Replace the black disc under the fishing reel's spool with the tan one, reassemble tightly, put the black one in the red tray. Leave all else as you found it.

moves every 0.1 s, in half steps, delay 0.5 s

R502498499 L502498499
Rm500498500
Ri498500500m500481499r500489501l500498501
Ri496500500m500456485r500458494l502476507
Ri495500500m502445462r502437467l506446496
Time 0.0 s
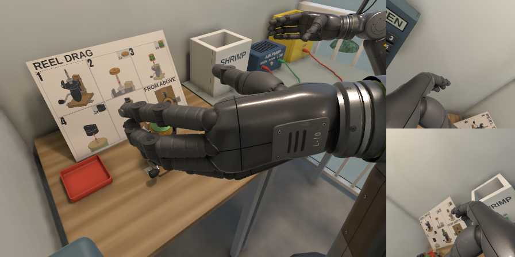C542 R564551405413514453452499588096t515488623i521606624m504606625r487607622l472604602e662603376 L497532300436519575575494566096t515512623i521394624m504394625r487393622l472396602e544596255

Rm502460456r503450448l507439468
Ri498500500l505462455
Rl501489465
Rm500499494l500500486
Rm500500495r500501495l501500495
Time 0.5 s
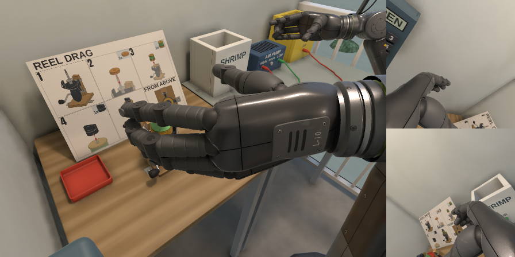C542 R564551406413514453452499588086t515488623i518605624m504572617r487576620l473589608e662603376 L497532300436519575575494565096t515512623i521394624m504394625r487393622l472396602e544596255

Rl501501497 Lm500502500
Rl500501497 Li498500500m500519499r500511501l500502501
Rr500500499l500501499 Li496500500m500544485r500542494l502524507
Li495500500m502555462r502563467l506554496
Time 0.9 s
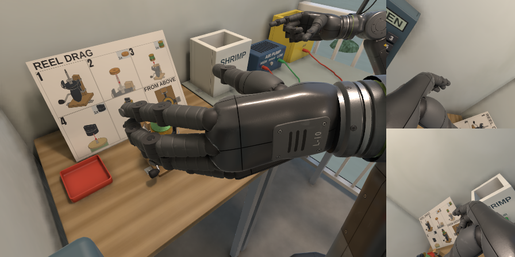C542 R564551406413514453452499588072t515488623i515605624m506543579r490540571l478538564e662603376 L497532300436519575575494565096t515512623i521394624m504394625r487393622l472396602e544596255

Lm502540457r503550448l507561468
Li498500500m502517469l505538455
Ll501511465
Lm500501494l500500486
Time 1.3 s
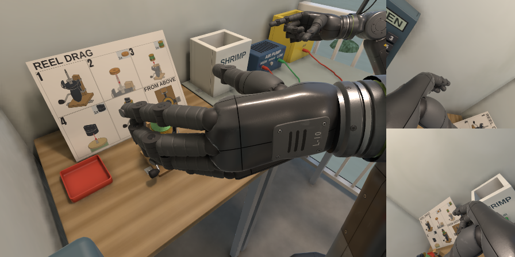C542 R564551406413514453452499588072t515488623i515605624m506544574r490541566l479539560e662603376 L497532300436519575575494565096t515512623i520394624m504407625r487401622l472398603e544596255

Li500501500m500500496r500500495l500499494
R500500492501502498500t500506501i500495501 L500506506498502499500t500494501i500506501
R497502482502504493500t500511501i500489501 L501518518495504497500t500489501i500509501
R493504469503506489500t500512501i500488501 L500536535491508496500t500492501i500509501
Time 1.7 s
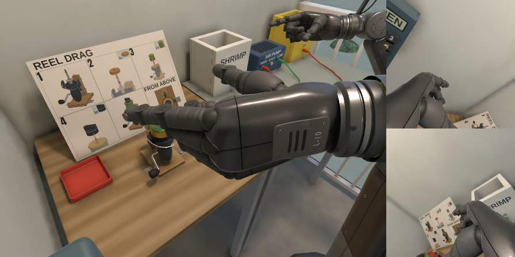C542 R564551406413514453452499588072t515488623i515605624m506544574r490540566l479539560e662603376 L497532300436519575575494565071t515512623i516395624m506456580r490460572l479463570e544596255

R492506459504508484500t500513500i500488500 L500550550486512494500t500494500i500507500
R492508448507512479500t500507501i500493501r500500499l500500499 L501564562481516493500t500495501i500506501e521516492
R489510441508514477500t501521500i501479500m501500497r500500497l500500498 L501570570479518491500t500483501i500517501m500500497r500499498l501499498e519514493
R488512435509514474500t500504500i500497500m501500500r499500500l500500499 L508576571479518491500t500496500i500504500m500500499r500499500l500500499e517514495
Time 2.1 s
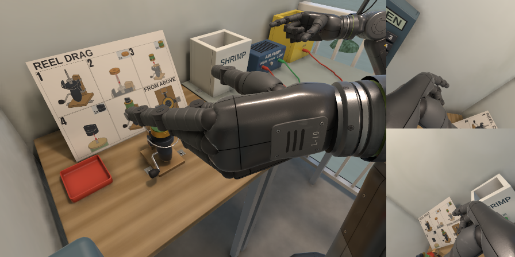C542 R564552405413516454453499588066t515491624i515602625m506544574r490540566l479539560e662603376 L497533301437520575576495565066t515509624i516399625m506456575r490460567l478461560e544596255

R487514431507514473500t500515499i500486499m500500499r500500499l500500499 L517578568478518490500t500502499i500495499e518514499
R488512435507514475500t499492500i499509500m500500502r500500502l500500501 L529576558478518490500m500500501r500500501l500500501
R486506435508514477500r500500501e483454557 L541568549479518491500m500500501
R486508437508512477500t500490500m500500501e511402626 L550566538479518491500
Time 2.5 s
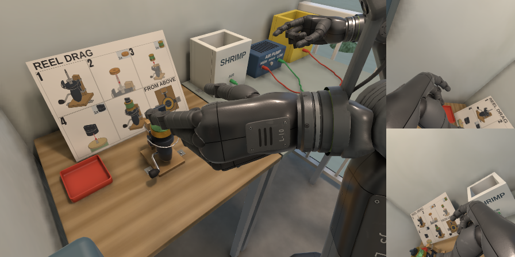C542 R562554395412530462460501592040t515508625i516584626m506544573r490540565l479539559e659604375 L497547314446533578582498557047t515496625i516412626m506456574r490460566l479461559e549600254

R490514443507514475500e500368639 L565564531479518491500
R493518446507514473500e465376595 L574564527479518491500
R492512448506512476500e442410546 L574558518479518491500
R491508455505510480500e437442514 L562548512483514492500
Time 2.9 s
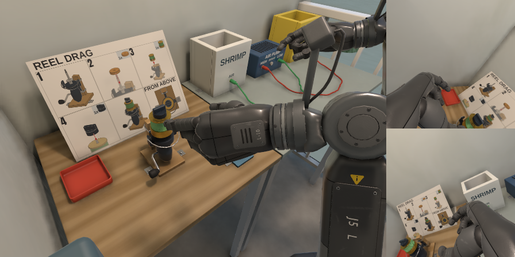C542 R559557381416546473470502595038t515510625i515584626m506543574r490540566l479539559e651601377 L502563326459548578588500547051t515498624i515408625m506456574r490460566l479461559e553603254

R491506463504508484500e446464501 L548536507488512493500
R495504476504504491500e463480496 L533524505493508496500
R499500488 L518510503495504497500
R501500496499500498500
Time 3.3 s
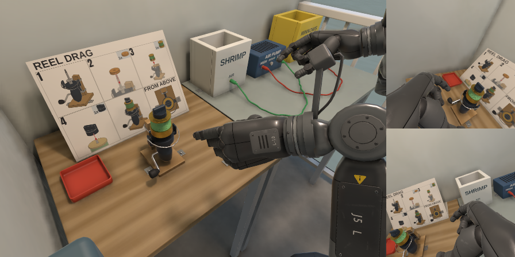C542 R557561371422561484480501598043t515507625i515587626m506544574r490540566l478539559e646578397 L516577332471561574594501535051t515498624i515408625m506456574r490460566l479461560e558607253

hold
hold
hold
hold
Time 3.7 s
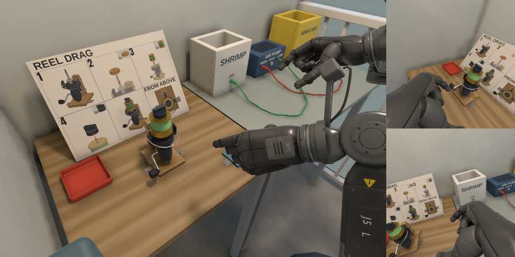C542 R556562366426566488484500599043t515507625i515587626m506543574r490540566l478539559e638573397 L524583333478567571595500530051t515498624i515408625m506456574r490460566l479461560e560608252

R502496499
L502496499
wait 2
L501498498
hold
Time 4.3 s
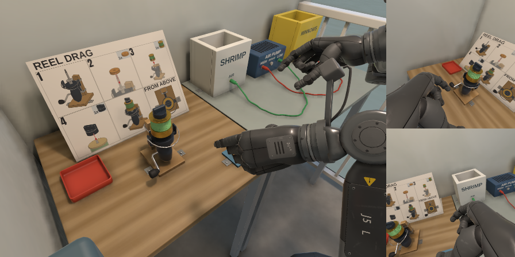C542 R556563366427567488484500599043t515507625i515587626m506543574r490540566l478539559e638573396 L524583333478567571595500530051t515498624i515408625m506456574r490460566l479461560e560608253

hold
B506502505
B518506516
R496500501 B532511529
B542515538
B549517544
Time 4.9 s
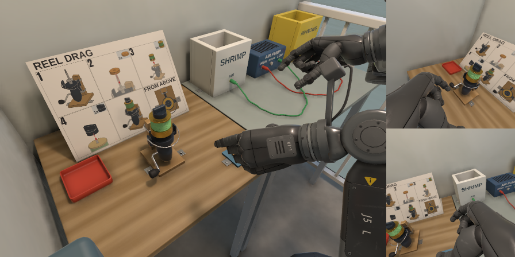C542 R556562366427567488484500599043t515507625i515587626m506544574r490540566l478539559e638573396 L524582333478567571595500530051t515498624i515408625m506456574r490460566l479461560e560608253

B551518546
B547517542
B539514535
B526509524
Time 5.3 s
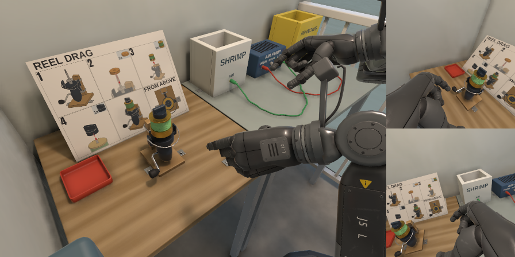C542 R548561364427566485480500598043t515507625i515587626m506544574r490540566l478539559e626573399 L517581330474567570594501534051t515498624i515408625m506456574r490460566l479461560e555608252

B512504512
hold
hold
hold
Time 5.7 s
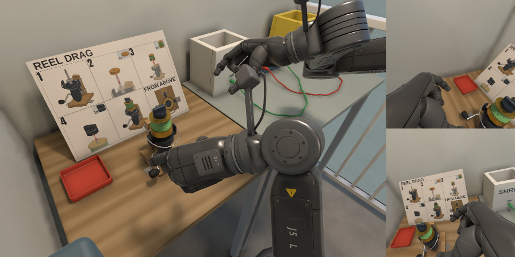C542 R512563360430567474466501594043t515507625i515587626m506544574r490540566l478539559e584573405 L486583322465567565588500547051t515498624i515408625m506456574r490460566l479461560e536608249

hold
hold
hold
hold
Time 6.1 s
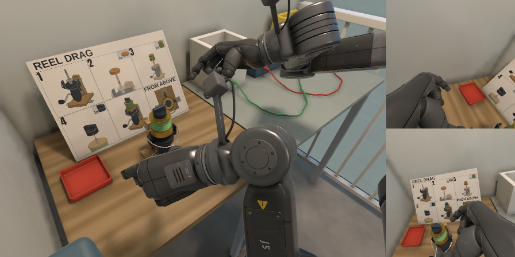C542 R505562357431567472463500593043t515507625i515587626m506544574r490540566l478539559e579573405 L481582318463567564587500550051t515498624i515408625m506456574r490460566l479461560e534608247

hold
R496500499502500493500t500501500
R484502501504502486500t500506500i500494500e477470500
R471506502508502477500t500502500i500498500e467450501
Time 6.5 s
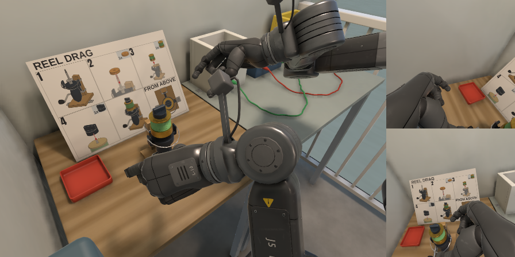C542 R506562357431567472463500593043t515507625i515587626m506544574r490540566l478539559e579573405 L481582318463567564587500550051t515498624i515408625m506456574r490460566l479461560e534608248

R464506504511502472500t500515499i501485499m500500498r500500498l501500499e460436499
R457508504513502465500t500501500i500499500m499500500r500500501l501500500e455426494
R455508504514502463500t500502500i500498500m500500501r500500501e454416492
R455508504514502463500t500499500m500500501r500500501l500500501e454412484
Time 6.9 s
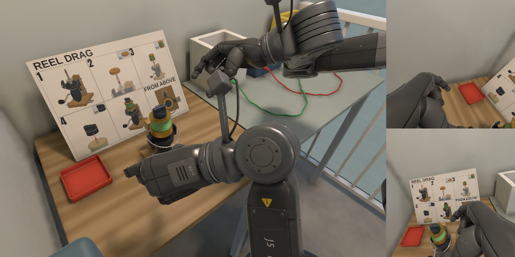C542 R506562357432568472463500593043t515507625i515587626m506544574r490540566l478539559e579573405 L482582318463567564587500550051t515498624i515408625m506456574r490460566l479461560e534608248

R455510504512504463500e456416475
R455510504512504463500e458414468
R455510504512502463500e456420456
R454512505514502463500e458432448
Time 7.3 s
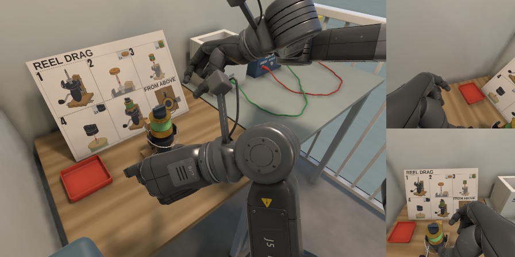C542 R499565358446581479465501594028t515517625i516576626m506544573r490540565l479539559e571561404 L481582318463567564587500550051t515498624i515408625m506456574r490460566l479461560e534608248

R455518504513502465500e460446441
R464524504510502470500e465458441
R472530504508502477500e476472453
R485538504506502486500e484486467
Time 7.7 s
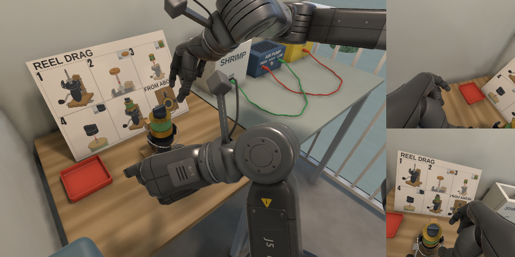C542 R490568359469594488467501594031t515516625i515579626m506544574r490540566l479539560e562543399 L481582318463567564587500550051t515498624i515408625m506456574r490460566l479461560e534608248

R495540504e491498484
R501540502e496506495
R502538501
R502522499
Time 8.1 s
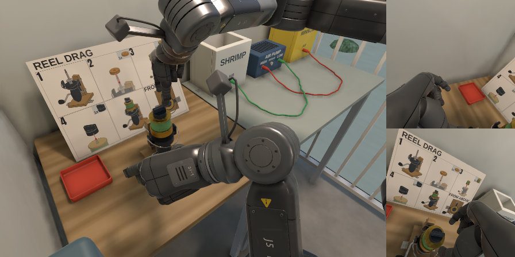C542 R481573360495600498469501595030t515516625i515579626m506544574r490540566l479539560e553530386 L481582318463567564587500550051t515498624i515408625m506456574r490460566l479461560e534608248

hold
hold
hold
hold
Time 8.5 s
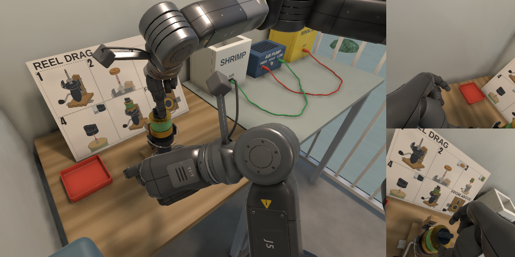C542 R479581361500600500469500595030t515516625i515579626m506544574r490540566l479539560e552530383 L481583318463567564587500550051t515498624i515408625m506456574r490460566l479461560e534608248

hold
R503496503
hold
hold
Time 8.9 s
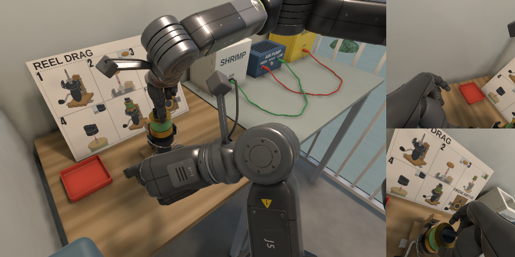C542 R479584361500600500469500595030t515516625i515579626m506544574r490540566l479539560e551532383 L481582318463567564587500550051t515498624i515408625m506456574r490460566l479461560e535608247

hold
Rt500505500i500495500
hold
Rt500505500i500494500
Rt500505500i500493500
Rt500504500i500494500
Rt500504500i500493500
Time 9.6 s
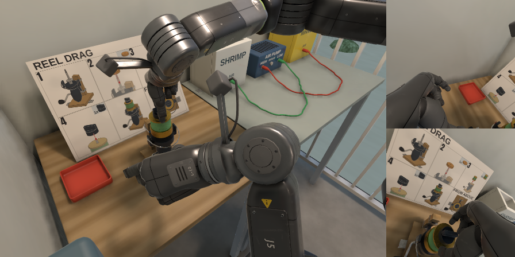C542 R479584361500600500469500595030t515516625i515579626m506544574r490540566l479539560e552532384 L481582318463567564587500550051t515498624i515408625m506456574r490460566l479461560e535608247

Rt500505500i500493500
Rt500505499i500493499
Rt501516496i502484495m500500498r500500497l500500498
Rt502526492i504474490m500500497l501500497
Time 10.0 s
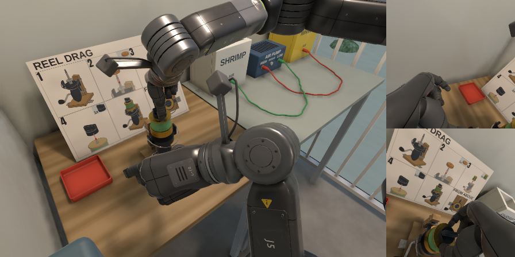C542 R479584361500600500469500595020t515522625i515571626m506543574r490540566l479539560e552532384 L481582318463567564587500550051t515498624i515408625m506456574r490460566l479461560e535608247

Rt503529490i505472488m500500497r500500497
Rt503530489i505471488m500500497r500500497l501501497
R502498499500500500500m500500497r500500497
Rt506529490m500500497r500500497l500500498
Ri505471489m500500497r500500497l500500498
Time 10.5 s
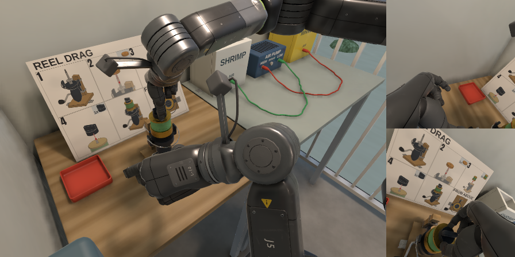C542 R479584361500600500469500595015t515525625i515567626m506544572r490540564l479539558e552532384 L481582318463567564587500550051t515498624i515408625m506456574r490460566l479461560e535608247

hold
Rm500500497r500501497l500501498
Rt510529490i492472488m500500497l500501498
Rt514529490i490473488
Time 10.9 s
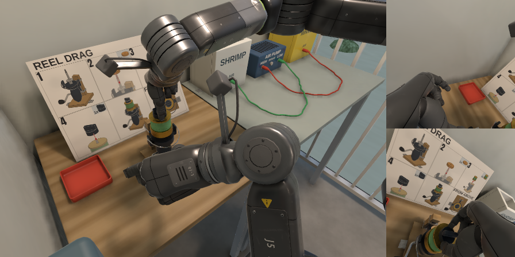C542 R479584361500600500469500595015t514525624i515566625m506544569r490540561l479540555e552532383 L481582318463567564587500550051t515498624i515408625m506456574r490460566l479461560e535608247

R499496498t517529490i492472487m500501498r500501499l500501499
R504496499500490500500t516530489i499471487l500501499
R506498498500472500500t510531489i504473489m500501499r500501499
R502498499500448500500t504530489r499501499
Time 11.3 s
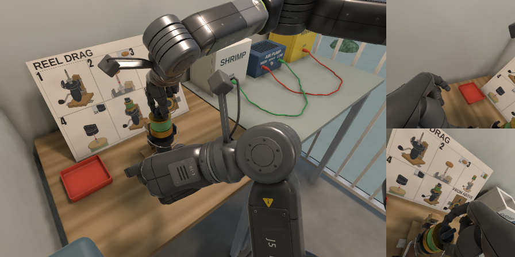C542 R480584361500600500469500595011t508527623i531562625m506544566r490541558l478540553e552532384 L482582318463567564587500550051t515498624i515408625m506456574r490460566l479461560e535608247

R499498498500424500500
R498498499498408501500t499529490i504471488r500501499
R499498496498402501500
R501498496498402501500t498528490r500501500
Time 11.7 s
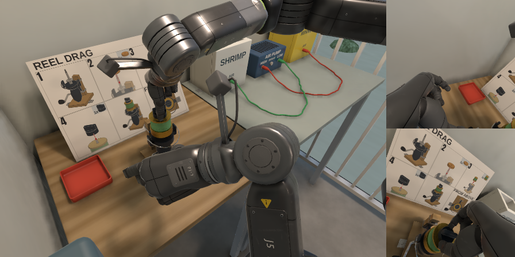C542 R480584361500600500465500594015t520525624i515566626m506545563r490542557l478542551e552531384 L481582318463567564587500550051t515498624i515408625m506456574r490460566l479461560e535608247

R501498496498402501500
R503496497499414502500
R503496497501430502500t498528490
R503496497501456502500
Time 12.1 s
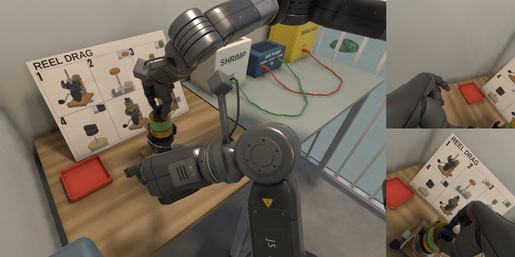C542 R480584362501600500422501563015t522526624i514566626m506545563r490543556l478542551e558530395 L482582318463567564587500550051t515498624i515408625m506456574r490460566l479461560e535608247

R503496497500480500500
Rt497528490
hold
hold
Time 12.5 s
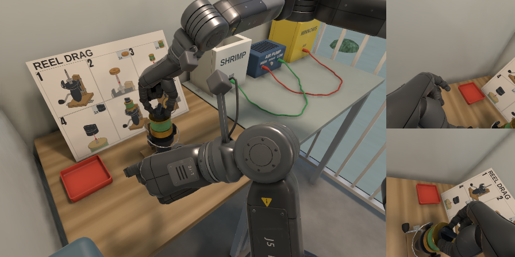C542 R480584361500600500400500505015t521526624i515567626m506545563r490543556l478542551e567532406 L481582318463567564587500550051t515498624i515408625m506456574r490460566l479461560e535608247

Rt499514496i502484495
Rt501500500i500499500
Rt501499500i500501500
Rt501498500i500501500
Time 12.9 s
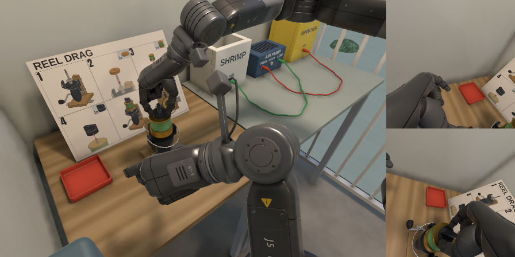C542 R479584361500600500400500491015t519526624i515567626m506545563r490543556l478542551e569533408 L481582318463567564587500550051t515498624i515408625m506456574r490460566l479461560e535608247

R502498499t501498500i500501500
Rt501497500i501501500
Rt499493500i501507499m500499504r500498503l500499503
Rt497489500i501511499m500499506r500497504
Rt496485500i500515499m500500506r500498506l501498506
Rt497487500i500513500m500500506l500499503
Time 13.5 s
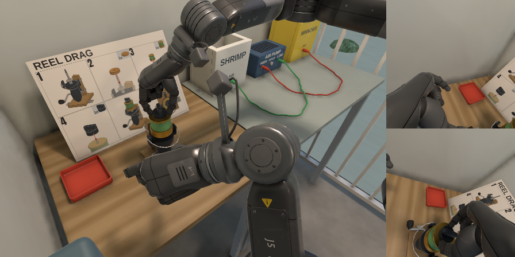C542 R480584361500600500400500491019t519524624i514571626m506545563r490543556l478542551e569533408 L481582318463567564587500550051t515498624i515408625m506456574r490460566l479461560e535608247

Rm500500505l500500503
Rt499496500i500503500m500500504r500500502l500500502
Rm500500502r500500502
Rr500500502
Rr500500502l501500501
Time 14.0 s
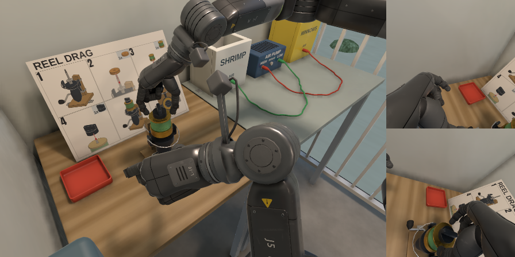C542 R480584361500600500400500491035t517513625i515582625m506544568r490540560l478540554e569533408 L481582318463567564587500550051t515498624i515408625m506456574r490460566l479461560e535608247

hold
R502494499
R502490499l500499501
R502484499
R502480499
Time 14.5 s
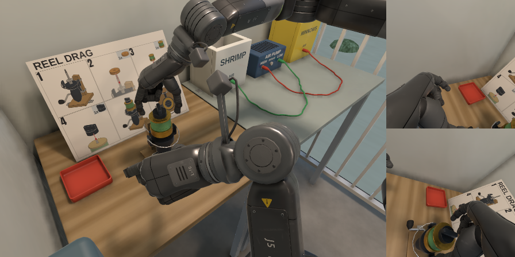C542 R480584361500600500400500491048t515504624i515589625m506544574r490540565l478540558e569533408 L481582318463567564587500550051t515498624i515408625m506456574r490460566l479461560e535608247

R504478499
R508476500
R516480499
R523486500
R527492499
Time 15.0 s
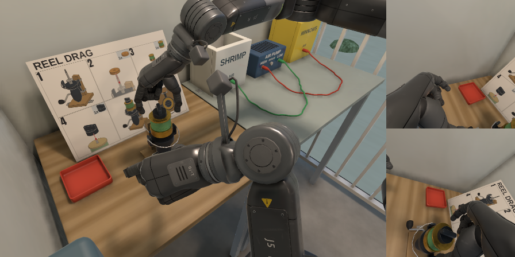C542 R480582361500600500400500491048t515504624i515589625m506544574r490540566l478539560e569531408 L481582318463567564587500550051t515498624i515408625m506456574r490460566l479461560e535608247

R527498499
R520504498
R514510498
R508512498
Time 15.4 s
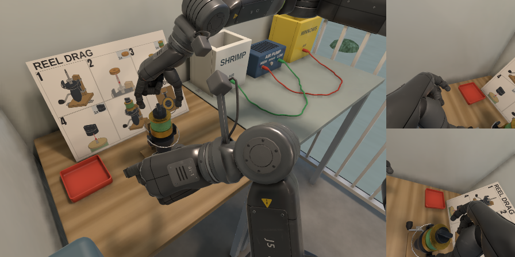C542 R481578361500600500400500491048t515504624i515589625m506544574r490540566l478539560e571530409 L481582318463567564587500550051t515498624i515408625m506456574r490460566l479461560e535608247

R504512499
R505506496
R514502490
R521498486
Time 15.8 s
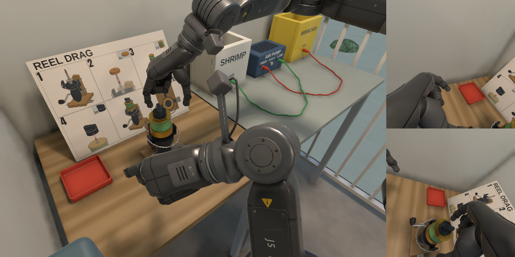C542 R486578361500600500400500491048t515504624i515589625m506544574r490540566l478539560e573530411 L481582318463567564587500550051t515498624i515408625m506456574r490460566l479461560e535608247

R523498487
R524498491
R526498495
R525498501i501494501
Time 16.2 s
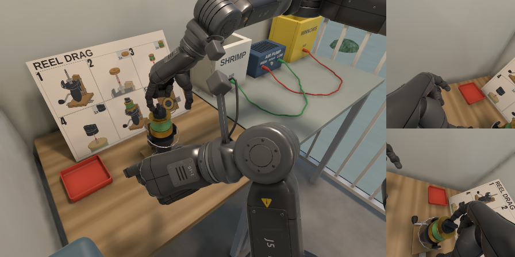C542 R487581360500600500400500491048t515504624i515589625m506544574r490540566l478539560e573531412 L481582318463567564587500550051t515498624i515408625m506456574r490460566l479461560e535608247

R523498508i501492501
R517498516i500491501
R510498522i500491501
R503498524i499493501
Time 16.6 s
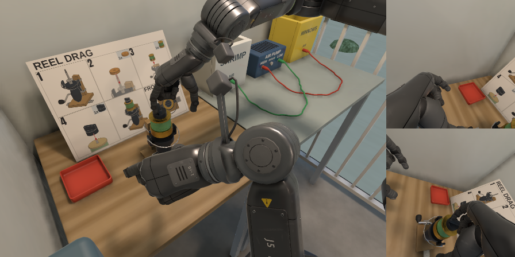C542 R490581359500600500400500491050t515504624i514595624m506544574r490540566l478539560e575530413 L481582318463567564587500550051t515498624i515408625m506456574r490460566l479461560e535608247

R495498526
R490498524i498498500
R483498519i498501500
R479498512i498503499
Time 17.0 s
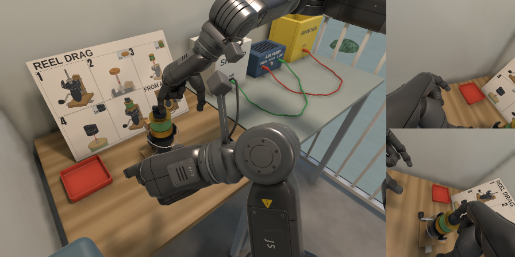C542 R494581360500600500400500491048t515504625i516590625m506544574r490540566l478539560e578531415 L481582318463567564587500550051t515498624i515408625m506456574r490460566l479461560e535608247

R478498504500500500500i498505499
R479498498i499507499
R481498491i499509499
R487498483i500510499
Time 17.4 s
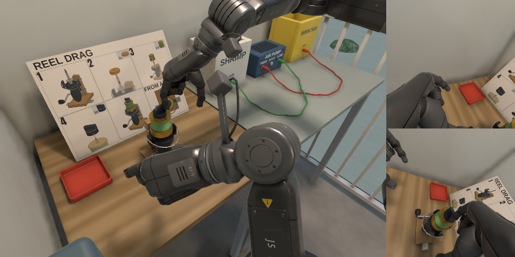C542 R493581364500600500400500491044t515504625i516583626m506544574r490540566l478539560e579531416 L482582318463567564587500550051t515498624i515408625m506456574r490460566l479461560e535608247

R491498477i500509499
R499498473i501508500
R506498471
R513496473i502504500
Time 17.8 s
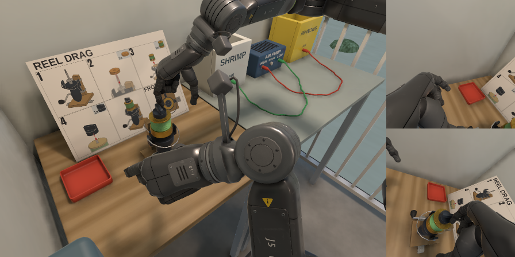C542 R489581366500600500400500491044t515504625i514582626m506544574r490540566l478539560e577531414 L482582318463567564587500550051t515498624i515408625m506456574r490460566l479461560e535607247

R518496476i503501500
R524498483i503498501
R528498488i503496501
R526498497i502493501
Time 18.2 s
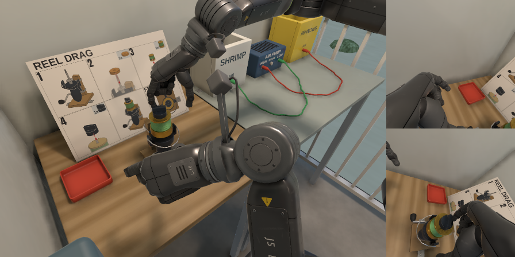C542 R487581363500600500400500491048t515504625i513591625m506544574r490540566l478539560e574531412 L481582319463567564587500550051t515498624i515408625m506456574r490460566l479461560e535608247

R524498504i501491501
R520498513i501490501
R516498518i500490501
R509498523i499490501
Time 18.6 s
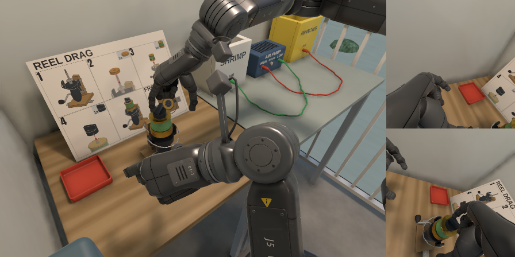C542 R490581359500600500400500491052t515504625i515597624m506544574r490540566l478539560e575530413 L481582318463567564587500550051t515498624i515408625m506456574r490460566l479461560e535608247

R501500525i499492501
R492500523i498494500
R487498520i498498500
R482498516i497502499
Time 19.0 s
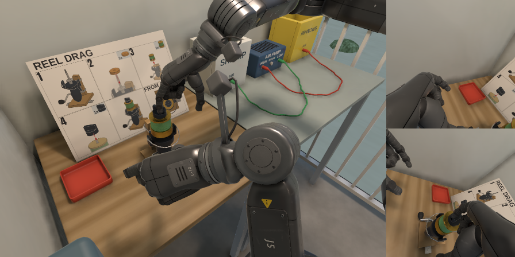C542 R493580359500600500400500491050t515504625i517595625m506544574r490540566l478539560e577530414 L481582318463567564587500550051t515498624i515408625m506456574r490460566l479461560e535608247

R479498508i497505499
R479498500i497507499
R479498491i498508500
R485498490i499509500
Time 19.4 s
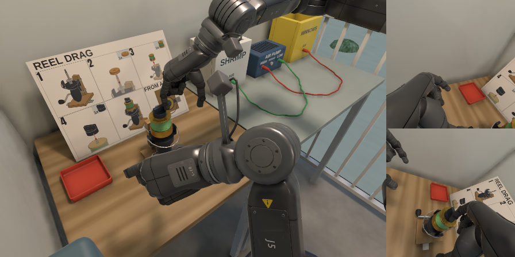C542 R493581363500600500400500490044t515504625i517583626m506544574r490540566l478539560e579531416 L482582318463567564587500550051t515498624i515408625m506456574r490460566l479461560e535608247

Ri500510500
R498498494i501508499
Ri502507499
hold
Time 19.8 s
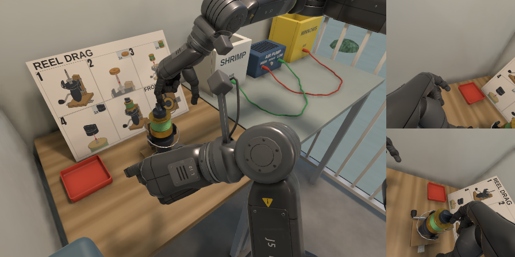C542 R489580366500600500400500491044t515504625i514582625m506544574r490540566l478539560e577531414 L482582318463567564587500550051t515498624i515408625m506456574r490460566l479461560e535607247

hold
R501498487i501503500
R498498480i501502500
R501496475
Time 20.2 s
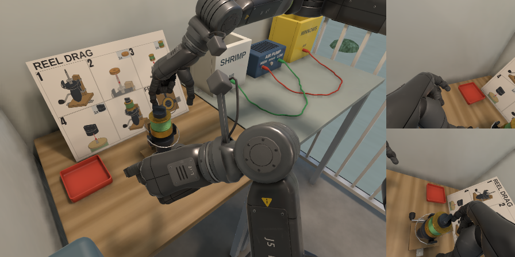C542 R487580365500600500400500491047t515504625i513589625m506544574r490540566l478539560e576531413 L481582318463567564587500550051t515498624i515408625m506456574r490460566l479461560e535608247

R507496475i502500500
R514496475
R519498480i502498501
R525498485i502496501
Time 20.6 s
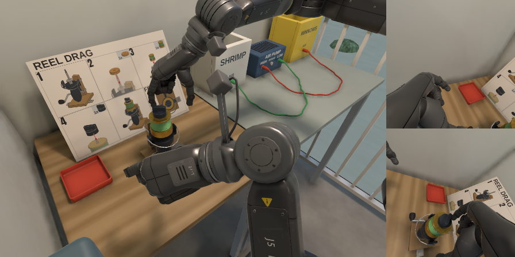C542 R487581364500600500400500491049t515504625i514592625m506544574r490540566l478539560e575531413 L481582318463567564587500550051t515498624i515408625m506456574r490460566l479461560e535608247

R527498492i502494501
R527498499i502493501
R523498508i501492501
R519498515i500491501
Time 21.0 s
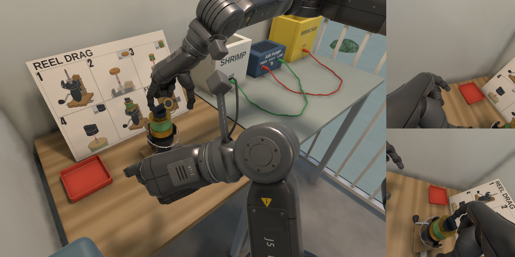C542 R488580360500600500400500491050t515504625i514594625m506544574r490540566l478539560e574531412 L481582318463567564587500550051t515498624i515408625m506456574r490460566l479461560e535608247

R514498521i499491500
R507500523
R499500525i498495500
R490498524
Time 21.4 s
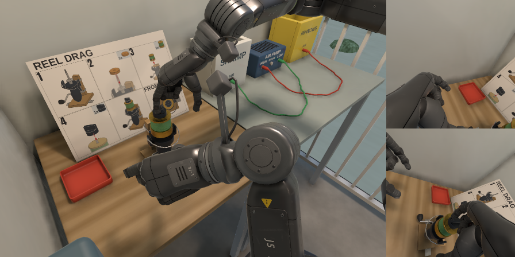C542 R492580358500600500400500491050t515504625i517594625m506544574r490540566l478539560e576530414 L481582318463567564587500550051t515498624i515408625m506456574r490460566l479461560e535608247

R485498521i497500500
R479498514i498503500
R479498506i498505500
R479498498i498506500
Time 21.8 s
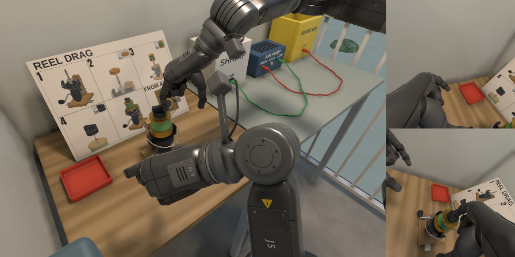C542 R494580361500600500400500490046t515504625i517587625m506544574r490540566l478539560e579531415 L481582318463567564587500550051t515498624i515408625m506456574r490460566l479461560e535608247

R481498491i499508499
R483498484i499509499
R490498478i500509499
R497498474i501508499
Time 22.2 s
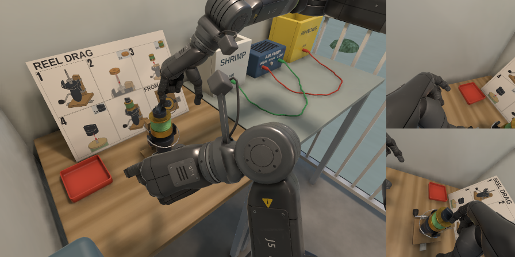C542 R491580365500600500400500491044t515504625i515582626m506544574r490540566l478539560e579531415 L482582318463567564587500550051t515498624i515408625m506456574r490460566l479461560e535607247

R504496472
R511496474
R518496476i503502500
R524496481i503499501
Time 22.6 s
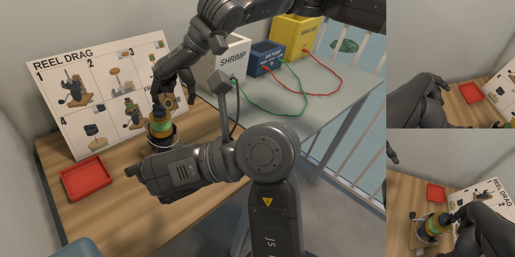C542 R488580365500600500400500491046t515504625i513586625m506544574r490540566l478539560e576531413 L482582319463567564587500550051t515498624i515408625m506456574r490460566l479461560e535608247

R527496486i503497501
R526498495i503494502
R525498501i502491502
R522498510i501490502
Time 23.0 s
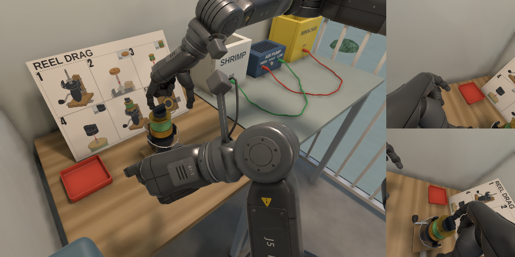C542 R488580360500600500400500491050t515504625i513594624m506544574r490540566l478539560e574531412 L481582318463567564587500550051t515498624i515408625m506456574r490460566l479461560e535608247

R518498518i500489501
R510500520i499489501
R503500524i499491500
R494498524i498494500
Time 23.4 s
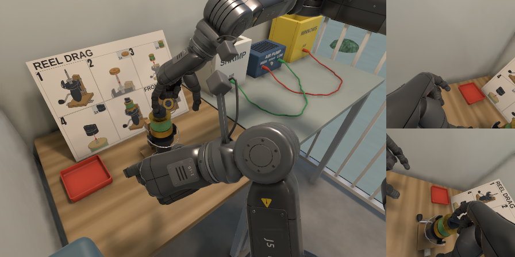C542 R491580359500600500400500491052t515504625i515597624m506544574r490540566l478539560e575531413 L481582318463567564587500550051t515498624i515408625m506456574r490460566l479461560e535608247

R488498522i498498499
R482498516i497502499
R479498508i498504500
R480498502i498507500
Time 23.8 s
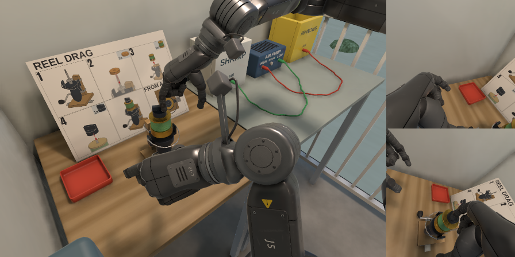C542 R494580361500600500400500490047t515504625i517587626m506544574r490540566l478539560e579531416 L481582318463567564587500550051t515498624i515408625m506456574r490460566l479461560e535608247

R480498495i498508500
R482498487i499509499
R488498479i499510499
R495498474i500509499
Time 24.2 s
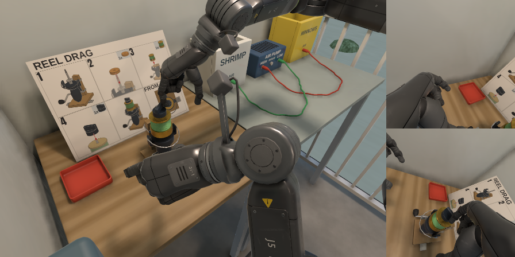C542 R492580365500600500400500491043t515504625i516581625m506544574r490540566l478539560e579531415 L482582318463567564587500550051t515498624i515408625m506456574r490460566l479461560e535607247

R502498472i501508500
R511498472i502506500
R516496475
R522496481i502499500
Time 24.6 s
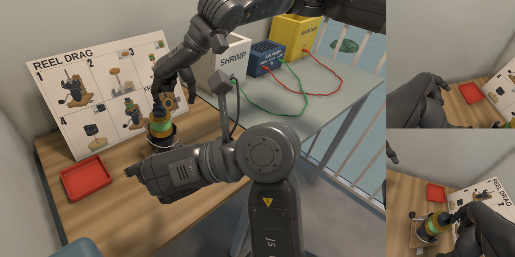C542 R487580365500600500400500491046t515504625i513585625m506544574r490540566l478539560e575531413 L482582319463567564587500550051t515498624i515408625m506456574r490460566l479461560e535608247

R523498487i501496500
R516498485i500495500
R507498479
R501498481
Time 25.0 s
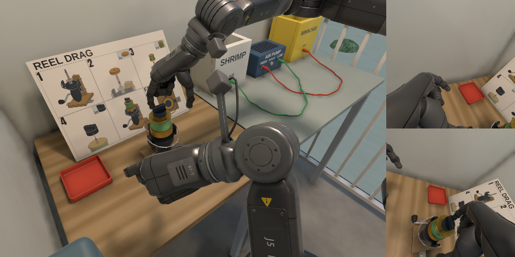C542 R487580361500600500400500491050t515504625i513594625m506544574r490540566l478539560e574531412 L481582319463567564587500550051t515498624i515408625m506456574r490460566l479461560e535608247

hold
hold
hold
R490498493500508500500t500502500i500496500
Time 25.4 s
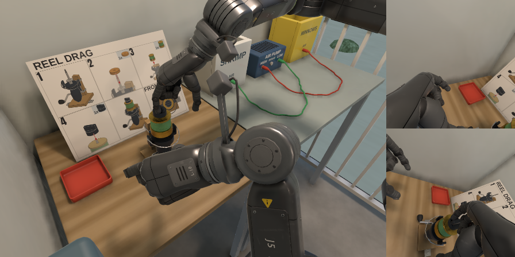C542 R491580357500600500400500491048t515504625i515590625m506544574r490540566l478539560e574531412 L482582318463567564587500550051t515498624i515408625m506456574r490460566l479461560e535608247

R476498488500514500500t500504500i500493500
R459502495500518500500t500504500
R453504511501518502500t500504500i500494500
R462508526501520502500t500504500i500494500
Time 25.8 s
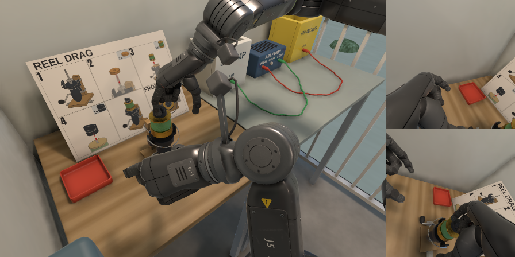C542 R491580355500600500400500491048t515504625i515589625m506544574r490540566l478539560e573531411 L481582318463567564587500550051t515498624i515408625m506456574r490460566l479461560e535608247

R478510533500518500500
R492512529500512500500t500504500i500495500
R497512520t500504500i500495500
R500508508
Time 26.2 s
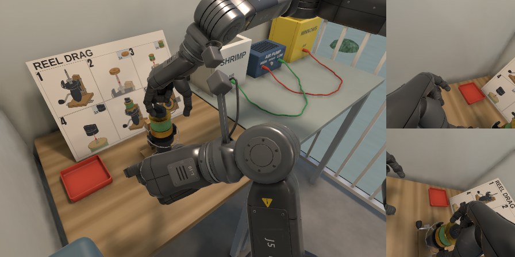C542 R485580355501600500400501501041t515507625i515583625m506544574r490540566l478539560e569530408 L481582318463567564587500550051t515498624i515408625m506456574r490460566l479461560e535607247

Rt500504500i500496500
Rt500504500i500496500
Rt500504500i500496500
Rt500505500i500496500
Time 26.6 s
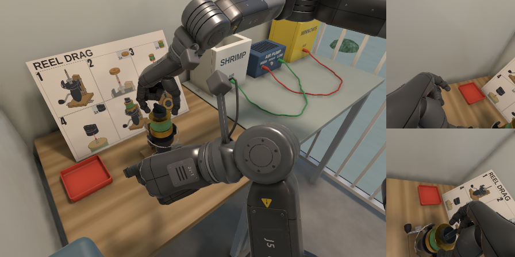C542 R480583360501600500401501511033t515512625i515576625m506544574r490540566l478539560e567532406 L481582318463567564587500550051t515498624i515408625m506456574r490460566l479461560e535608247

Rt500505500i500496500
Rt500505500i500501500
Rt500505500
R504498499500492500500t500505500
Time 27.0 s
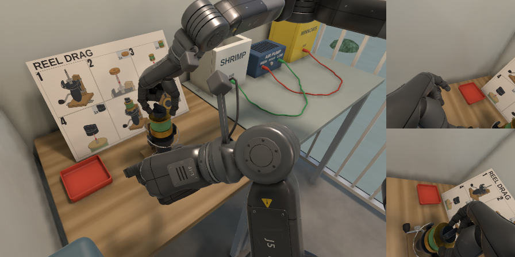C542 R480584361500600500401500511025t515517625i515571625m506544574r490540566l478539560e567532406 L481582318463567564587500550051t515498624i515408625m506456574r490460566l479461560e535608247

R502498499500484500500t500505500
R502496499500480500500t500505500
R502494501500478500500t500504499i500496500
R502492501501480502500t500512497i501488498m500500498r500500498l501501498
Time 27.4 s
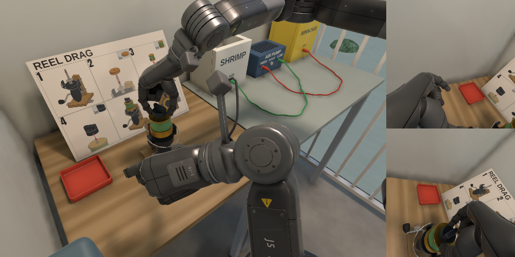C542 R480584361500600500401500511020t515522625i515571625m506544574r490540566l478539560e567532406 L481582318463567564587500550051t515498624i515408625m506456574r490460566l479461560e535608247

R500490500500484500500t501519494i502480495m500500497r500500497
Rt502521493i503480494m500500497l501500497
Rt502522493i503478493m500500497r500500497l501500497
Ri503479494m500500497r500500497
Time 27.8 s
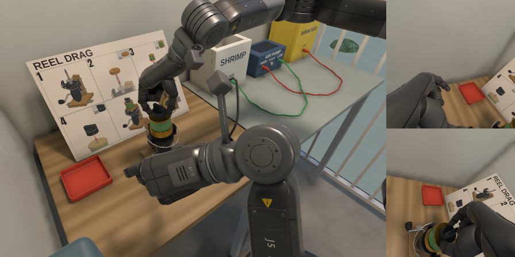C542 R480584361501600500400501500017t515526625i515572625m506544574r490540566l478539560e568533407 L481582318463567564587500550051t515498624i515408625m506456574r490460566l479461560e535608247

Rm500500497r500500497l500500498
Rm500500497r500500497l500500498
hold
Rm500500497r500501497l500501498
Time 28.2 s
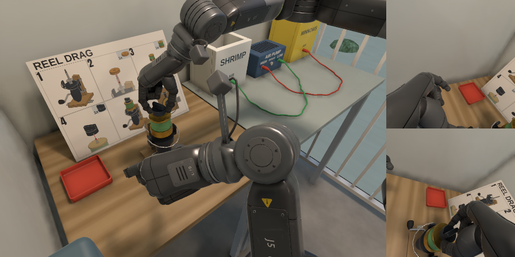C542 R480583361501600500400501491014t516527624i515569625m506544571r490540563l479539557e569533408 L481582318463567564587500550051t515498624i515408625m506456574r490460566l479461560e535608247

R503500497
hold
Rm500501498r500501499l500501499
hold
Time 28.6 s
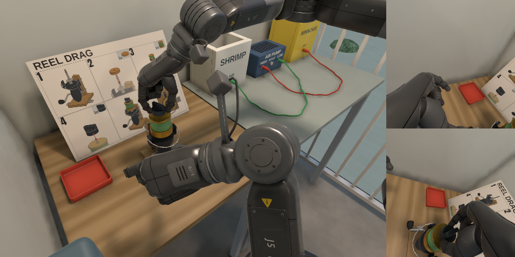C542 R480583361501600500400501491014t516527624i515569625m506544566r490540559l479540554e569533408 L481582318463567564587500550051t515498624i515408625m506456574r490460566l479461560e535608247

hold
R502482499r499501499l500501499 Lt500496500i500504500
R502464499 Lt500488501i500512501m500500498r500500498l500500499
R503446503497504503500 Lt500495500i500505500m501500500r499500500l501500500
R509442508495510505500 Lt500501500i500499500m500500501l500500501
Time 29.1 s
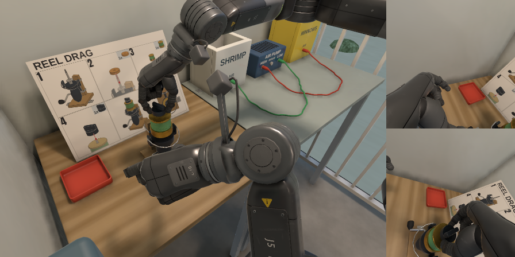C542 R480583361500600500400501491014t516527624i515569625m506544564r490541557l478541552e569533408 L481582318463567564587500550051t515498624i515408625m506456574r490460566l479461560e535608247

R516450518490520509500 Lm500500501r500500501l500500501
R520466527487528512500
R524482533485532513500
R524490533485532513500 L501498504
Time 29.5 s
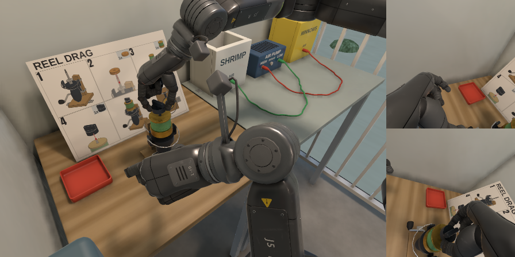C542 R480580361501600500400501491015t516527624i515570625m506545563r490542556l478542551e569531408 L481582318463567564587500550044t515494624i515412625m506456574r490460566l479461559e535608247

R524494533483532513500 L503498518500504500500
R523494531483532513500 L505498538502508501500
R525494530485534513500 L505498563502514501500
R525494530485534513500 L507500583505518503500e485496542
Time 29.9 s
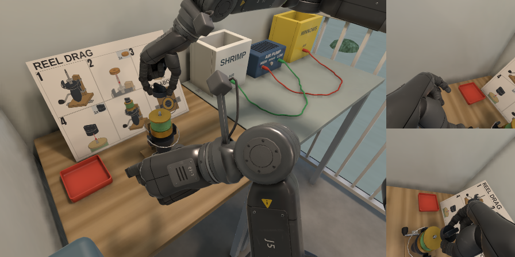C542 R482570364495600494400495504015t516527624i515570625m506545563r490542556l478542551e574528411 L481582318463567564587500550045t515494624i515412625m506456574r490460566l478461560e535608247

R525494530485534515500e535510519 L508498595505522503500e466484533
R525496528483532513500 L508502593505520503500e465480529
R523492529485532513500 L504504578504516501500e469476521
R523496529485532513500 L503510562502512501500e473480514
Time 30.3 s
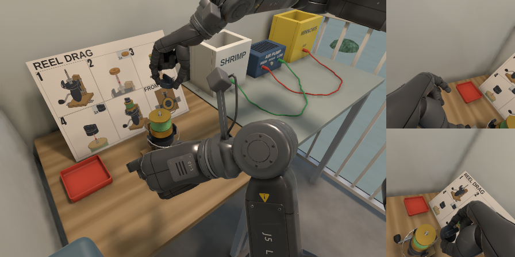C542 R486569370483597485405488527015t516527624i515570625m506545563r490542556l478542551e582530417 L482582322465567566588500548046t515495624i515412625m506456574r490460566l479461560e534607249

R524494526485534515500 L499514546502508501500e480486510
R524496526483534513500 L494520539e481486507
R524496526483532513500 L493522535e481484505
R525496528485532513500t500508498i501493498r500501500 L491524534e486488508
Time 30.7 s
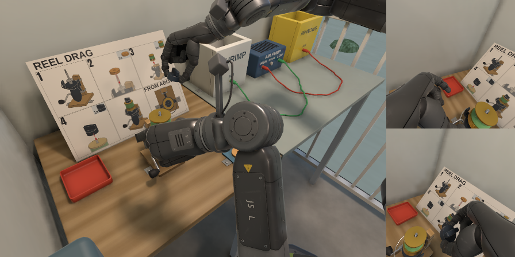C542 R490568376470593480415483550015t516528624i515569625m506545563r490542556l478542551e589533422 L483583340473564571593500536046t515495624i515412625m506456574r490460566l479461560e529605257

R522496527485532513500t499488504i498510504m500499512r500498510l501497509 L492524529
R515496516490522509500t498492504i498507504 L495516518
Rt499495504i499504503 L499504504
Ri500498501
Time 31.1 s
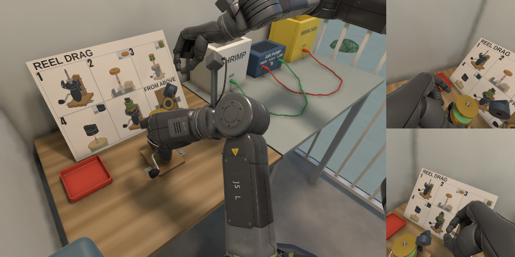C542 R494567383455587478433484572000t517543620i517554621m506545563r490542556l478542551e596537425 L482586353477563574595500530046t515495624i515412625m506456574r490460566l479461560e524601260

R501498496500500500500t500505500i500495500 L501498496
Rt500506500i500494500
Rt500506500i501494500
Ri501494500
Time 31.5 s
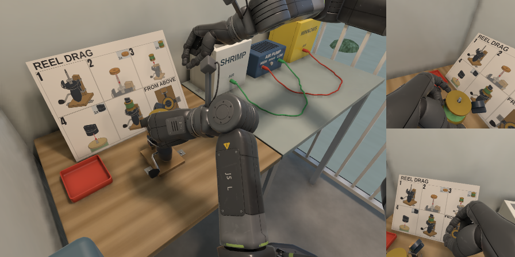C542 R497567388445581480448486584000t516537623i516561625m507543572r490540564l479539558e598539426 L481591358477563574595500530046t515495624i515412625m506456574r490460566l479461560e523600262

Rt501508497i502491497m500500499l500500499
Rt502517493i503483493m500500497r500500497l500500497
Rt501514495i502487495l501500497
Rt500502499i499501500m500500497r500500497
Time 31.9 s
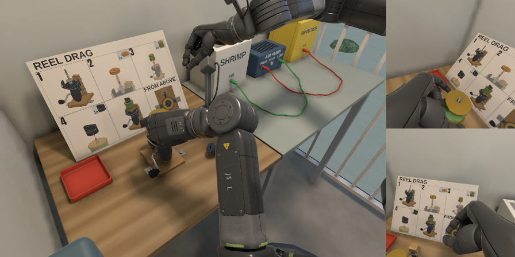C542 R497566388445581480449486585000t515540625i516557626m506544575r490540566l479539560e598539426 L481591358477563574595500530046t515495624i515412625m506456574r490460566l479461560e524600262

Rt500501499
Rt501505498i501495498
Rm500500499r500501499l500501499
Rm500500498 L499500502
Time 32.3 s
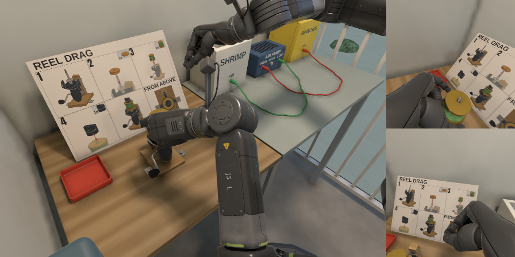C542 R498566388445581480448486585000t515541625i517550625m507544573r490540565l478539559e598539426 L481591358477563574595500530046t515495624i515412625m506456574r490460566l479461560e524600262

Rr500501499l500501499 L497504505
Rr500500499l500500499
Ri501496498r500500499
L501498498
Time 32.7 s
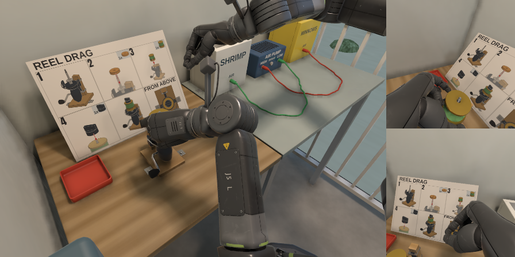C542 R497566388445581480448486585000t514541624i517552626m507544571r490540562l479539557e598539426 L481591358477563574595500530046t515495624i515412625m506456574r490460566l479461560e524600262

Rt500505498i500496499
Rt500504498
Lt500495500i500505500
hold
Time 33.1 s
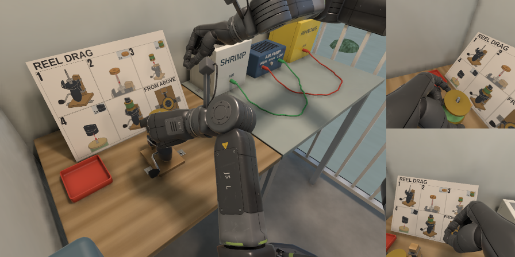C542 R497567388445581480448486585000t515541624i517552626m507544569r490541561l479540555e598539426 L480592359477563574595500530046t515495624i515412625m506456574r490460566l479461560e524600262

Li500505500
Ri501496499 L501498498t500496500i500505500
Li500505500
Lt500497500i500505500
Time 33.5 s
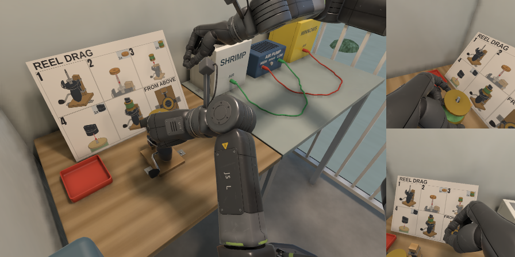C542 R498566388445581480448486585000t514542624i517553626m507544569r490541561l478540555e598539426 L480592359477563574595500530046t515495624i515412625m506456574r490460566l479461560e524600262

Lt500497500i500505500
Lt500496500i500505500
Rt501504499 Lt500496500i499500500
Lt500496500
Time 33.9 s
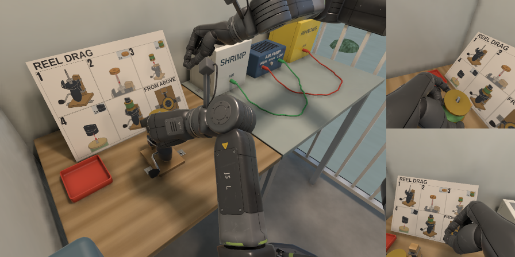C542 R497566388445581480448486585000t514541624i517552626m507544569r490541561l478540555e598539426 L480592359477563574595500530036t515489624i515419625m506456574r490460566l479461560e524600262

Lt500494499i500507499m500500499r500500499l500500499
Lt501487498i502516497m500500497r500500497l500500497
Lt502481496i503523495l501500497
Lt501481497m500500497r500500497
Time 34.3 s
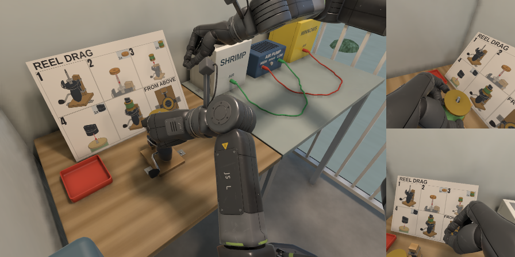C542 R497567388445581480448486585000t514541624i517552626m507544569r490541561l478540555e598539426 L480592359477563574595500530031t515486624i515423626m506456574r490460566l479461560e524600262

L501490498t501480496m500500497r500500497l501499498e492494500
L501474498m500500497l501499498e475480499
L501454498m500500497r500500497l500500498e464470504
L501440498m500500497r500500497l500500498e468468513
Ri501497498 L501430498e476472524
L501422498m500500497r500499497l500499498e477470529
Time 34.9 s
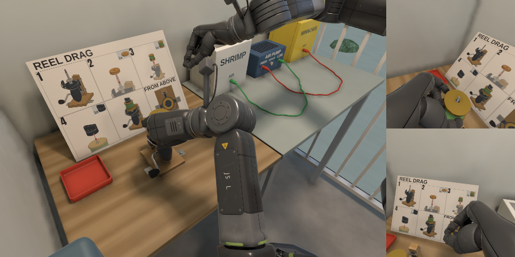C542 R497567388445581480448486585000t514541624i517552626m507544569r490541561l478540555e598539426 L480592359477563574595500530028t515483624i515424625m506456571r490460563l479461557e524600262

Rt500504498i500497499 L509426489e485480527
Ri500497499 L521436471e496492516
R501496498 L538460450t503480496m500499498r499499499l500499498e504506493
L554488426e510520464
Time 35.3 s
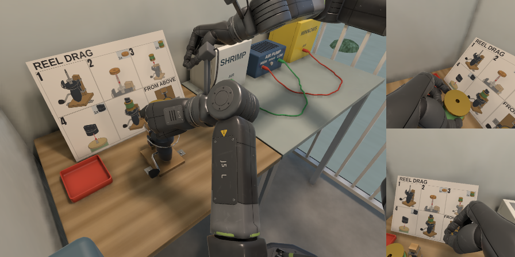C542 R497566388445581480448486585000t514541624i517552626m507544569r490541561l478540555e598539426 L480583359477563574595500530028t514483624i516424625m506456567r490460559l479460554e518596263

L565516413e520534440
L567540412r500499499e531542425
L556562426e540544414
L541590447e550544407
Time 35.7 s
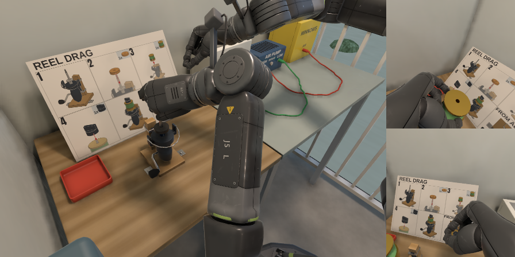C542 R497567388445581480448486585000t514541623i518552625m507544569r490541561l478540555e598539426 L484569354477563574595500530028t514483624i516424625m506456564r490459557l478459552e516592267

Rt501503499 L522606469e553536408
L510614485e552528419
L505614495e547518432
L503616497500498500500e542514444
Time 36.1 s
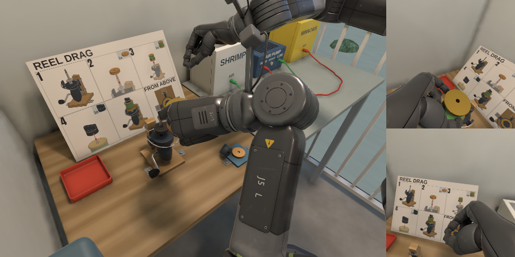C542 R498566388445581480448486585000t514541623i518552625m507544569r490541561l478540555e598539426 L495574340477563574595500530028t515483624i516424625m506455563r490458556l478458551e519597258

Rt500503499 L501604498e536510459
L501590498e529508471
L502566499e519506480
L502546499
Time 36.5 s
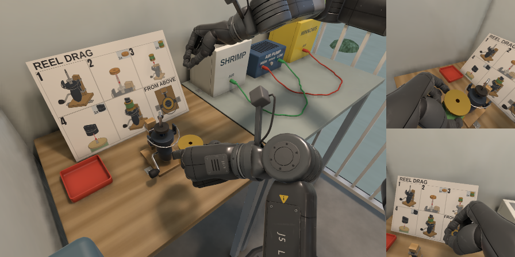C542 R497566388445581480448486585000t514541623i518552625m507544569r490541561l478540555e598539426 L499598334477563574595500530028t515483624i516424625m506455563r490457556l478458551e532606237

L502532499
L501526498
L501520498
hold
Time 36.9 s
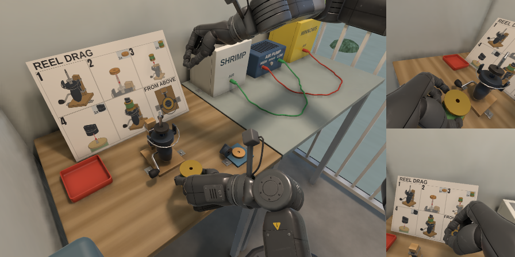C542 R498566388445581480448486585000t514541623i518552625m507544569r490541561l478540555e598539426 L499616334476563574595500531028t515483624i516424625m506455563r490457556l478458551e537607231

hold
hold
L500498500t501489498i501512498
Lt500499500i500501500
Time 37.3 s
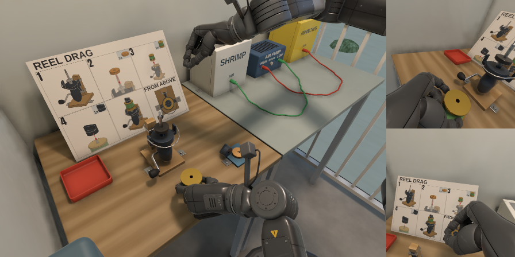C542 R498566388445581480448486585000t514541623i518552625m507544569r490541561l478540555e598539426 L500623334476563574595500531028t515483624i516424625m506455563r490457556l478458551e540608230

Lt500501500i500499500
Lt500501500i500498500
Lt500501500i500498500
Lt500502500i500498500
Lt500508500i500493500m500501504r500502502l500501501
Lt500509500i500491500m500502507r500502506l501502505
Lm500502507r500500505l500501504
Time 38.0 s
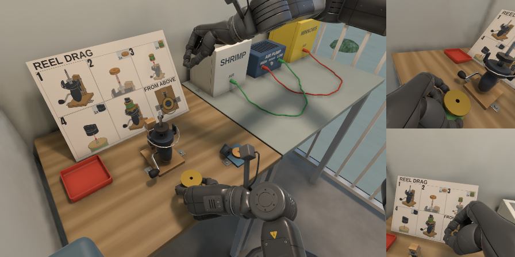C542 R498566388445581480448486585000t514541623i518552625m507544569r490541561l478540555e598539426 L500623334476563574595500531032t515486624i515422625m506455563r490457556l478458551e540608229

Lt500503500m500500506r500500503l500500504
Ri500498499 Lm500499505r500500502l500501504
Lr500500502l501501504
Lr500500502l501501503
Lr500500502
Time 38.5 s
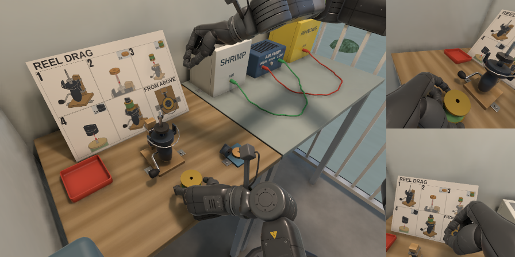C542 R498566388445581480448486585000t514541623i518552625m507544569r490541561l478540555e598539426 L499623334476563574595500531044t515494624i515413625m506457569r490459561l478460554e540608229

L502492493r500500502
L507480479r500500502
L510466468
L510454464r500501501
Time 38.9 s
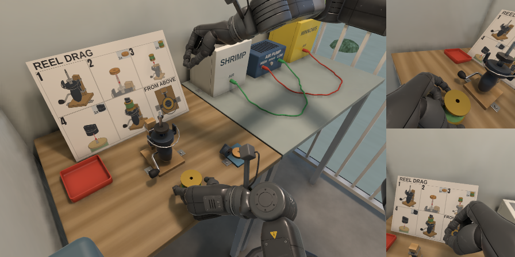C542 R498566388445581480448486585000t514541623i517553625m507544569r490541561l478540555e598539426 L499624334476563574595500531046t515495624i515412625m506456574r490459563l479461559e540608229

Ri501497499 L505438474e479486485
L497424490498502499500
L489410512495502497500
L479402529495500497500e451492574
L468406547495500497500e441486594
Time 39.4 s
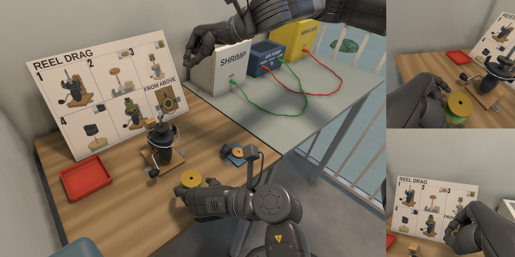C542 R498566388445581480448486585000t514541623i517553625m507544569r490541561l478540555e598539426 L501620331476563574595500531046t515495624i515412625m506456574r490459565l479461559e540607227

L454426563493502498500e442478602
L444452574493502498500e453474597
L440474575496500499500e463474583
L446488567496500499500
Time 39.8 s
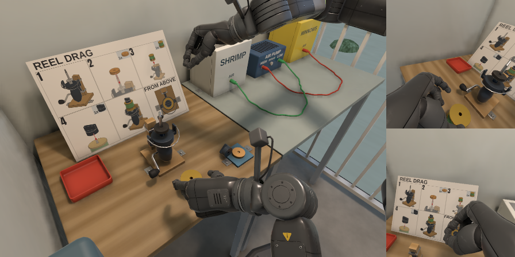C542 R498566388445581480449486585000t514541623i518553625m507544569r490541561l478540555e598539426 L500603329477565573595500530046t515495624i515412625m506456574r490460566l479461559e532605232

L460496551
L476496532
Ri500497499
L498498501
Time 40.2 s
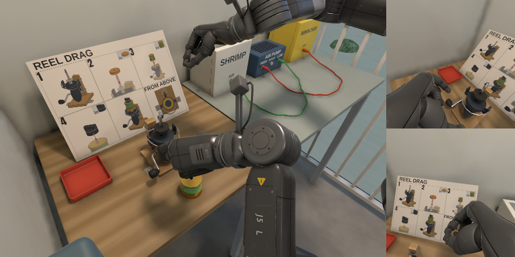C542 R497566388445581480449486585000t514541623i518553625m507544569r490541561l478540555e598539426 L492591340479568570596499530046t515495624i515412625m506456574r490460566l479461559e524601247

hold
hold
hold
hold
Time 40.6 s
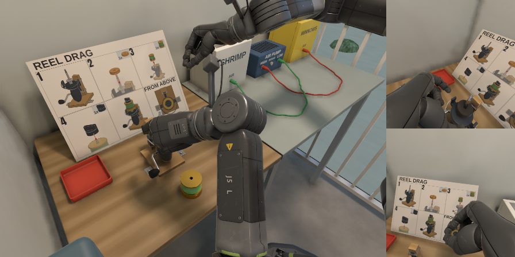C542 R497566388445581480448486585000t514541623i518553625m507544569r490541561l478540555e598539426 L483590352479570569596499529046t515495624i515412625m506456574r490460566l479461559e520598258

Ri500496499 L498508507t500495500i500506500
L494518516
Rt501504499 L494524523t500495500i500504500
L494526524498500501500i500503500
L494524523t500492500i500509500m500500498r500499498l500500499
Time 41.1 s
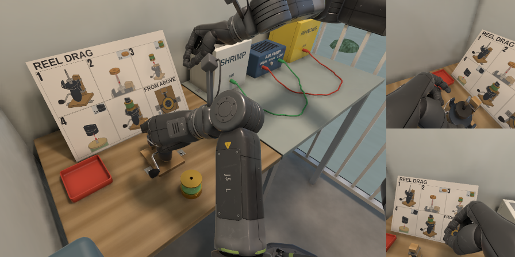C542 R497566388445581480448486585000t514541623i518553625m507544569r490541561l478540555e598539426 L482590352479569569596500529046t515495624i515412625m506456574r490460566l479461559e520598259

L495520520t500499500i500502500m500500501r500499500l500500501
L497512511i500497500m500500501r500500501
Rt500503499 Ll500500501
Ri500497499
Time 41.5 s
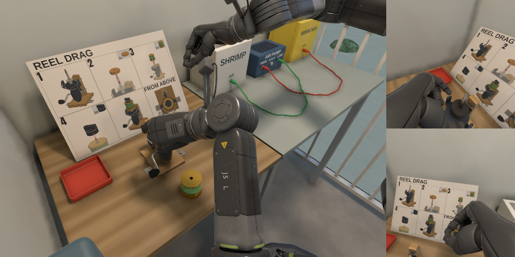C542 R497566388445581480448486585000t514541623i518552625m507544569r490541561l478540555e598539426 L481595356479570569596500529038t515490624i515418625m506456574r490460566l479461559e521598261

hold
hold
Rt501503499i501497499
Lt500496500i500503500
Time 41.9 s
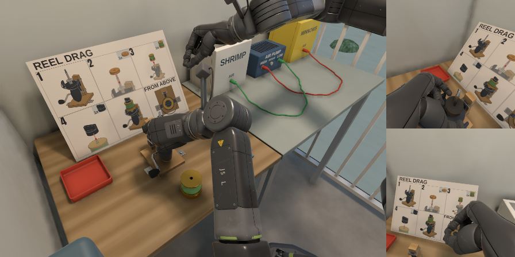C542 R498566388445581480448486585000t514541623i518552625m507544569r490541561l478540555e598539426 L480598360479570568596500530035t515488624i515419625m506456574r490460566l478461560e522599263

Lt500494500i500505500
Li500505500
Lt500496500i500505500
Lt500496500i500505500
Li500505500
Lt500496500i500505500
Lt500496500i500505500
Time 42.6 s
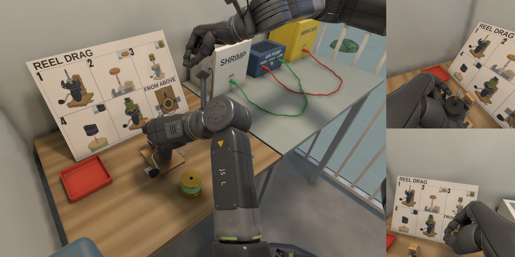C542 R498566388445581480448486585000t514541623i518552625m507544569r490541561l478540555e598539426 L480598359479570568596500530032t515486624i515420625m506456574r490460566l478461560e522599263

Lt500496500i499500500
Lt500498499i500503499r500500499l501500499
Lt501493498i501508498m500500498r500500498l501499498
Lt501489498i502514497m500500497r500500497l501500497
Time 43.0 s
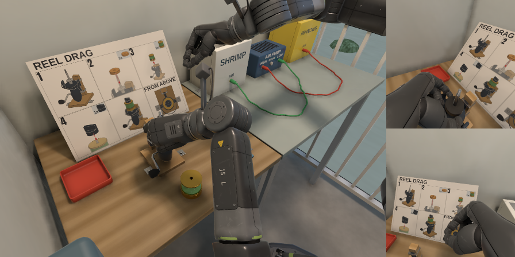C542 R498566388445581480448486585000t514541623i518552625m507544569r490541561l478540555e598539426 L480598359479570568596500530024t515481624i515427625m506456574r490460566l478461560e522599263

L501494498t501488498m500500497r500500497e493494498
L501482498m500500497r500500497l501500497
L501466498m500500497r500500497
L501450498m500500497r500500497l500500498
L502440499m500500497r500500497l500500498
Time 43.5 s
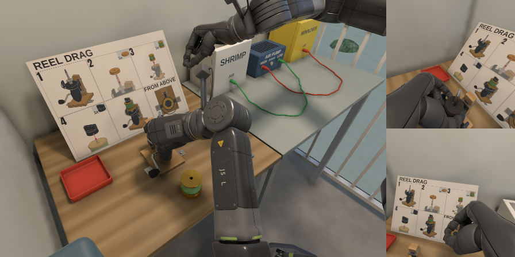C542 R498566388445581480448486585000t514541623i518552625m507544569r490541561l478540555e598539426 L480598359479570568596500530021t515478624i515428625m506456573r490460565l479461559e522599263

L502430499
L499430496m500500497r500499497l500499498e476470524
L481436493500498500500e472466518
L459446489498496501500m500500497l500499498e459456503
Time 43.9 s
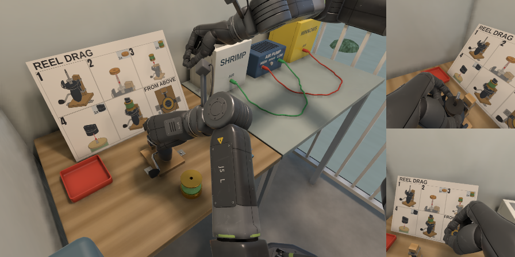C542 R497566388445581480448486585000t514541623i518552625m507544569r490541561l478540555e598539426 L480595359479570568596500530020t515478624i516429625m506456570r490460562l479461556e520597263

L432472482496494499500e455454488
L411496473495492497500m500499498r499499499l500499499e462462477
L400510470495490495500e476474480
L396510471495490497500e480476487
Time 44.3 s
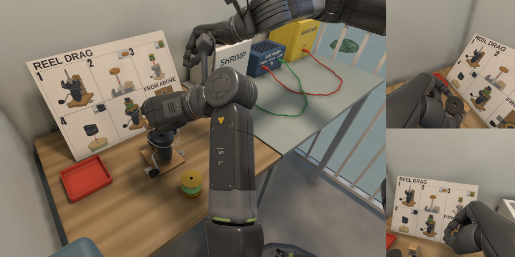C542 R498566388445581480448486585000t514541623i518552625m507544569r490541561l478540555e598539426 L480581359479570568596500530020t515478624i516429625m506456566r490460558l479460553e515591269

L396512471493490498500r500498499e481474493
L396514471493490498500e480474497
L399522473493488498500e484474502
L405536473493488498500
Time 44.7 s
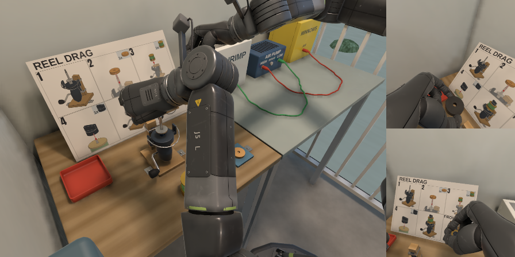C542 R497566388445581480449486585000t514541623i518552625m507544569r490541561l478540555e598539426 L465577356477572565594500534021t515478624i516429625m506455563r490459557l478459551e508583266

L421554477493486498500
L439576482491486496500
L462594490491486498500
L484602496493488498500
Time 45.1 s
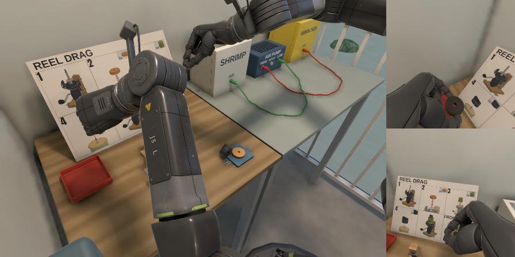C542 R497566388445581480448486585000t514541623i518552625m507544569r490541561l478540555e598539426 L443580350474576560591499541021t515478624i516429625m506455563r490457556l478459551e504578265

L498602499493490498500e519522517
L502590499496492499500e516516518
L502568499496494499500e513512517
L504550499498494499500e511508516
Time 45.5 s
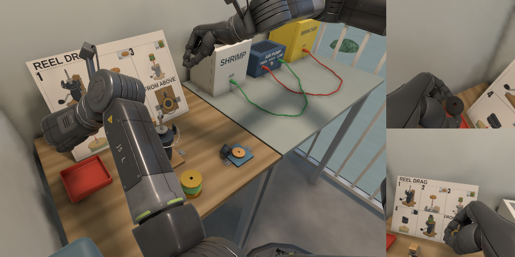C542 R497566388445581480448486585000t514541623i518552625m507544569r490541561l478540555e598539426 L429590346472579554588499548021t515478624i516429625m506455563r490457556l478459551e504577267

L504524499
hold
hold
hold
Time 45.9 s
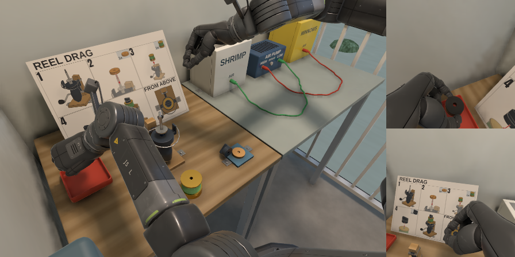C542 R498566388445581480448486585000t514541623i518552625m507544569r490541561l478540555e598539426 L426610345469582548584500554021t515478624i516429625m506455563r490457556l478459551e507580271

L499514498
L499532496
L501542496
L501540496
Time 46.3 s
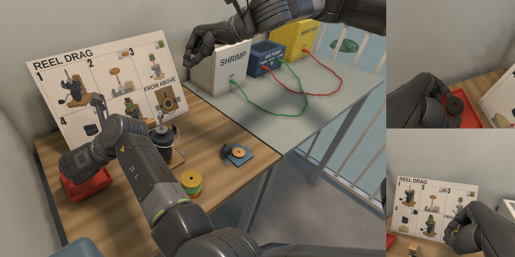C542 R497566388445581480448486585000t514541623i518552625m507544569r490541561l478540555e598539426 L427617345469583546583500556021t515478624i516429625m506455563r490457556l478459551e509582272

L501532498
L501524498
hold
L501502498
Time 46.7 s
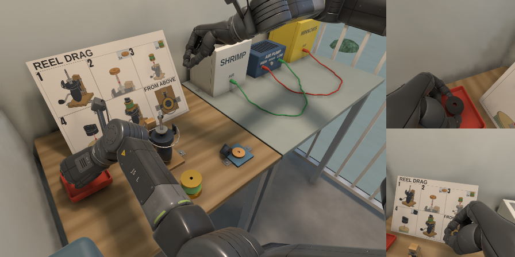C542 R497566388445581480448486585000t514541623i518552625m507544569r490541561l478540555e598539426 L426623345469583546583500556021t515478624i516429625m506455563r490457556l478459551e510583273

hold
hold
R505502495499506496500t500502499i500498499 Lt500491498i501509498
R512506492498512492500t500494500i499505501m500500501r500500501l501500501 Lt500497500i500503500
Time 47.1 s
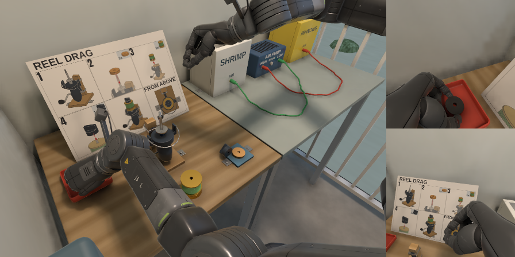C542 R497566388445581480448486585000t514541623i518552625m507544569r490541561l478540555e598539426 L426628345469583546583500556021t516478624i516429625m506455563r490457556l478459551e511584274

R519512486497520488500t500479501i499521502m500500504r500500502l501499502 L499498498t500501500i500499500
R526518482494526485500t500470501i498530501m500500505l500499504 Lt500502500i500499500
R528520482493530481500t500475500i498525499r500500502 Lt500502500i500498500
R530520481492532479500i498512498r500500502l500500502 L501496498t500502500i500498500
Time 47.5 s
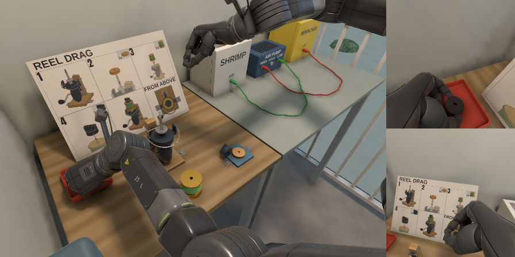C542 R498567388445581480450487585000t514541623i518553625m507544569r490541561l478540555e598539426 L426628345469583546583500556021t516478624i516429625m506455563r490457556l478459551e511584274

R532520481494532479500t500496500i499503499r500500502 L501484498t500506500i500494500m500500502r500501501l500501501
R532522481494532479500r500500502e456488477 L501470498t499508500i500492500m500501505r500501502l500501504
R532522481491534477500e458470477 L502454499t499506500m500502507r500502506l500501503
R531522483491534477500i500499500r500499501e462456477 L502448499m500501507r500501504l501501506
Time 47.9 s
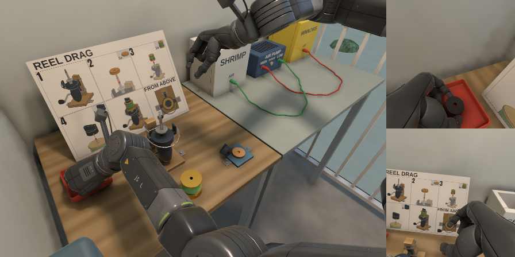C542 R502570386449585485461493592027t514518625i516576627m507544573r490541563l479539558e594539424 L426628345469583546583500556024t516480624i516428625m506455563r490457556l478459551e511584274

R529522484492532479500t500501500e467456478 L502444499m500500506r500501507l501501504
R529526484492532479500e466460476 L502448499r500501505l501501504e495492497
R526526482491534477500t501502500i500499500e466464474 L502454499r500501503l500500502e489488497
R524526483491534477500e467464472 L502464499m500500501r500500501
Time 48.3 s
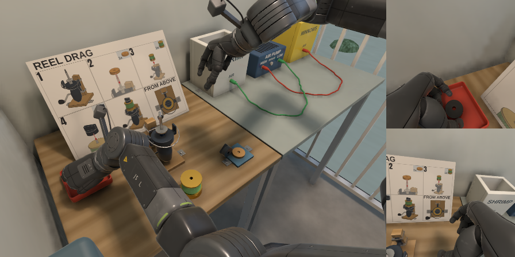C542 R509576383461592491486504599038t514510624i515583626m507544574r490541565l479539559e584536419 L426624345469583546583500556034t515487624i515420625m506456568r490458559l478460554e510583273

R520528484492532479500e469468471 L499476498
R521530486492532479500e471470471 Lr500500501
R518532484492532479500e470472469
R515530485492534479500e470474467
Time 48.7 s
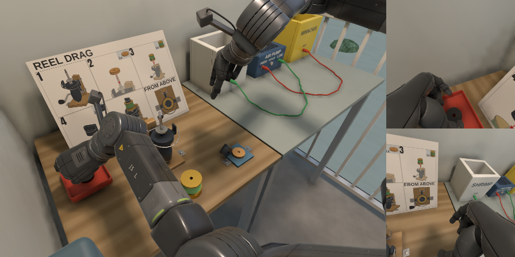C542 R515581380473596493510509599037t514511624i515582626m507544574r490540566l479539559e578528414 L426614345469583546583500556035t515488624i515419625m506456574r490460565l479461559e508581272

R513534486492534479500e466476462
R511536487492532479500e466484462
R506536486492532479500e467496464
R506538486492532479500e469520471
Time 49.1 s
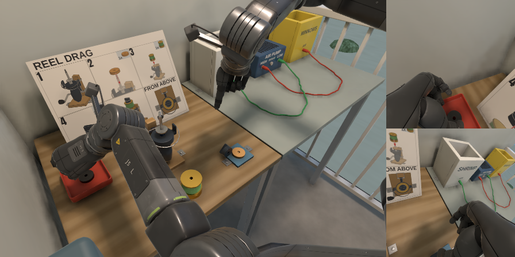C542 R520588377486599493534511593035t515512624i515582626m507544574r490540566l479539559e572522409 L426611345469583546583500556035t515488624i515419625m506457574r490460566l478461559e507580272

R505540488492534479500
R505540488492534479500
R505538488493530481500
R505534490493526483500
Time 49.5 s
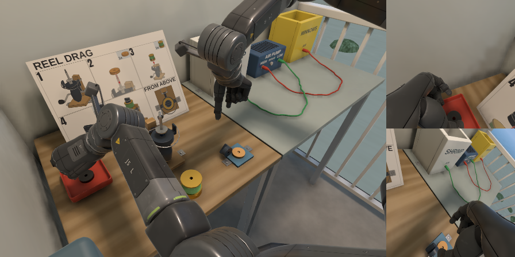C542 R522596374498599490556509582035t515512624i515582626m507544574r490540566l479539559e565518401 L426611345469583546583500556035t515488624i515419625m506457574r490460566l478461559e507580272

R506526492494522487500
R505518495495516491500
R503508495496508495500
hold
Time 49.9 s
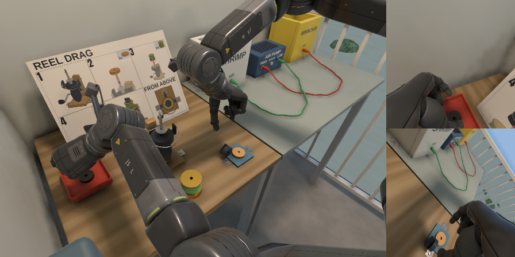C542 R523604371510598484575504566035t515512624i515582626m507544574r490540566l479539559e561526398 L426611345469583546583500556035t515488624i515419625m506457574r490460566l478461559e507580272

R502498499
hold
hold
hold
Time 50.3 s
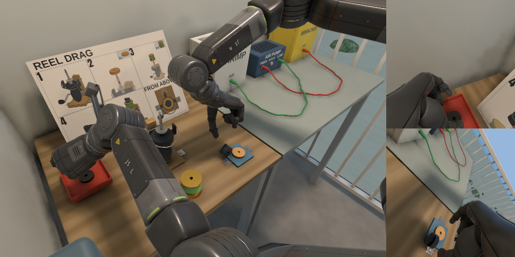C542 R523608370515597479582500557035t515512624i515582626m507544574r490540566l479539559e559532396 L426611345469583546583500556035t515488624i515419625m506457574r490460566l478461559e507580272

hold
R501498502
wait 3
R505516495501494502500
R506536492501488502500
R509548489500488500500
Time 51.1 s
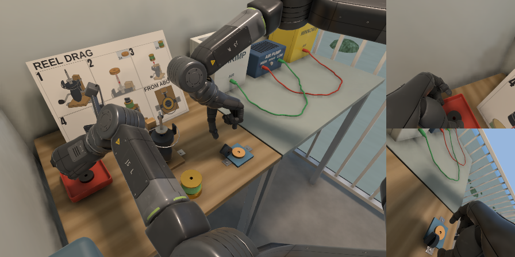C542 R523608370515597479582500557035t515512624i515582626m507544574r490540566l479539559e559532396 L426611345469583546583500556035t515488624i515419625m506457574r490460566l478461559e507580272

R507546490500490500500
R507542490500494500500
R508538491
R509534493
R509528493
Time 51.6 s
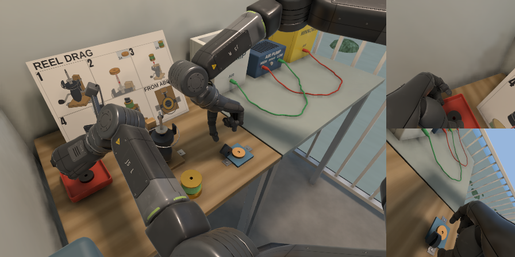C542 R524613369515597480579500561035t515512624i515582626m507544574r490540566l479539559e558535395 L426611345469583546583500556035t515488624i515419625m506457574r490460566l478461559e507580272

R505516495
R503506497
hold
hold
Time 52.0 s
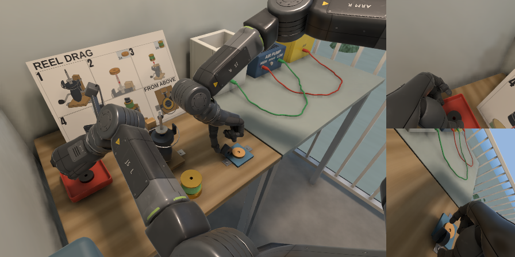C542 R525622367517597480577500564035t515512624i515582626m507544574r490540566l479539559e557540393 L426611345469583546583500556035t515488624i515419625m506457574r490460566l478461559e507580272

hold
Rt500504500i500495500
hold
Rt500504500i500495500
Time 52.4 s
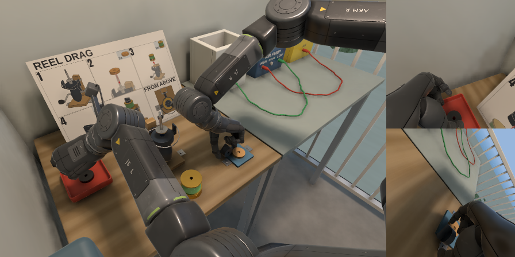C542 R526625366517597480577500564035t515512624i515582626m507544574r490540566l479539559e557541393 L426611345469583546583500556035t515488624i515419625m506457574r490460566l478461559e507580272

R502498499t500504500i500495500
Rt500504500i500494500
Rt500504500i500494500
Rt500504500i500493500
Rt500504500i500493499
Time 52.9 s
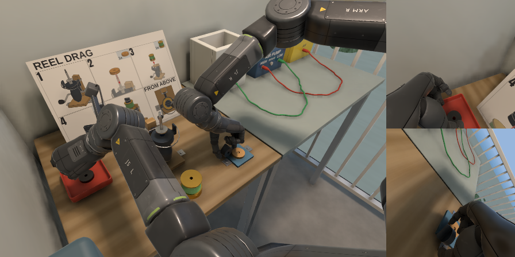C542 R526625366517597480577500564031t515516624i515579626m507544574r490540566l479539559e557541393 L426611345469583546583500556035t515488624i515419625m506457574r490460566l478461559e507580272

Rt499504500i500492499
Rt499504500i500493500
Rt500499500i500499500
Rt501505499i501495499r500500499
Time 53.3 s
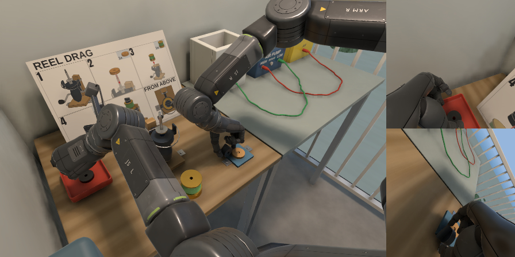C542 R526625367517597480577500564024t515520624i515574626m507544574r490540566l479539559e557541393 L426611345469583546583500556035t515488624i515419625m506457574r490460566l478461559e507580272

Rt502511498i502490497m500500497r500500497l500500498
Rt501515496i502486496l501500497
R502490499t501514497m500500497r500500497
R502474499t501515496i502486496m500500497r500500497l501501497
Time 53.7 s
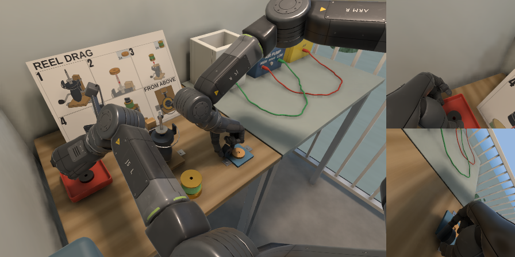C542 R526625366517597480577500564018t515523625i515568626m507544574r490540566l479539559e557541393 L426611345469583546583500556035t515488624i515419625m506457574r490460566l478461559e507580272

R502460501501496504500t501514497m500500497r500500497
R505456505505492509500m500500497r500500497l500500498
R509454508506488515500m500500497r500501497l500500498
R509446510510484520500
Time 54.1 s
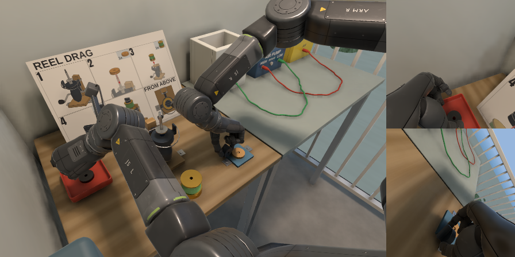C542 R526625366517597480577500564016t515524624i515567625m507544571r490540563l479539557e557541393 L426611345469583546583500556035t515488624i515419625m506457574r490460566l478461559e507580272

R508440512511478524500m500500497r500501498l500501498e523436523
R506438515512476526500e527434523
R501438518512476528500e529438521
R496442522512478528500m500501498r500501499l500501499
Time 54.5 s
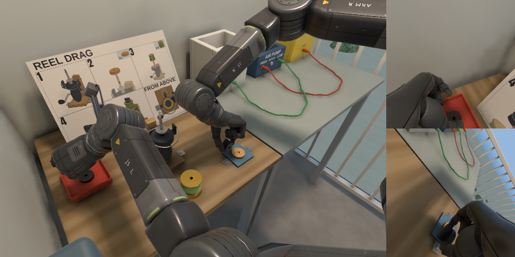C542 R526619367514597482575501566016t515524624i516567625m507544568r490540560l479540554e558537395 L426611345469583546583500556035t515488624i515419625m506457574r490460566l478461559e507580272

R491446526512478528500
R485448529512478528500
R482448532512476528500r499501499
R480450533512476528500
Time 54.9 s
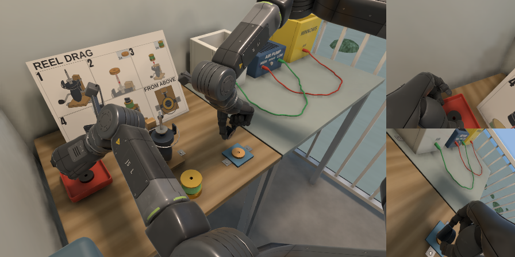C542 R526608370500599490564508576016t515524624i516567625m507544564r490541558l478541552e562525400 L426611345469583546583500556035t515488624i515419625m506457574r490460566l478461559e507580272

R480450533512476528500
R478452533512478528500
R477452536512478528500
R477452536513476530500
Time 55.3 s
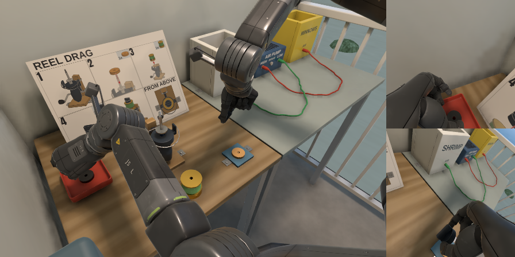C542 R524597375482598496550512586017t515524624i516567625m507545563r490542557l478541551e569515404 L426611345469583546583500556035t515488624i515419625m506457574r490460566l478461559e507580272

R479452535513476530500
R479452535513476530500
R476452534512478528500
R476454534512478528500e551492525
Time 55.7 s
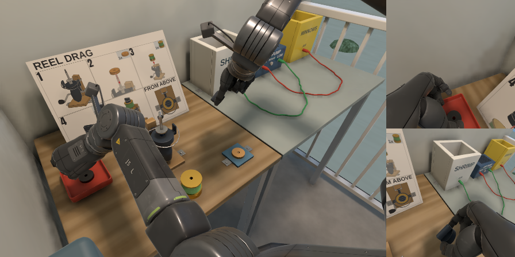C542 R518587382463593499532513594017t515524624i516567625m507545563r490542556l478542551e577508408 L426611345469583546583500556035t515488624i515419625m506457574r490460566l478461559e507580272

R478454533510478528500e550498523
R482460530510478526500t502514497r500501500
R482464526509482523500
R487474520508488514500
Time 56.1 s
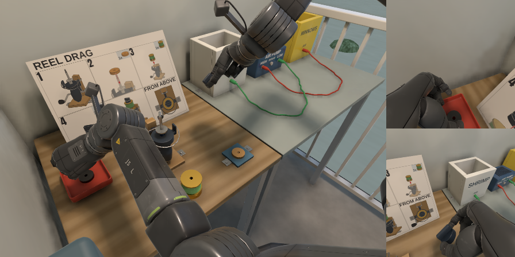C542 R512577389445584499513510599017t515524624i516567625m507545563r490542556l478542551e586505414 L426611345469583546583500556035t515488624i515419625m506457574r490460566l478461559e507580272

R493482510505492509500
R497490503
hold
R501496498501500502500
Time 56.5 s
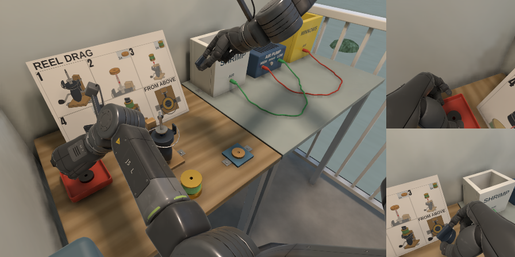C542 R507568397430571494495503600017t516524624i516567625m507545563r490543556l478542551e598505420 L426611345469583546583500556035t515488624i515419625m506457574r490460566l478461559e507580272

hold
hold
hold
hold
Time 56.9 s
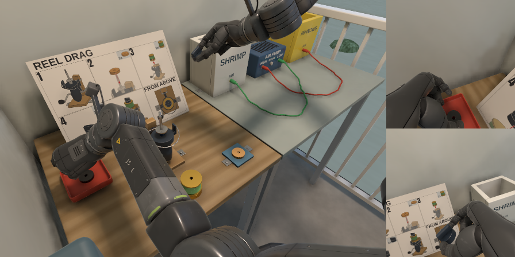C542 R505565399426567492490500599017t516524624i516567625m507545563r490543556l478542551e601506421 L426611345469583546583500556035t515488624i515419625m506457574r490460566l478461559e507580272

R501498496
hold
R501498496
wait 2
L517496487501502502500
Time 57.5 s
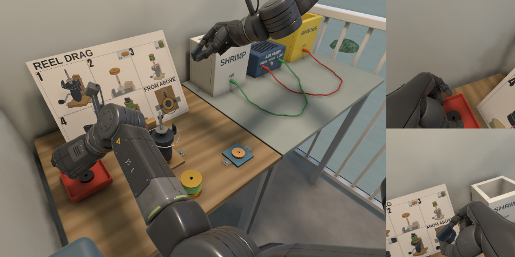C542 R505565399426567492490500599017t516524624i516567625m507545563r490543556l478542551e601506421 L426611345469583546583500556035t515488624i515419625m506457574r490460566l478461559e507580272

L534494474502506501500
L554492457502510501500
L568488447504512501500
L581488440506514500500e518538401
L586488436506516500500e520532396
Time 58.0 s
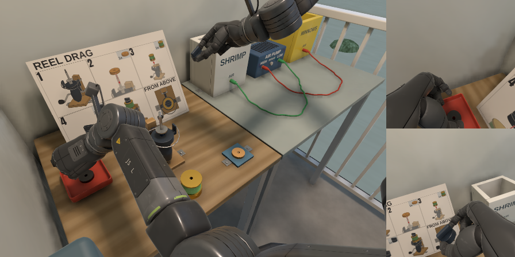C542 R505565399426567492490500599017t516524624i516567625m507545563r490543556l478542551e601506421 L426611345469583546583500556035t515488624i515419625m506457574r490460566l478461559e507580272

L590488435506518500500e524526395
L592488436506518500500e529520398
L596488443506518500500e533512403
L601488454507518502500e534508415
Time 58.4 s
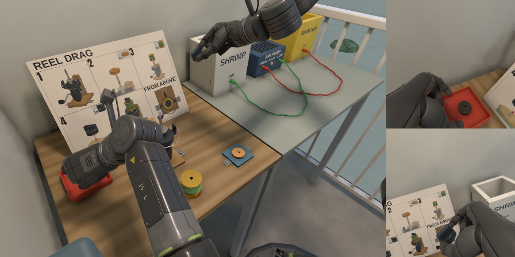C542 R505565399426567492489500599017t516524624i516567625m507545563r490543556l478542551e601506421 L438609337471581550586500550035t515488624i515419625m506457574r490460566l478461559e510587259

L605490474507520502500e533508434
L607494495506520500500e531512456
L607496519506520500500e529516484
L602496537506520500500e525522507
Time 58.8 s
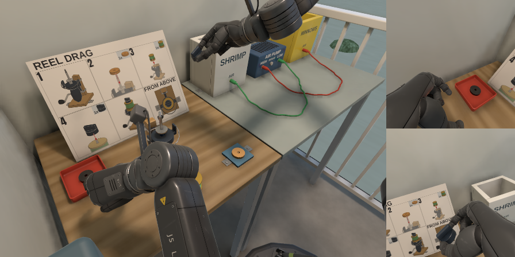C542 R505565399426567492489500599017t516524624i516567625m507545563r490543556l478542551e601506421 L459607323477578558592499539035t515488624i515419625m506457574r490460566l478461559e517593234

L596498554507518502500e521528529
R500500500 L590500562507516502500e518530543
L590502566506516500500
L587504565506518500500
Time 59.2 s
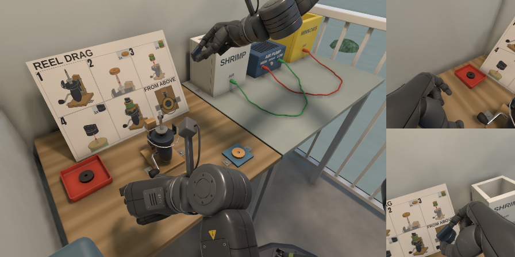C542 R505565398426567493489500599017t516524624i516567625m507545563r490543556l478542551e601506421 L478605321483576563596498528035t515488624i515419625m506457574r490460566l478461559e522595225

L588512562506518500500
L589518558507516502500e530526539
L588526554507516502500
L587534550507518502500
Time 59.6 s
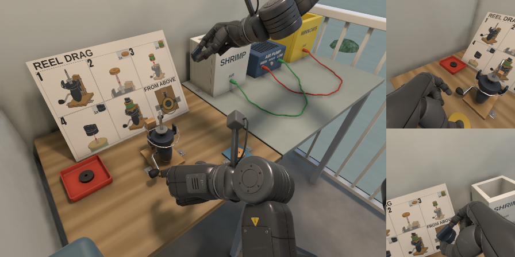C542 R505565399426567493490500599017t516524624i516567625m507545563r490543556l478542551e600506421 L499605334491572568599499515035t515488624i515419625m506457574r490460566l478461559e527602232

L581542543506516500500
L572542534506514500500e534516509
L555534524504510501500e523510506
L538524516504508501500
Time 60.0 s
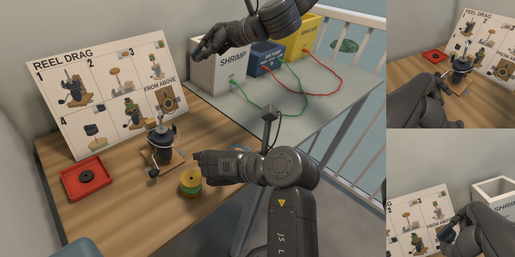C542 R505565399426567493490500599017t516524624i516567625m507545563r490543556l478542551e600506421 L515608345497570572600500504035t515488624i515419625m506457574r490460566l478461559e532606239

L521512509502504499500
hold
hold
hold
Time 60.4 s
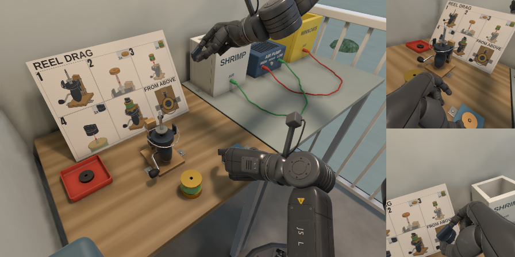C542 R505565399426567492490500599017t516524624i516567625m507545563r490543556l478542551e600506421 L531616354504567574600500494035t515488624i515419625m506457574r490460566l478461559e540611243

hold
hold
L497500497
hold
hold
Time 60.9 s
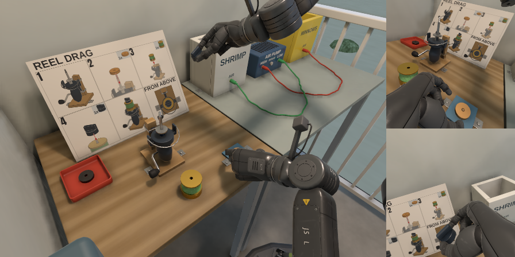C542 R505565399426567492490500599017t516524624i516567625m507545563r490543556l478542551e600506421 L535618356506566575600501491035t515488624i515419625m506457574r490460566l478461559e542612244

L499498498
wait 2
L500506506
L502516514
L502522522
L502524522
L502522522502500499500
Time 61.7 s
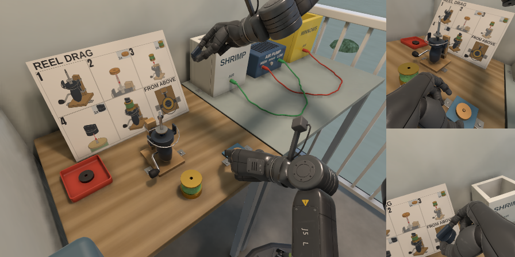C542 R505565399426567492490500599017t516524624i516567625m507545563r490543556l478542551e600506421 L534619356506566575600501491035t515488624i515419625m506457574r490460566l478461559e542611244

L504522520
L503520518
L502518516e500500515
L500510508
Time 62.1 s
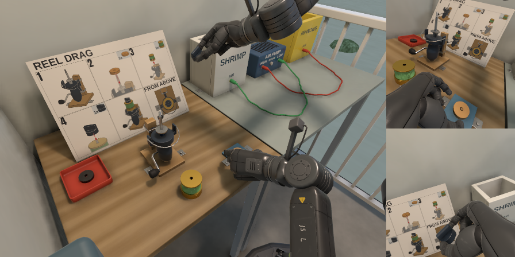C542 R505565399426567493490500599017t516524624i516567625m507545563r490543556l478542551e600506421 L534622359506566575600501491035t515488624i515419625m506457574r490460566l478461559e543612245

L499502502
Lt499499500
hold
Lt498499500
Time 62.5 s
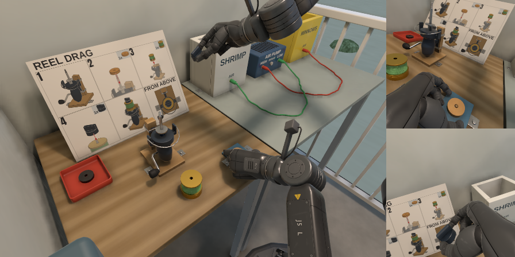C542 R505565399426567492490500599017t516524624i516567625m507545563r490543556l478542551e600506421 L535627364506566575600500491035t515488624i515419625m506457574r490460566l478461559e545613249

Lt499495500i500505500
hold
L500502500500500500500
Lt498496500i499505500
Lt498496500
Li499505500
L501502498t499496500i500505500
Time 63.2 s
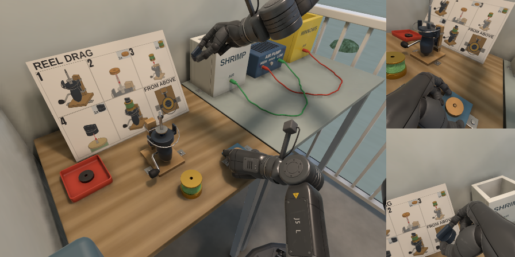C542 R505565399426567492490500599017t516524624i516567625m507545563r490543556l478542551e600506421 L535628365507565575600500491033t516487624i516421625m506457574r490460566l478461559e545613250

Lt499495500i500505500
Lt499495500i500506500
Lt499495500i500506500
Lt499497499i500504499
Lt499492498i500509498m500500498r500500498l501500499
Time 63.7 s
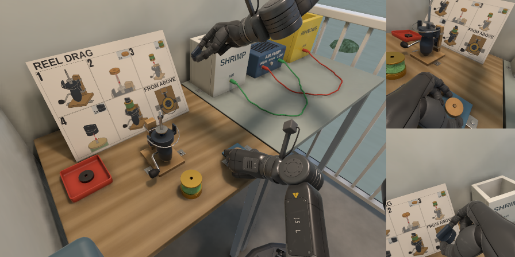C542 R505565399426567492490500599017t516524624i516567625m507545563r490543556l478542551e600506421 L535627365506565576600500491026t516482625i515426626m506457574r490460566l478461559e545613250

Lt500487497i501514496m500500497r500500497l501500497
Lt500486497i502515496m500500497r500500497
L501494498t500485497i502515496m500500497r500500497l501500497
L501482498m500500497r500500497
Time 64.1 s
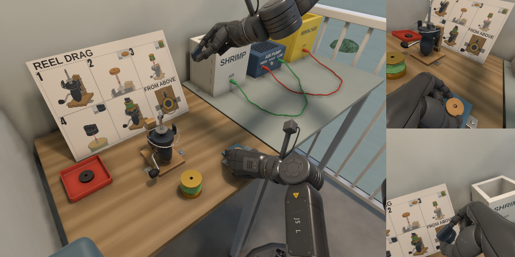C542 R505565399426567492490500599017t516524624i516567625m507545563r490543556l478542551e600506421 L535627365506565576600501491022t516479625i515428626m506457574r490460566l478461559e545613250

Rt503514497 L502466499t500488498i501512498m500500497r500500497l500500498
L501456498500498500500t501493499i500508499m500500497r500500497l500500498
L499444498500494500500t501494499i500506499m500500497l500500498e496498522
L499426498500490500500m500500497r500499498l500499498e497498534
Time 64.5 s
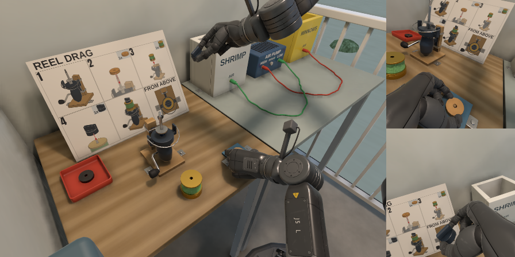C542 R505565399426567492490500599017t516524624i516567625m507545563r490543556l478542551e600506421 L535628365506565575600500491020t516478624i516430625m506456571r490460563l479461557e545613250

Rt500514496i501486496 L498410499500486500500m500499498e501498548
L493400498500484500500t501493499i501508499e503494562
L478398496500482500500t501491498i501509498r499499499l500499499e496488566
L457404494500482500500t501489498i501511498m500500499e485482563
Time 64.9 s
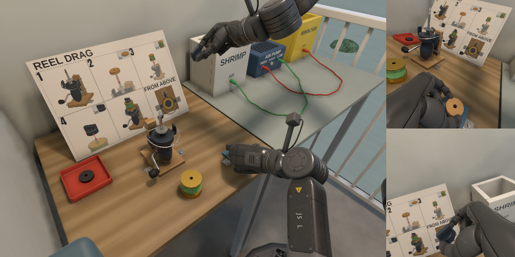C542 R505565399426567492490500599017t518524624i516567625m507545563r490543556l478542551e600506421 L535620365505566575600500493021t515479624i515429626m506456567r490460559l479461554e544612252

L435416491500480500500t501488497i501512497r500499499l500499499e474478553
Rt499514497 L419430492500482500500t501492499i501507499m500500499r500499499e466476541
L408442491500482500500t501493499i501506499e463474531
L404452490500482500500m500500501r500499500l500500501e460474522
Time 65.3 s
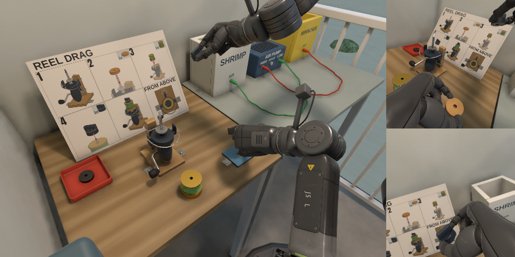C542 R505565399426567492490500599016t518524624i515567625m507545563r490543556l478542551e600506421 L534603364499566575600500502021t516479624i515429626m506455565r490459558l479460552e544612260

L405458488500482500500t500493499e461472515
L406460490501484502500r500500501e462472511
L412468490501488502500e465476508
L424480490500490500500e471482500
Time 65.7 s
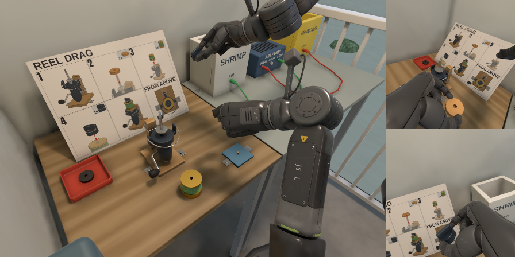C542 R505565399426567492490500599017t517524624i515567625m507545563r490543556l478542551e600506421 L520587363489566575599500515021t516479624i515429626m506455564r490458557l478458551e540608271

L433492490e475486493
L437500491e462482477
L443506491501498502500e453476466
L452506491e450472464
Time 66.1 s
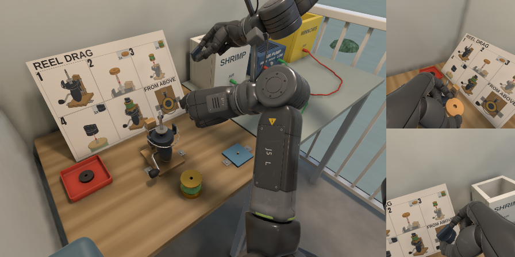C542 R505565399426567492489500599017t516524624i515567625m507545563r490543556l478542551e600506421 L500579361480566573597500526021t516479624i515429626m506456565r490458558l478458552e532602274

L467504493e465478473
L486502494e484490486
hold
hold
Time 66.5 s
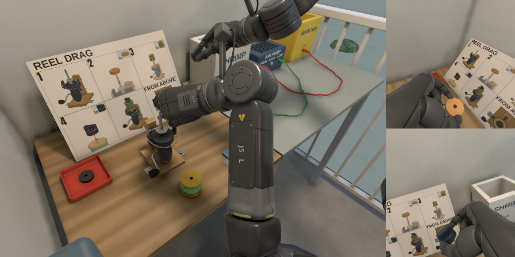C542 R505565399426567492490500599017t516524624i515567625m507545563r490543556l478542551e600506421 L484579360478566572596500529021t516479624i515429626m506456565r490458558l478458552e522597271

hold
Rt499514497
L499498498
L499502498
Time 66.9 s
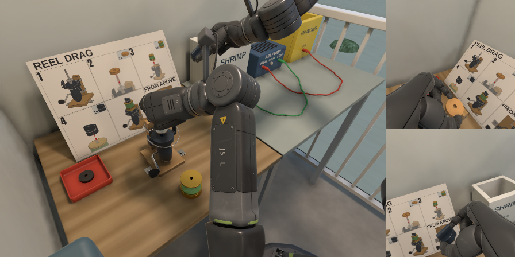C542 R504565399426567492489500599017t516524624i515567625m507545563r490543556l478542551e600506421 L480579359477566572595500530021t516479624i515429626m506456565r490458558l478458552e518594268

L499510498
L501518498
L501520496
L501522496
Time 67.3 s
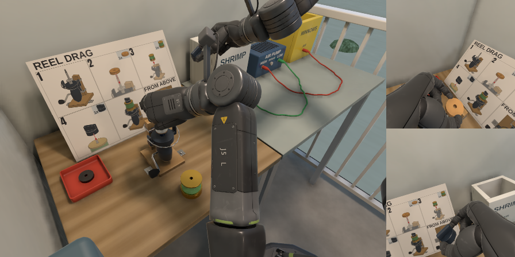C542 R505565399426567492490500599017t515524624i515567625m507545563r490543556l478542551e600506421 L480579359477566572595500530021t516479624i515429626m506456565r490458558l478458552e518594268

L501524498
L501530498
L501536498
L501540498e510512483
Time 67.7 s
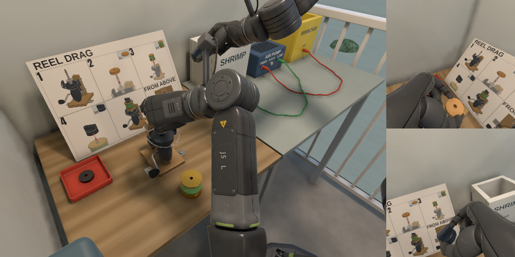C542 R505565399426567492490500599017t515524624i515567625m507545563r490543556l478542551e600506421 L480583359477566572595500530021t516479624i515429626m506456565r490458558l478458552e519595266

L501538498502500499500e508510483
L501530498
L501524498
L501514498
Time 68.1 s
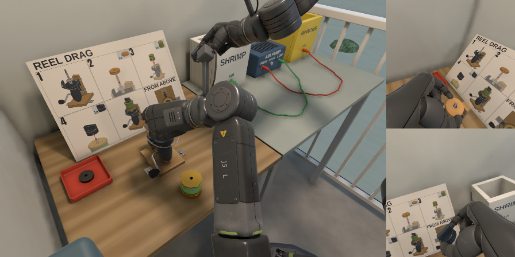C542 R505565399426567492490500599017t515524624i515567625m507545563r490543556l478542551e600506421 L480588359477566572595500530021t516479624i515429626m506456565r490458558l478458552e521597265

hold
hold
Lt500497499i500504499
Rt502515497 Lt499500500i500501500
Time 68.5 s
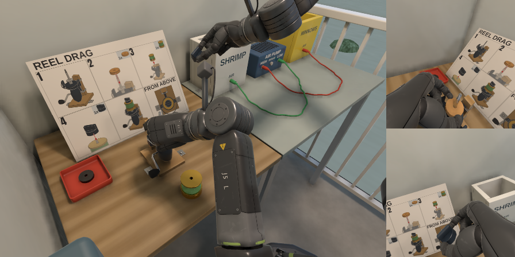C542 R504565399426567492490500599017t515524624i515567625m507545563r490543556l478542551e600506421 L480596359478565572595500530021t516479624i515429626m506456565r490458558l478458552e523600261

Lt500501500i500499500
Lt500502500i500498500
Lt500502500i500498500
Lt500503500i500497500
Lt499508500i500492500m500501504r500501502l500500502
Lt499512500i500487500m500500506r500502503l501502505
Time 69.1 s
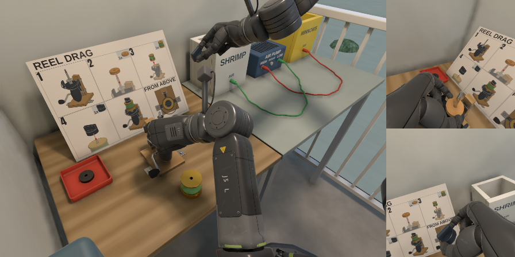C542 R504565399426567492490500599017t515524624i515567625m507545563r490543556l478542551e600506421 L480597359478565572595500530023t516480624i515428626m506456565r490458558l478458552e523600261

Lt499511500i500488500m500500506r500503504
Lt500507500m500500505r500502503l500501502
L499498498r500500502l500500502
Lm500500502r500500502
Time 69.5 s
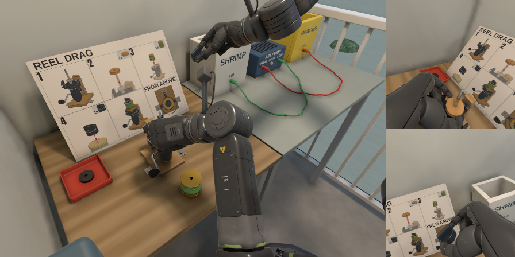C542 R504565399426567492490500599017t515524624i515567625m507545563r490543556l478542551e600506421 L480597359478565572595500530029t516484624i515424626m506456566r490458558l478458553e524600261

Lr500500502
L501496498m500500501r500500502l500500501
L504488491
L508476477r500499501
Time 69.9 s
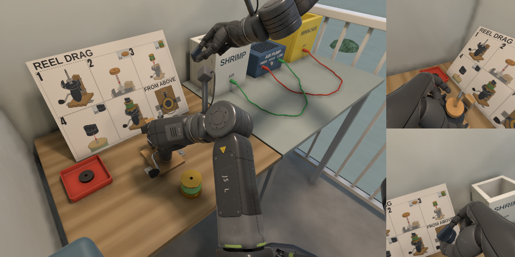C542 R505565399426567492490500599017t515524624i515567625m507545563r490543556l478542551e600506421 L480597359478565572595500530045t515494624i515412626m506456572r490461562l478460557e523600261

L512466463r500499501l501501501
L520462453
L529468442e496502464
L540482430498500501500e504506449
L552496419e515514437
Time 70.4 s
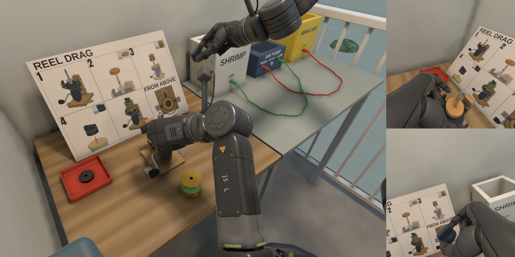C542 R504565399426567492489500599017t515524624i515567625m507545563r490543556l478542551e600506421 L480596359478565572595500530046t515495624i515412626m506456574r490461565l478460559e523600261

L562508412498500499500e529518425
L564528411e538520414
L560550418e547516403
L548574436498498499500e552512406
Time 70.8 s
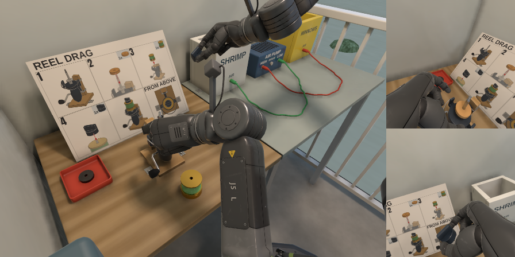C542 R505565399426567492489500599017t515524624i515567625m507545563r490543556l478542551e600506421 L485589348477565572595500530046t515495624i515412626m506456574r490460566l479461560e523601253

L532586458e550506421
L518582476e539502441
L510566485
L506540492
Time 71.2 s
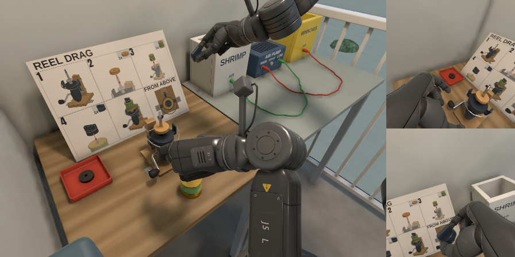C542 R504565399426567492489500599017t515524624i515567625m507545563r490543556l478542551e600506421 L495591334477566571595500530046t515495624i515412626m506456574r490460566l479461560e528604241

L503516497
L502504499
hold
hold
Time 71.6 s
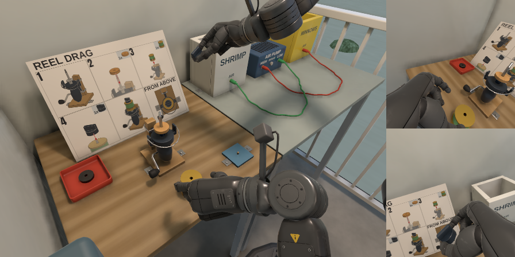C542 R505565398426567492489500599017t515524624i515567625m507545563r490543556l478542551e600506421 L502607324477567570595500531046t515495624i515412626m506456574r490460566l479461560e538605225

hold
hold
hold
hold
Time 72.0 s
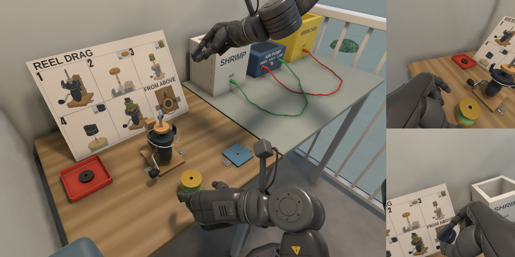C542 R505565399426567493490500599017t515524624i515567625m507545563r490543556l478542551e600506421 L503613323477567571595500531046t515495624i515412626m506456574r490460566l479461560e540605222

hold
L497508511
L494518523
L492526529
L492528531
L492528529
L494526529
L493524525
L494520523e495502520
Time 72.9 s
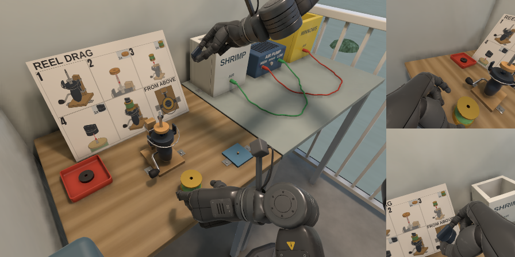C542 R505565399426567493490499599017t515524624i515567625m507545563r490543556l478542551e600506421 L502616327477567570595500531046t515495624i515412626m506456574r490460566l479461560e540607225

L496512514
hold
L500500500
hold
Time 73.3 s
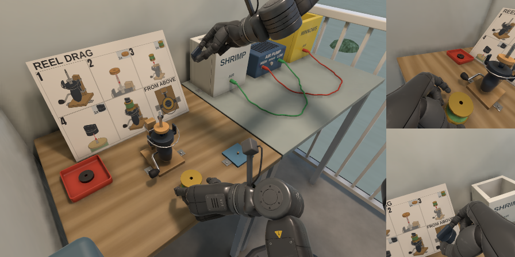C542 R505565399426567493490500599017t515524624i515567625m507545563r490543556l478542551e600506421 L501621332477567570595500531046t515495624i515412626m506456574r490460566l479461560e541608229

hold
Lt500495500i500504500
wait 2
Lt500496500i500504500
Lt500496500i500504500
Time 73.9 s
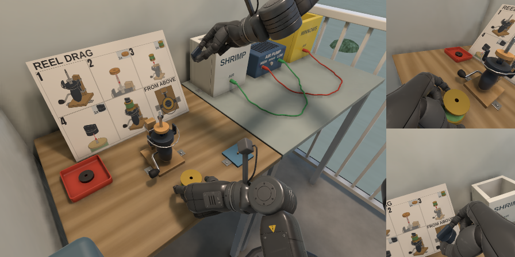C542 R505565399426567493490500599017t515524624i515567625m507545563r490543556l478542551e600506421 L500623335477567570595500531046t515495624i515412626m506456574r490460566l479461560e541609232

Li500504500
Lt500497500i500505500
Lt500497500i500505500
Lt500496500i500505500
Lt500496500i500499500
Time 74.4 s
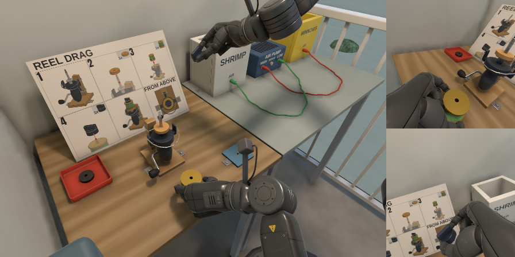C542 R505565399426567493490500599017t515524624i515567625m507545563r490543556l478542551e600506421 L500623335477567570595500531036t515488624i515418626m506456574r490460566l479461560e541609232

Li501505499
Lt501490499i502513498m500500498r500500498l500500498
Lt501483497i502521496m500500497r500500497
Lt501480496i502521496m500500497l501500497
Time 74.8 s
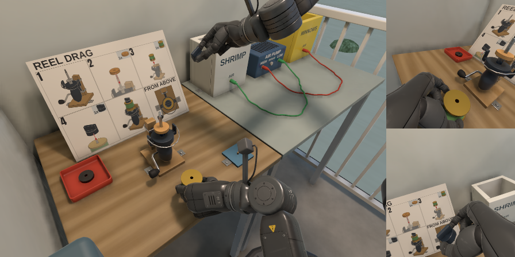C542 R505565399426567493490500599017t515524624i515567625m507545563r490543556l478542551e600506421 L500623335477567570595500531031t515485624i515423626m506456574r490460566l479461560e541609232

L499488498t501479496i502521496m500500497r500500497
L501472498i502521495m500500497r500500497l501499497
L500452500t502479496m500500497r500500497
L500434500m500500497r500500497l500500498
L500414500m500500497r500500497l500500498e470492525
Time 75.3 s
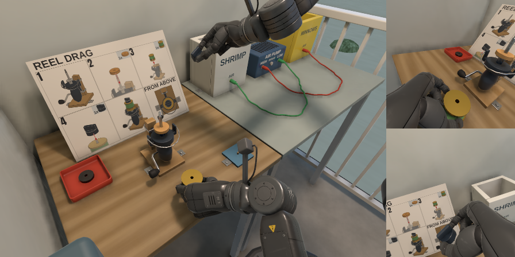C542 R505565399426567493490500599017t515524624i515567625m507545563r490543556l478542551e600506421 L500623335477567570595500531029t515484624i515425625m506456572r490460564l479461558e541609232

L502398499500502500500e462488536
L500390500m500500497r499499498l500499498e459486547
L500386500e459484560
L497386503e454478571
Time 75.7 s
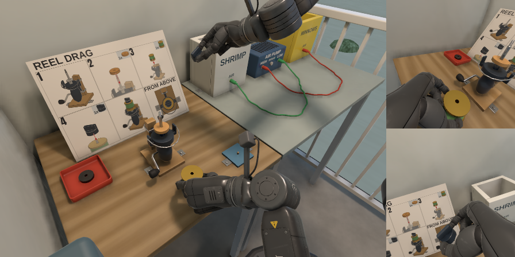C542 R505565399426567493490500599017t515524624i515567625m507545563r490543556l478542551e600506421 L500615335477567570595500531028t515484624i514425625m506456568r491460560l479460555e539609234

L491386513m500499499r500499499l500499499e449468583
L482402526
L470424540
L460452551r500498499
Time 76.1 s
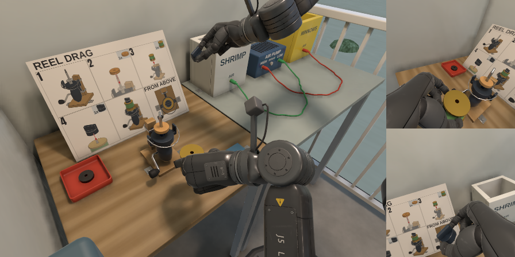C542 R505565399426567493490500599017t515524624i515567625m507545563r490543556l478542551e600506421 L500597335478567571595500530028t515484624i514425625m507456565r490460558l479460552e533607240

L452476559
L451492562e484476538
L452500564501502502500e485478534
L456504556e489480528
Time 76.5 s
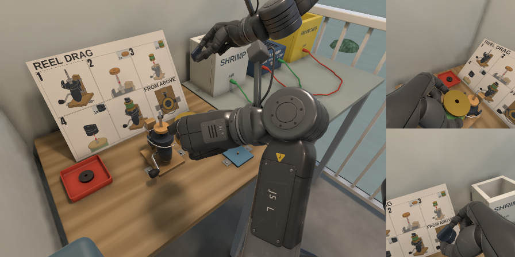C542 R505565399426567493490500599017t515524624i515567625m507545563r490543556l478542551e600506421 L496575340478567571595500530029t515484624i514425625m506455563r490459556l478459551e522599259

L465504545e489482520
L477500527e486482510
L490500509e490490501
hold
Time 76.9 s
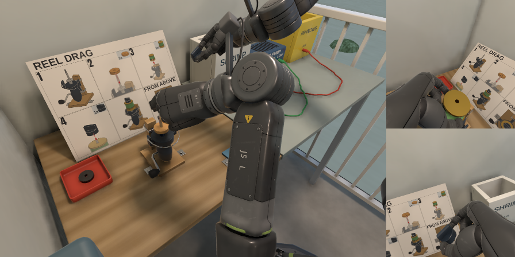C542 R504565399426567493490500599017t515524624i515567625m507545563r490543556l478542551e600506421 L487572351478568570595500530029t515484624i514425625m506455563r490457556l478459551e519595267

Rt500515496
L501498498
hold
L499504496e496498493
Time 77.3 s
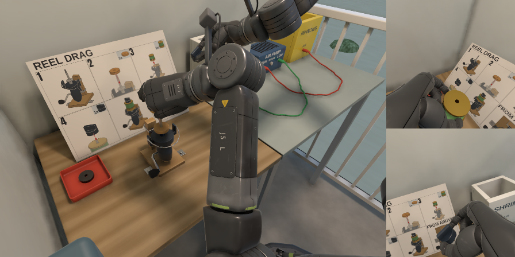C542 R504565399426567492490500599017t515524624i515567625m507545563r490543556l478542551e600506421 L481573360478568570596500529029t515484624i514425625m506455563r490457556l478459551e516591272

L498512492e491498482
L498524492e488496474
L498530494e495502476
L501530496t501479496e501508483
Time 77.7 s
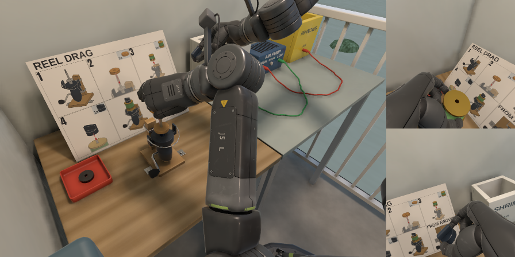C542 R505565399426567492490500599016t515525624i515567625m507545563r490543556l478542551e600506421 L480573360478567571596500529029t515484624i514425625m506455563r490457556l478459551e516590271

L501524498
L501520498
L501520498
L501524498
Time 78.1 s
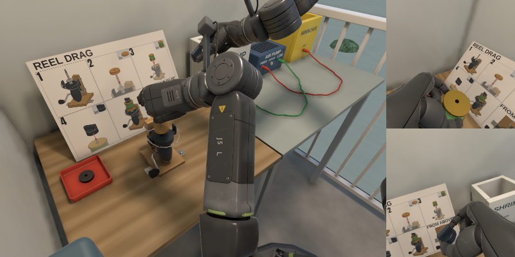C542 R504565399426567492490500599016t514525624i515567625m507545563r490543556l478542551e600506421 L480577359478567571596500529029t515484624i514425625m506455563r490457556l478459551e514590268

L501528498
L501534498
L501530498
L503524497
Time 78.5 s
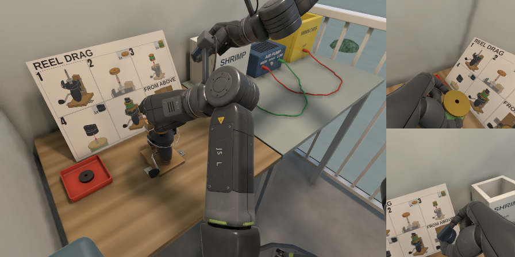C542 R505565399426567492490500599016t514525624i515567625m507545563r490543556l478542551e600506421 L480582359478567571596500529029t515484624i514425625m506455563r490457556l478459551e515592266

L503516497
L501510498
hold
hold
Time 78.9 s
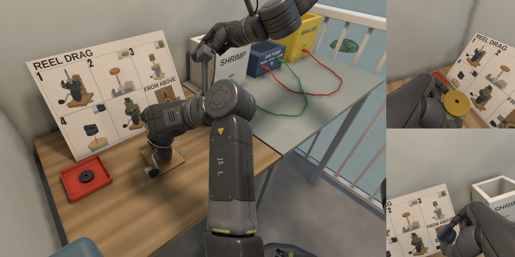C542 R504565399426567492490500599016t514525624i515567625m507545563r490543556l478542551e600506421 L480589359478567570596500529029t515484624i514425625m506455563r490457556l478459551e518595263

Rt502515497 L501500498t500484497i503516497
Lt500495499i501505499
Lt500501500i499500500
Lt500501500i499499500
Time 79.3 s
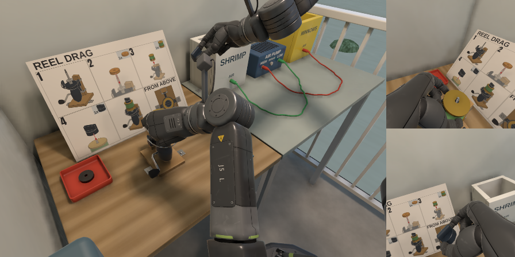C542 R505565399426567492490500599016t514525624i515567625m507545563r490543556l478542551e600506421 L480592359478567571596500529029t515484624i514425625m506455563r490457556l478459551e519596262

Lt499502500i499499500
Lt499502500i500498500
Lt499505500i500494500m500500502r500501501l500501501
Lt500510500i501489500m500501505r500501502l500501504
Lt500508500i501490500m500500506r500502506l500501503
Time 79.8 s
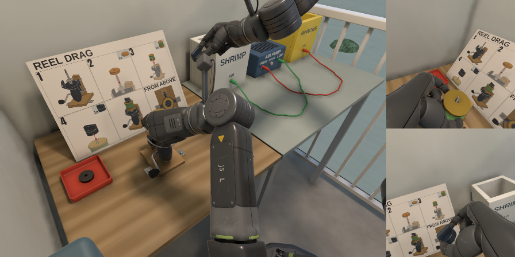C542 R505565399426567492490500599017t515524625i515567625m507545563r490543556l478542551e600506421 L480592359478567571596500529031t515486624i514423625m506455563r490457556l478459551e519596262

Lm500500506r500501504l501501506
Lm500500506
Lr500502503l501501504
Lm500501503r500502503
Lr500501503
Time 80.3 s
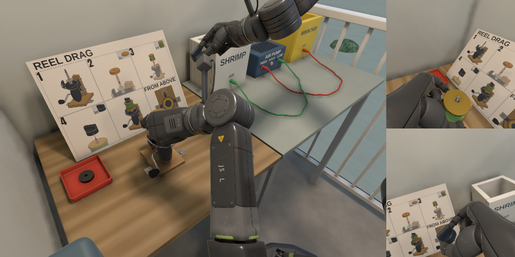C542 R505565399426567492490500599017t515524625i515567625m507545563r490543556l478542551e600506421 L480592359478567571596500529043t515493624i514414625m506456567r490458558l478460554e519596262

L501494496
L504482484r500499501e491492492
L509470473r500499501e489492484
L513466457500498500500r500499501e490494478
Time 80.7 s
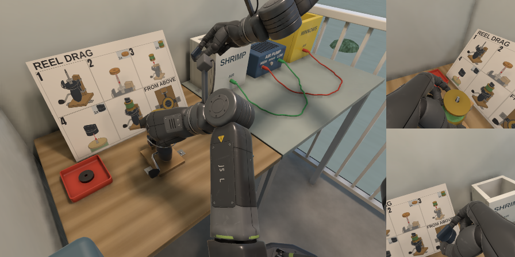C542 R505565399426567492490500599017t515524625i515567625m507545563r490543556l478542551e600506421 L480592359478567571596500529047t515496624i515411625m506456573r490460562l479461558e519596262

R500498494 L511472445500496500500
R493500481500502506500 L509490431500492500500
R484504465498504513500 L506514419500488500500
R470512446497508520500 L503536408499482498500e522520423
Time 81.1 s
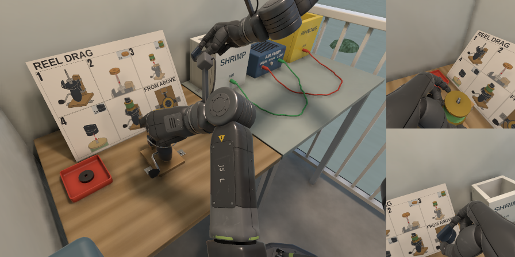C542 R504565399426567492490500599017t515524625i515567625m507545563r490543556l478542551e600506421 L481589357478567571596500529047t515496624i515411625m507457574r490460565l479461559e518595261

R459514430497510526500 L501546400499480498500e527518413
R454516418497510532500 L500550398500480500500e532516410
R450520412495512535500 L502552398500480500500e536512409
R453522416497510532500 L504546405500480500500e536506415
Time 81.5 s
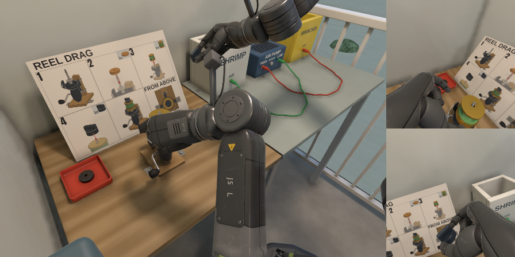C542 R503565396423564493491500600017t515524625i515567625m507545563r490543556l478542551e597507420 L483587344474567569594500534047t515496624i515411625m507457574r490460566l479461559e518597252

R458522425497508526500 L503540416500482500500
R469522442497506518500 L503532437498486501500
R474524453497504511500 L504524455498490499500
R479528462 L502510477
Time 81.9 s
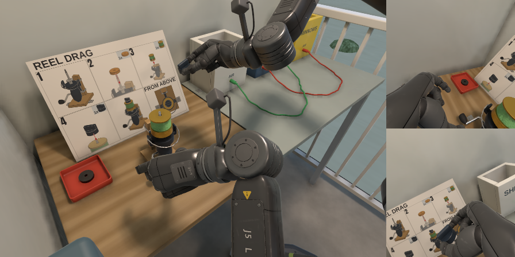C542 R493568381412547497498502600017t515524625i515567625m507545563r490543556l478542551e578514411 L482597324466568565588500547047t515496624i515411625m507457574r490460566l479461559e525600234

R480530466 L502502493500498500500
R482530472501500502500
R485524475
R494514485e486506481
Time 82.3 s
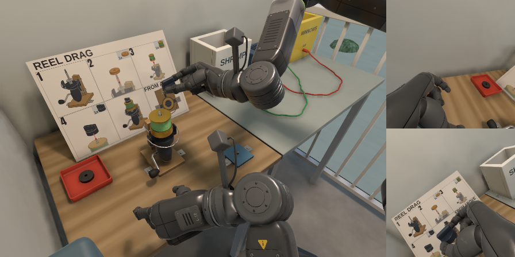C542 R486572369406535501502504600017t515524625i515567625m507545563r490543556l478542551e566521403 L482604310459568561583500555047t515496624i515411625m507457574r490460566l479461559e530600223

hold
hold
hold
hold
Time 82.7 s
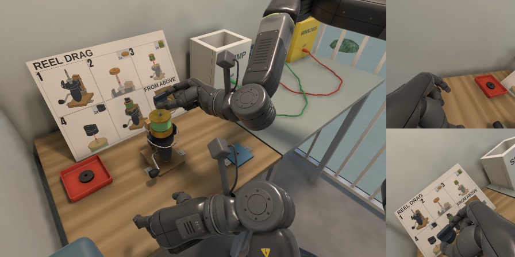C542 R481579362406533501503504600017t515524625i515567625m507545563r490543556l478542551e558529394 L482605308459568561583500556047t515496624i515411625m507457574r490460566l479461559e532600221

hold
hold
R503496503
hold
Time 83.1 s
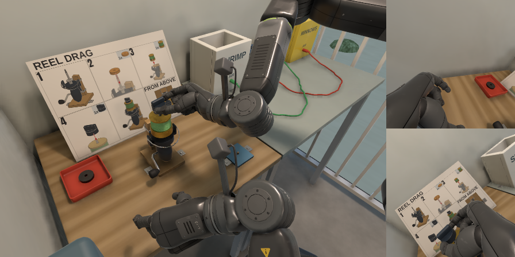C542 R481580361406533501503504600017t515524625i515567625m507545563r490543556l478542551e557528393 L483605308459568561583500556047t515496624i515411625m507457574r490460566l479461559e532600220

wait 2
R502508501496500495500
R501516502493500490500 L504498501
hold
R502502501497500497500
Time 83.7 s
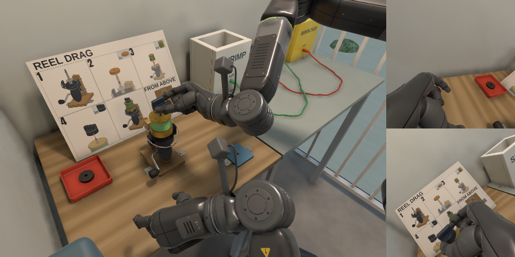C542 R481580361406533501503504600017t515524625i515567625m507545563r490543556l478542551e557528393 L483605308459568561583500556047t515496624i515411625m507457574r490460566l479461559e532600221

hold
hold
hold
R502500501
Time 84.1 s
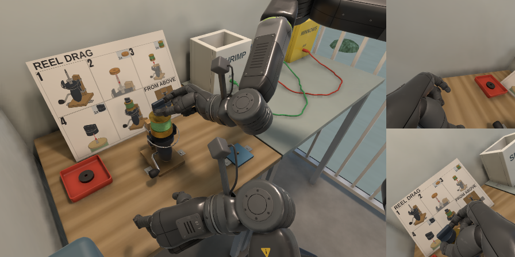C542 R481582361407538500503507600017t515524625i515567625m507545563r490543556l478542551e558529394 L483605308459568561583500556047t515496624i515411625m507457574r490460566l479461559e532600221

R502504501
R502508501
R502508501t501515496i502487497
R502508501
R504508501
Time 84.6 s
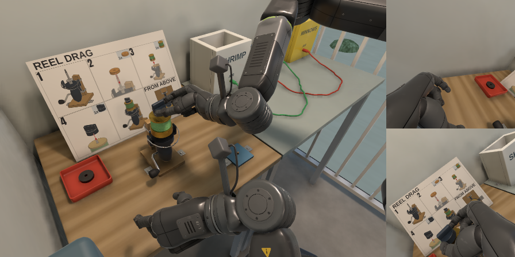C542 R481582361407538500503507600017t515524625i515567625m507545563r490543556l478542551e558529394 L483605308459568561583500556047t515496624i515411625m507457574r490460566l479461559e532600221

R504506501
R502504501
hold
R502498501500500500500
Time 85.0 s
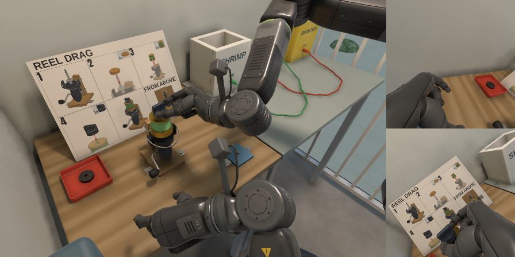C542 R481584361407538500503507600016t515525624i515567625m507545563r490543556l478542551e558530394 L483605308459568561583500556047t515496624i515411625m507457574r490460566l479461559e532600221

hold
hold
hold
hold
hold
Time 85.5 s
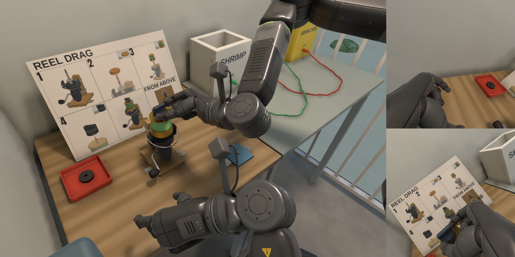C542 R481584361407537500503506600016t514525624i515567625m507545563r490543556l478542551e557531394 L483605308459568561583500556047t515496624i515411625m507457574r490460566l479461559e532600221

hold
R502502501498500501500t503515496
R502504501
hold
hold
R502498501500500500500
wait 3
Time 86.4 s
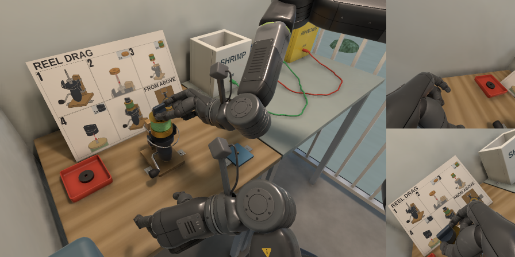C542 R481585361407537500503507600017t515524624i515567625m507545563r490543556l478542551e557531393 L483605308459568561583500556047t515496624i515411625m507457574r490460566l479461559e532600221

R502498501
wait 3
Rt502511498i501491498
R502502501t500503499i500497499
R502504501498500499500t500499500i500501500
Rt500499500i500501500
Rt500499500i500502500
Rt500498500i500502500
Rt500494500i500508500m500499502r500499502l500499501
Rt500490500i500514500m500499506r500498503
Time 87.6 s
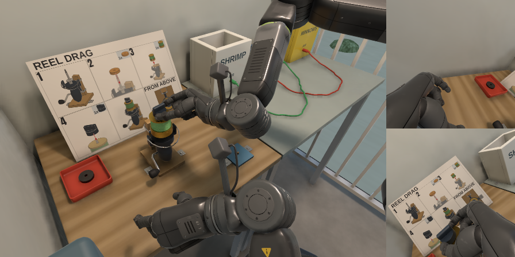C542 R481585361407537500503507600018t515523624i515567625m507545563r490543556l478542551e557531393 L483605308459568561583500556047t515496624i515411625m507457574r490460566l479461559e532600221

Rt500493500i500514500r500497504l501498505
Ri500508500m500500506r500499506l501499504
Ri499500500m499500506
Rr500500504l500500502
Ri500497500m500500503
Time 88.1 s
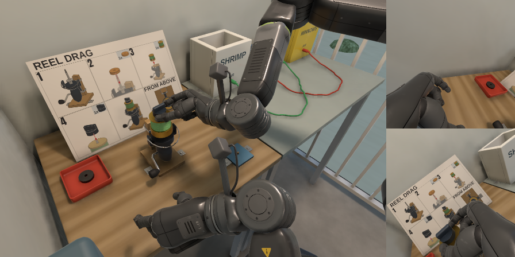C542 R481585361407538500503507600022t515520624i516570625m507545563r490543557l478541551e557531394 L483605308459568561583500556047t515496624i515411625m507457574r490460566l479461559e532600221

Rr500500502l500500502
R502496501i500499500
Rl500500502
R506494500
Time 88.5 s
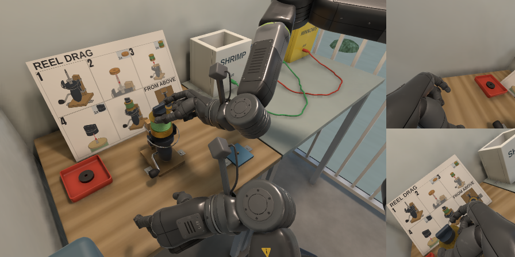C542 R481585361407538500503507600035t515513624i515583625m506544572r490541563l478540556e557531394 L483605308459568561583500556047t515496624i515411625m507457574r490460566l479461559e532600221

R519484501l501500501
R529474500501498498500
R525472501501496489500
R517472501502496479500
R507476502504494470500
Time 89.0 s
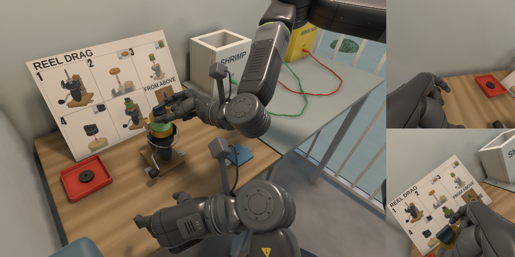C542 R481585361407538500503507600034t515513624i515580625m506544574r490540566l478539559e557531394 L483605308459568561583500556047t515496624i515411625m507457574r490460566l479461559e532600221

R499476502505492465500
R494480502504492463500
R492480502504492462500
R492484500506492461500
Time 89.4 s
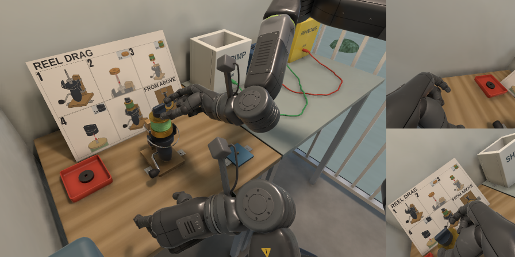C542 R485581361409541499502507600034t515513624i515580625m506544574r490540566l479540559e559527396 L483605308459568561583500556047t515496624i515411625m507457574r490460566l479461559e532600221

R490484501506492461500
R490484501504492462500
R488484501504490463500
R488486501504490463500
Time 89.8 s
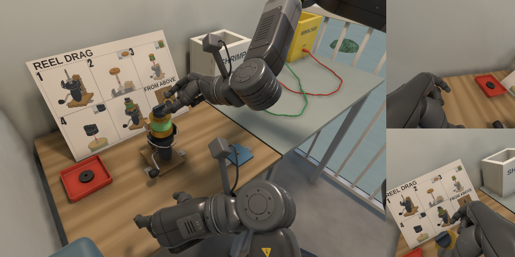C542 R485578361423563496498503600034t515513624i515580625m506544574r490540566l479540559e562518397 L483605308459568561583500556047t515496624i515411625m507457574r490460566l479461559e532600221

R487486499506488463500
R490488501507484467500
R492490500506476471500
R494490502508472477500
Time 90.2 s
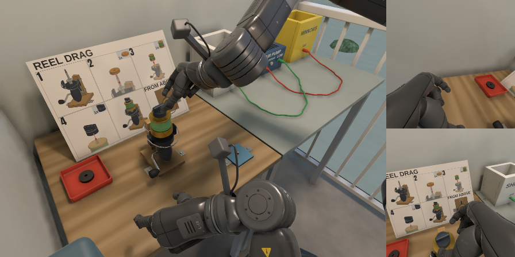C542 R484576361443582495493501600034t515513624i515580625m506544574r490540566l479540559e561513394 L483605308459568561583500556047t515496624i515411625m507457574r490460566l479461559e532600221

R496492501509468481500
R498494501508466485500
R499496502507464488500
R499496502505462490500
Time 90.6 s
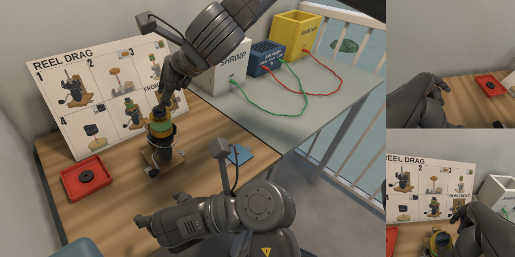C542 R482574361465593494483499599034t515513624i515580625m506544574r490540566l479540559e560511390 L483605308459568561583500556047t515496624i515411625m507457574r490460566l479461559e532600221

R499496502506462492500
R501496502507462494500
R501496502507462494500
R501496502505462495500
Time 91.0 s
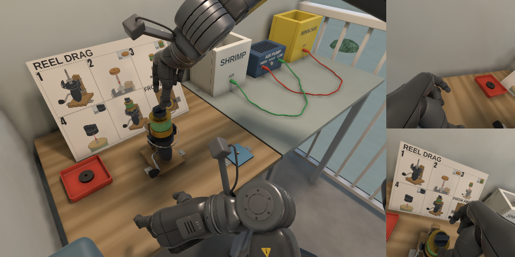C542 R481573361478597494464498593034t515513624i515580625m506544574r490540566l479540559e560510390 L483605308459568561583500556047t515496624i515411625m507457574r490460566l479461559e532600221

R500496500503462497500
R502498499503462497500
R502498499505462496500
R502498501505462496500
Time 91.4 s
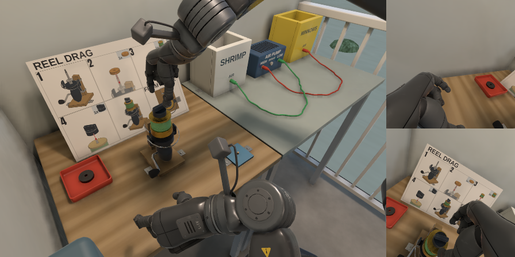C542 R480573361487599494438497578034t515513624i515580625m506544574r490540566l479540559e563509395 L483605308459568561583500556047t515496624i515411625m507457574r490460566l479461559e532600221

R500500500503462497500
R500500500503462497500
R502500499503462497500
R502500501503462497500
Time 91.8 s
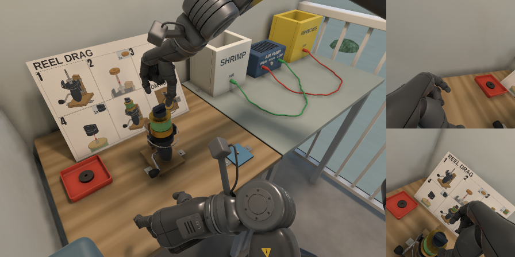C542 R480573361491599494421497561034t515513624i515580625m506544574r490540566l479540559e565510398 L483605308459568561583500556047t515496624i515411625m507457574r490460566l479461559e532600221

R502500501503462497500
R500502500503462497500e509504510
R500504500504462499500
R502508499504466499500
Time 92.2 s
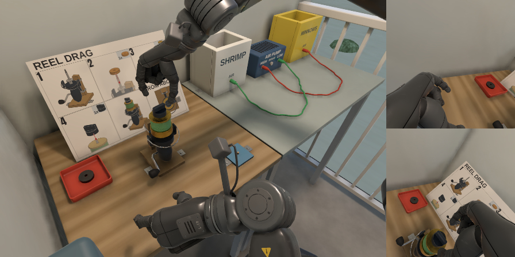C542 R480573361496600495406497535034t515513624i515580625m506544574r490540566l479540559e569512402 L483605308459568561583500556047t515496624i515411625m507457574r490460566l479461559e532600220

R502514499503472497500
R502524499501482498500
R502536499
R504540501500498500500
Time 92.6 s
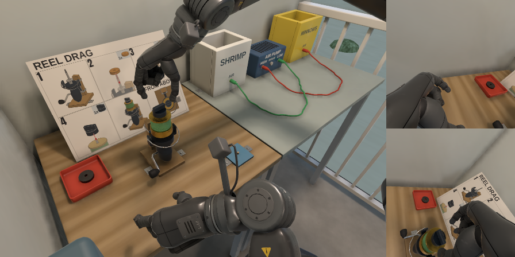C542 R480574361499600497400499508034t515513624i515580625m506544574r490540566l479540559e570513404 L483605308459568561583500556047t515496624i515411625m507457574r490460566l479461559e532600221

R504534501
R504520499
hold
hold
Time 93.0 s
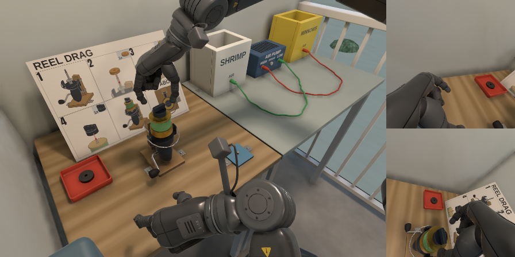C542 R480578361501600499400501491034t515513624i515580625m506544574r490540566l479540559e570517406 L483605308459568561583500556047t515496624i515411625m507457574r490460566l479461559e532600221

Ri500499500
Rt500505500i500495500
hold
Ri500495500
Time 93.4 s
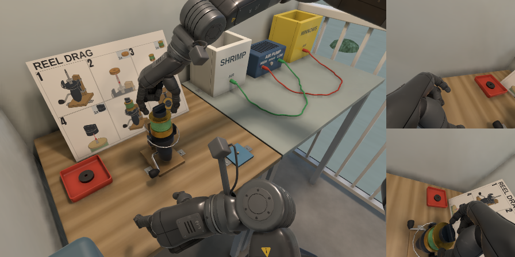C542 R480584361501600499400501491034t515513624i515580625m506544574r490540566l479540559e569520406 L483605308459568561583500556047t515496624i515411625m507457574r490460566l479461559e532600221

R502496499502500501500t500504500i500495500
Rt500504500i500495500
Rt500504500i500495500
Rt500504500i500495500
Rt500504500i500495500
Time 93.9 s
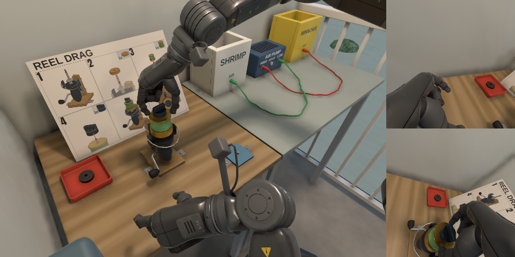C542 R480584361501600499400501491029t515516624i515577625m506544574r490540566l479540559e569520406 L483605308459568561583500556047t515496624i515411625m507457574r490460566l479461559e532600221

Rt500504500i500499500
Rt499504500
Rt500504499i501494499
Rt501511497i502485496m500500498r500500498l500500498
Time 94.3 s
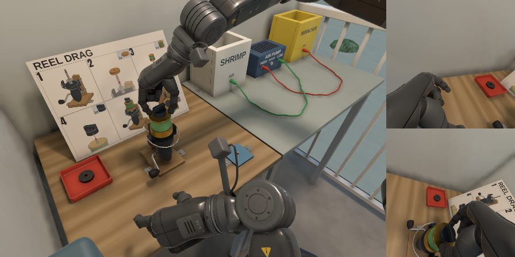C542 R480584361500600500400500491021t515521624i515571625m507544574r490540566l479540559e569519405 L483605308459568561583500556047t515496624i515411625m507457574r490460566l479461559e532600221

Rt502517495i503478494m500500497r500500497
R502496501501502502500t501519495i503478493m500500497l501500497
R504496501501518502500m500500497r500500497
R504496501500540500500m500500497r500500497l501500498
R504496499500566500500m500500497l500500498
R504496499500584500500t502519495m500500497r500500497l500500498
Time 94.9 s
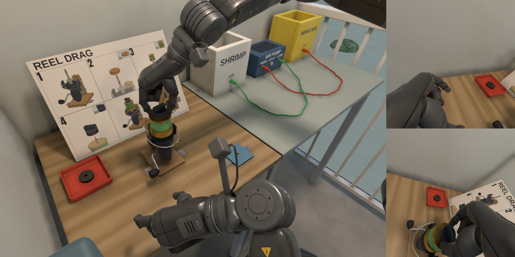C542 R480584361500600500400500491016t516525624i515568625m507544573r490540565l479540558e569519405 L483605308459568561583500556047t515496624i515411625m507457574r490460566l479461559e532600221

R504496501501594502500
R502496501501598502500t503519495m500500497r500501497l500501498
R502496501500598500500
R502496499500594500500i503480494m500500497r500501498l500501498
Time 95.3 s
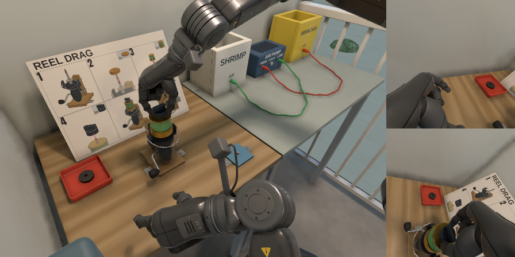C542 R480584361500600500400500509015t515525624i515568625m507544569r490540561l479540555e568518404 L483605308459568561583500556047t515496624i515411625m507457574r490460566l479461559e532600220

R504496499502578499500
R504496499502558499500
R504494501500532500500t504519495m500501499r499501499l500501499e483518476
R502492501
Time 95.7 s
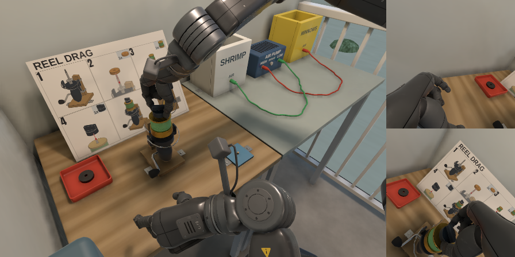C542 R480584361499600500426500567015t514525624i515567625m507544565r490541558l479540553e560515394 L483605308459568561583500556047t515496624i515411625m507457574r490460566l479461559e532600221

R502490501
R502488501
hold
hold
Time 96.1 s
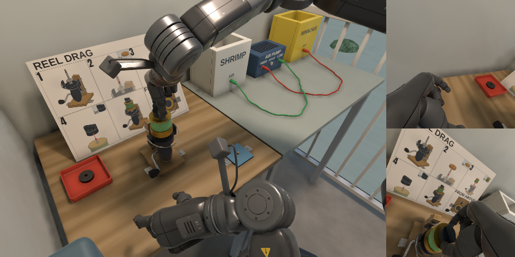C542 R480584361500600500468500595015t514526624i516568626m507544563r490541557l478541551e552518381 L483605308459568561583500556047t515496624i515411625m507457574r490460566l479461559e532600221

R504498501
hold
hold
R502496499
R502494499t502512497i501488497r500501500
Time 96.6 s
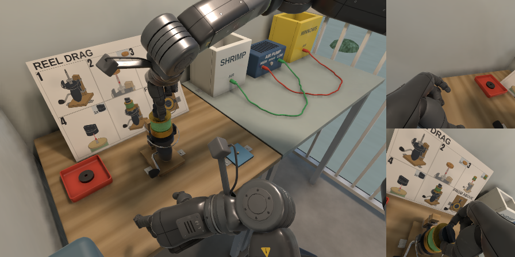C542 R480584361500600500469500595016t515525624i516567626m507545562r490542556l478542551e552519381 L483605308459568561583500556047t515496624i515411625m507457574r490460566l479461559e532600221

R502490499t500502500i500498500r500501500
R502488499t500499500i500501500r500499500
Rt500499500i500501500r500499500
R504494501t501498500i501501500
Rt500498500i500502500
Rt500493500i500507500m500499503r500499502l500499502
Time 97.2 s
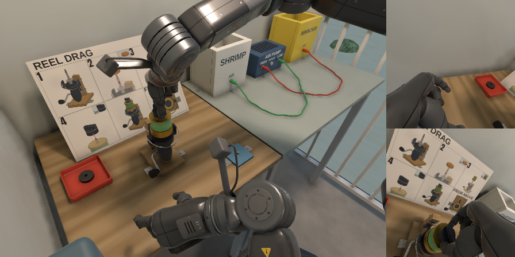C542 R480584361500600500469500595016t515525624i515568626m507545562r490542556l478542551e552519381 L483605308459568561583500556047t515496624i515411625m507457574r490460566l479461559e532600220

Rt500489499i500512499m500499506r500499504l500499503
Rt500485500i500515500l501498506
Rt500487500i500512500m500500506r500500506l500499504
Rm499500506l500500503
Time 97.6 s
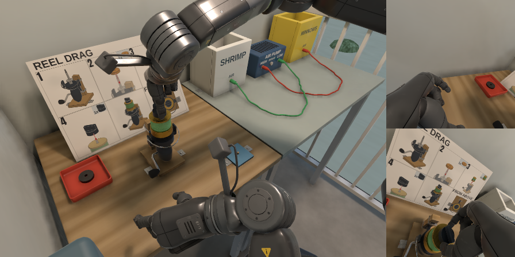C542 R479583361500600500469500595019t515523625i515570626m507545562r490542556l478542551e552518381 L483605308459568561583500556047t515496624i515411625m507457574r490460566l479461559e532600221

Rr500500504l500500502
Rm500500503
Rr500500502l501500501
R502494501l501500501
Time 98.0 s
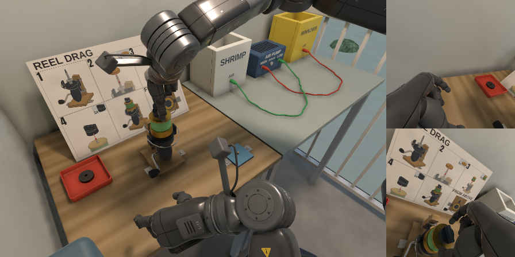C542 R480583361500600500469500595040t515510624i515585626m507544568r490540560l478540555e552518381 L483605308459568561583500556047t515496624i515411625m507457574r490460566l479461559e532600221

R502490501
R502484501
R504480499l500499501
R506478498
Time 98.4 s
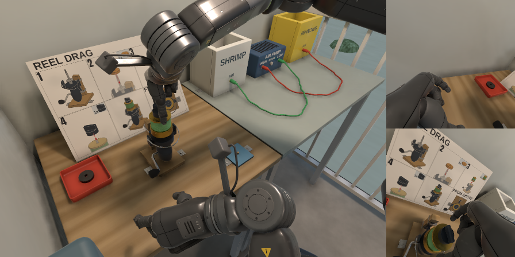C542 R480583361500600500469500595047t515504624i515589626m506544574r490540565l478540558e552518381 L483605308459568561583500556047t515496624i515411625m507457574r490460566l479461559e532600221

R509478493
R513480488
R520486482
R523492479
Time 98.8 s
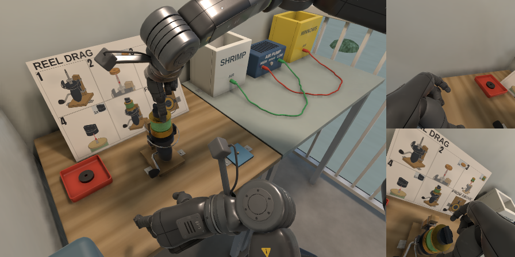C542 R480580361500600500469500595047t515504624i515589626m506544574r490540566l479540559e552517381 L483605308459568561583500556047t515496624i515411625m507457574r490460566l479461559e532600221

R521498479
R518502482
R513510488
R509512493
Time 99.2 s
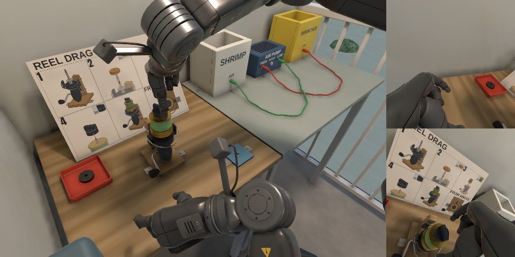C542 R481577359500600500469500595047t515504624i515589626m506544574r490540566l478539560e553515381 L483605308459568561583500556047t515496624i515411625m507457574r490460566l479461559e532600221

R506512498
R505508496
R509504489
R513500482
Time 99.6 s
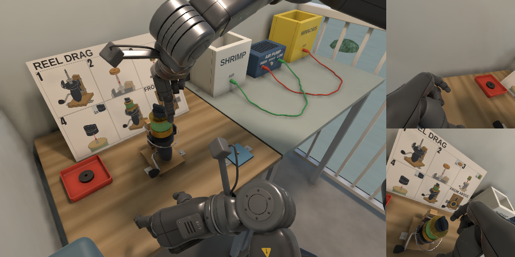C542 R485577355500600500469500595047t515504624i515589626m506544574r490540566l478539560e553514380 L483605308459568561583500556047t515496624i515411625m507457574r490460566l479461559e532600221

R512498478e496504493
R506498477e491516490
R498498480e490518488
R493498481i500497500e489516484
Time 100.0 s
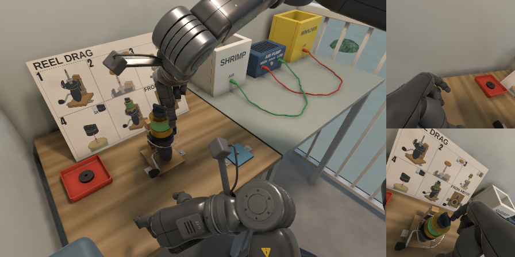C542 R485580354500600500469500595047t515504624i515589626m506544574r490540566l478539560e553515380 L483605308459568561583500556047t515496624i515411625m507457574r490460566l479461559e532600221

R487498483i500495500e489520484
R484498488i501495500e489518484
R479498493i502495500e490522486
R478498502e493516490
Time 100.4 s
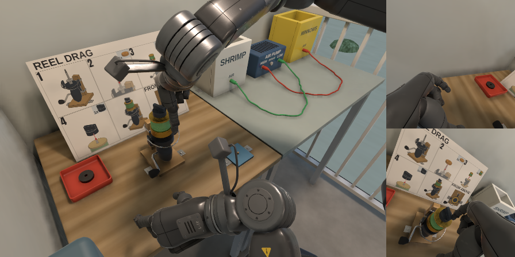C542 R487580350500600500469500595049t515504624i515593625m506544574r490540566l478539560e552516379 L483605308459568561583500556047t515496624i515411625m507457574r490460566l479461559e532600221

R479500512e495520495
R483500519i502502501e496520501
R488498524i502504501e500516508
R495498526i502505500e504510513
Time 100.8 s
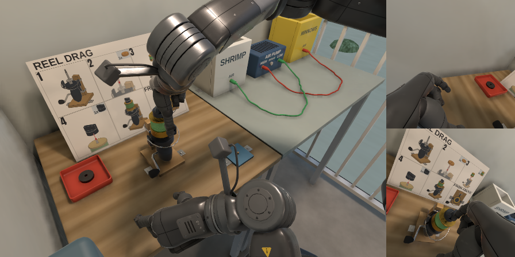C542 R484580347500600500469500595046t515504624i513587625m506544574r490540566l478539560e550521376 L483605308459568561583500556047t515496624i515411625m507457574r490460566l479461559e532600221

R503500524i501507500
R511500524i500509499
R518498520i499509499
R523498514i498508499e509484516
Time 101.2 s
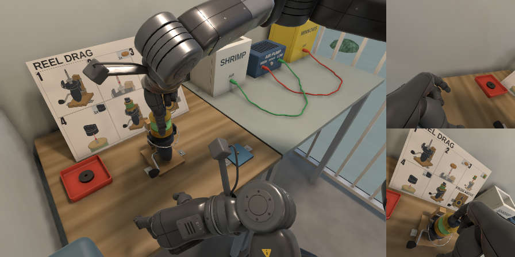C542 R480580349500600500469500595045t515504624i515584626m506544574r490540566l478539560e549524375 L483605308459568561583500556047t515496624i515411625m507457574r490460566l479461559e532600221

R527496507e508486514
R529496500
R527498494i497501500
R523498487i497499500
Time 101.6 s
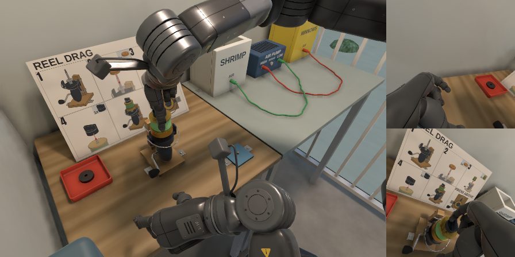C542 R480580353500600500469500595046t515504624i517587626m506544574r490540566l478539560e550525378 L483605308459568561583500556047t515496624i515411625m507457574r490460566l479461559e532600221

R517498481i497496500
R512498478i498494500
R504498478i498493500e492510486
R496498480i499492501e491512484
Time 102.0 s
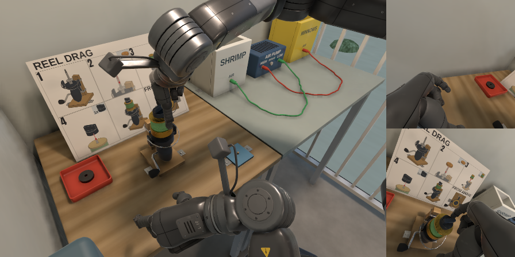C542 R485580354499600500469500595051t515504624i517596625m506544574r490540566l478539560e552523382 L483605308459568561583500556047t515496624i515411625m507457574r490460566l479461559e532600221

R489498482i500492501e490510480
R485498485i502491501
R481498491
R477498500i503493501
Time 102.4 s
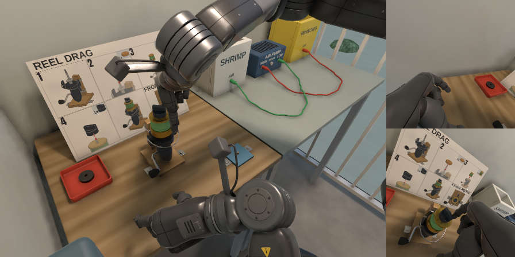C542 R487580351500600500469500595051t515504625i514595624m506544574r490540566l478539560e552523381 L483605308459568561583500556047t515496624i515411625m507457574r490460566l479461559e532600221

R477500509i504496501
R480500516i503500501
R487498520i503503500
R492498523i502506500
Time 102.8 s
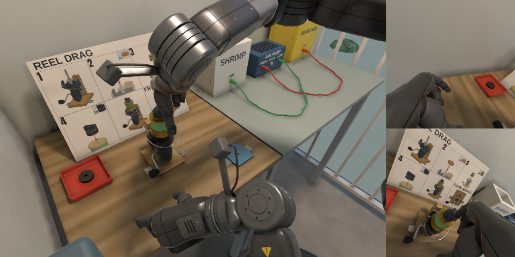C542 R485580348500600500469500595048t515504625i512589625m506544574r490540566l478539560e550525378 L483605308459568561583500556047t515496624i515411625m507457574r490460566l479461559e532600221

R499498525i501507500
R504498522i500509500
R506498515i499510499
Ri498509499
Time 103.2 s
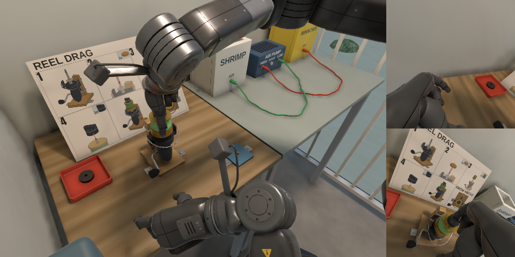C542 R480580349500600500469500595044t515504624i516581626m506544574r490540566l478539560e549525375 L483605308459568561583500556047t515496624i515411625m507457574r490460566l479461559e532600221

Ri498508499
Ri497506499
hold
hold
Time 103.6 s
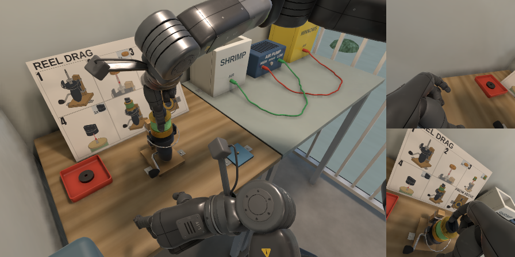C542 R479580352500600500469500595046t515504625i517586626m506544574r490540566l478539560e550525378 L483605308459568561583500556047t515496624i515411625m507457574r490460566l479461559e532600221

R509498508
R516498512
R522496512i498502499
R527496507
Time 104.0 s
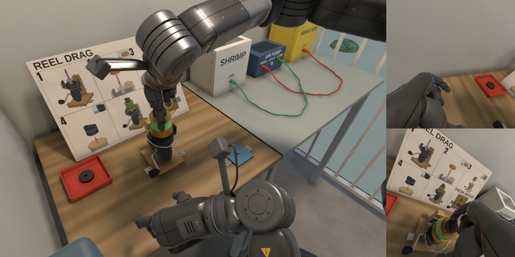C542 R479580353500600500469500595048t515504624i515591625m506544574r490540566l478539560e550525378 L483605308459568561583500556047t515496624i515411625m507457574r490460566l479461559e532600221

R529498498
R527498492i499499500
R523498485
R518498482i499496501
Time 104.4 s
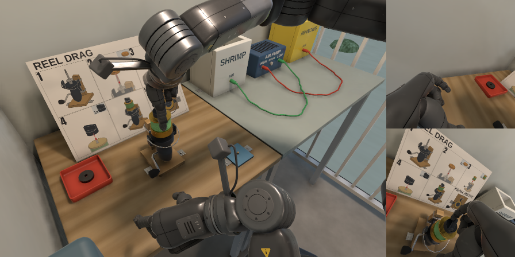C542 R481580354500600500468500595049t515504624i515592625m506544574r490540566l478539560e551525380 L483605308459568561583500556047t515496624i515411625m507457574r490460566l479461559e532600221

R512498478i499494501
R504498478i500493501
R496498478i500492501
R491498482i501492501
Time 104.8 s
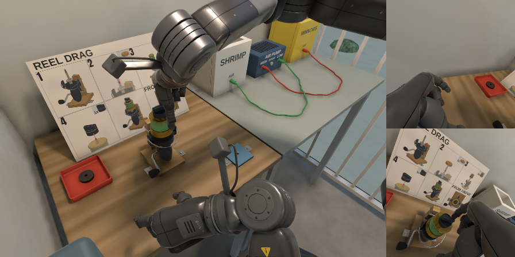C542 R485580353499600500469500595050t515504624i515595624m506544574r490540566l478539560e552524382 L483605308459568561583500556047t515496624i515411625m507457574r490460566l479461559e532600221

R485498485i502491501
R479498493
R477498500i503494501
R477500507
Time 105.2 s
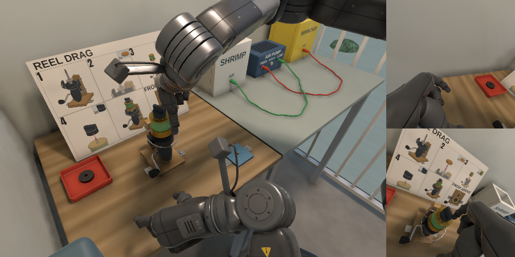C542 R487580350500600500469500595050t515504625i513594625m506544574r490540566l478539560e551524381 L483605308459568561583500556047t515496624i515411625m507457574r490460566l479461559e532600221

R482500516i502501500
R485498521i501504500
R493498525i501506500
R499498525i501508500
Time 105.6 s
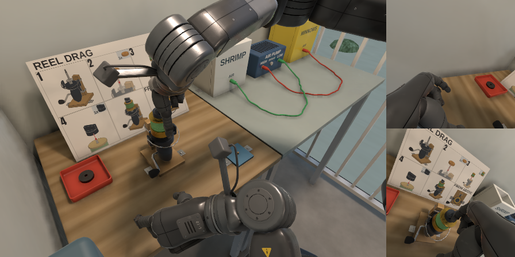C542 R483580347500600500469500595045t515504625i514584626m506544574r490540566l478539560e549525376 L483605308459568561583500556047t515496624i515411625m507457574r490460566l479461559e532600221

R507498523i500509499
R514498521i499510499
R521498517i498509499
R526498511i498508499
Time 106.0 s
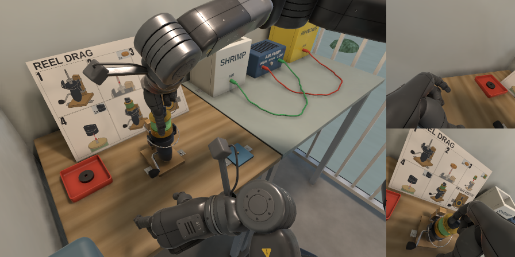C542 R479580350500600500469500595044t515504625i516582626m506544574r490540566l478539560e549525376 L483605308459568561583500556047t515496624i515411625m507457574r490460566l479461559e532600221

R529498506
R530498498i497503499
R526498488i497500500
R520498482i497498500
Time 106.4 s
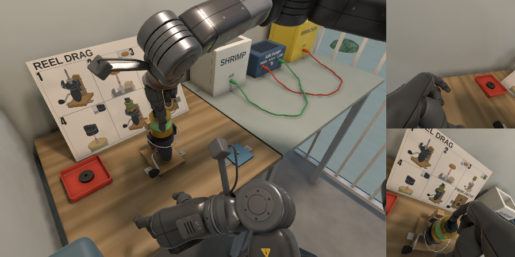C542 R481581353500600500468500595047t515504625i517588626m506544574r490540566l478539560e550525380 L483605308459568561583500556047t515496624i515411625m507457574r490460566l479461559e532600221

R512498478i498495501
R508498477i499493501
R500498479i500492501
R495498481i501491501
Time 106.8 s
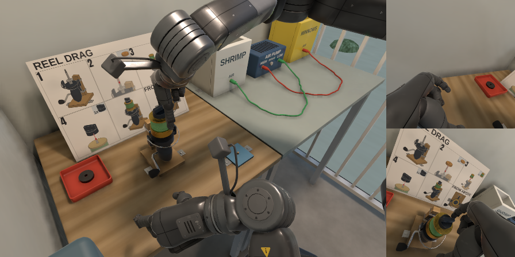C542 R485581354499600500469500595051t515504624i516596625m506544574r490540566l478539560e552524382 L483605309459568561583500556047t515496624i515411625m507457574r490460566l479461559e532600221

R487498485i501490501
R482498488i502490501
R478498496
R478498502i503495501
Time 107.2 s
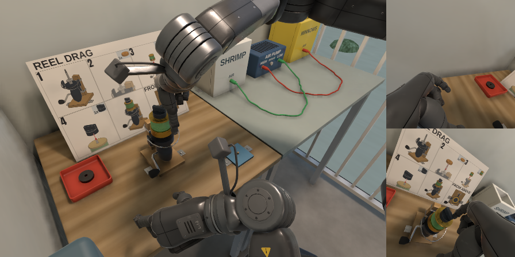C542 R487581350500600500469500595051t515504625i513596625m506544574r490540566l478539560e551524381 L483605308459568561583500556047t515496624i515411625m507457574r490460566l479461559e532600221

R479500512i503499500
R483500519i503502500
R490500524i502504500
R496498524i501507500
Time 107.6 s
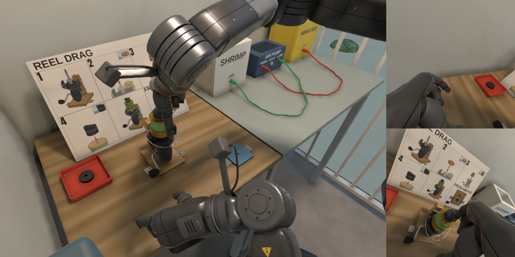C542 R483581347500600500469500595045t515504625i513585625m506544574r490540566l478539560e549524376 L483605308459568561583500556047t515496624i515411625m507457574r490460566l479461559e532600221

R505498524i500508500
R511498524i499510500
R518498520i499511499
R523498514i498509499
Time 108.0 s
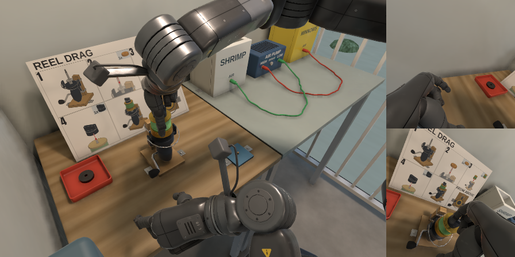C542 R480581349500600500469500595044t515504624i516581626m506544574r490540566l478539560e549525375 L483605308459568561583500556047t515496624i515411625m507457574r490460566l479461559e532600221

R527498507i498508499
R529498500i497505499
R524498497i497502499
Ri497499500e501506504
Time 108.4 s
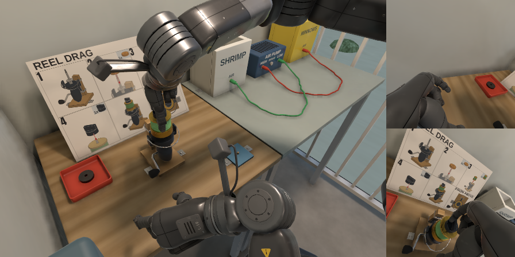C542 R480581353500600500468500595046t515504625i517586626m506544574r490540566l478539560e550524379 L483605308459568561583500556047t515496624i515411625m507457574r490460566l479461559e532600221

R508498498i497496500
Ri497494501
Ri498493501
Ri499492501
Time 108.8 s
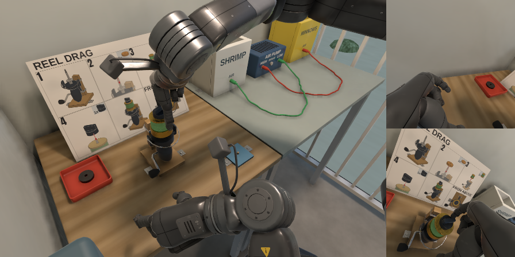C542 R484581354499600500469500595051t515504624i516596625m506544574r490540566l478539560e552524382 L483605309459568561583500556047t515496624i515411625m507457574r490460566l479461559e532600221

R508496498i499492500
R510496493i499491500
R513498488i500492500
R514498484i500491501
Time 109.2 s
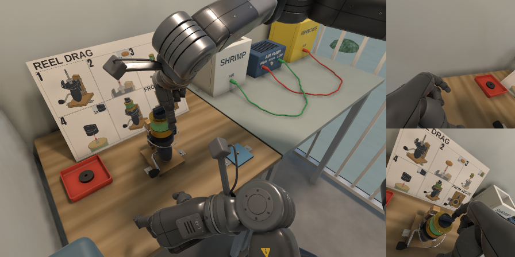C542 R485581354500600500469500595051t515504625i514595625m506544574r490540566l478539560e552525383 L483605308459568561583500556047t515496624i515411625m507457574r490460566l479461559e532600221

R512496482
Ri500489501
Ri500487501
Ri500485501
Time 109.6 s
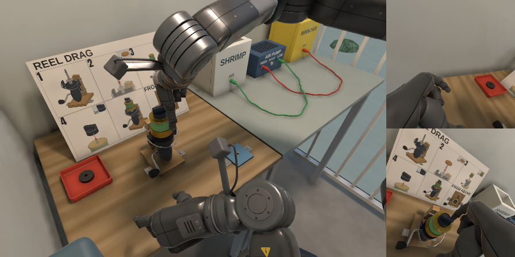C542 R486581353500600500469500595049t515504625i514593625m506544574r490540566l478539560e552525383 L483605309459568561583500556047t515496624i515411625m507457574r490460566l479461559e532600221

Ri500484501
Ri500483501
R506484492500498500500i500482501
R504468493500496500500i500481501
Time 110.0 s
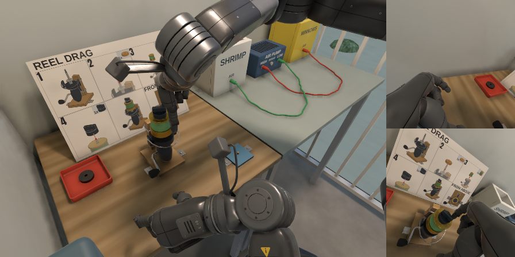C542 R486581352500600500469500595051t515504625i515595625m506544574r490540566l478539560e552524382 L483605309459568561583500556047t515496624i515411625m507457574r490460566l479461559e532600221

R498464501500486500500i500481500
R492474509500474500500
R484490523500466500500i500507500
R482498530500464500500i500513500
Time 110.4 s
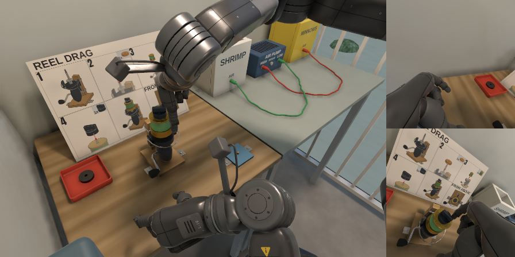C542 R487580352500600500469500595050t515504625i515593625m506544574r490540566l478539560e552524382 L483605309459568561583500556047t515496624i515411625m507457574r490460566l479461559e532600220

R482500532500464500500i500512500
R485500527498466501500
R489498520498470501500
R493498512500478500500
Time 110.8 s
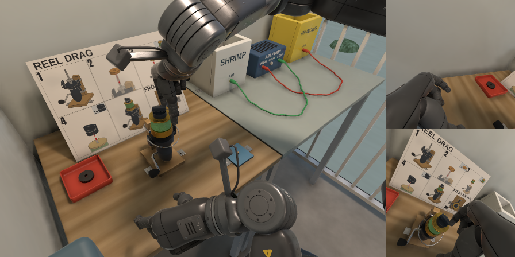C542 R485575353500600501458499591041t515504625i515575625m506544574r490540566l478539560e553521384 L483605308459568561583500556047t515496624i515411625m507457574r490460566l479461559e532600220

R498498507501488502500
hold
hold
R502498501500500500500
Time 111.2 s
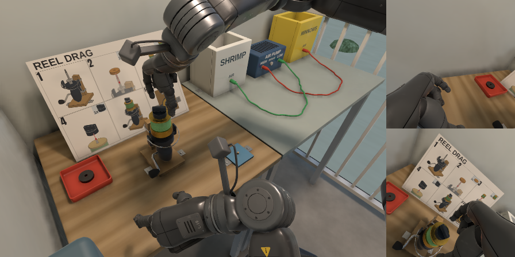C542 R481576359500600500437500577047t515504625i515589625m506544574r490540566l478539560e557521390 L483605309459568561583500556047t515496624i515411625m507457574r490460566l479461559e532600221

hold
hold
hold
Rt500498500i502504500m499500506
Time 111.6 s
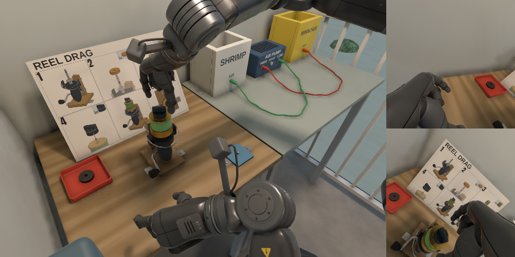C542 R480576360500600500431500572047t515504624i515589625m506544574r490540566l478539560e558521393 L483605308459568561583500556047t515496624i515411625m507457574r490460566l479461559e532600221

Rt500492500i505510500m499505525
Rt500487500i506513500m499530545
Rt500487499i506512499m497552542
Ri505507498m500550523
Rm503535505
Ri501501500m503517500
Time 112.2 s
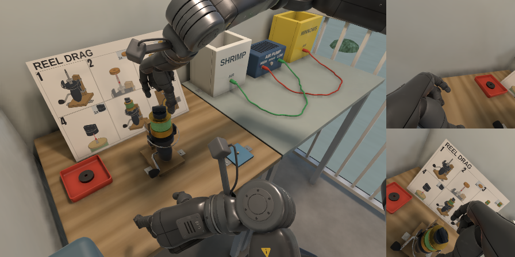C542 R480576360500600500431500572050t515503625i516591625m506543578r490540566l478539560e558521393 L483605308459568561583500556047t515496624i515411625m507457574r490460566l479461559e532600221

Rt500499500
Rm501502500
R502498499500498500500t500509502i500495501m500495500
R502500501500492500500t500512502i500489501m500490500
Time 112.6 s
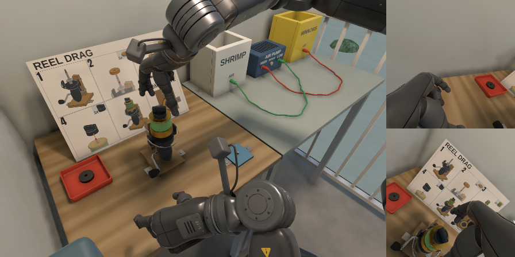C542 R480576360500600500431500572096t515489623i523604625m504595626r490540566l478539560e558521393 L483605308459568561583500556047t515496624i515411625m507457574r490460566l479461559e532600221

R502500501500486500500t500513501i500486501m500488500
R503502503500478500500t500509500i500489500m500488500
R503504503498472501500t500507500i500489500m500488500
R504506505498468501500t500508500i500490500m500488500
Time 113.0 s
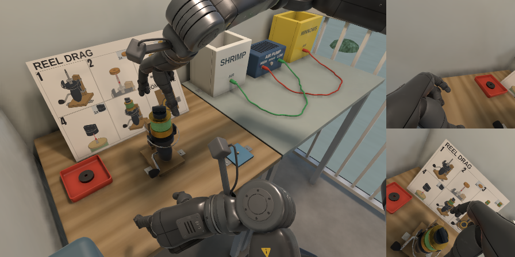C542 R480576360500600500431500572096t515488623i524605624m506606625r490540566l478539560e558521393 L483605308459568561583500556047t515496624i515411625m507457574r490460566l479461559e532600221

R503506503500466500500t500510500i500489500m500488500
R503506503500464500500t500509500i500496500m500495500
R503508503500464500500t500508500i500496500m500495500
R503510503498466501500t500504499i500495499m500495499r500500499
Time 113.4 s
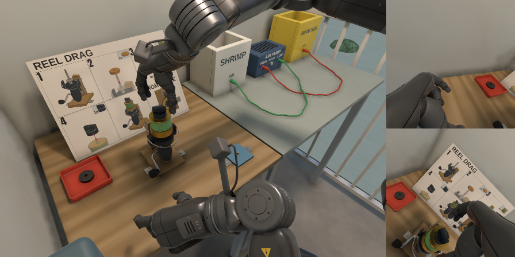C542 R480577360500600500423500564072t515503625i523589626m506591625r490540566l478539560e559522395 L483605308459568561583500556047t515496624i515411625m507457574r490460566l479461559e532600221

R501510502498468501500t500498500i500499500m500499500r500499500
R501510502499474502500t500500499i500499500m500499500r500499500
R502510501501480502500t500501500i500501500r500500501
R504516501r500501500
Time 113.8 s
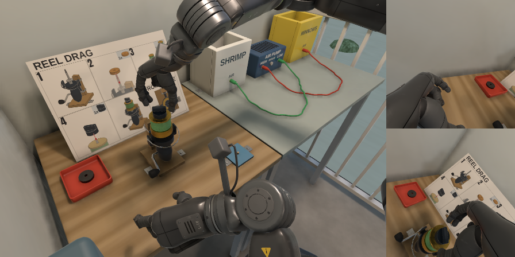C542 R480579361500600500408500540049t515515625i523579626m506579626r490540566l478539560e564524401 L483605308459568561583500556047t515496624i515411625m507457574r490460566l479461559e532600221

R504518501500496500500
R502512501
hold
hold
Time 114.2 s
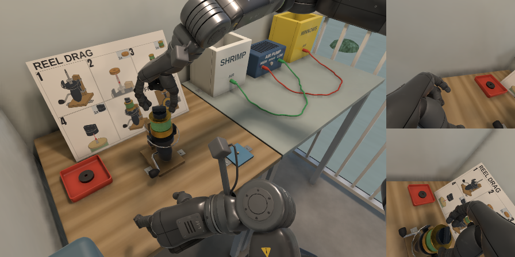C542 R480581361500600500403500524046t515515624i523576626m506577625r490540566l478539560e566526404 L483605308459568561583500556047t515496624i515411625m507457574r490460566l479461559e532600221

hold
Rt500504500i500496500m500496500
Rt500505500i500495500m500495500
Rt500505500m500495500
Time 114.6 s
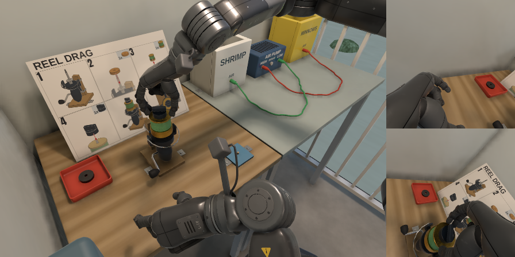C542 R480584361500600500402500521044t515517624i523576625m506576625r490540566l478539560e567528405 L483605308459568561583500556047t515496624i515411625m507457574r490460566l479461559e532600221

Rt500504500i500495500m500495500
Rt500504500i500495500m500495500
Rt500504500i500495500m500495500
Rt500505500i501500500m500499500
Rt500510498i499495499m500495498r500500499
Rt502524492i498488496m499489495r500500497l501501498
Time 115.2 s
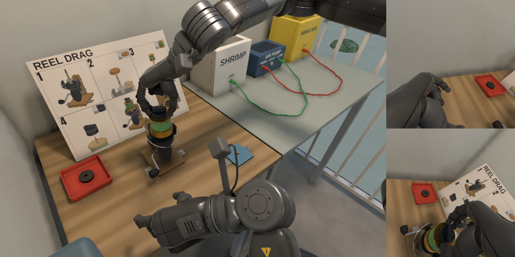C542 R480584361500600500402500521035t515522625i523572625m506571625r490540566l478539560e567528405 L483605308459568561583500556047t515496624i515411625m507457574r490460566l479461559e532600221

Rt504536485i497481494m499482492
R502496499500502500500t504536484i498481494m499482492r500500497l501500497
R502496501500514500500t504537484i498480493m500481492r500500497l501500498
R502496501500528500500t504536484l500500498
R502496501500544500500r500500497l500500498
R502496499500554500500i496481494l500500498
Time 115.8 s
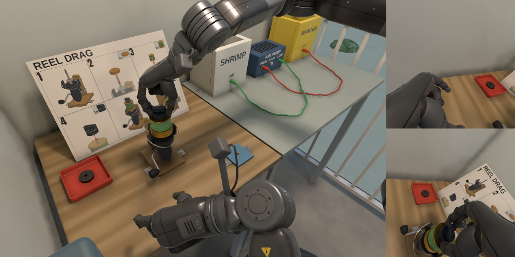C542 R480584361500600500402500521026t515526624i523567625m506567625r490541564l479539558e567528405 L483605308459568561583500556047t515496624i515411625m507457574r490460566l479461559e532600221

R502496501500560500500
R503496503500560500500t510537484r500501497l500501498
R505496503499560498500
R505496503499562498500
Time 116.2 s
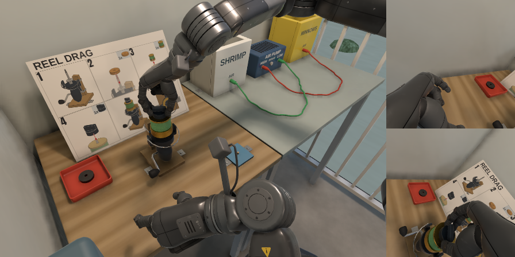C542 R480584361500600500404500529025t514527624i525566625m507567625r490540561l479540556e565528404 L483605308459568561583500556047t515496624i515411625m507457574r490460566l479461559e532600221

R505496503499562498500t512537484r500501499l500501498
R505496503500558500500
R507496502500546500500t514538483m498480491r499501499
R507496502499534498500
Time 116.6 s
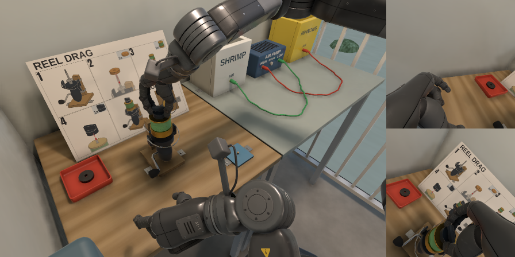C542 R479584361499600500426500567024t510527624i525565625m507567625r490541558l479540553e558527394 L483605308459568561583500556047t515496624i515411625m507457574r490460566l479461559e532600221

R507496502499518498500
Rt517538483m497479491r500501499
hold
hold
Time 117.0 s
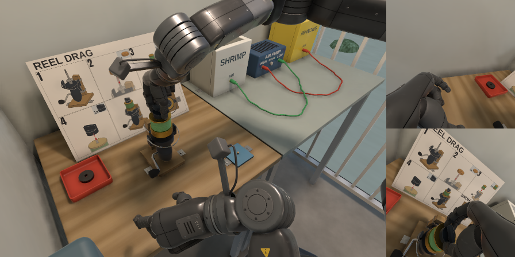C542 R479584361499600500455500589024t509527624i525565625m508567625r490542557l478541551e554527387 L483605308459568561583500556047t515496624i515411625m507457574r490460566l479461559e532600221

R504498501500500500500
Rt517538482i496481493m499480491
hold
hold
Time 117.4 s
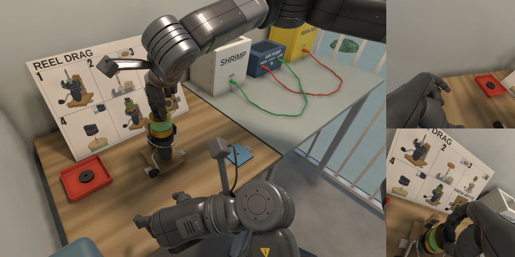C542 R479584361500600500468500595024t509527624i525565625m508567625r490542556l478541551e552528384 L483605308459568561583500556047t515496624i515411625m507457574r490460566l479461559e532600221

hold
R502498501500500500500t518538482
hold
hold
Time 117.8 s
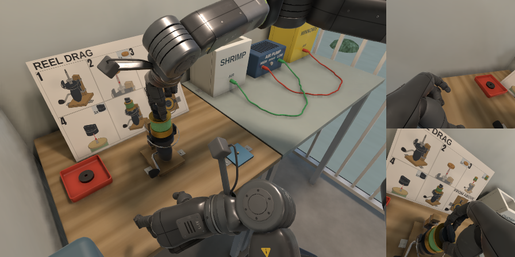C542 R479584361499600500467500595024t511527624i525566625m506567625r490543556l478541551e552528384 L483605308459568561583500556047t515496624i515411625m507457574r490460566l479461559e532600221

hold
Rt512524492i497488496m500488496
R502496501500506500500t502504499i499498499m500498499
R502496501499506498500t500499500i500501500m500501500
Rt500499500i500501500m500502500
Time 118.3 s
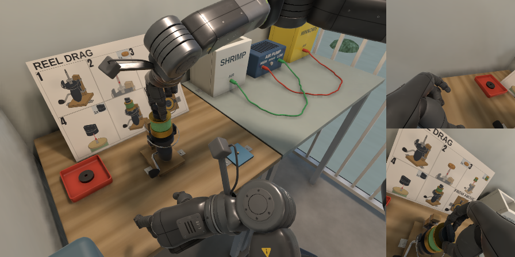C542 R480584361499600500466499594024t512527624i525566625m505566625r490543556l478541551e552528384 L483605308459568561583500556047t515496624i515411625m507457574r490460566l479461559e532600221

Rt501499500i500502500m500502500
Rt501499500i500503500m500503500
Rt502493500i500507500m500507500r500498502l500499501
Rt503488500i499512500m501512500r500499504l500499503
Rt503485500i499515500m501516500r500497505l501497504
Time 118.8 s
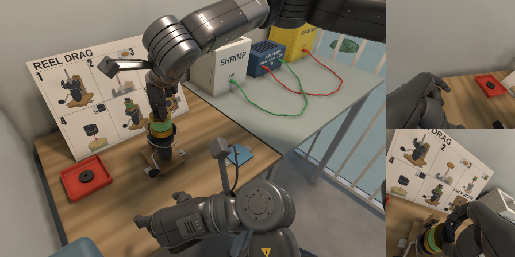C542 R480584361500600500468500595029t511524624i525567625m505568625r490543556l478541551e552528383 L483605308459568561583500556047t515496624i515411625m507457574r490460566l479461559e532600221

Rt502485500i499517500m501517500r500499506l501499506
Rt501486500i500514500m500515500r500500504l501500504
Ri500508500m500508500r500501503l500500502
Rr500500502l500500502
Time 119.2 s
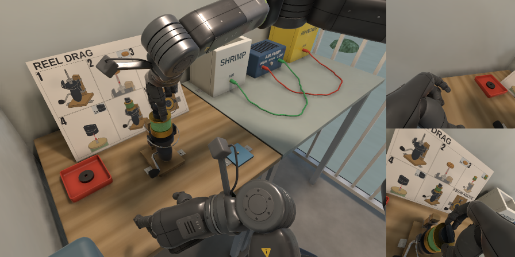C542 R480584361500600500469500595038t512520624i525573625m505573625r490542557l478541551e552528383 L483605308459568561583500556047t515496624i515411625m507457574r490460566l479461559e532600221

Rt500499500r500500502
hold
Rr500500501
hold
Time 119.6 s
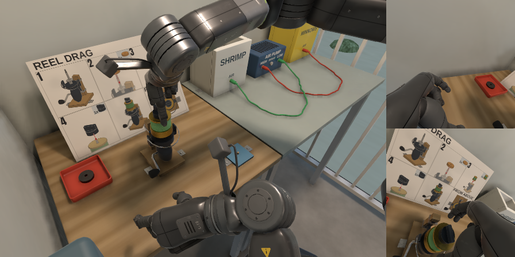C542 R480584361500600500469500595076t515502624i524593625m506593625r490541563l479539557e552528383 L483605308459568561583500556047t515496624i515411625m507457574r490460566l479461559e532600221

R504494501
R504486501
R502470501
R507452502499500504500
R519432507497502511500
R537428514493502521500
R555444524491502527500
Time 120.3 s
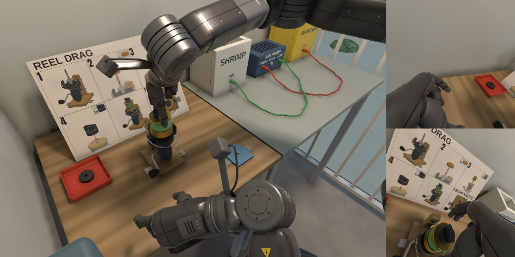C542 R480584361500600500469500595080t515499624i524594625m506594625r490541566l478539559e552527383 L483605308459568561583500556047t515496624i515411625m507457574r490460566l479461559e532600221

R566464529491504534500
R570476528490504536500
R572480525488504537500
R572482525488504539500
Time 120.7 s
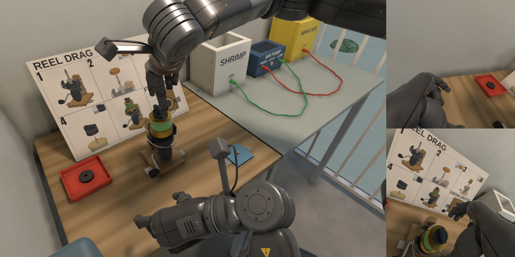C542 R481573362495600499469500595080t515499624i524594625m506594625r490541566l478539559e556521389 L483605308459568561583500556047t515496624i515411625m507457574r490460566l479461559e532600221

R570484528490504538500
R570484526490504536500
R568484526490504536500
R563484526489504534500
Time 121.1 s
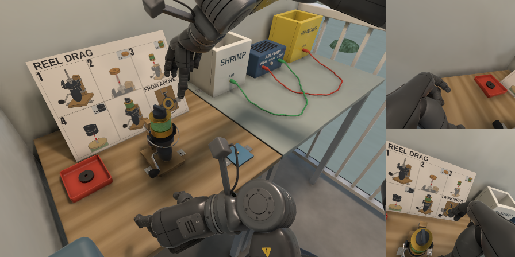C542 R493566367472596492471499596080t515499624i524594625m506594625r490541566l478539559e569520406 L483605309459568561583500556047t515496624i515411625m507457574r490460566l479461559e532600221

R554488522492502529500
R542490515494502523500
R527494509496502516500
hold
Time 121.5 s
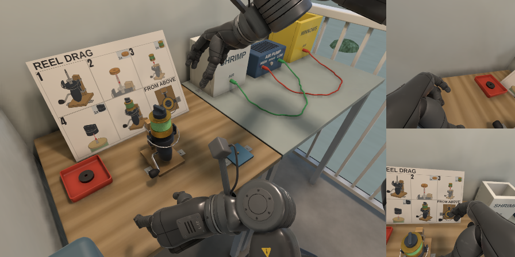C542 R506562372447584487475499597080t515499624i524594625m506594625r490541566l478539559e585523419 L483605308459568561583500556047t515496624i515411625m507457574r490460566l479461559e532600221

R502498501
hold
hold
hold
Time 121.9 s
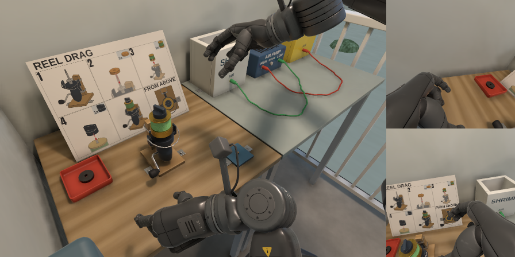C542 R515560376433572484476500597080t515499624i524594625m506594625r490541566l478539559e595526424 L483605309459568561583500556047t515496624i515411625m507457574r490460566l479461559e532600221

hold
R501500498
hold
R499500498
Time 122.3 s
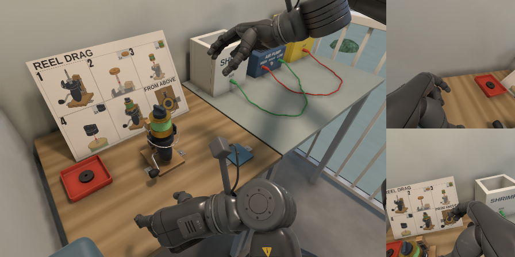C542 R516559376430570483477500597080t515499624i524594625m506594625r490541566l478539559e597527425 L483605308459568561583500556047t515496624i515411625m507457574r490460566l479461559e532600221

hold
hold
hold
hold
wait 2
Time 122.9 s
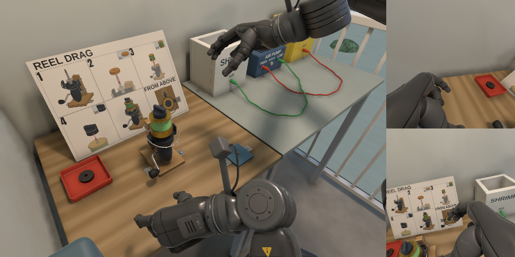C542 R516560376430570483477500597080t515499624i524594625m506594625r490541566l478539559e597527425 L483605308459568561583500556047t515496624i515411625m507457574r490460566l479461559e532600221

hold
hold
hold
hold
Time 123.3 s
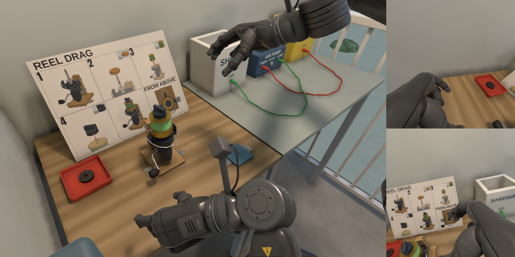C542 R516560376430570483477500597080t515499624i524594625m506594625r490541566l478539559e597527425 L483605308459568561583500556047t515496624i515411625m507457574r490460566l479461559e532600221

hold
hold
hold
hold
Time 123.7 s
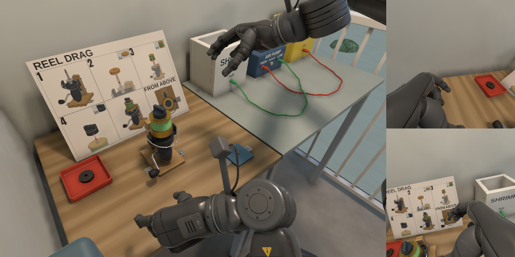C542 R516560376430570483477500597080t515499624i524594625m506594625r490541566l478539559e597527425 L483605308459568561583500556047t515496624i515411625m507457574r490460566l479461559e532600221

done
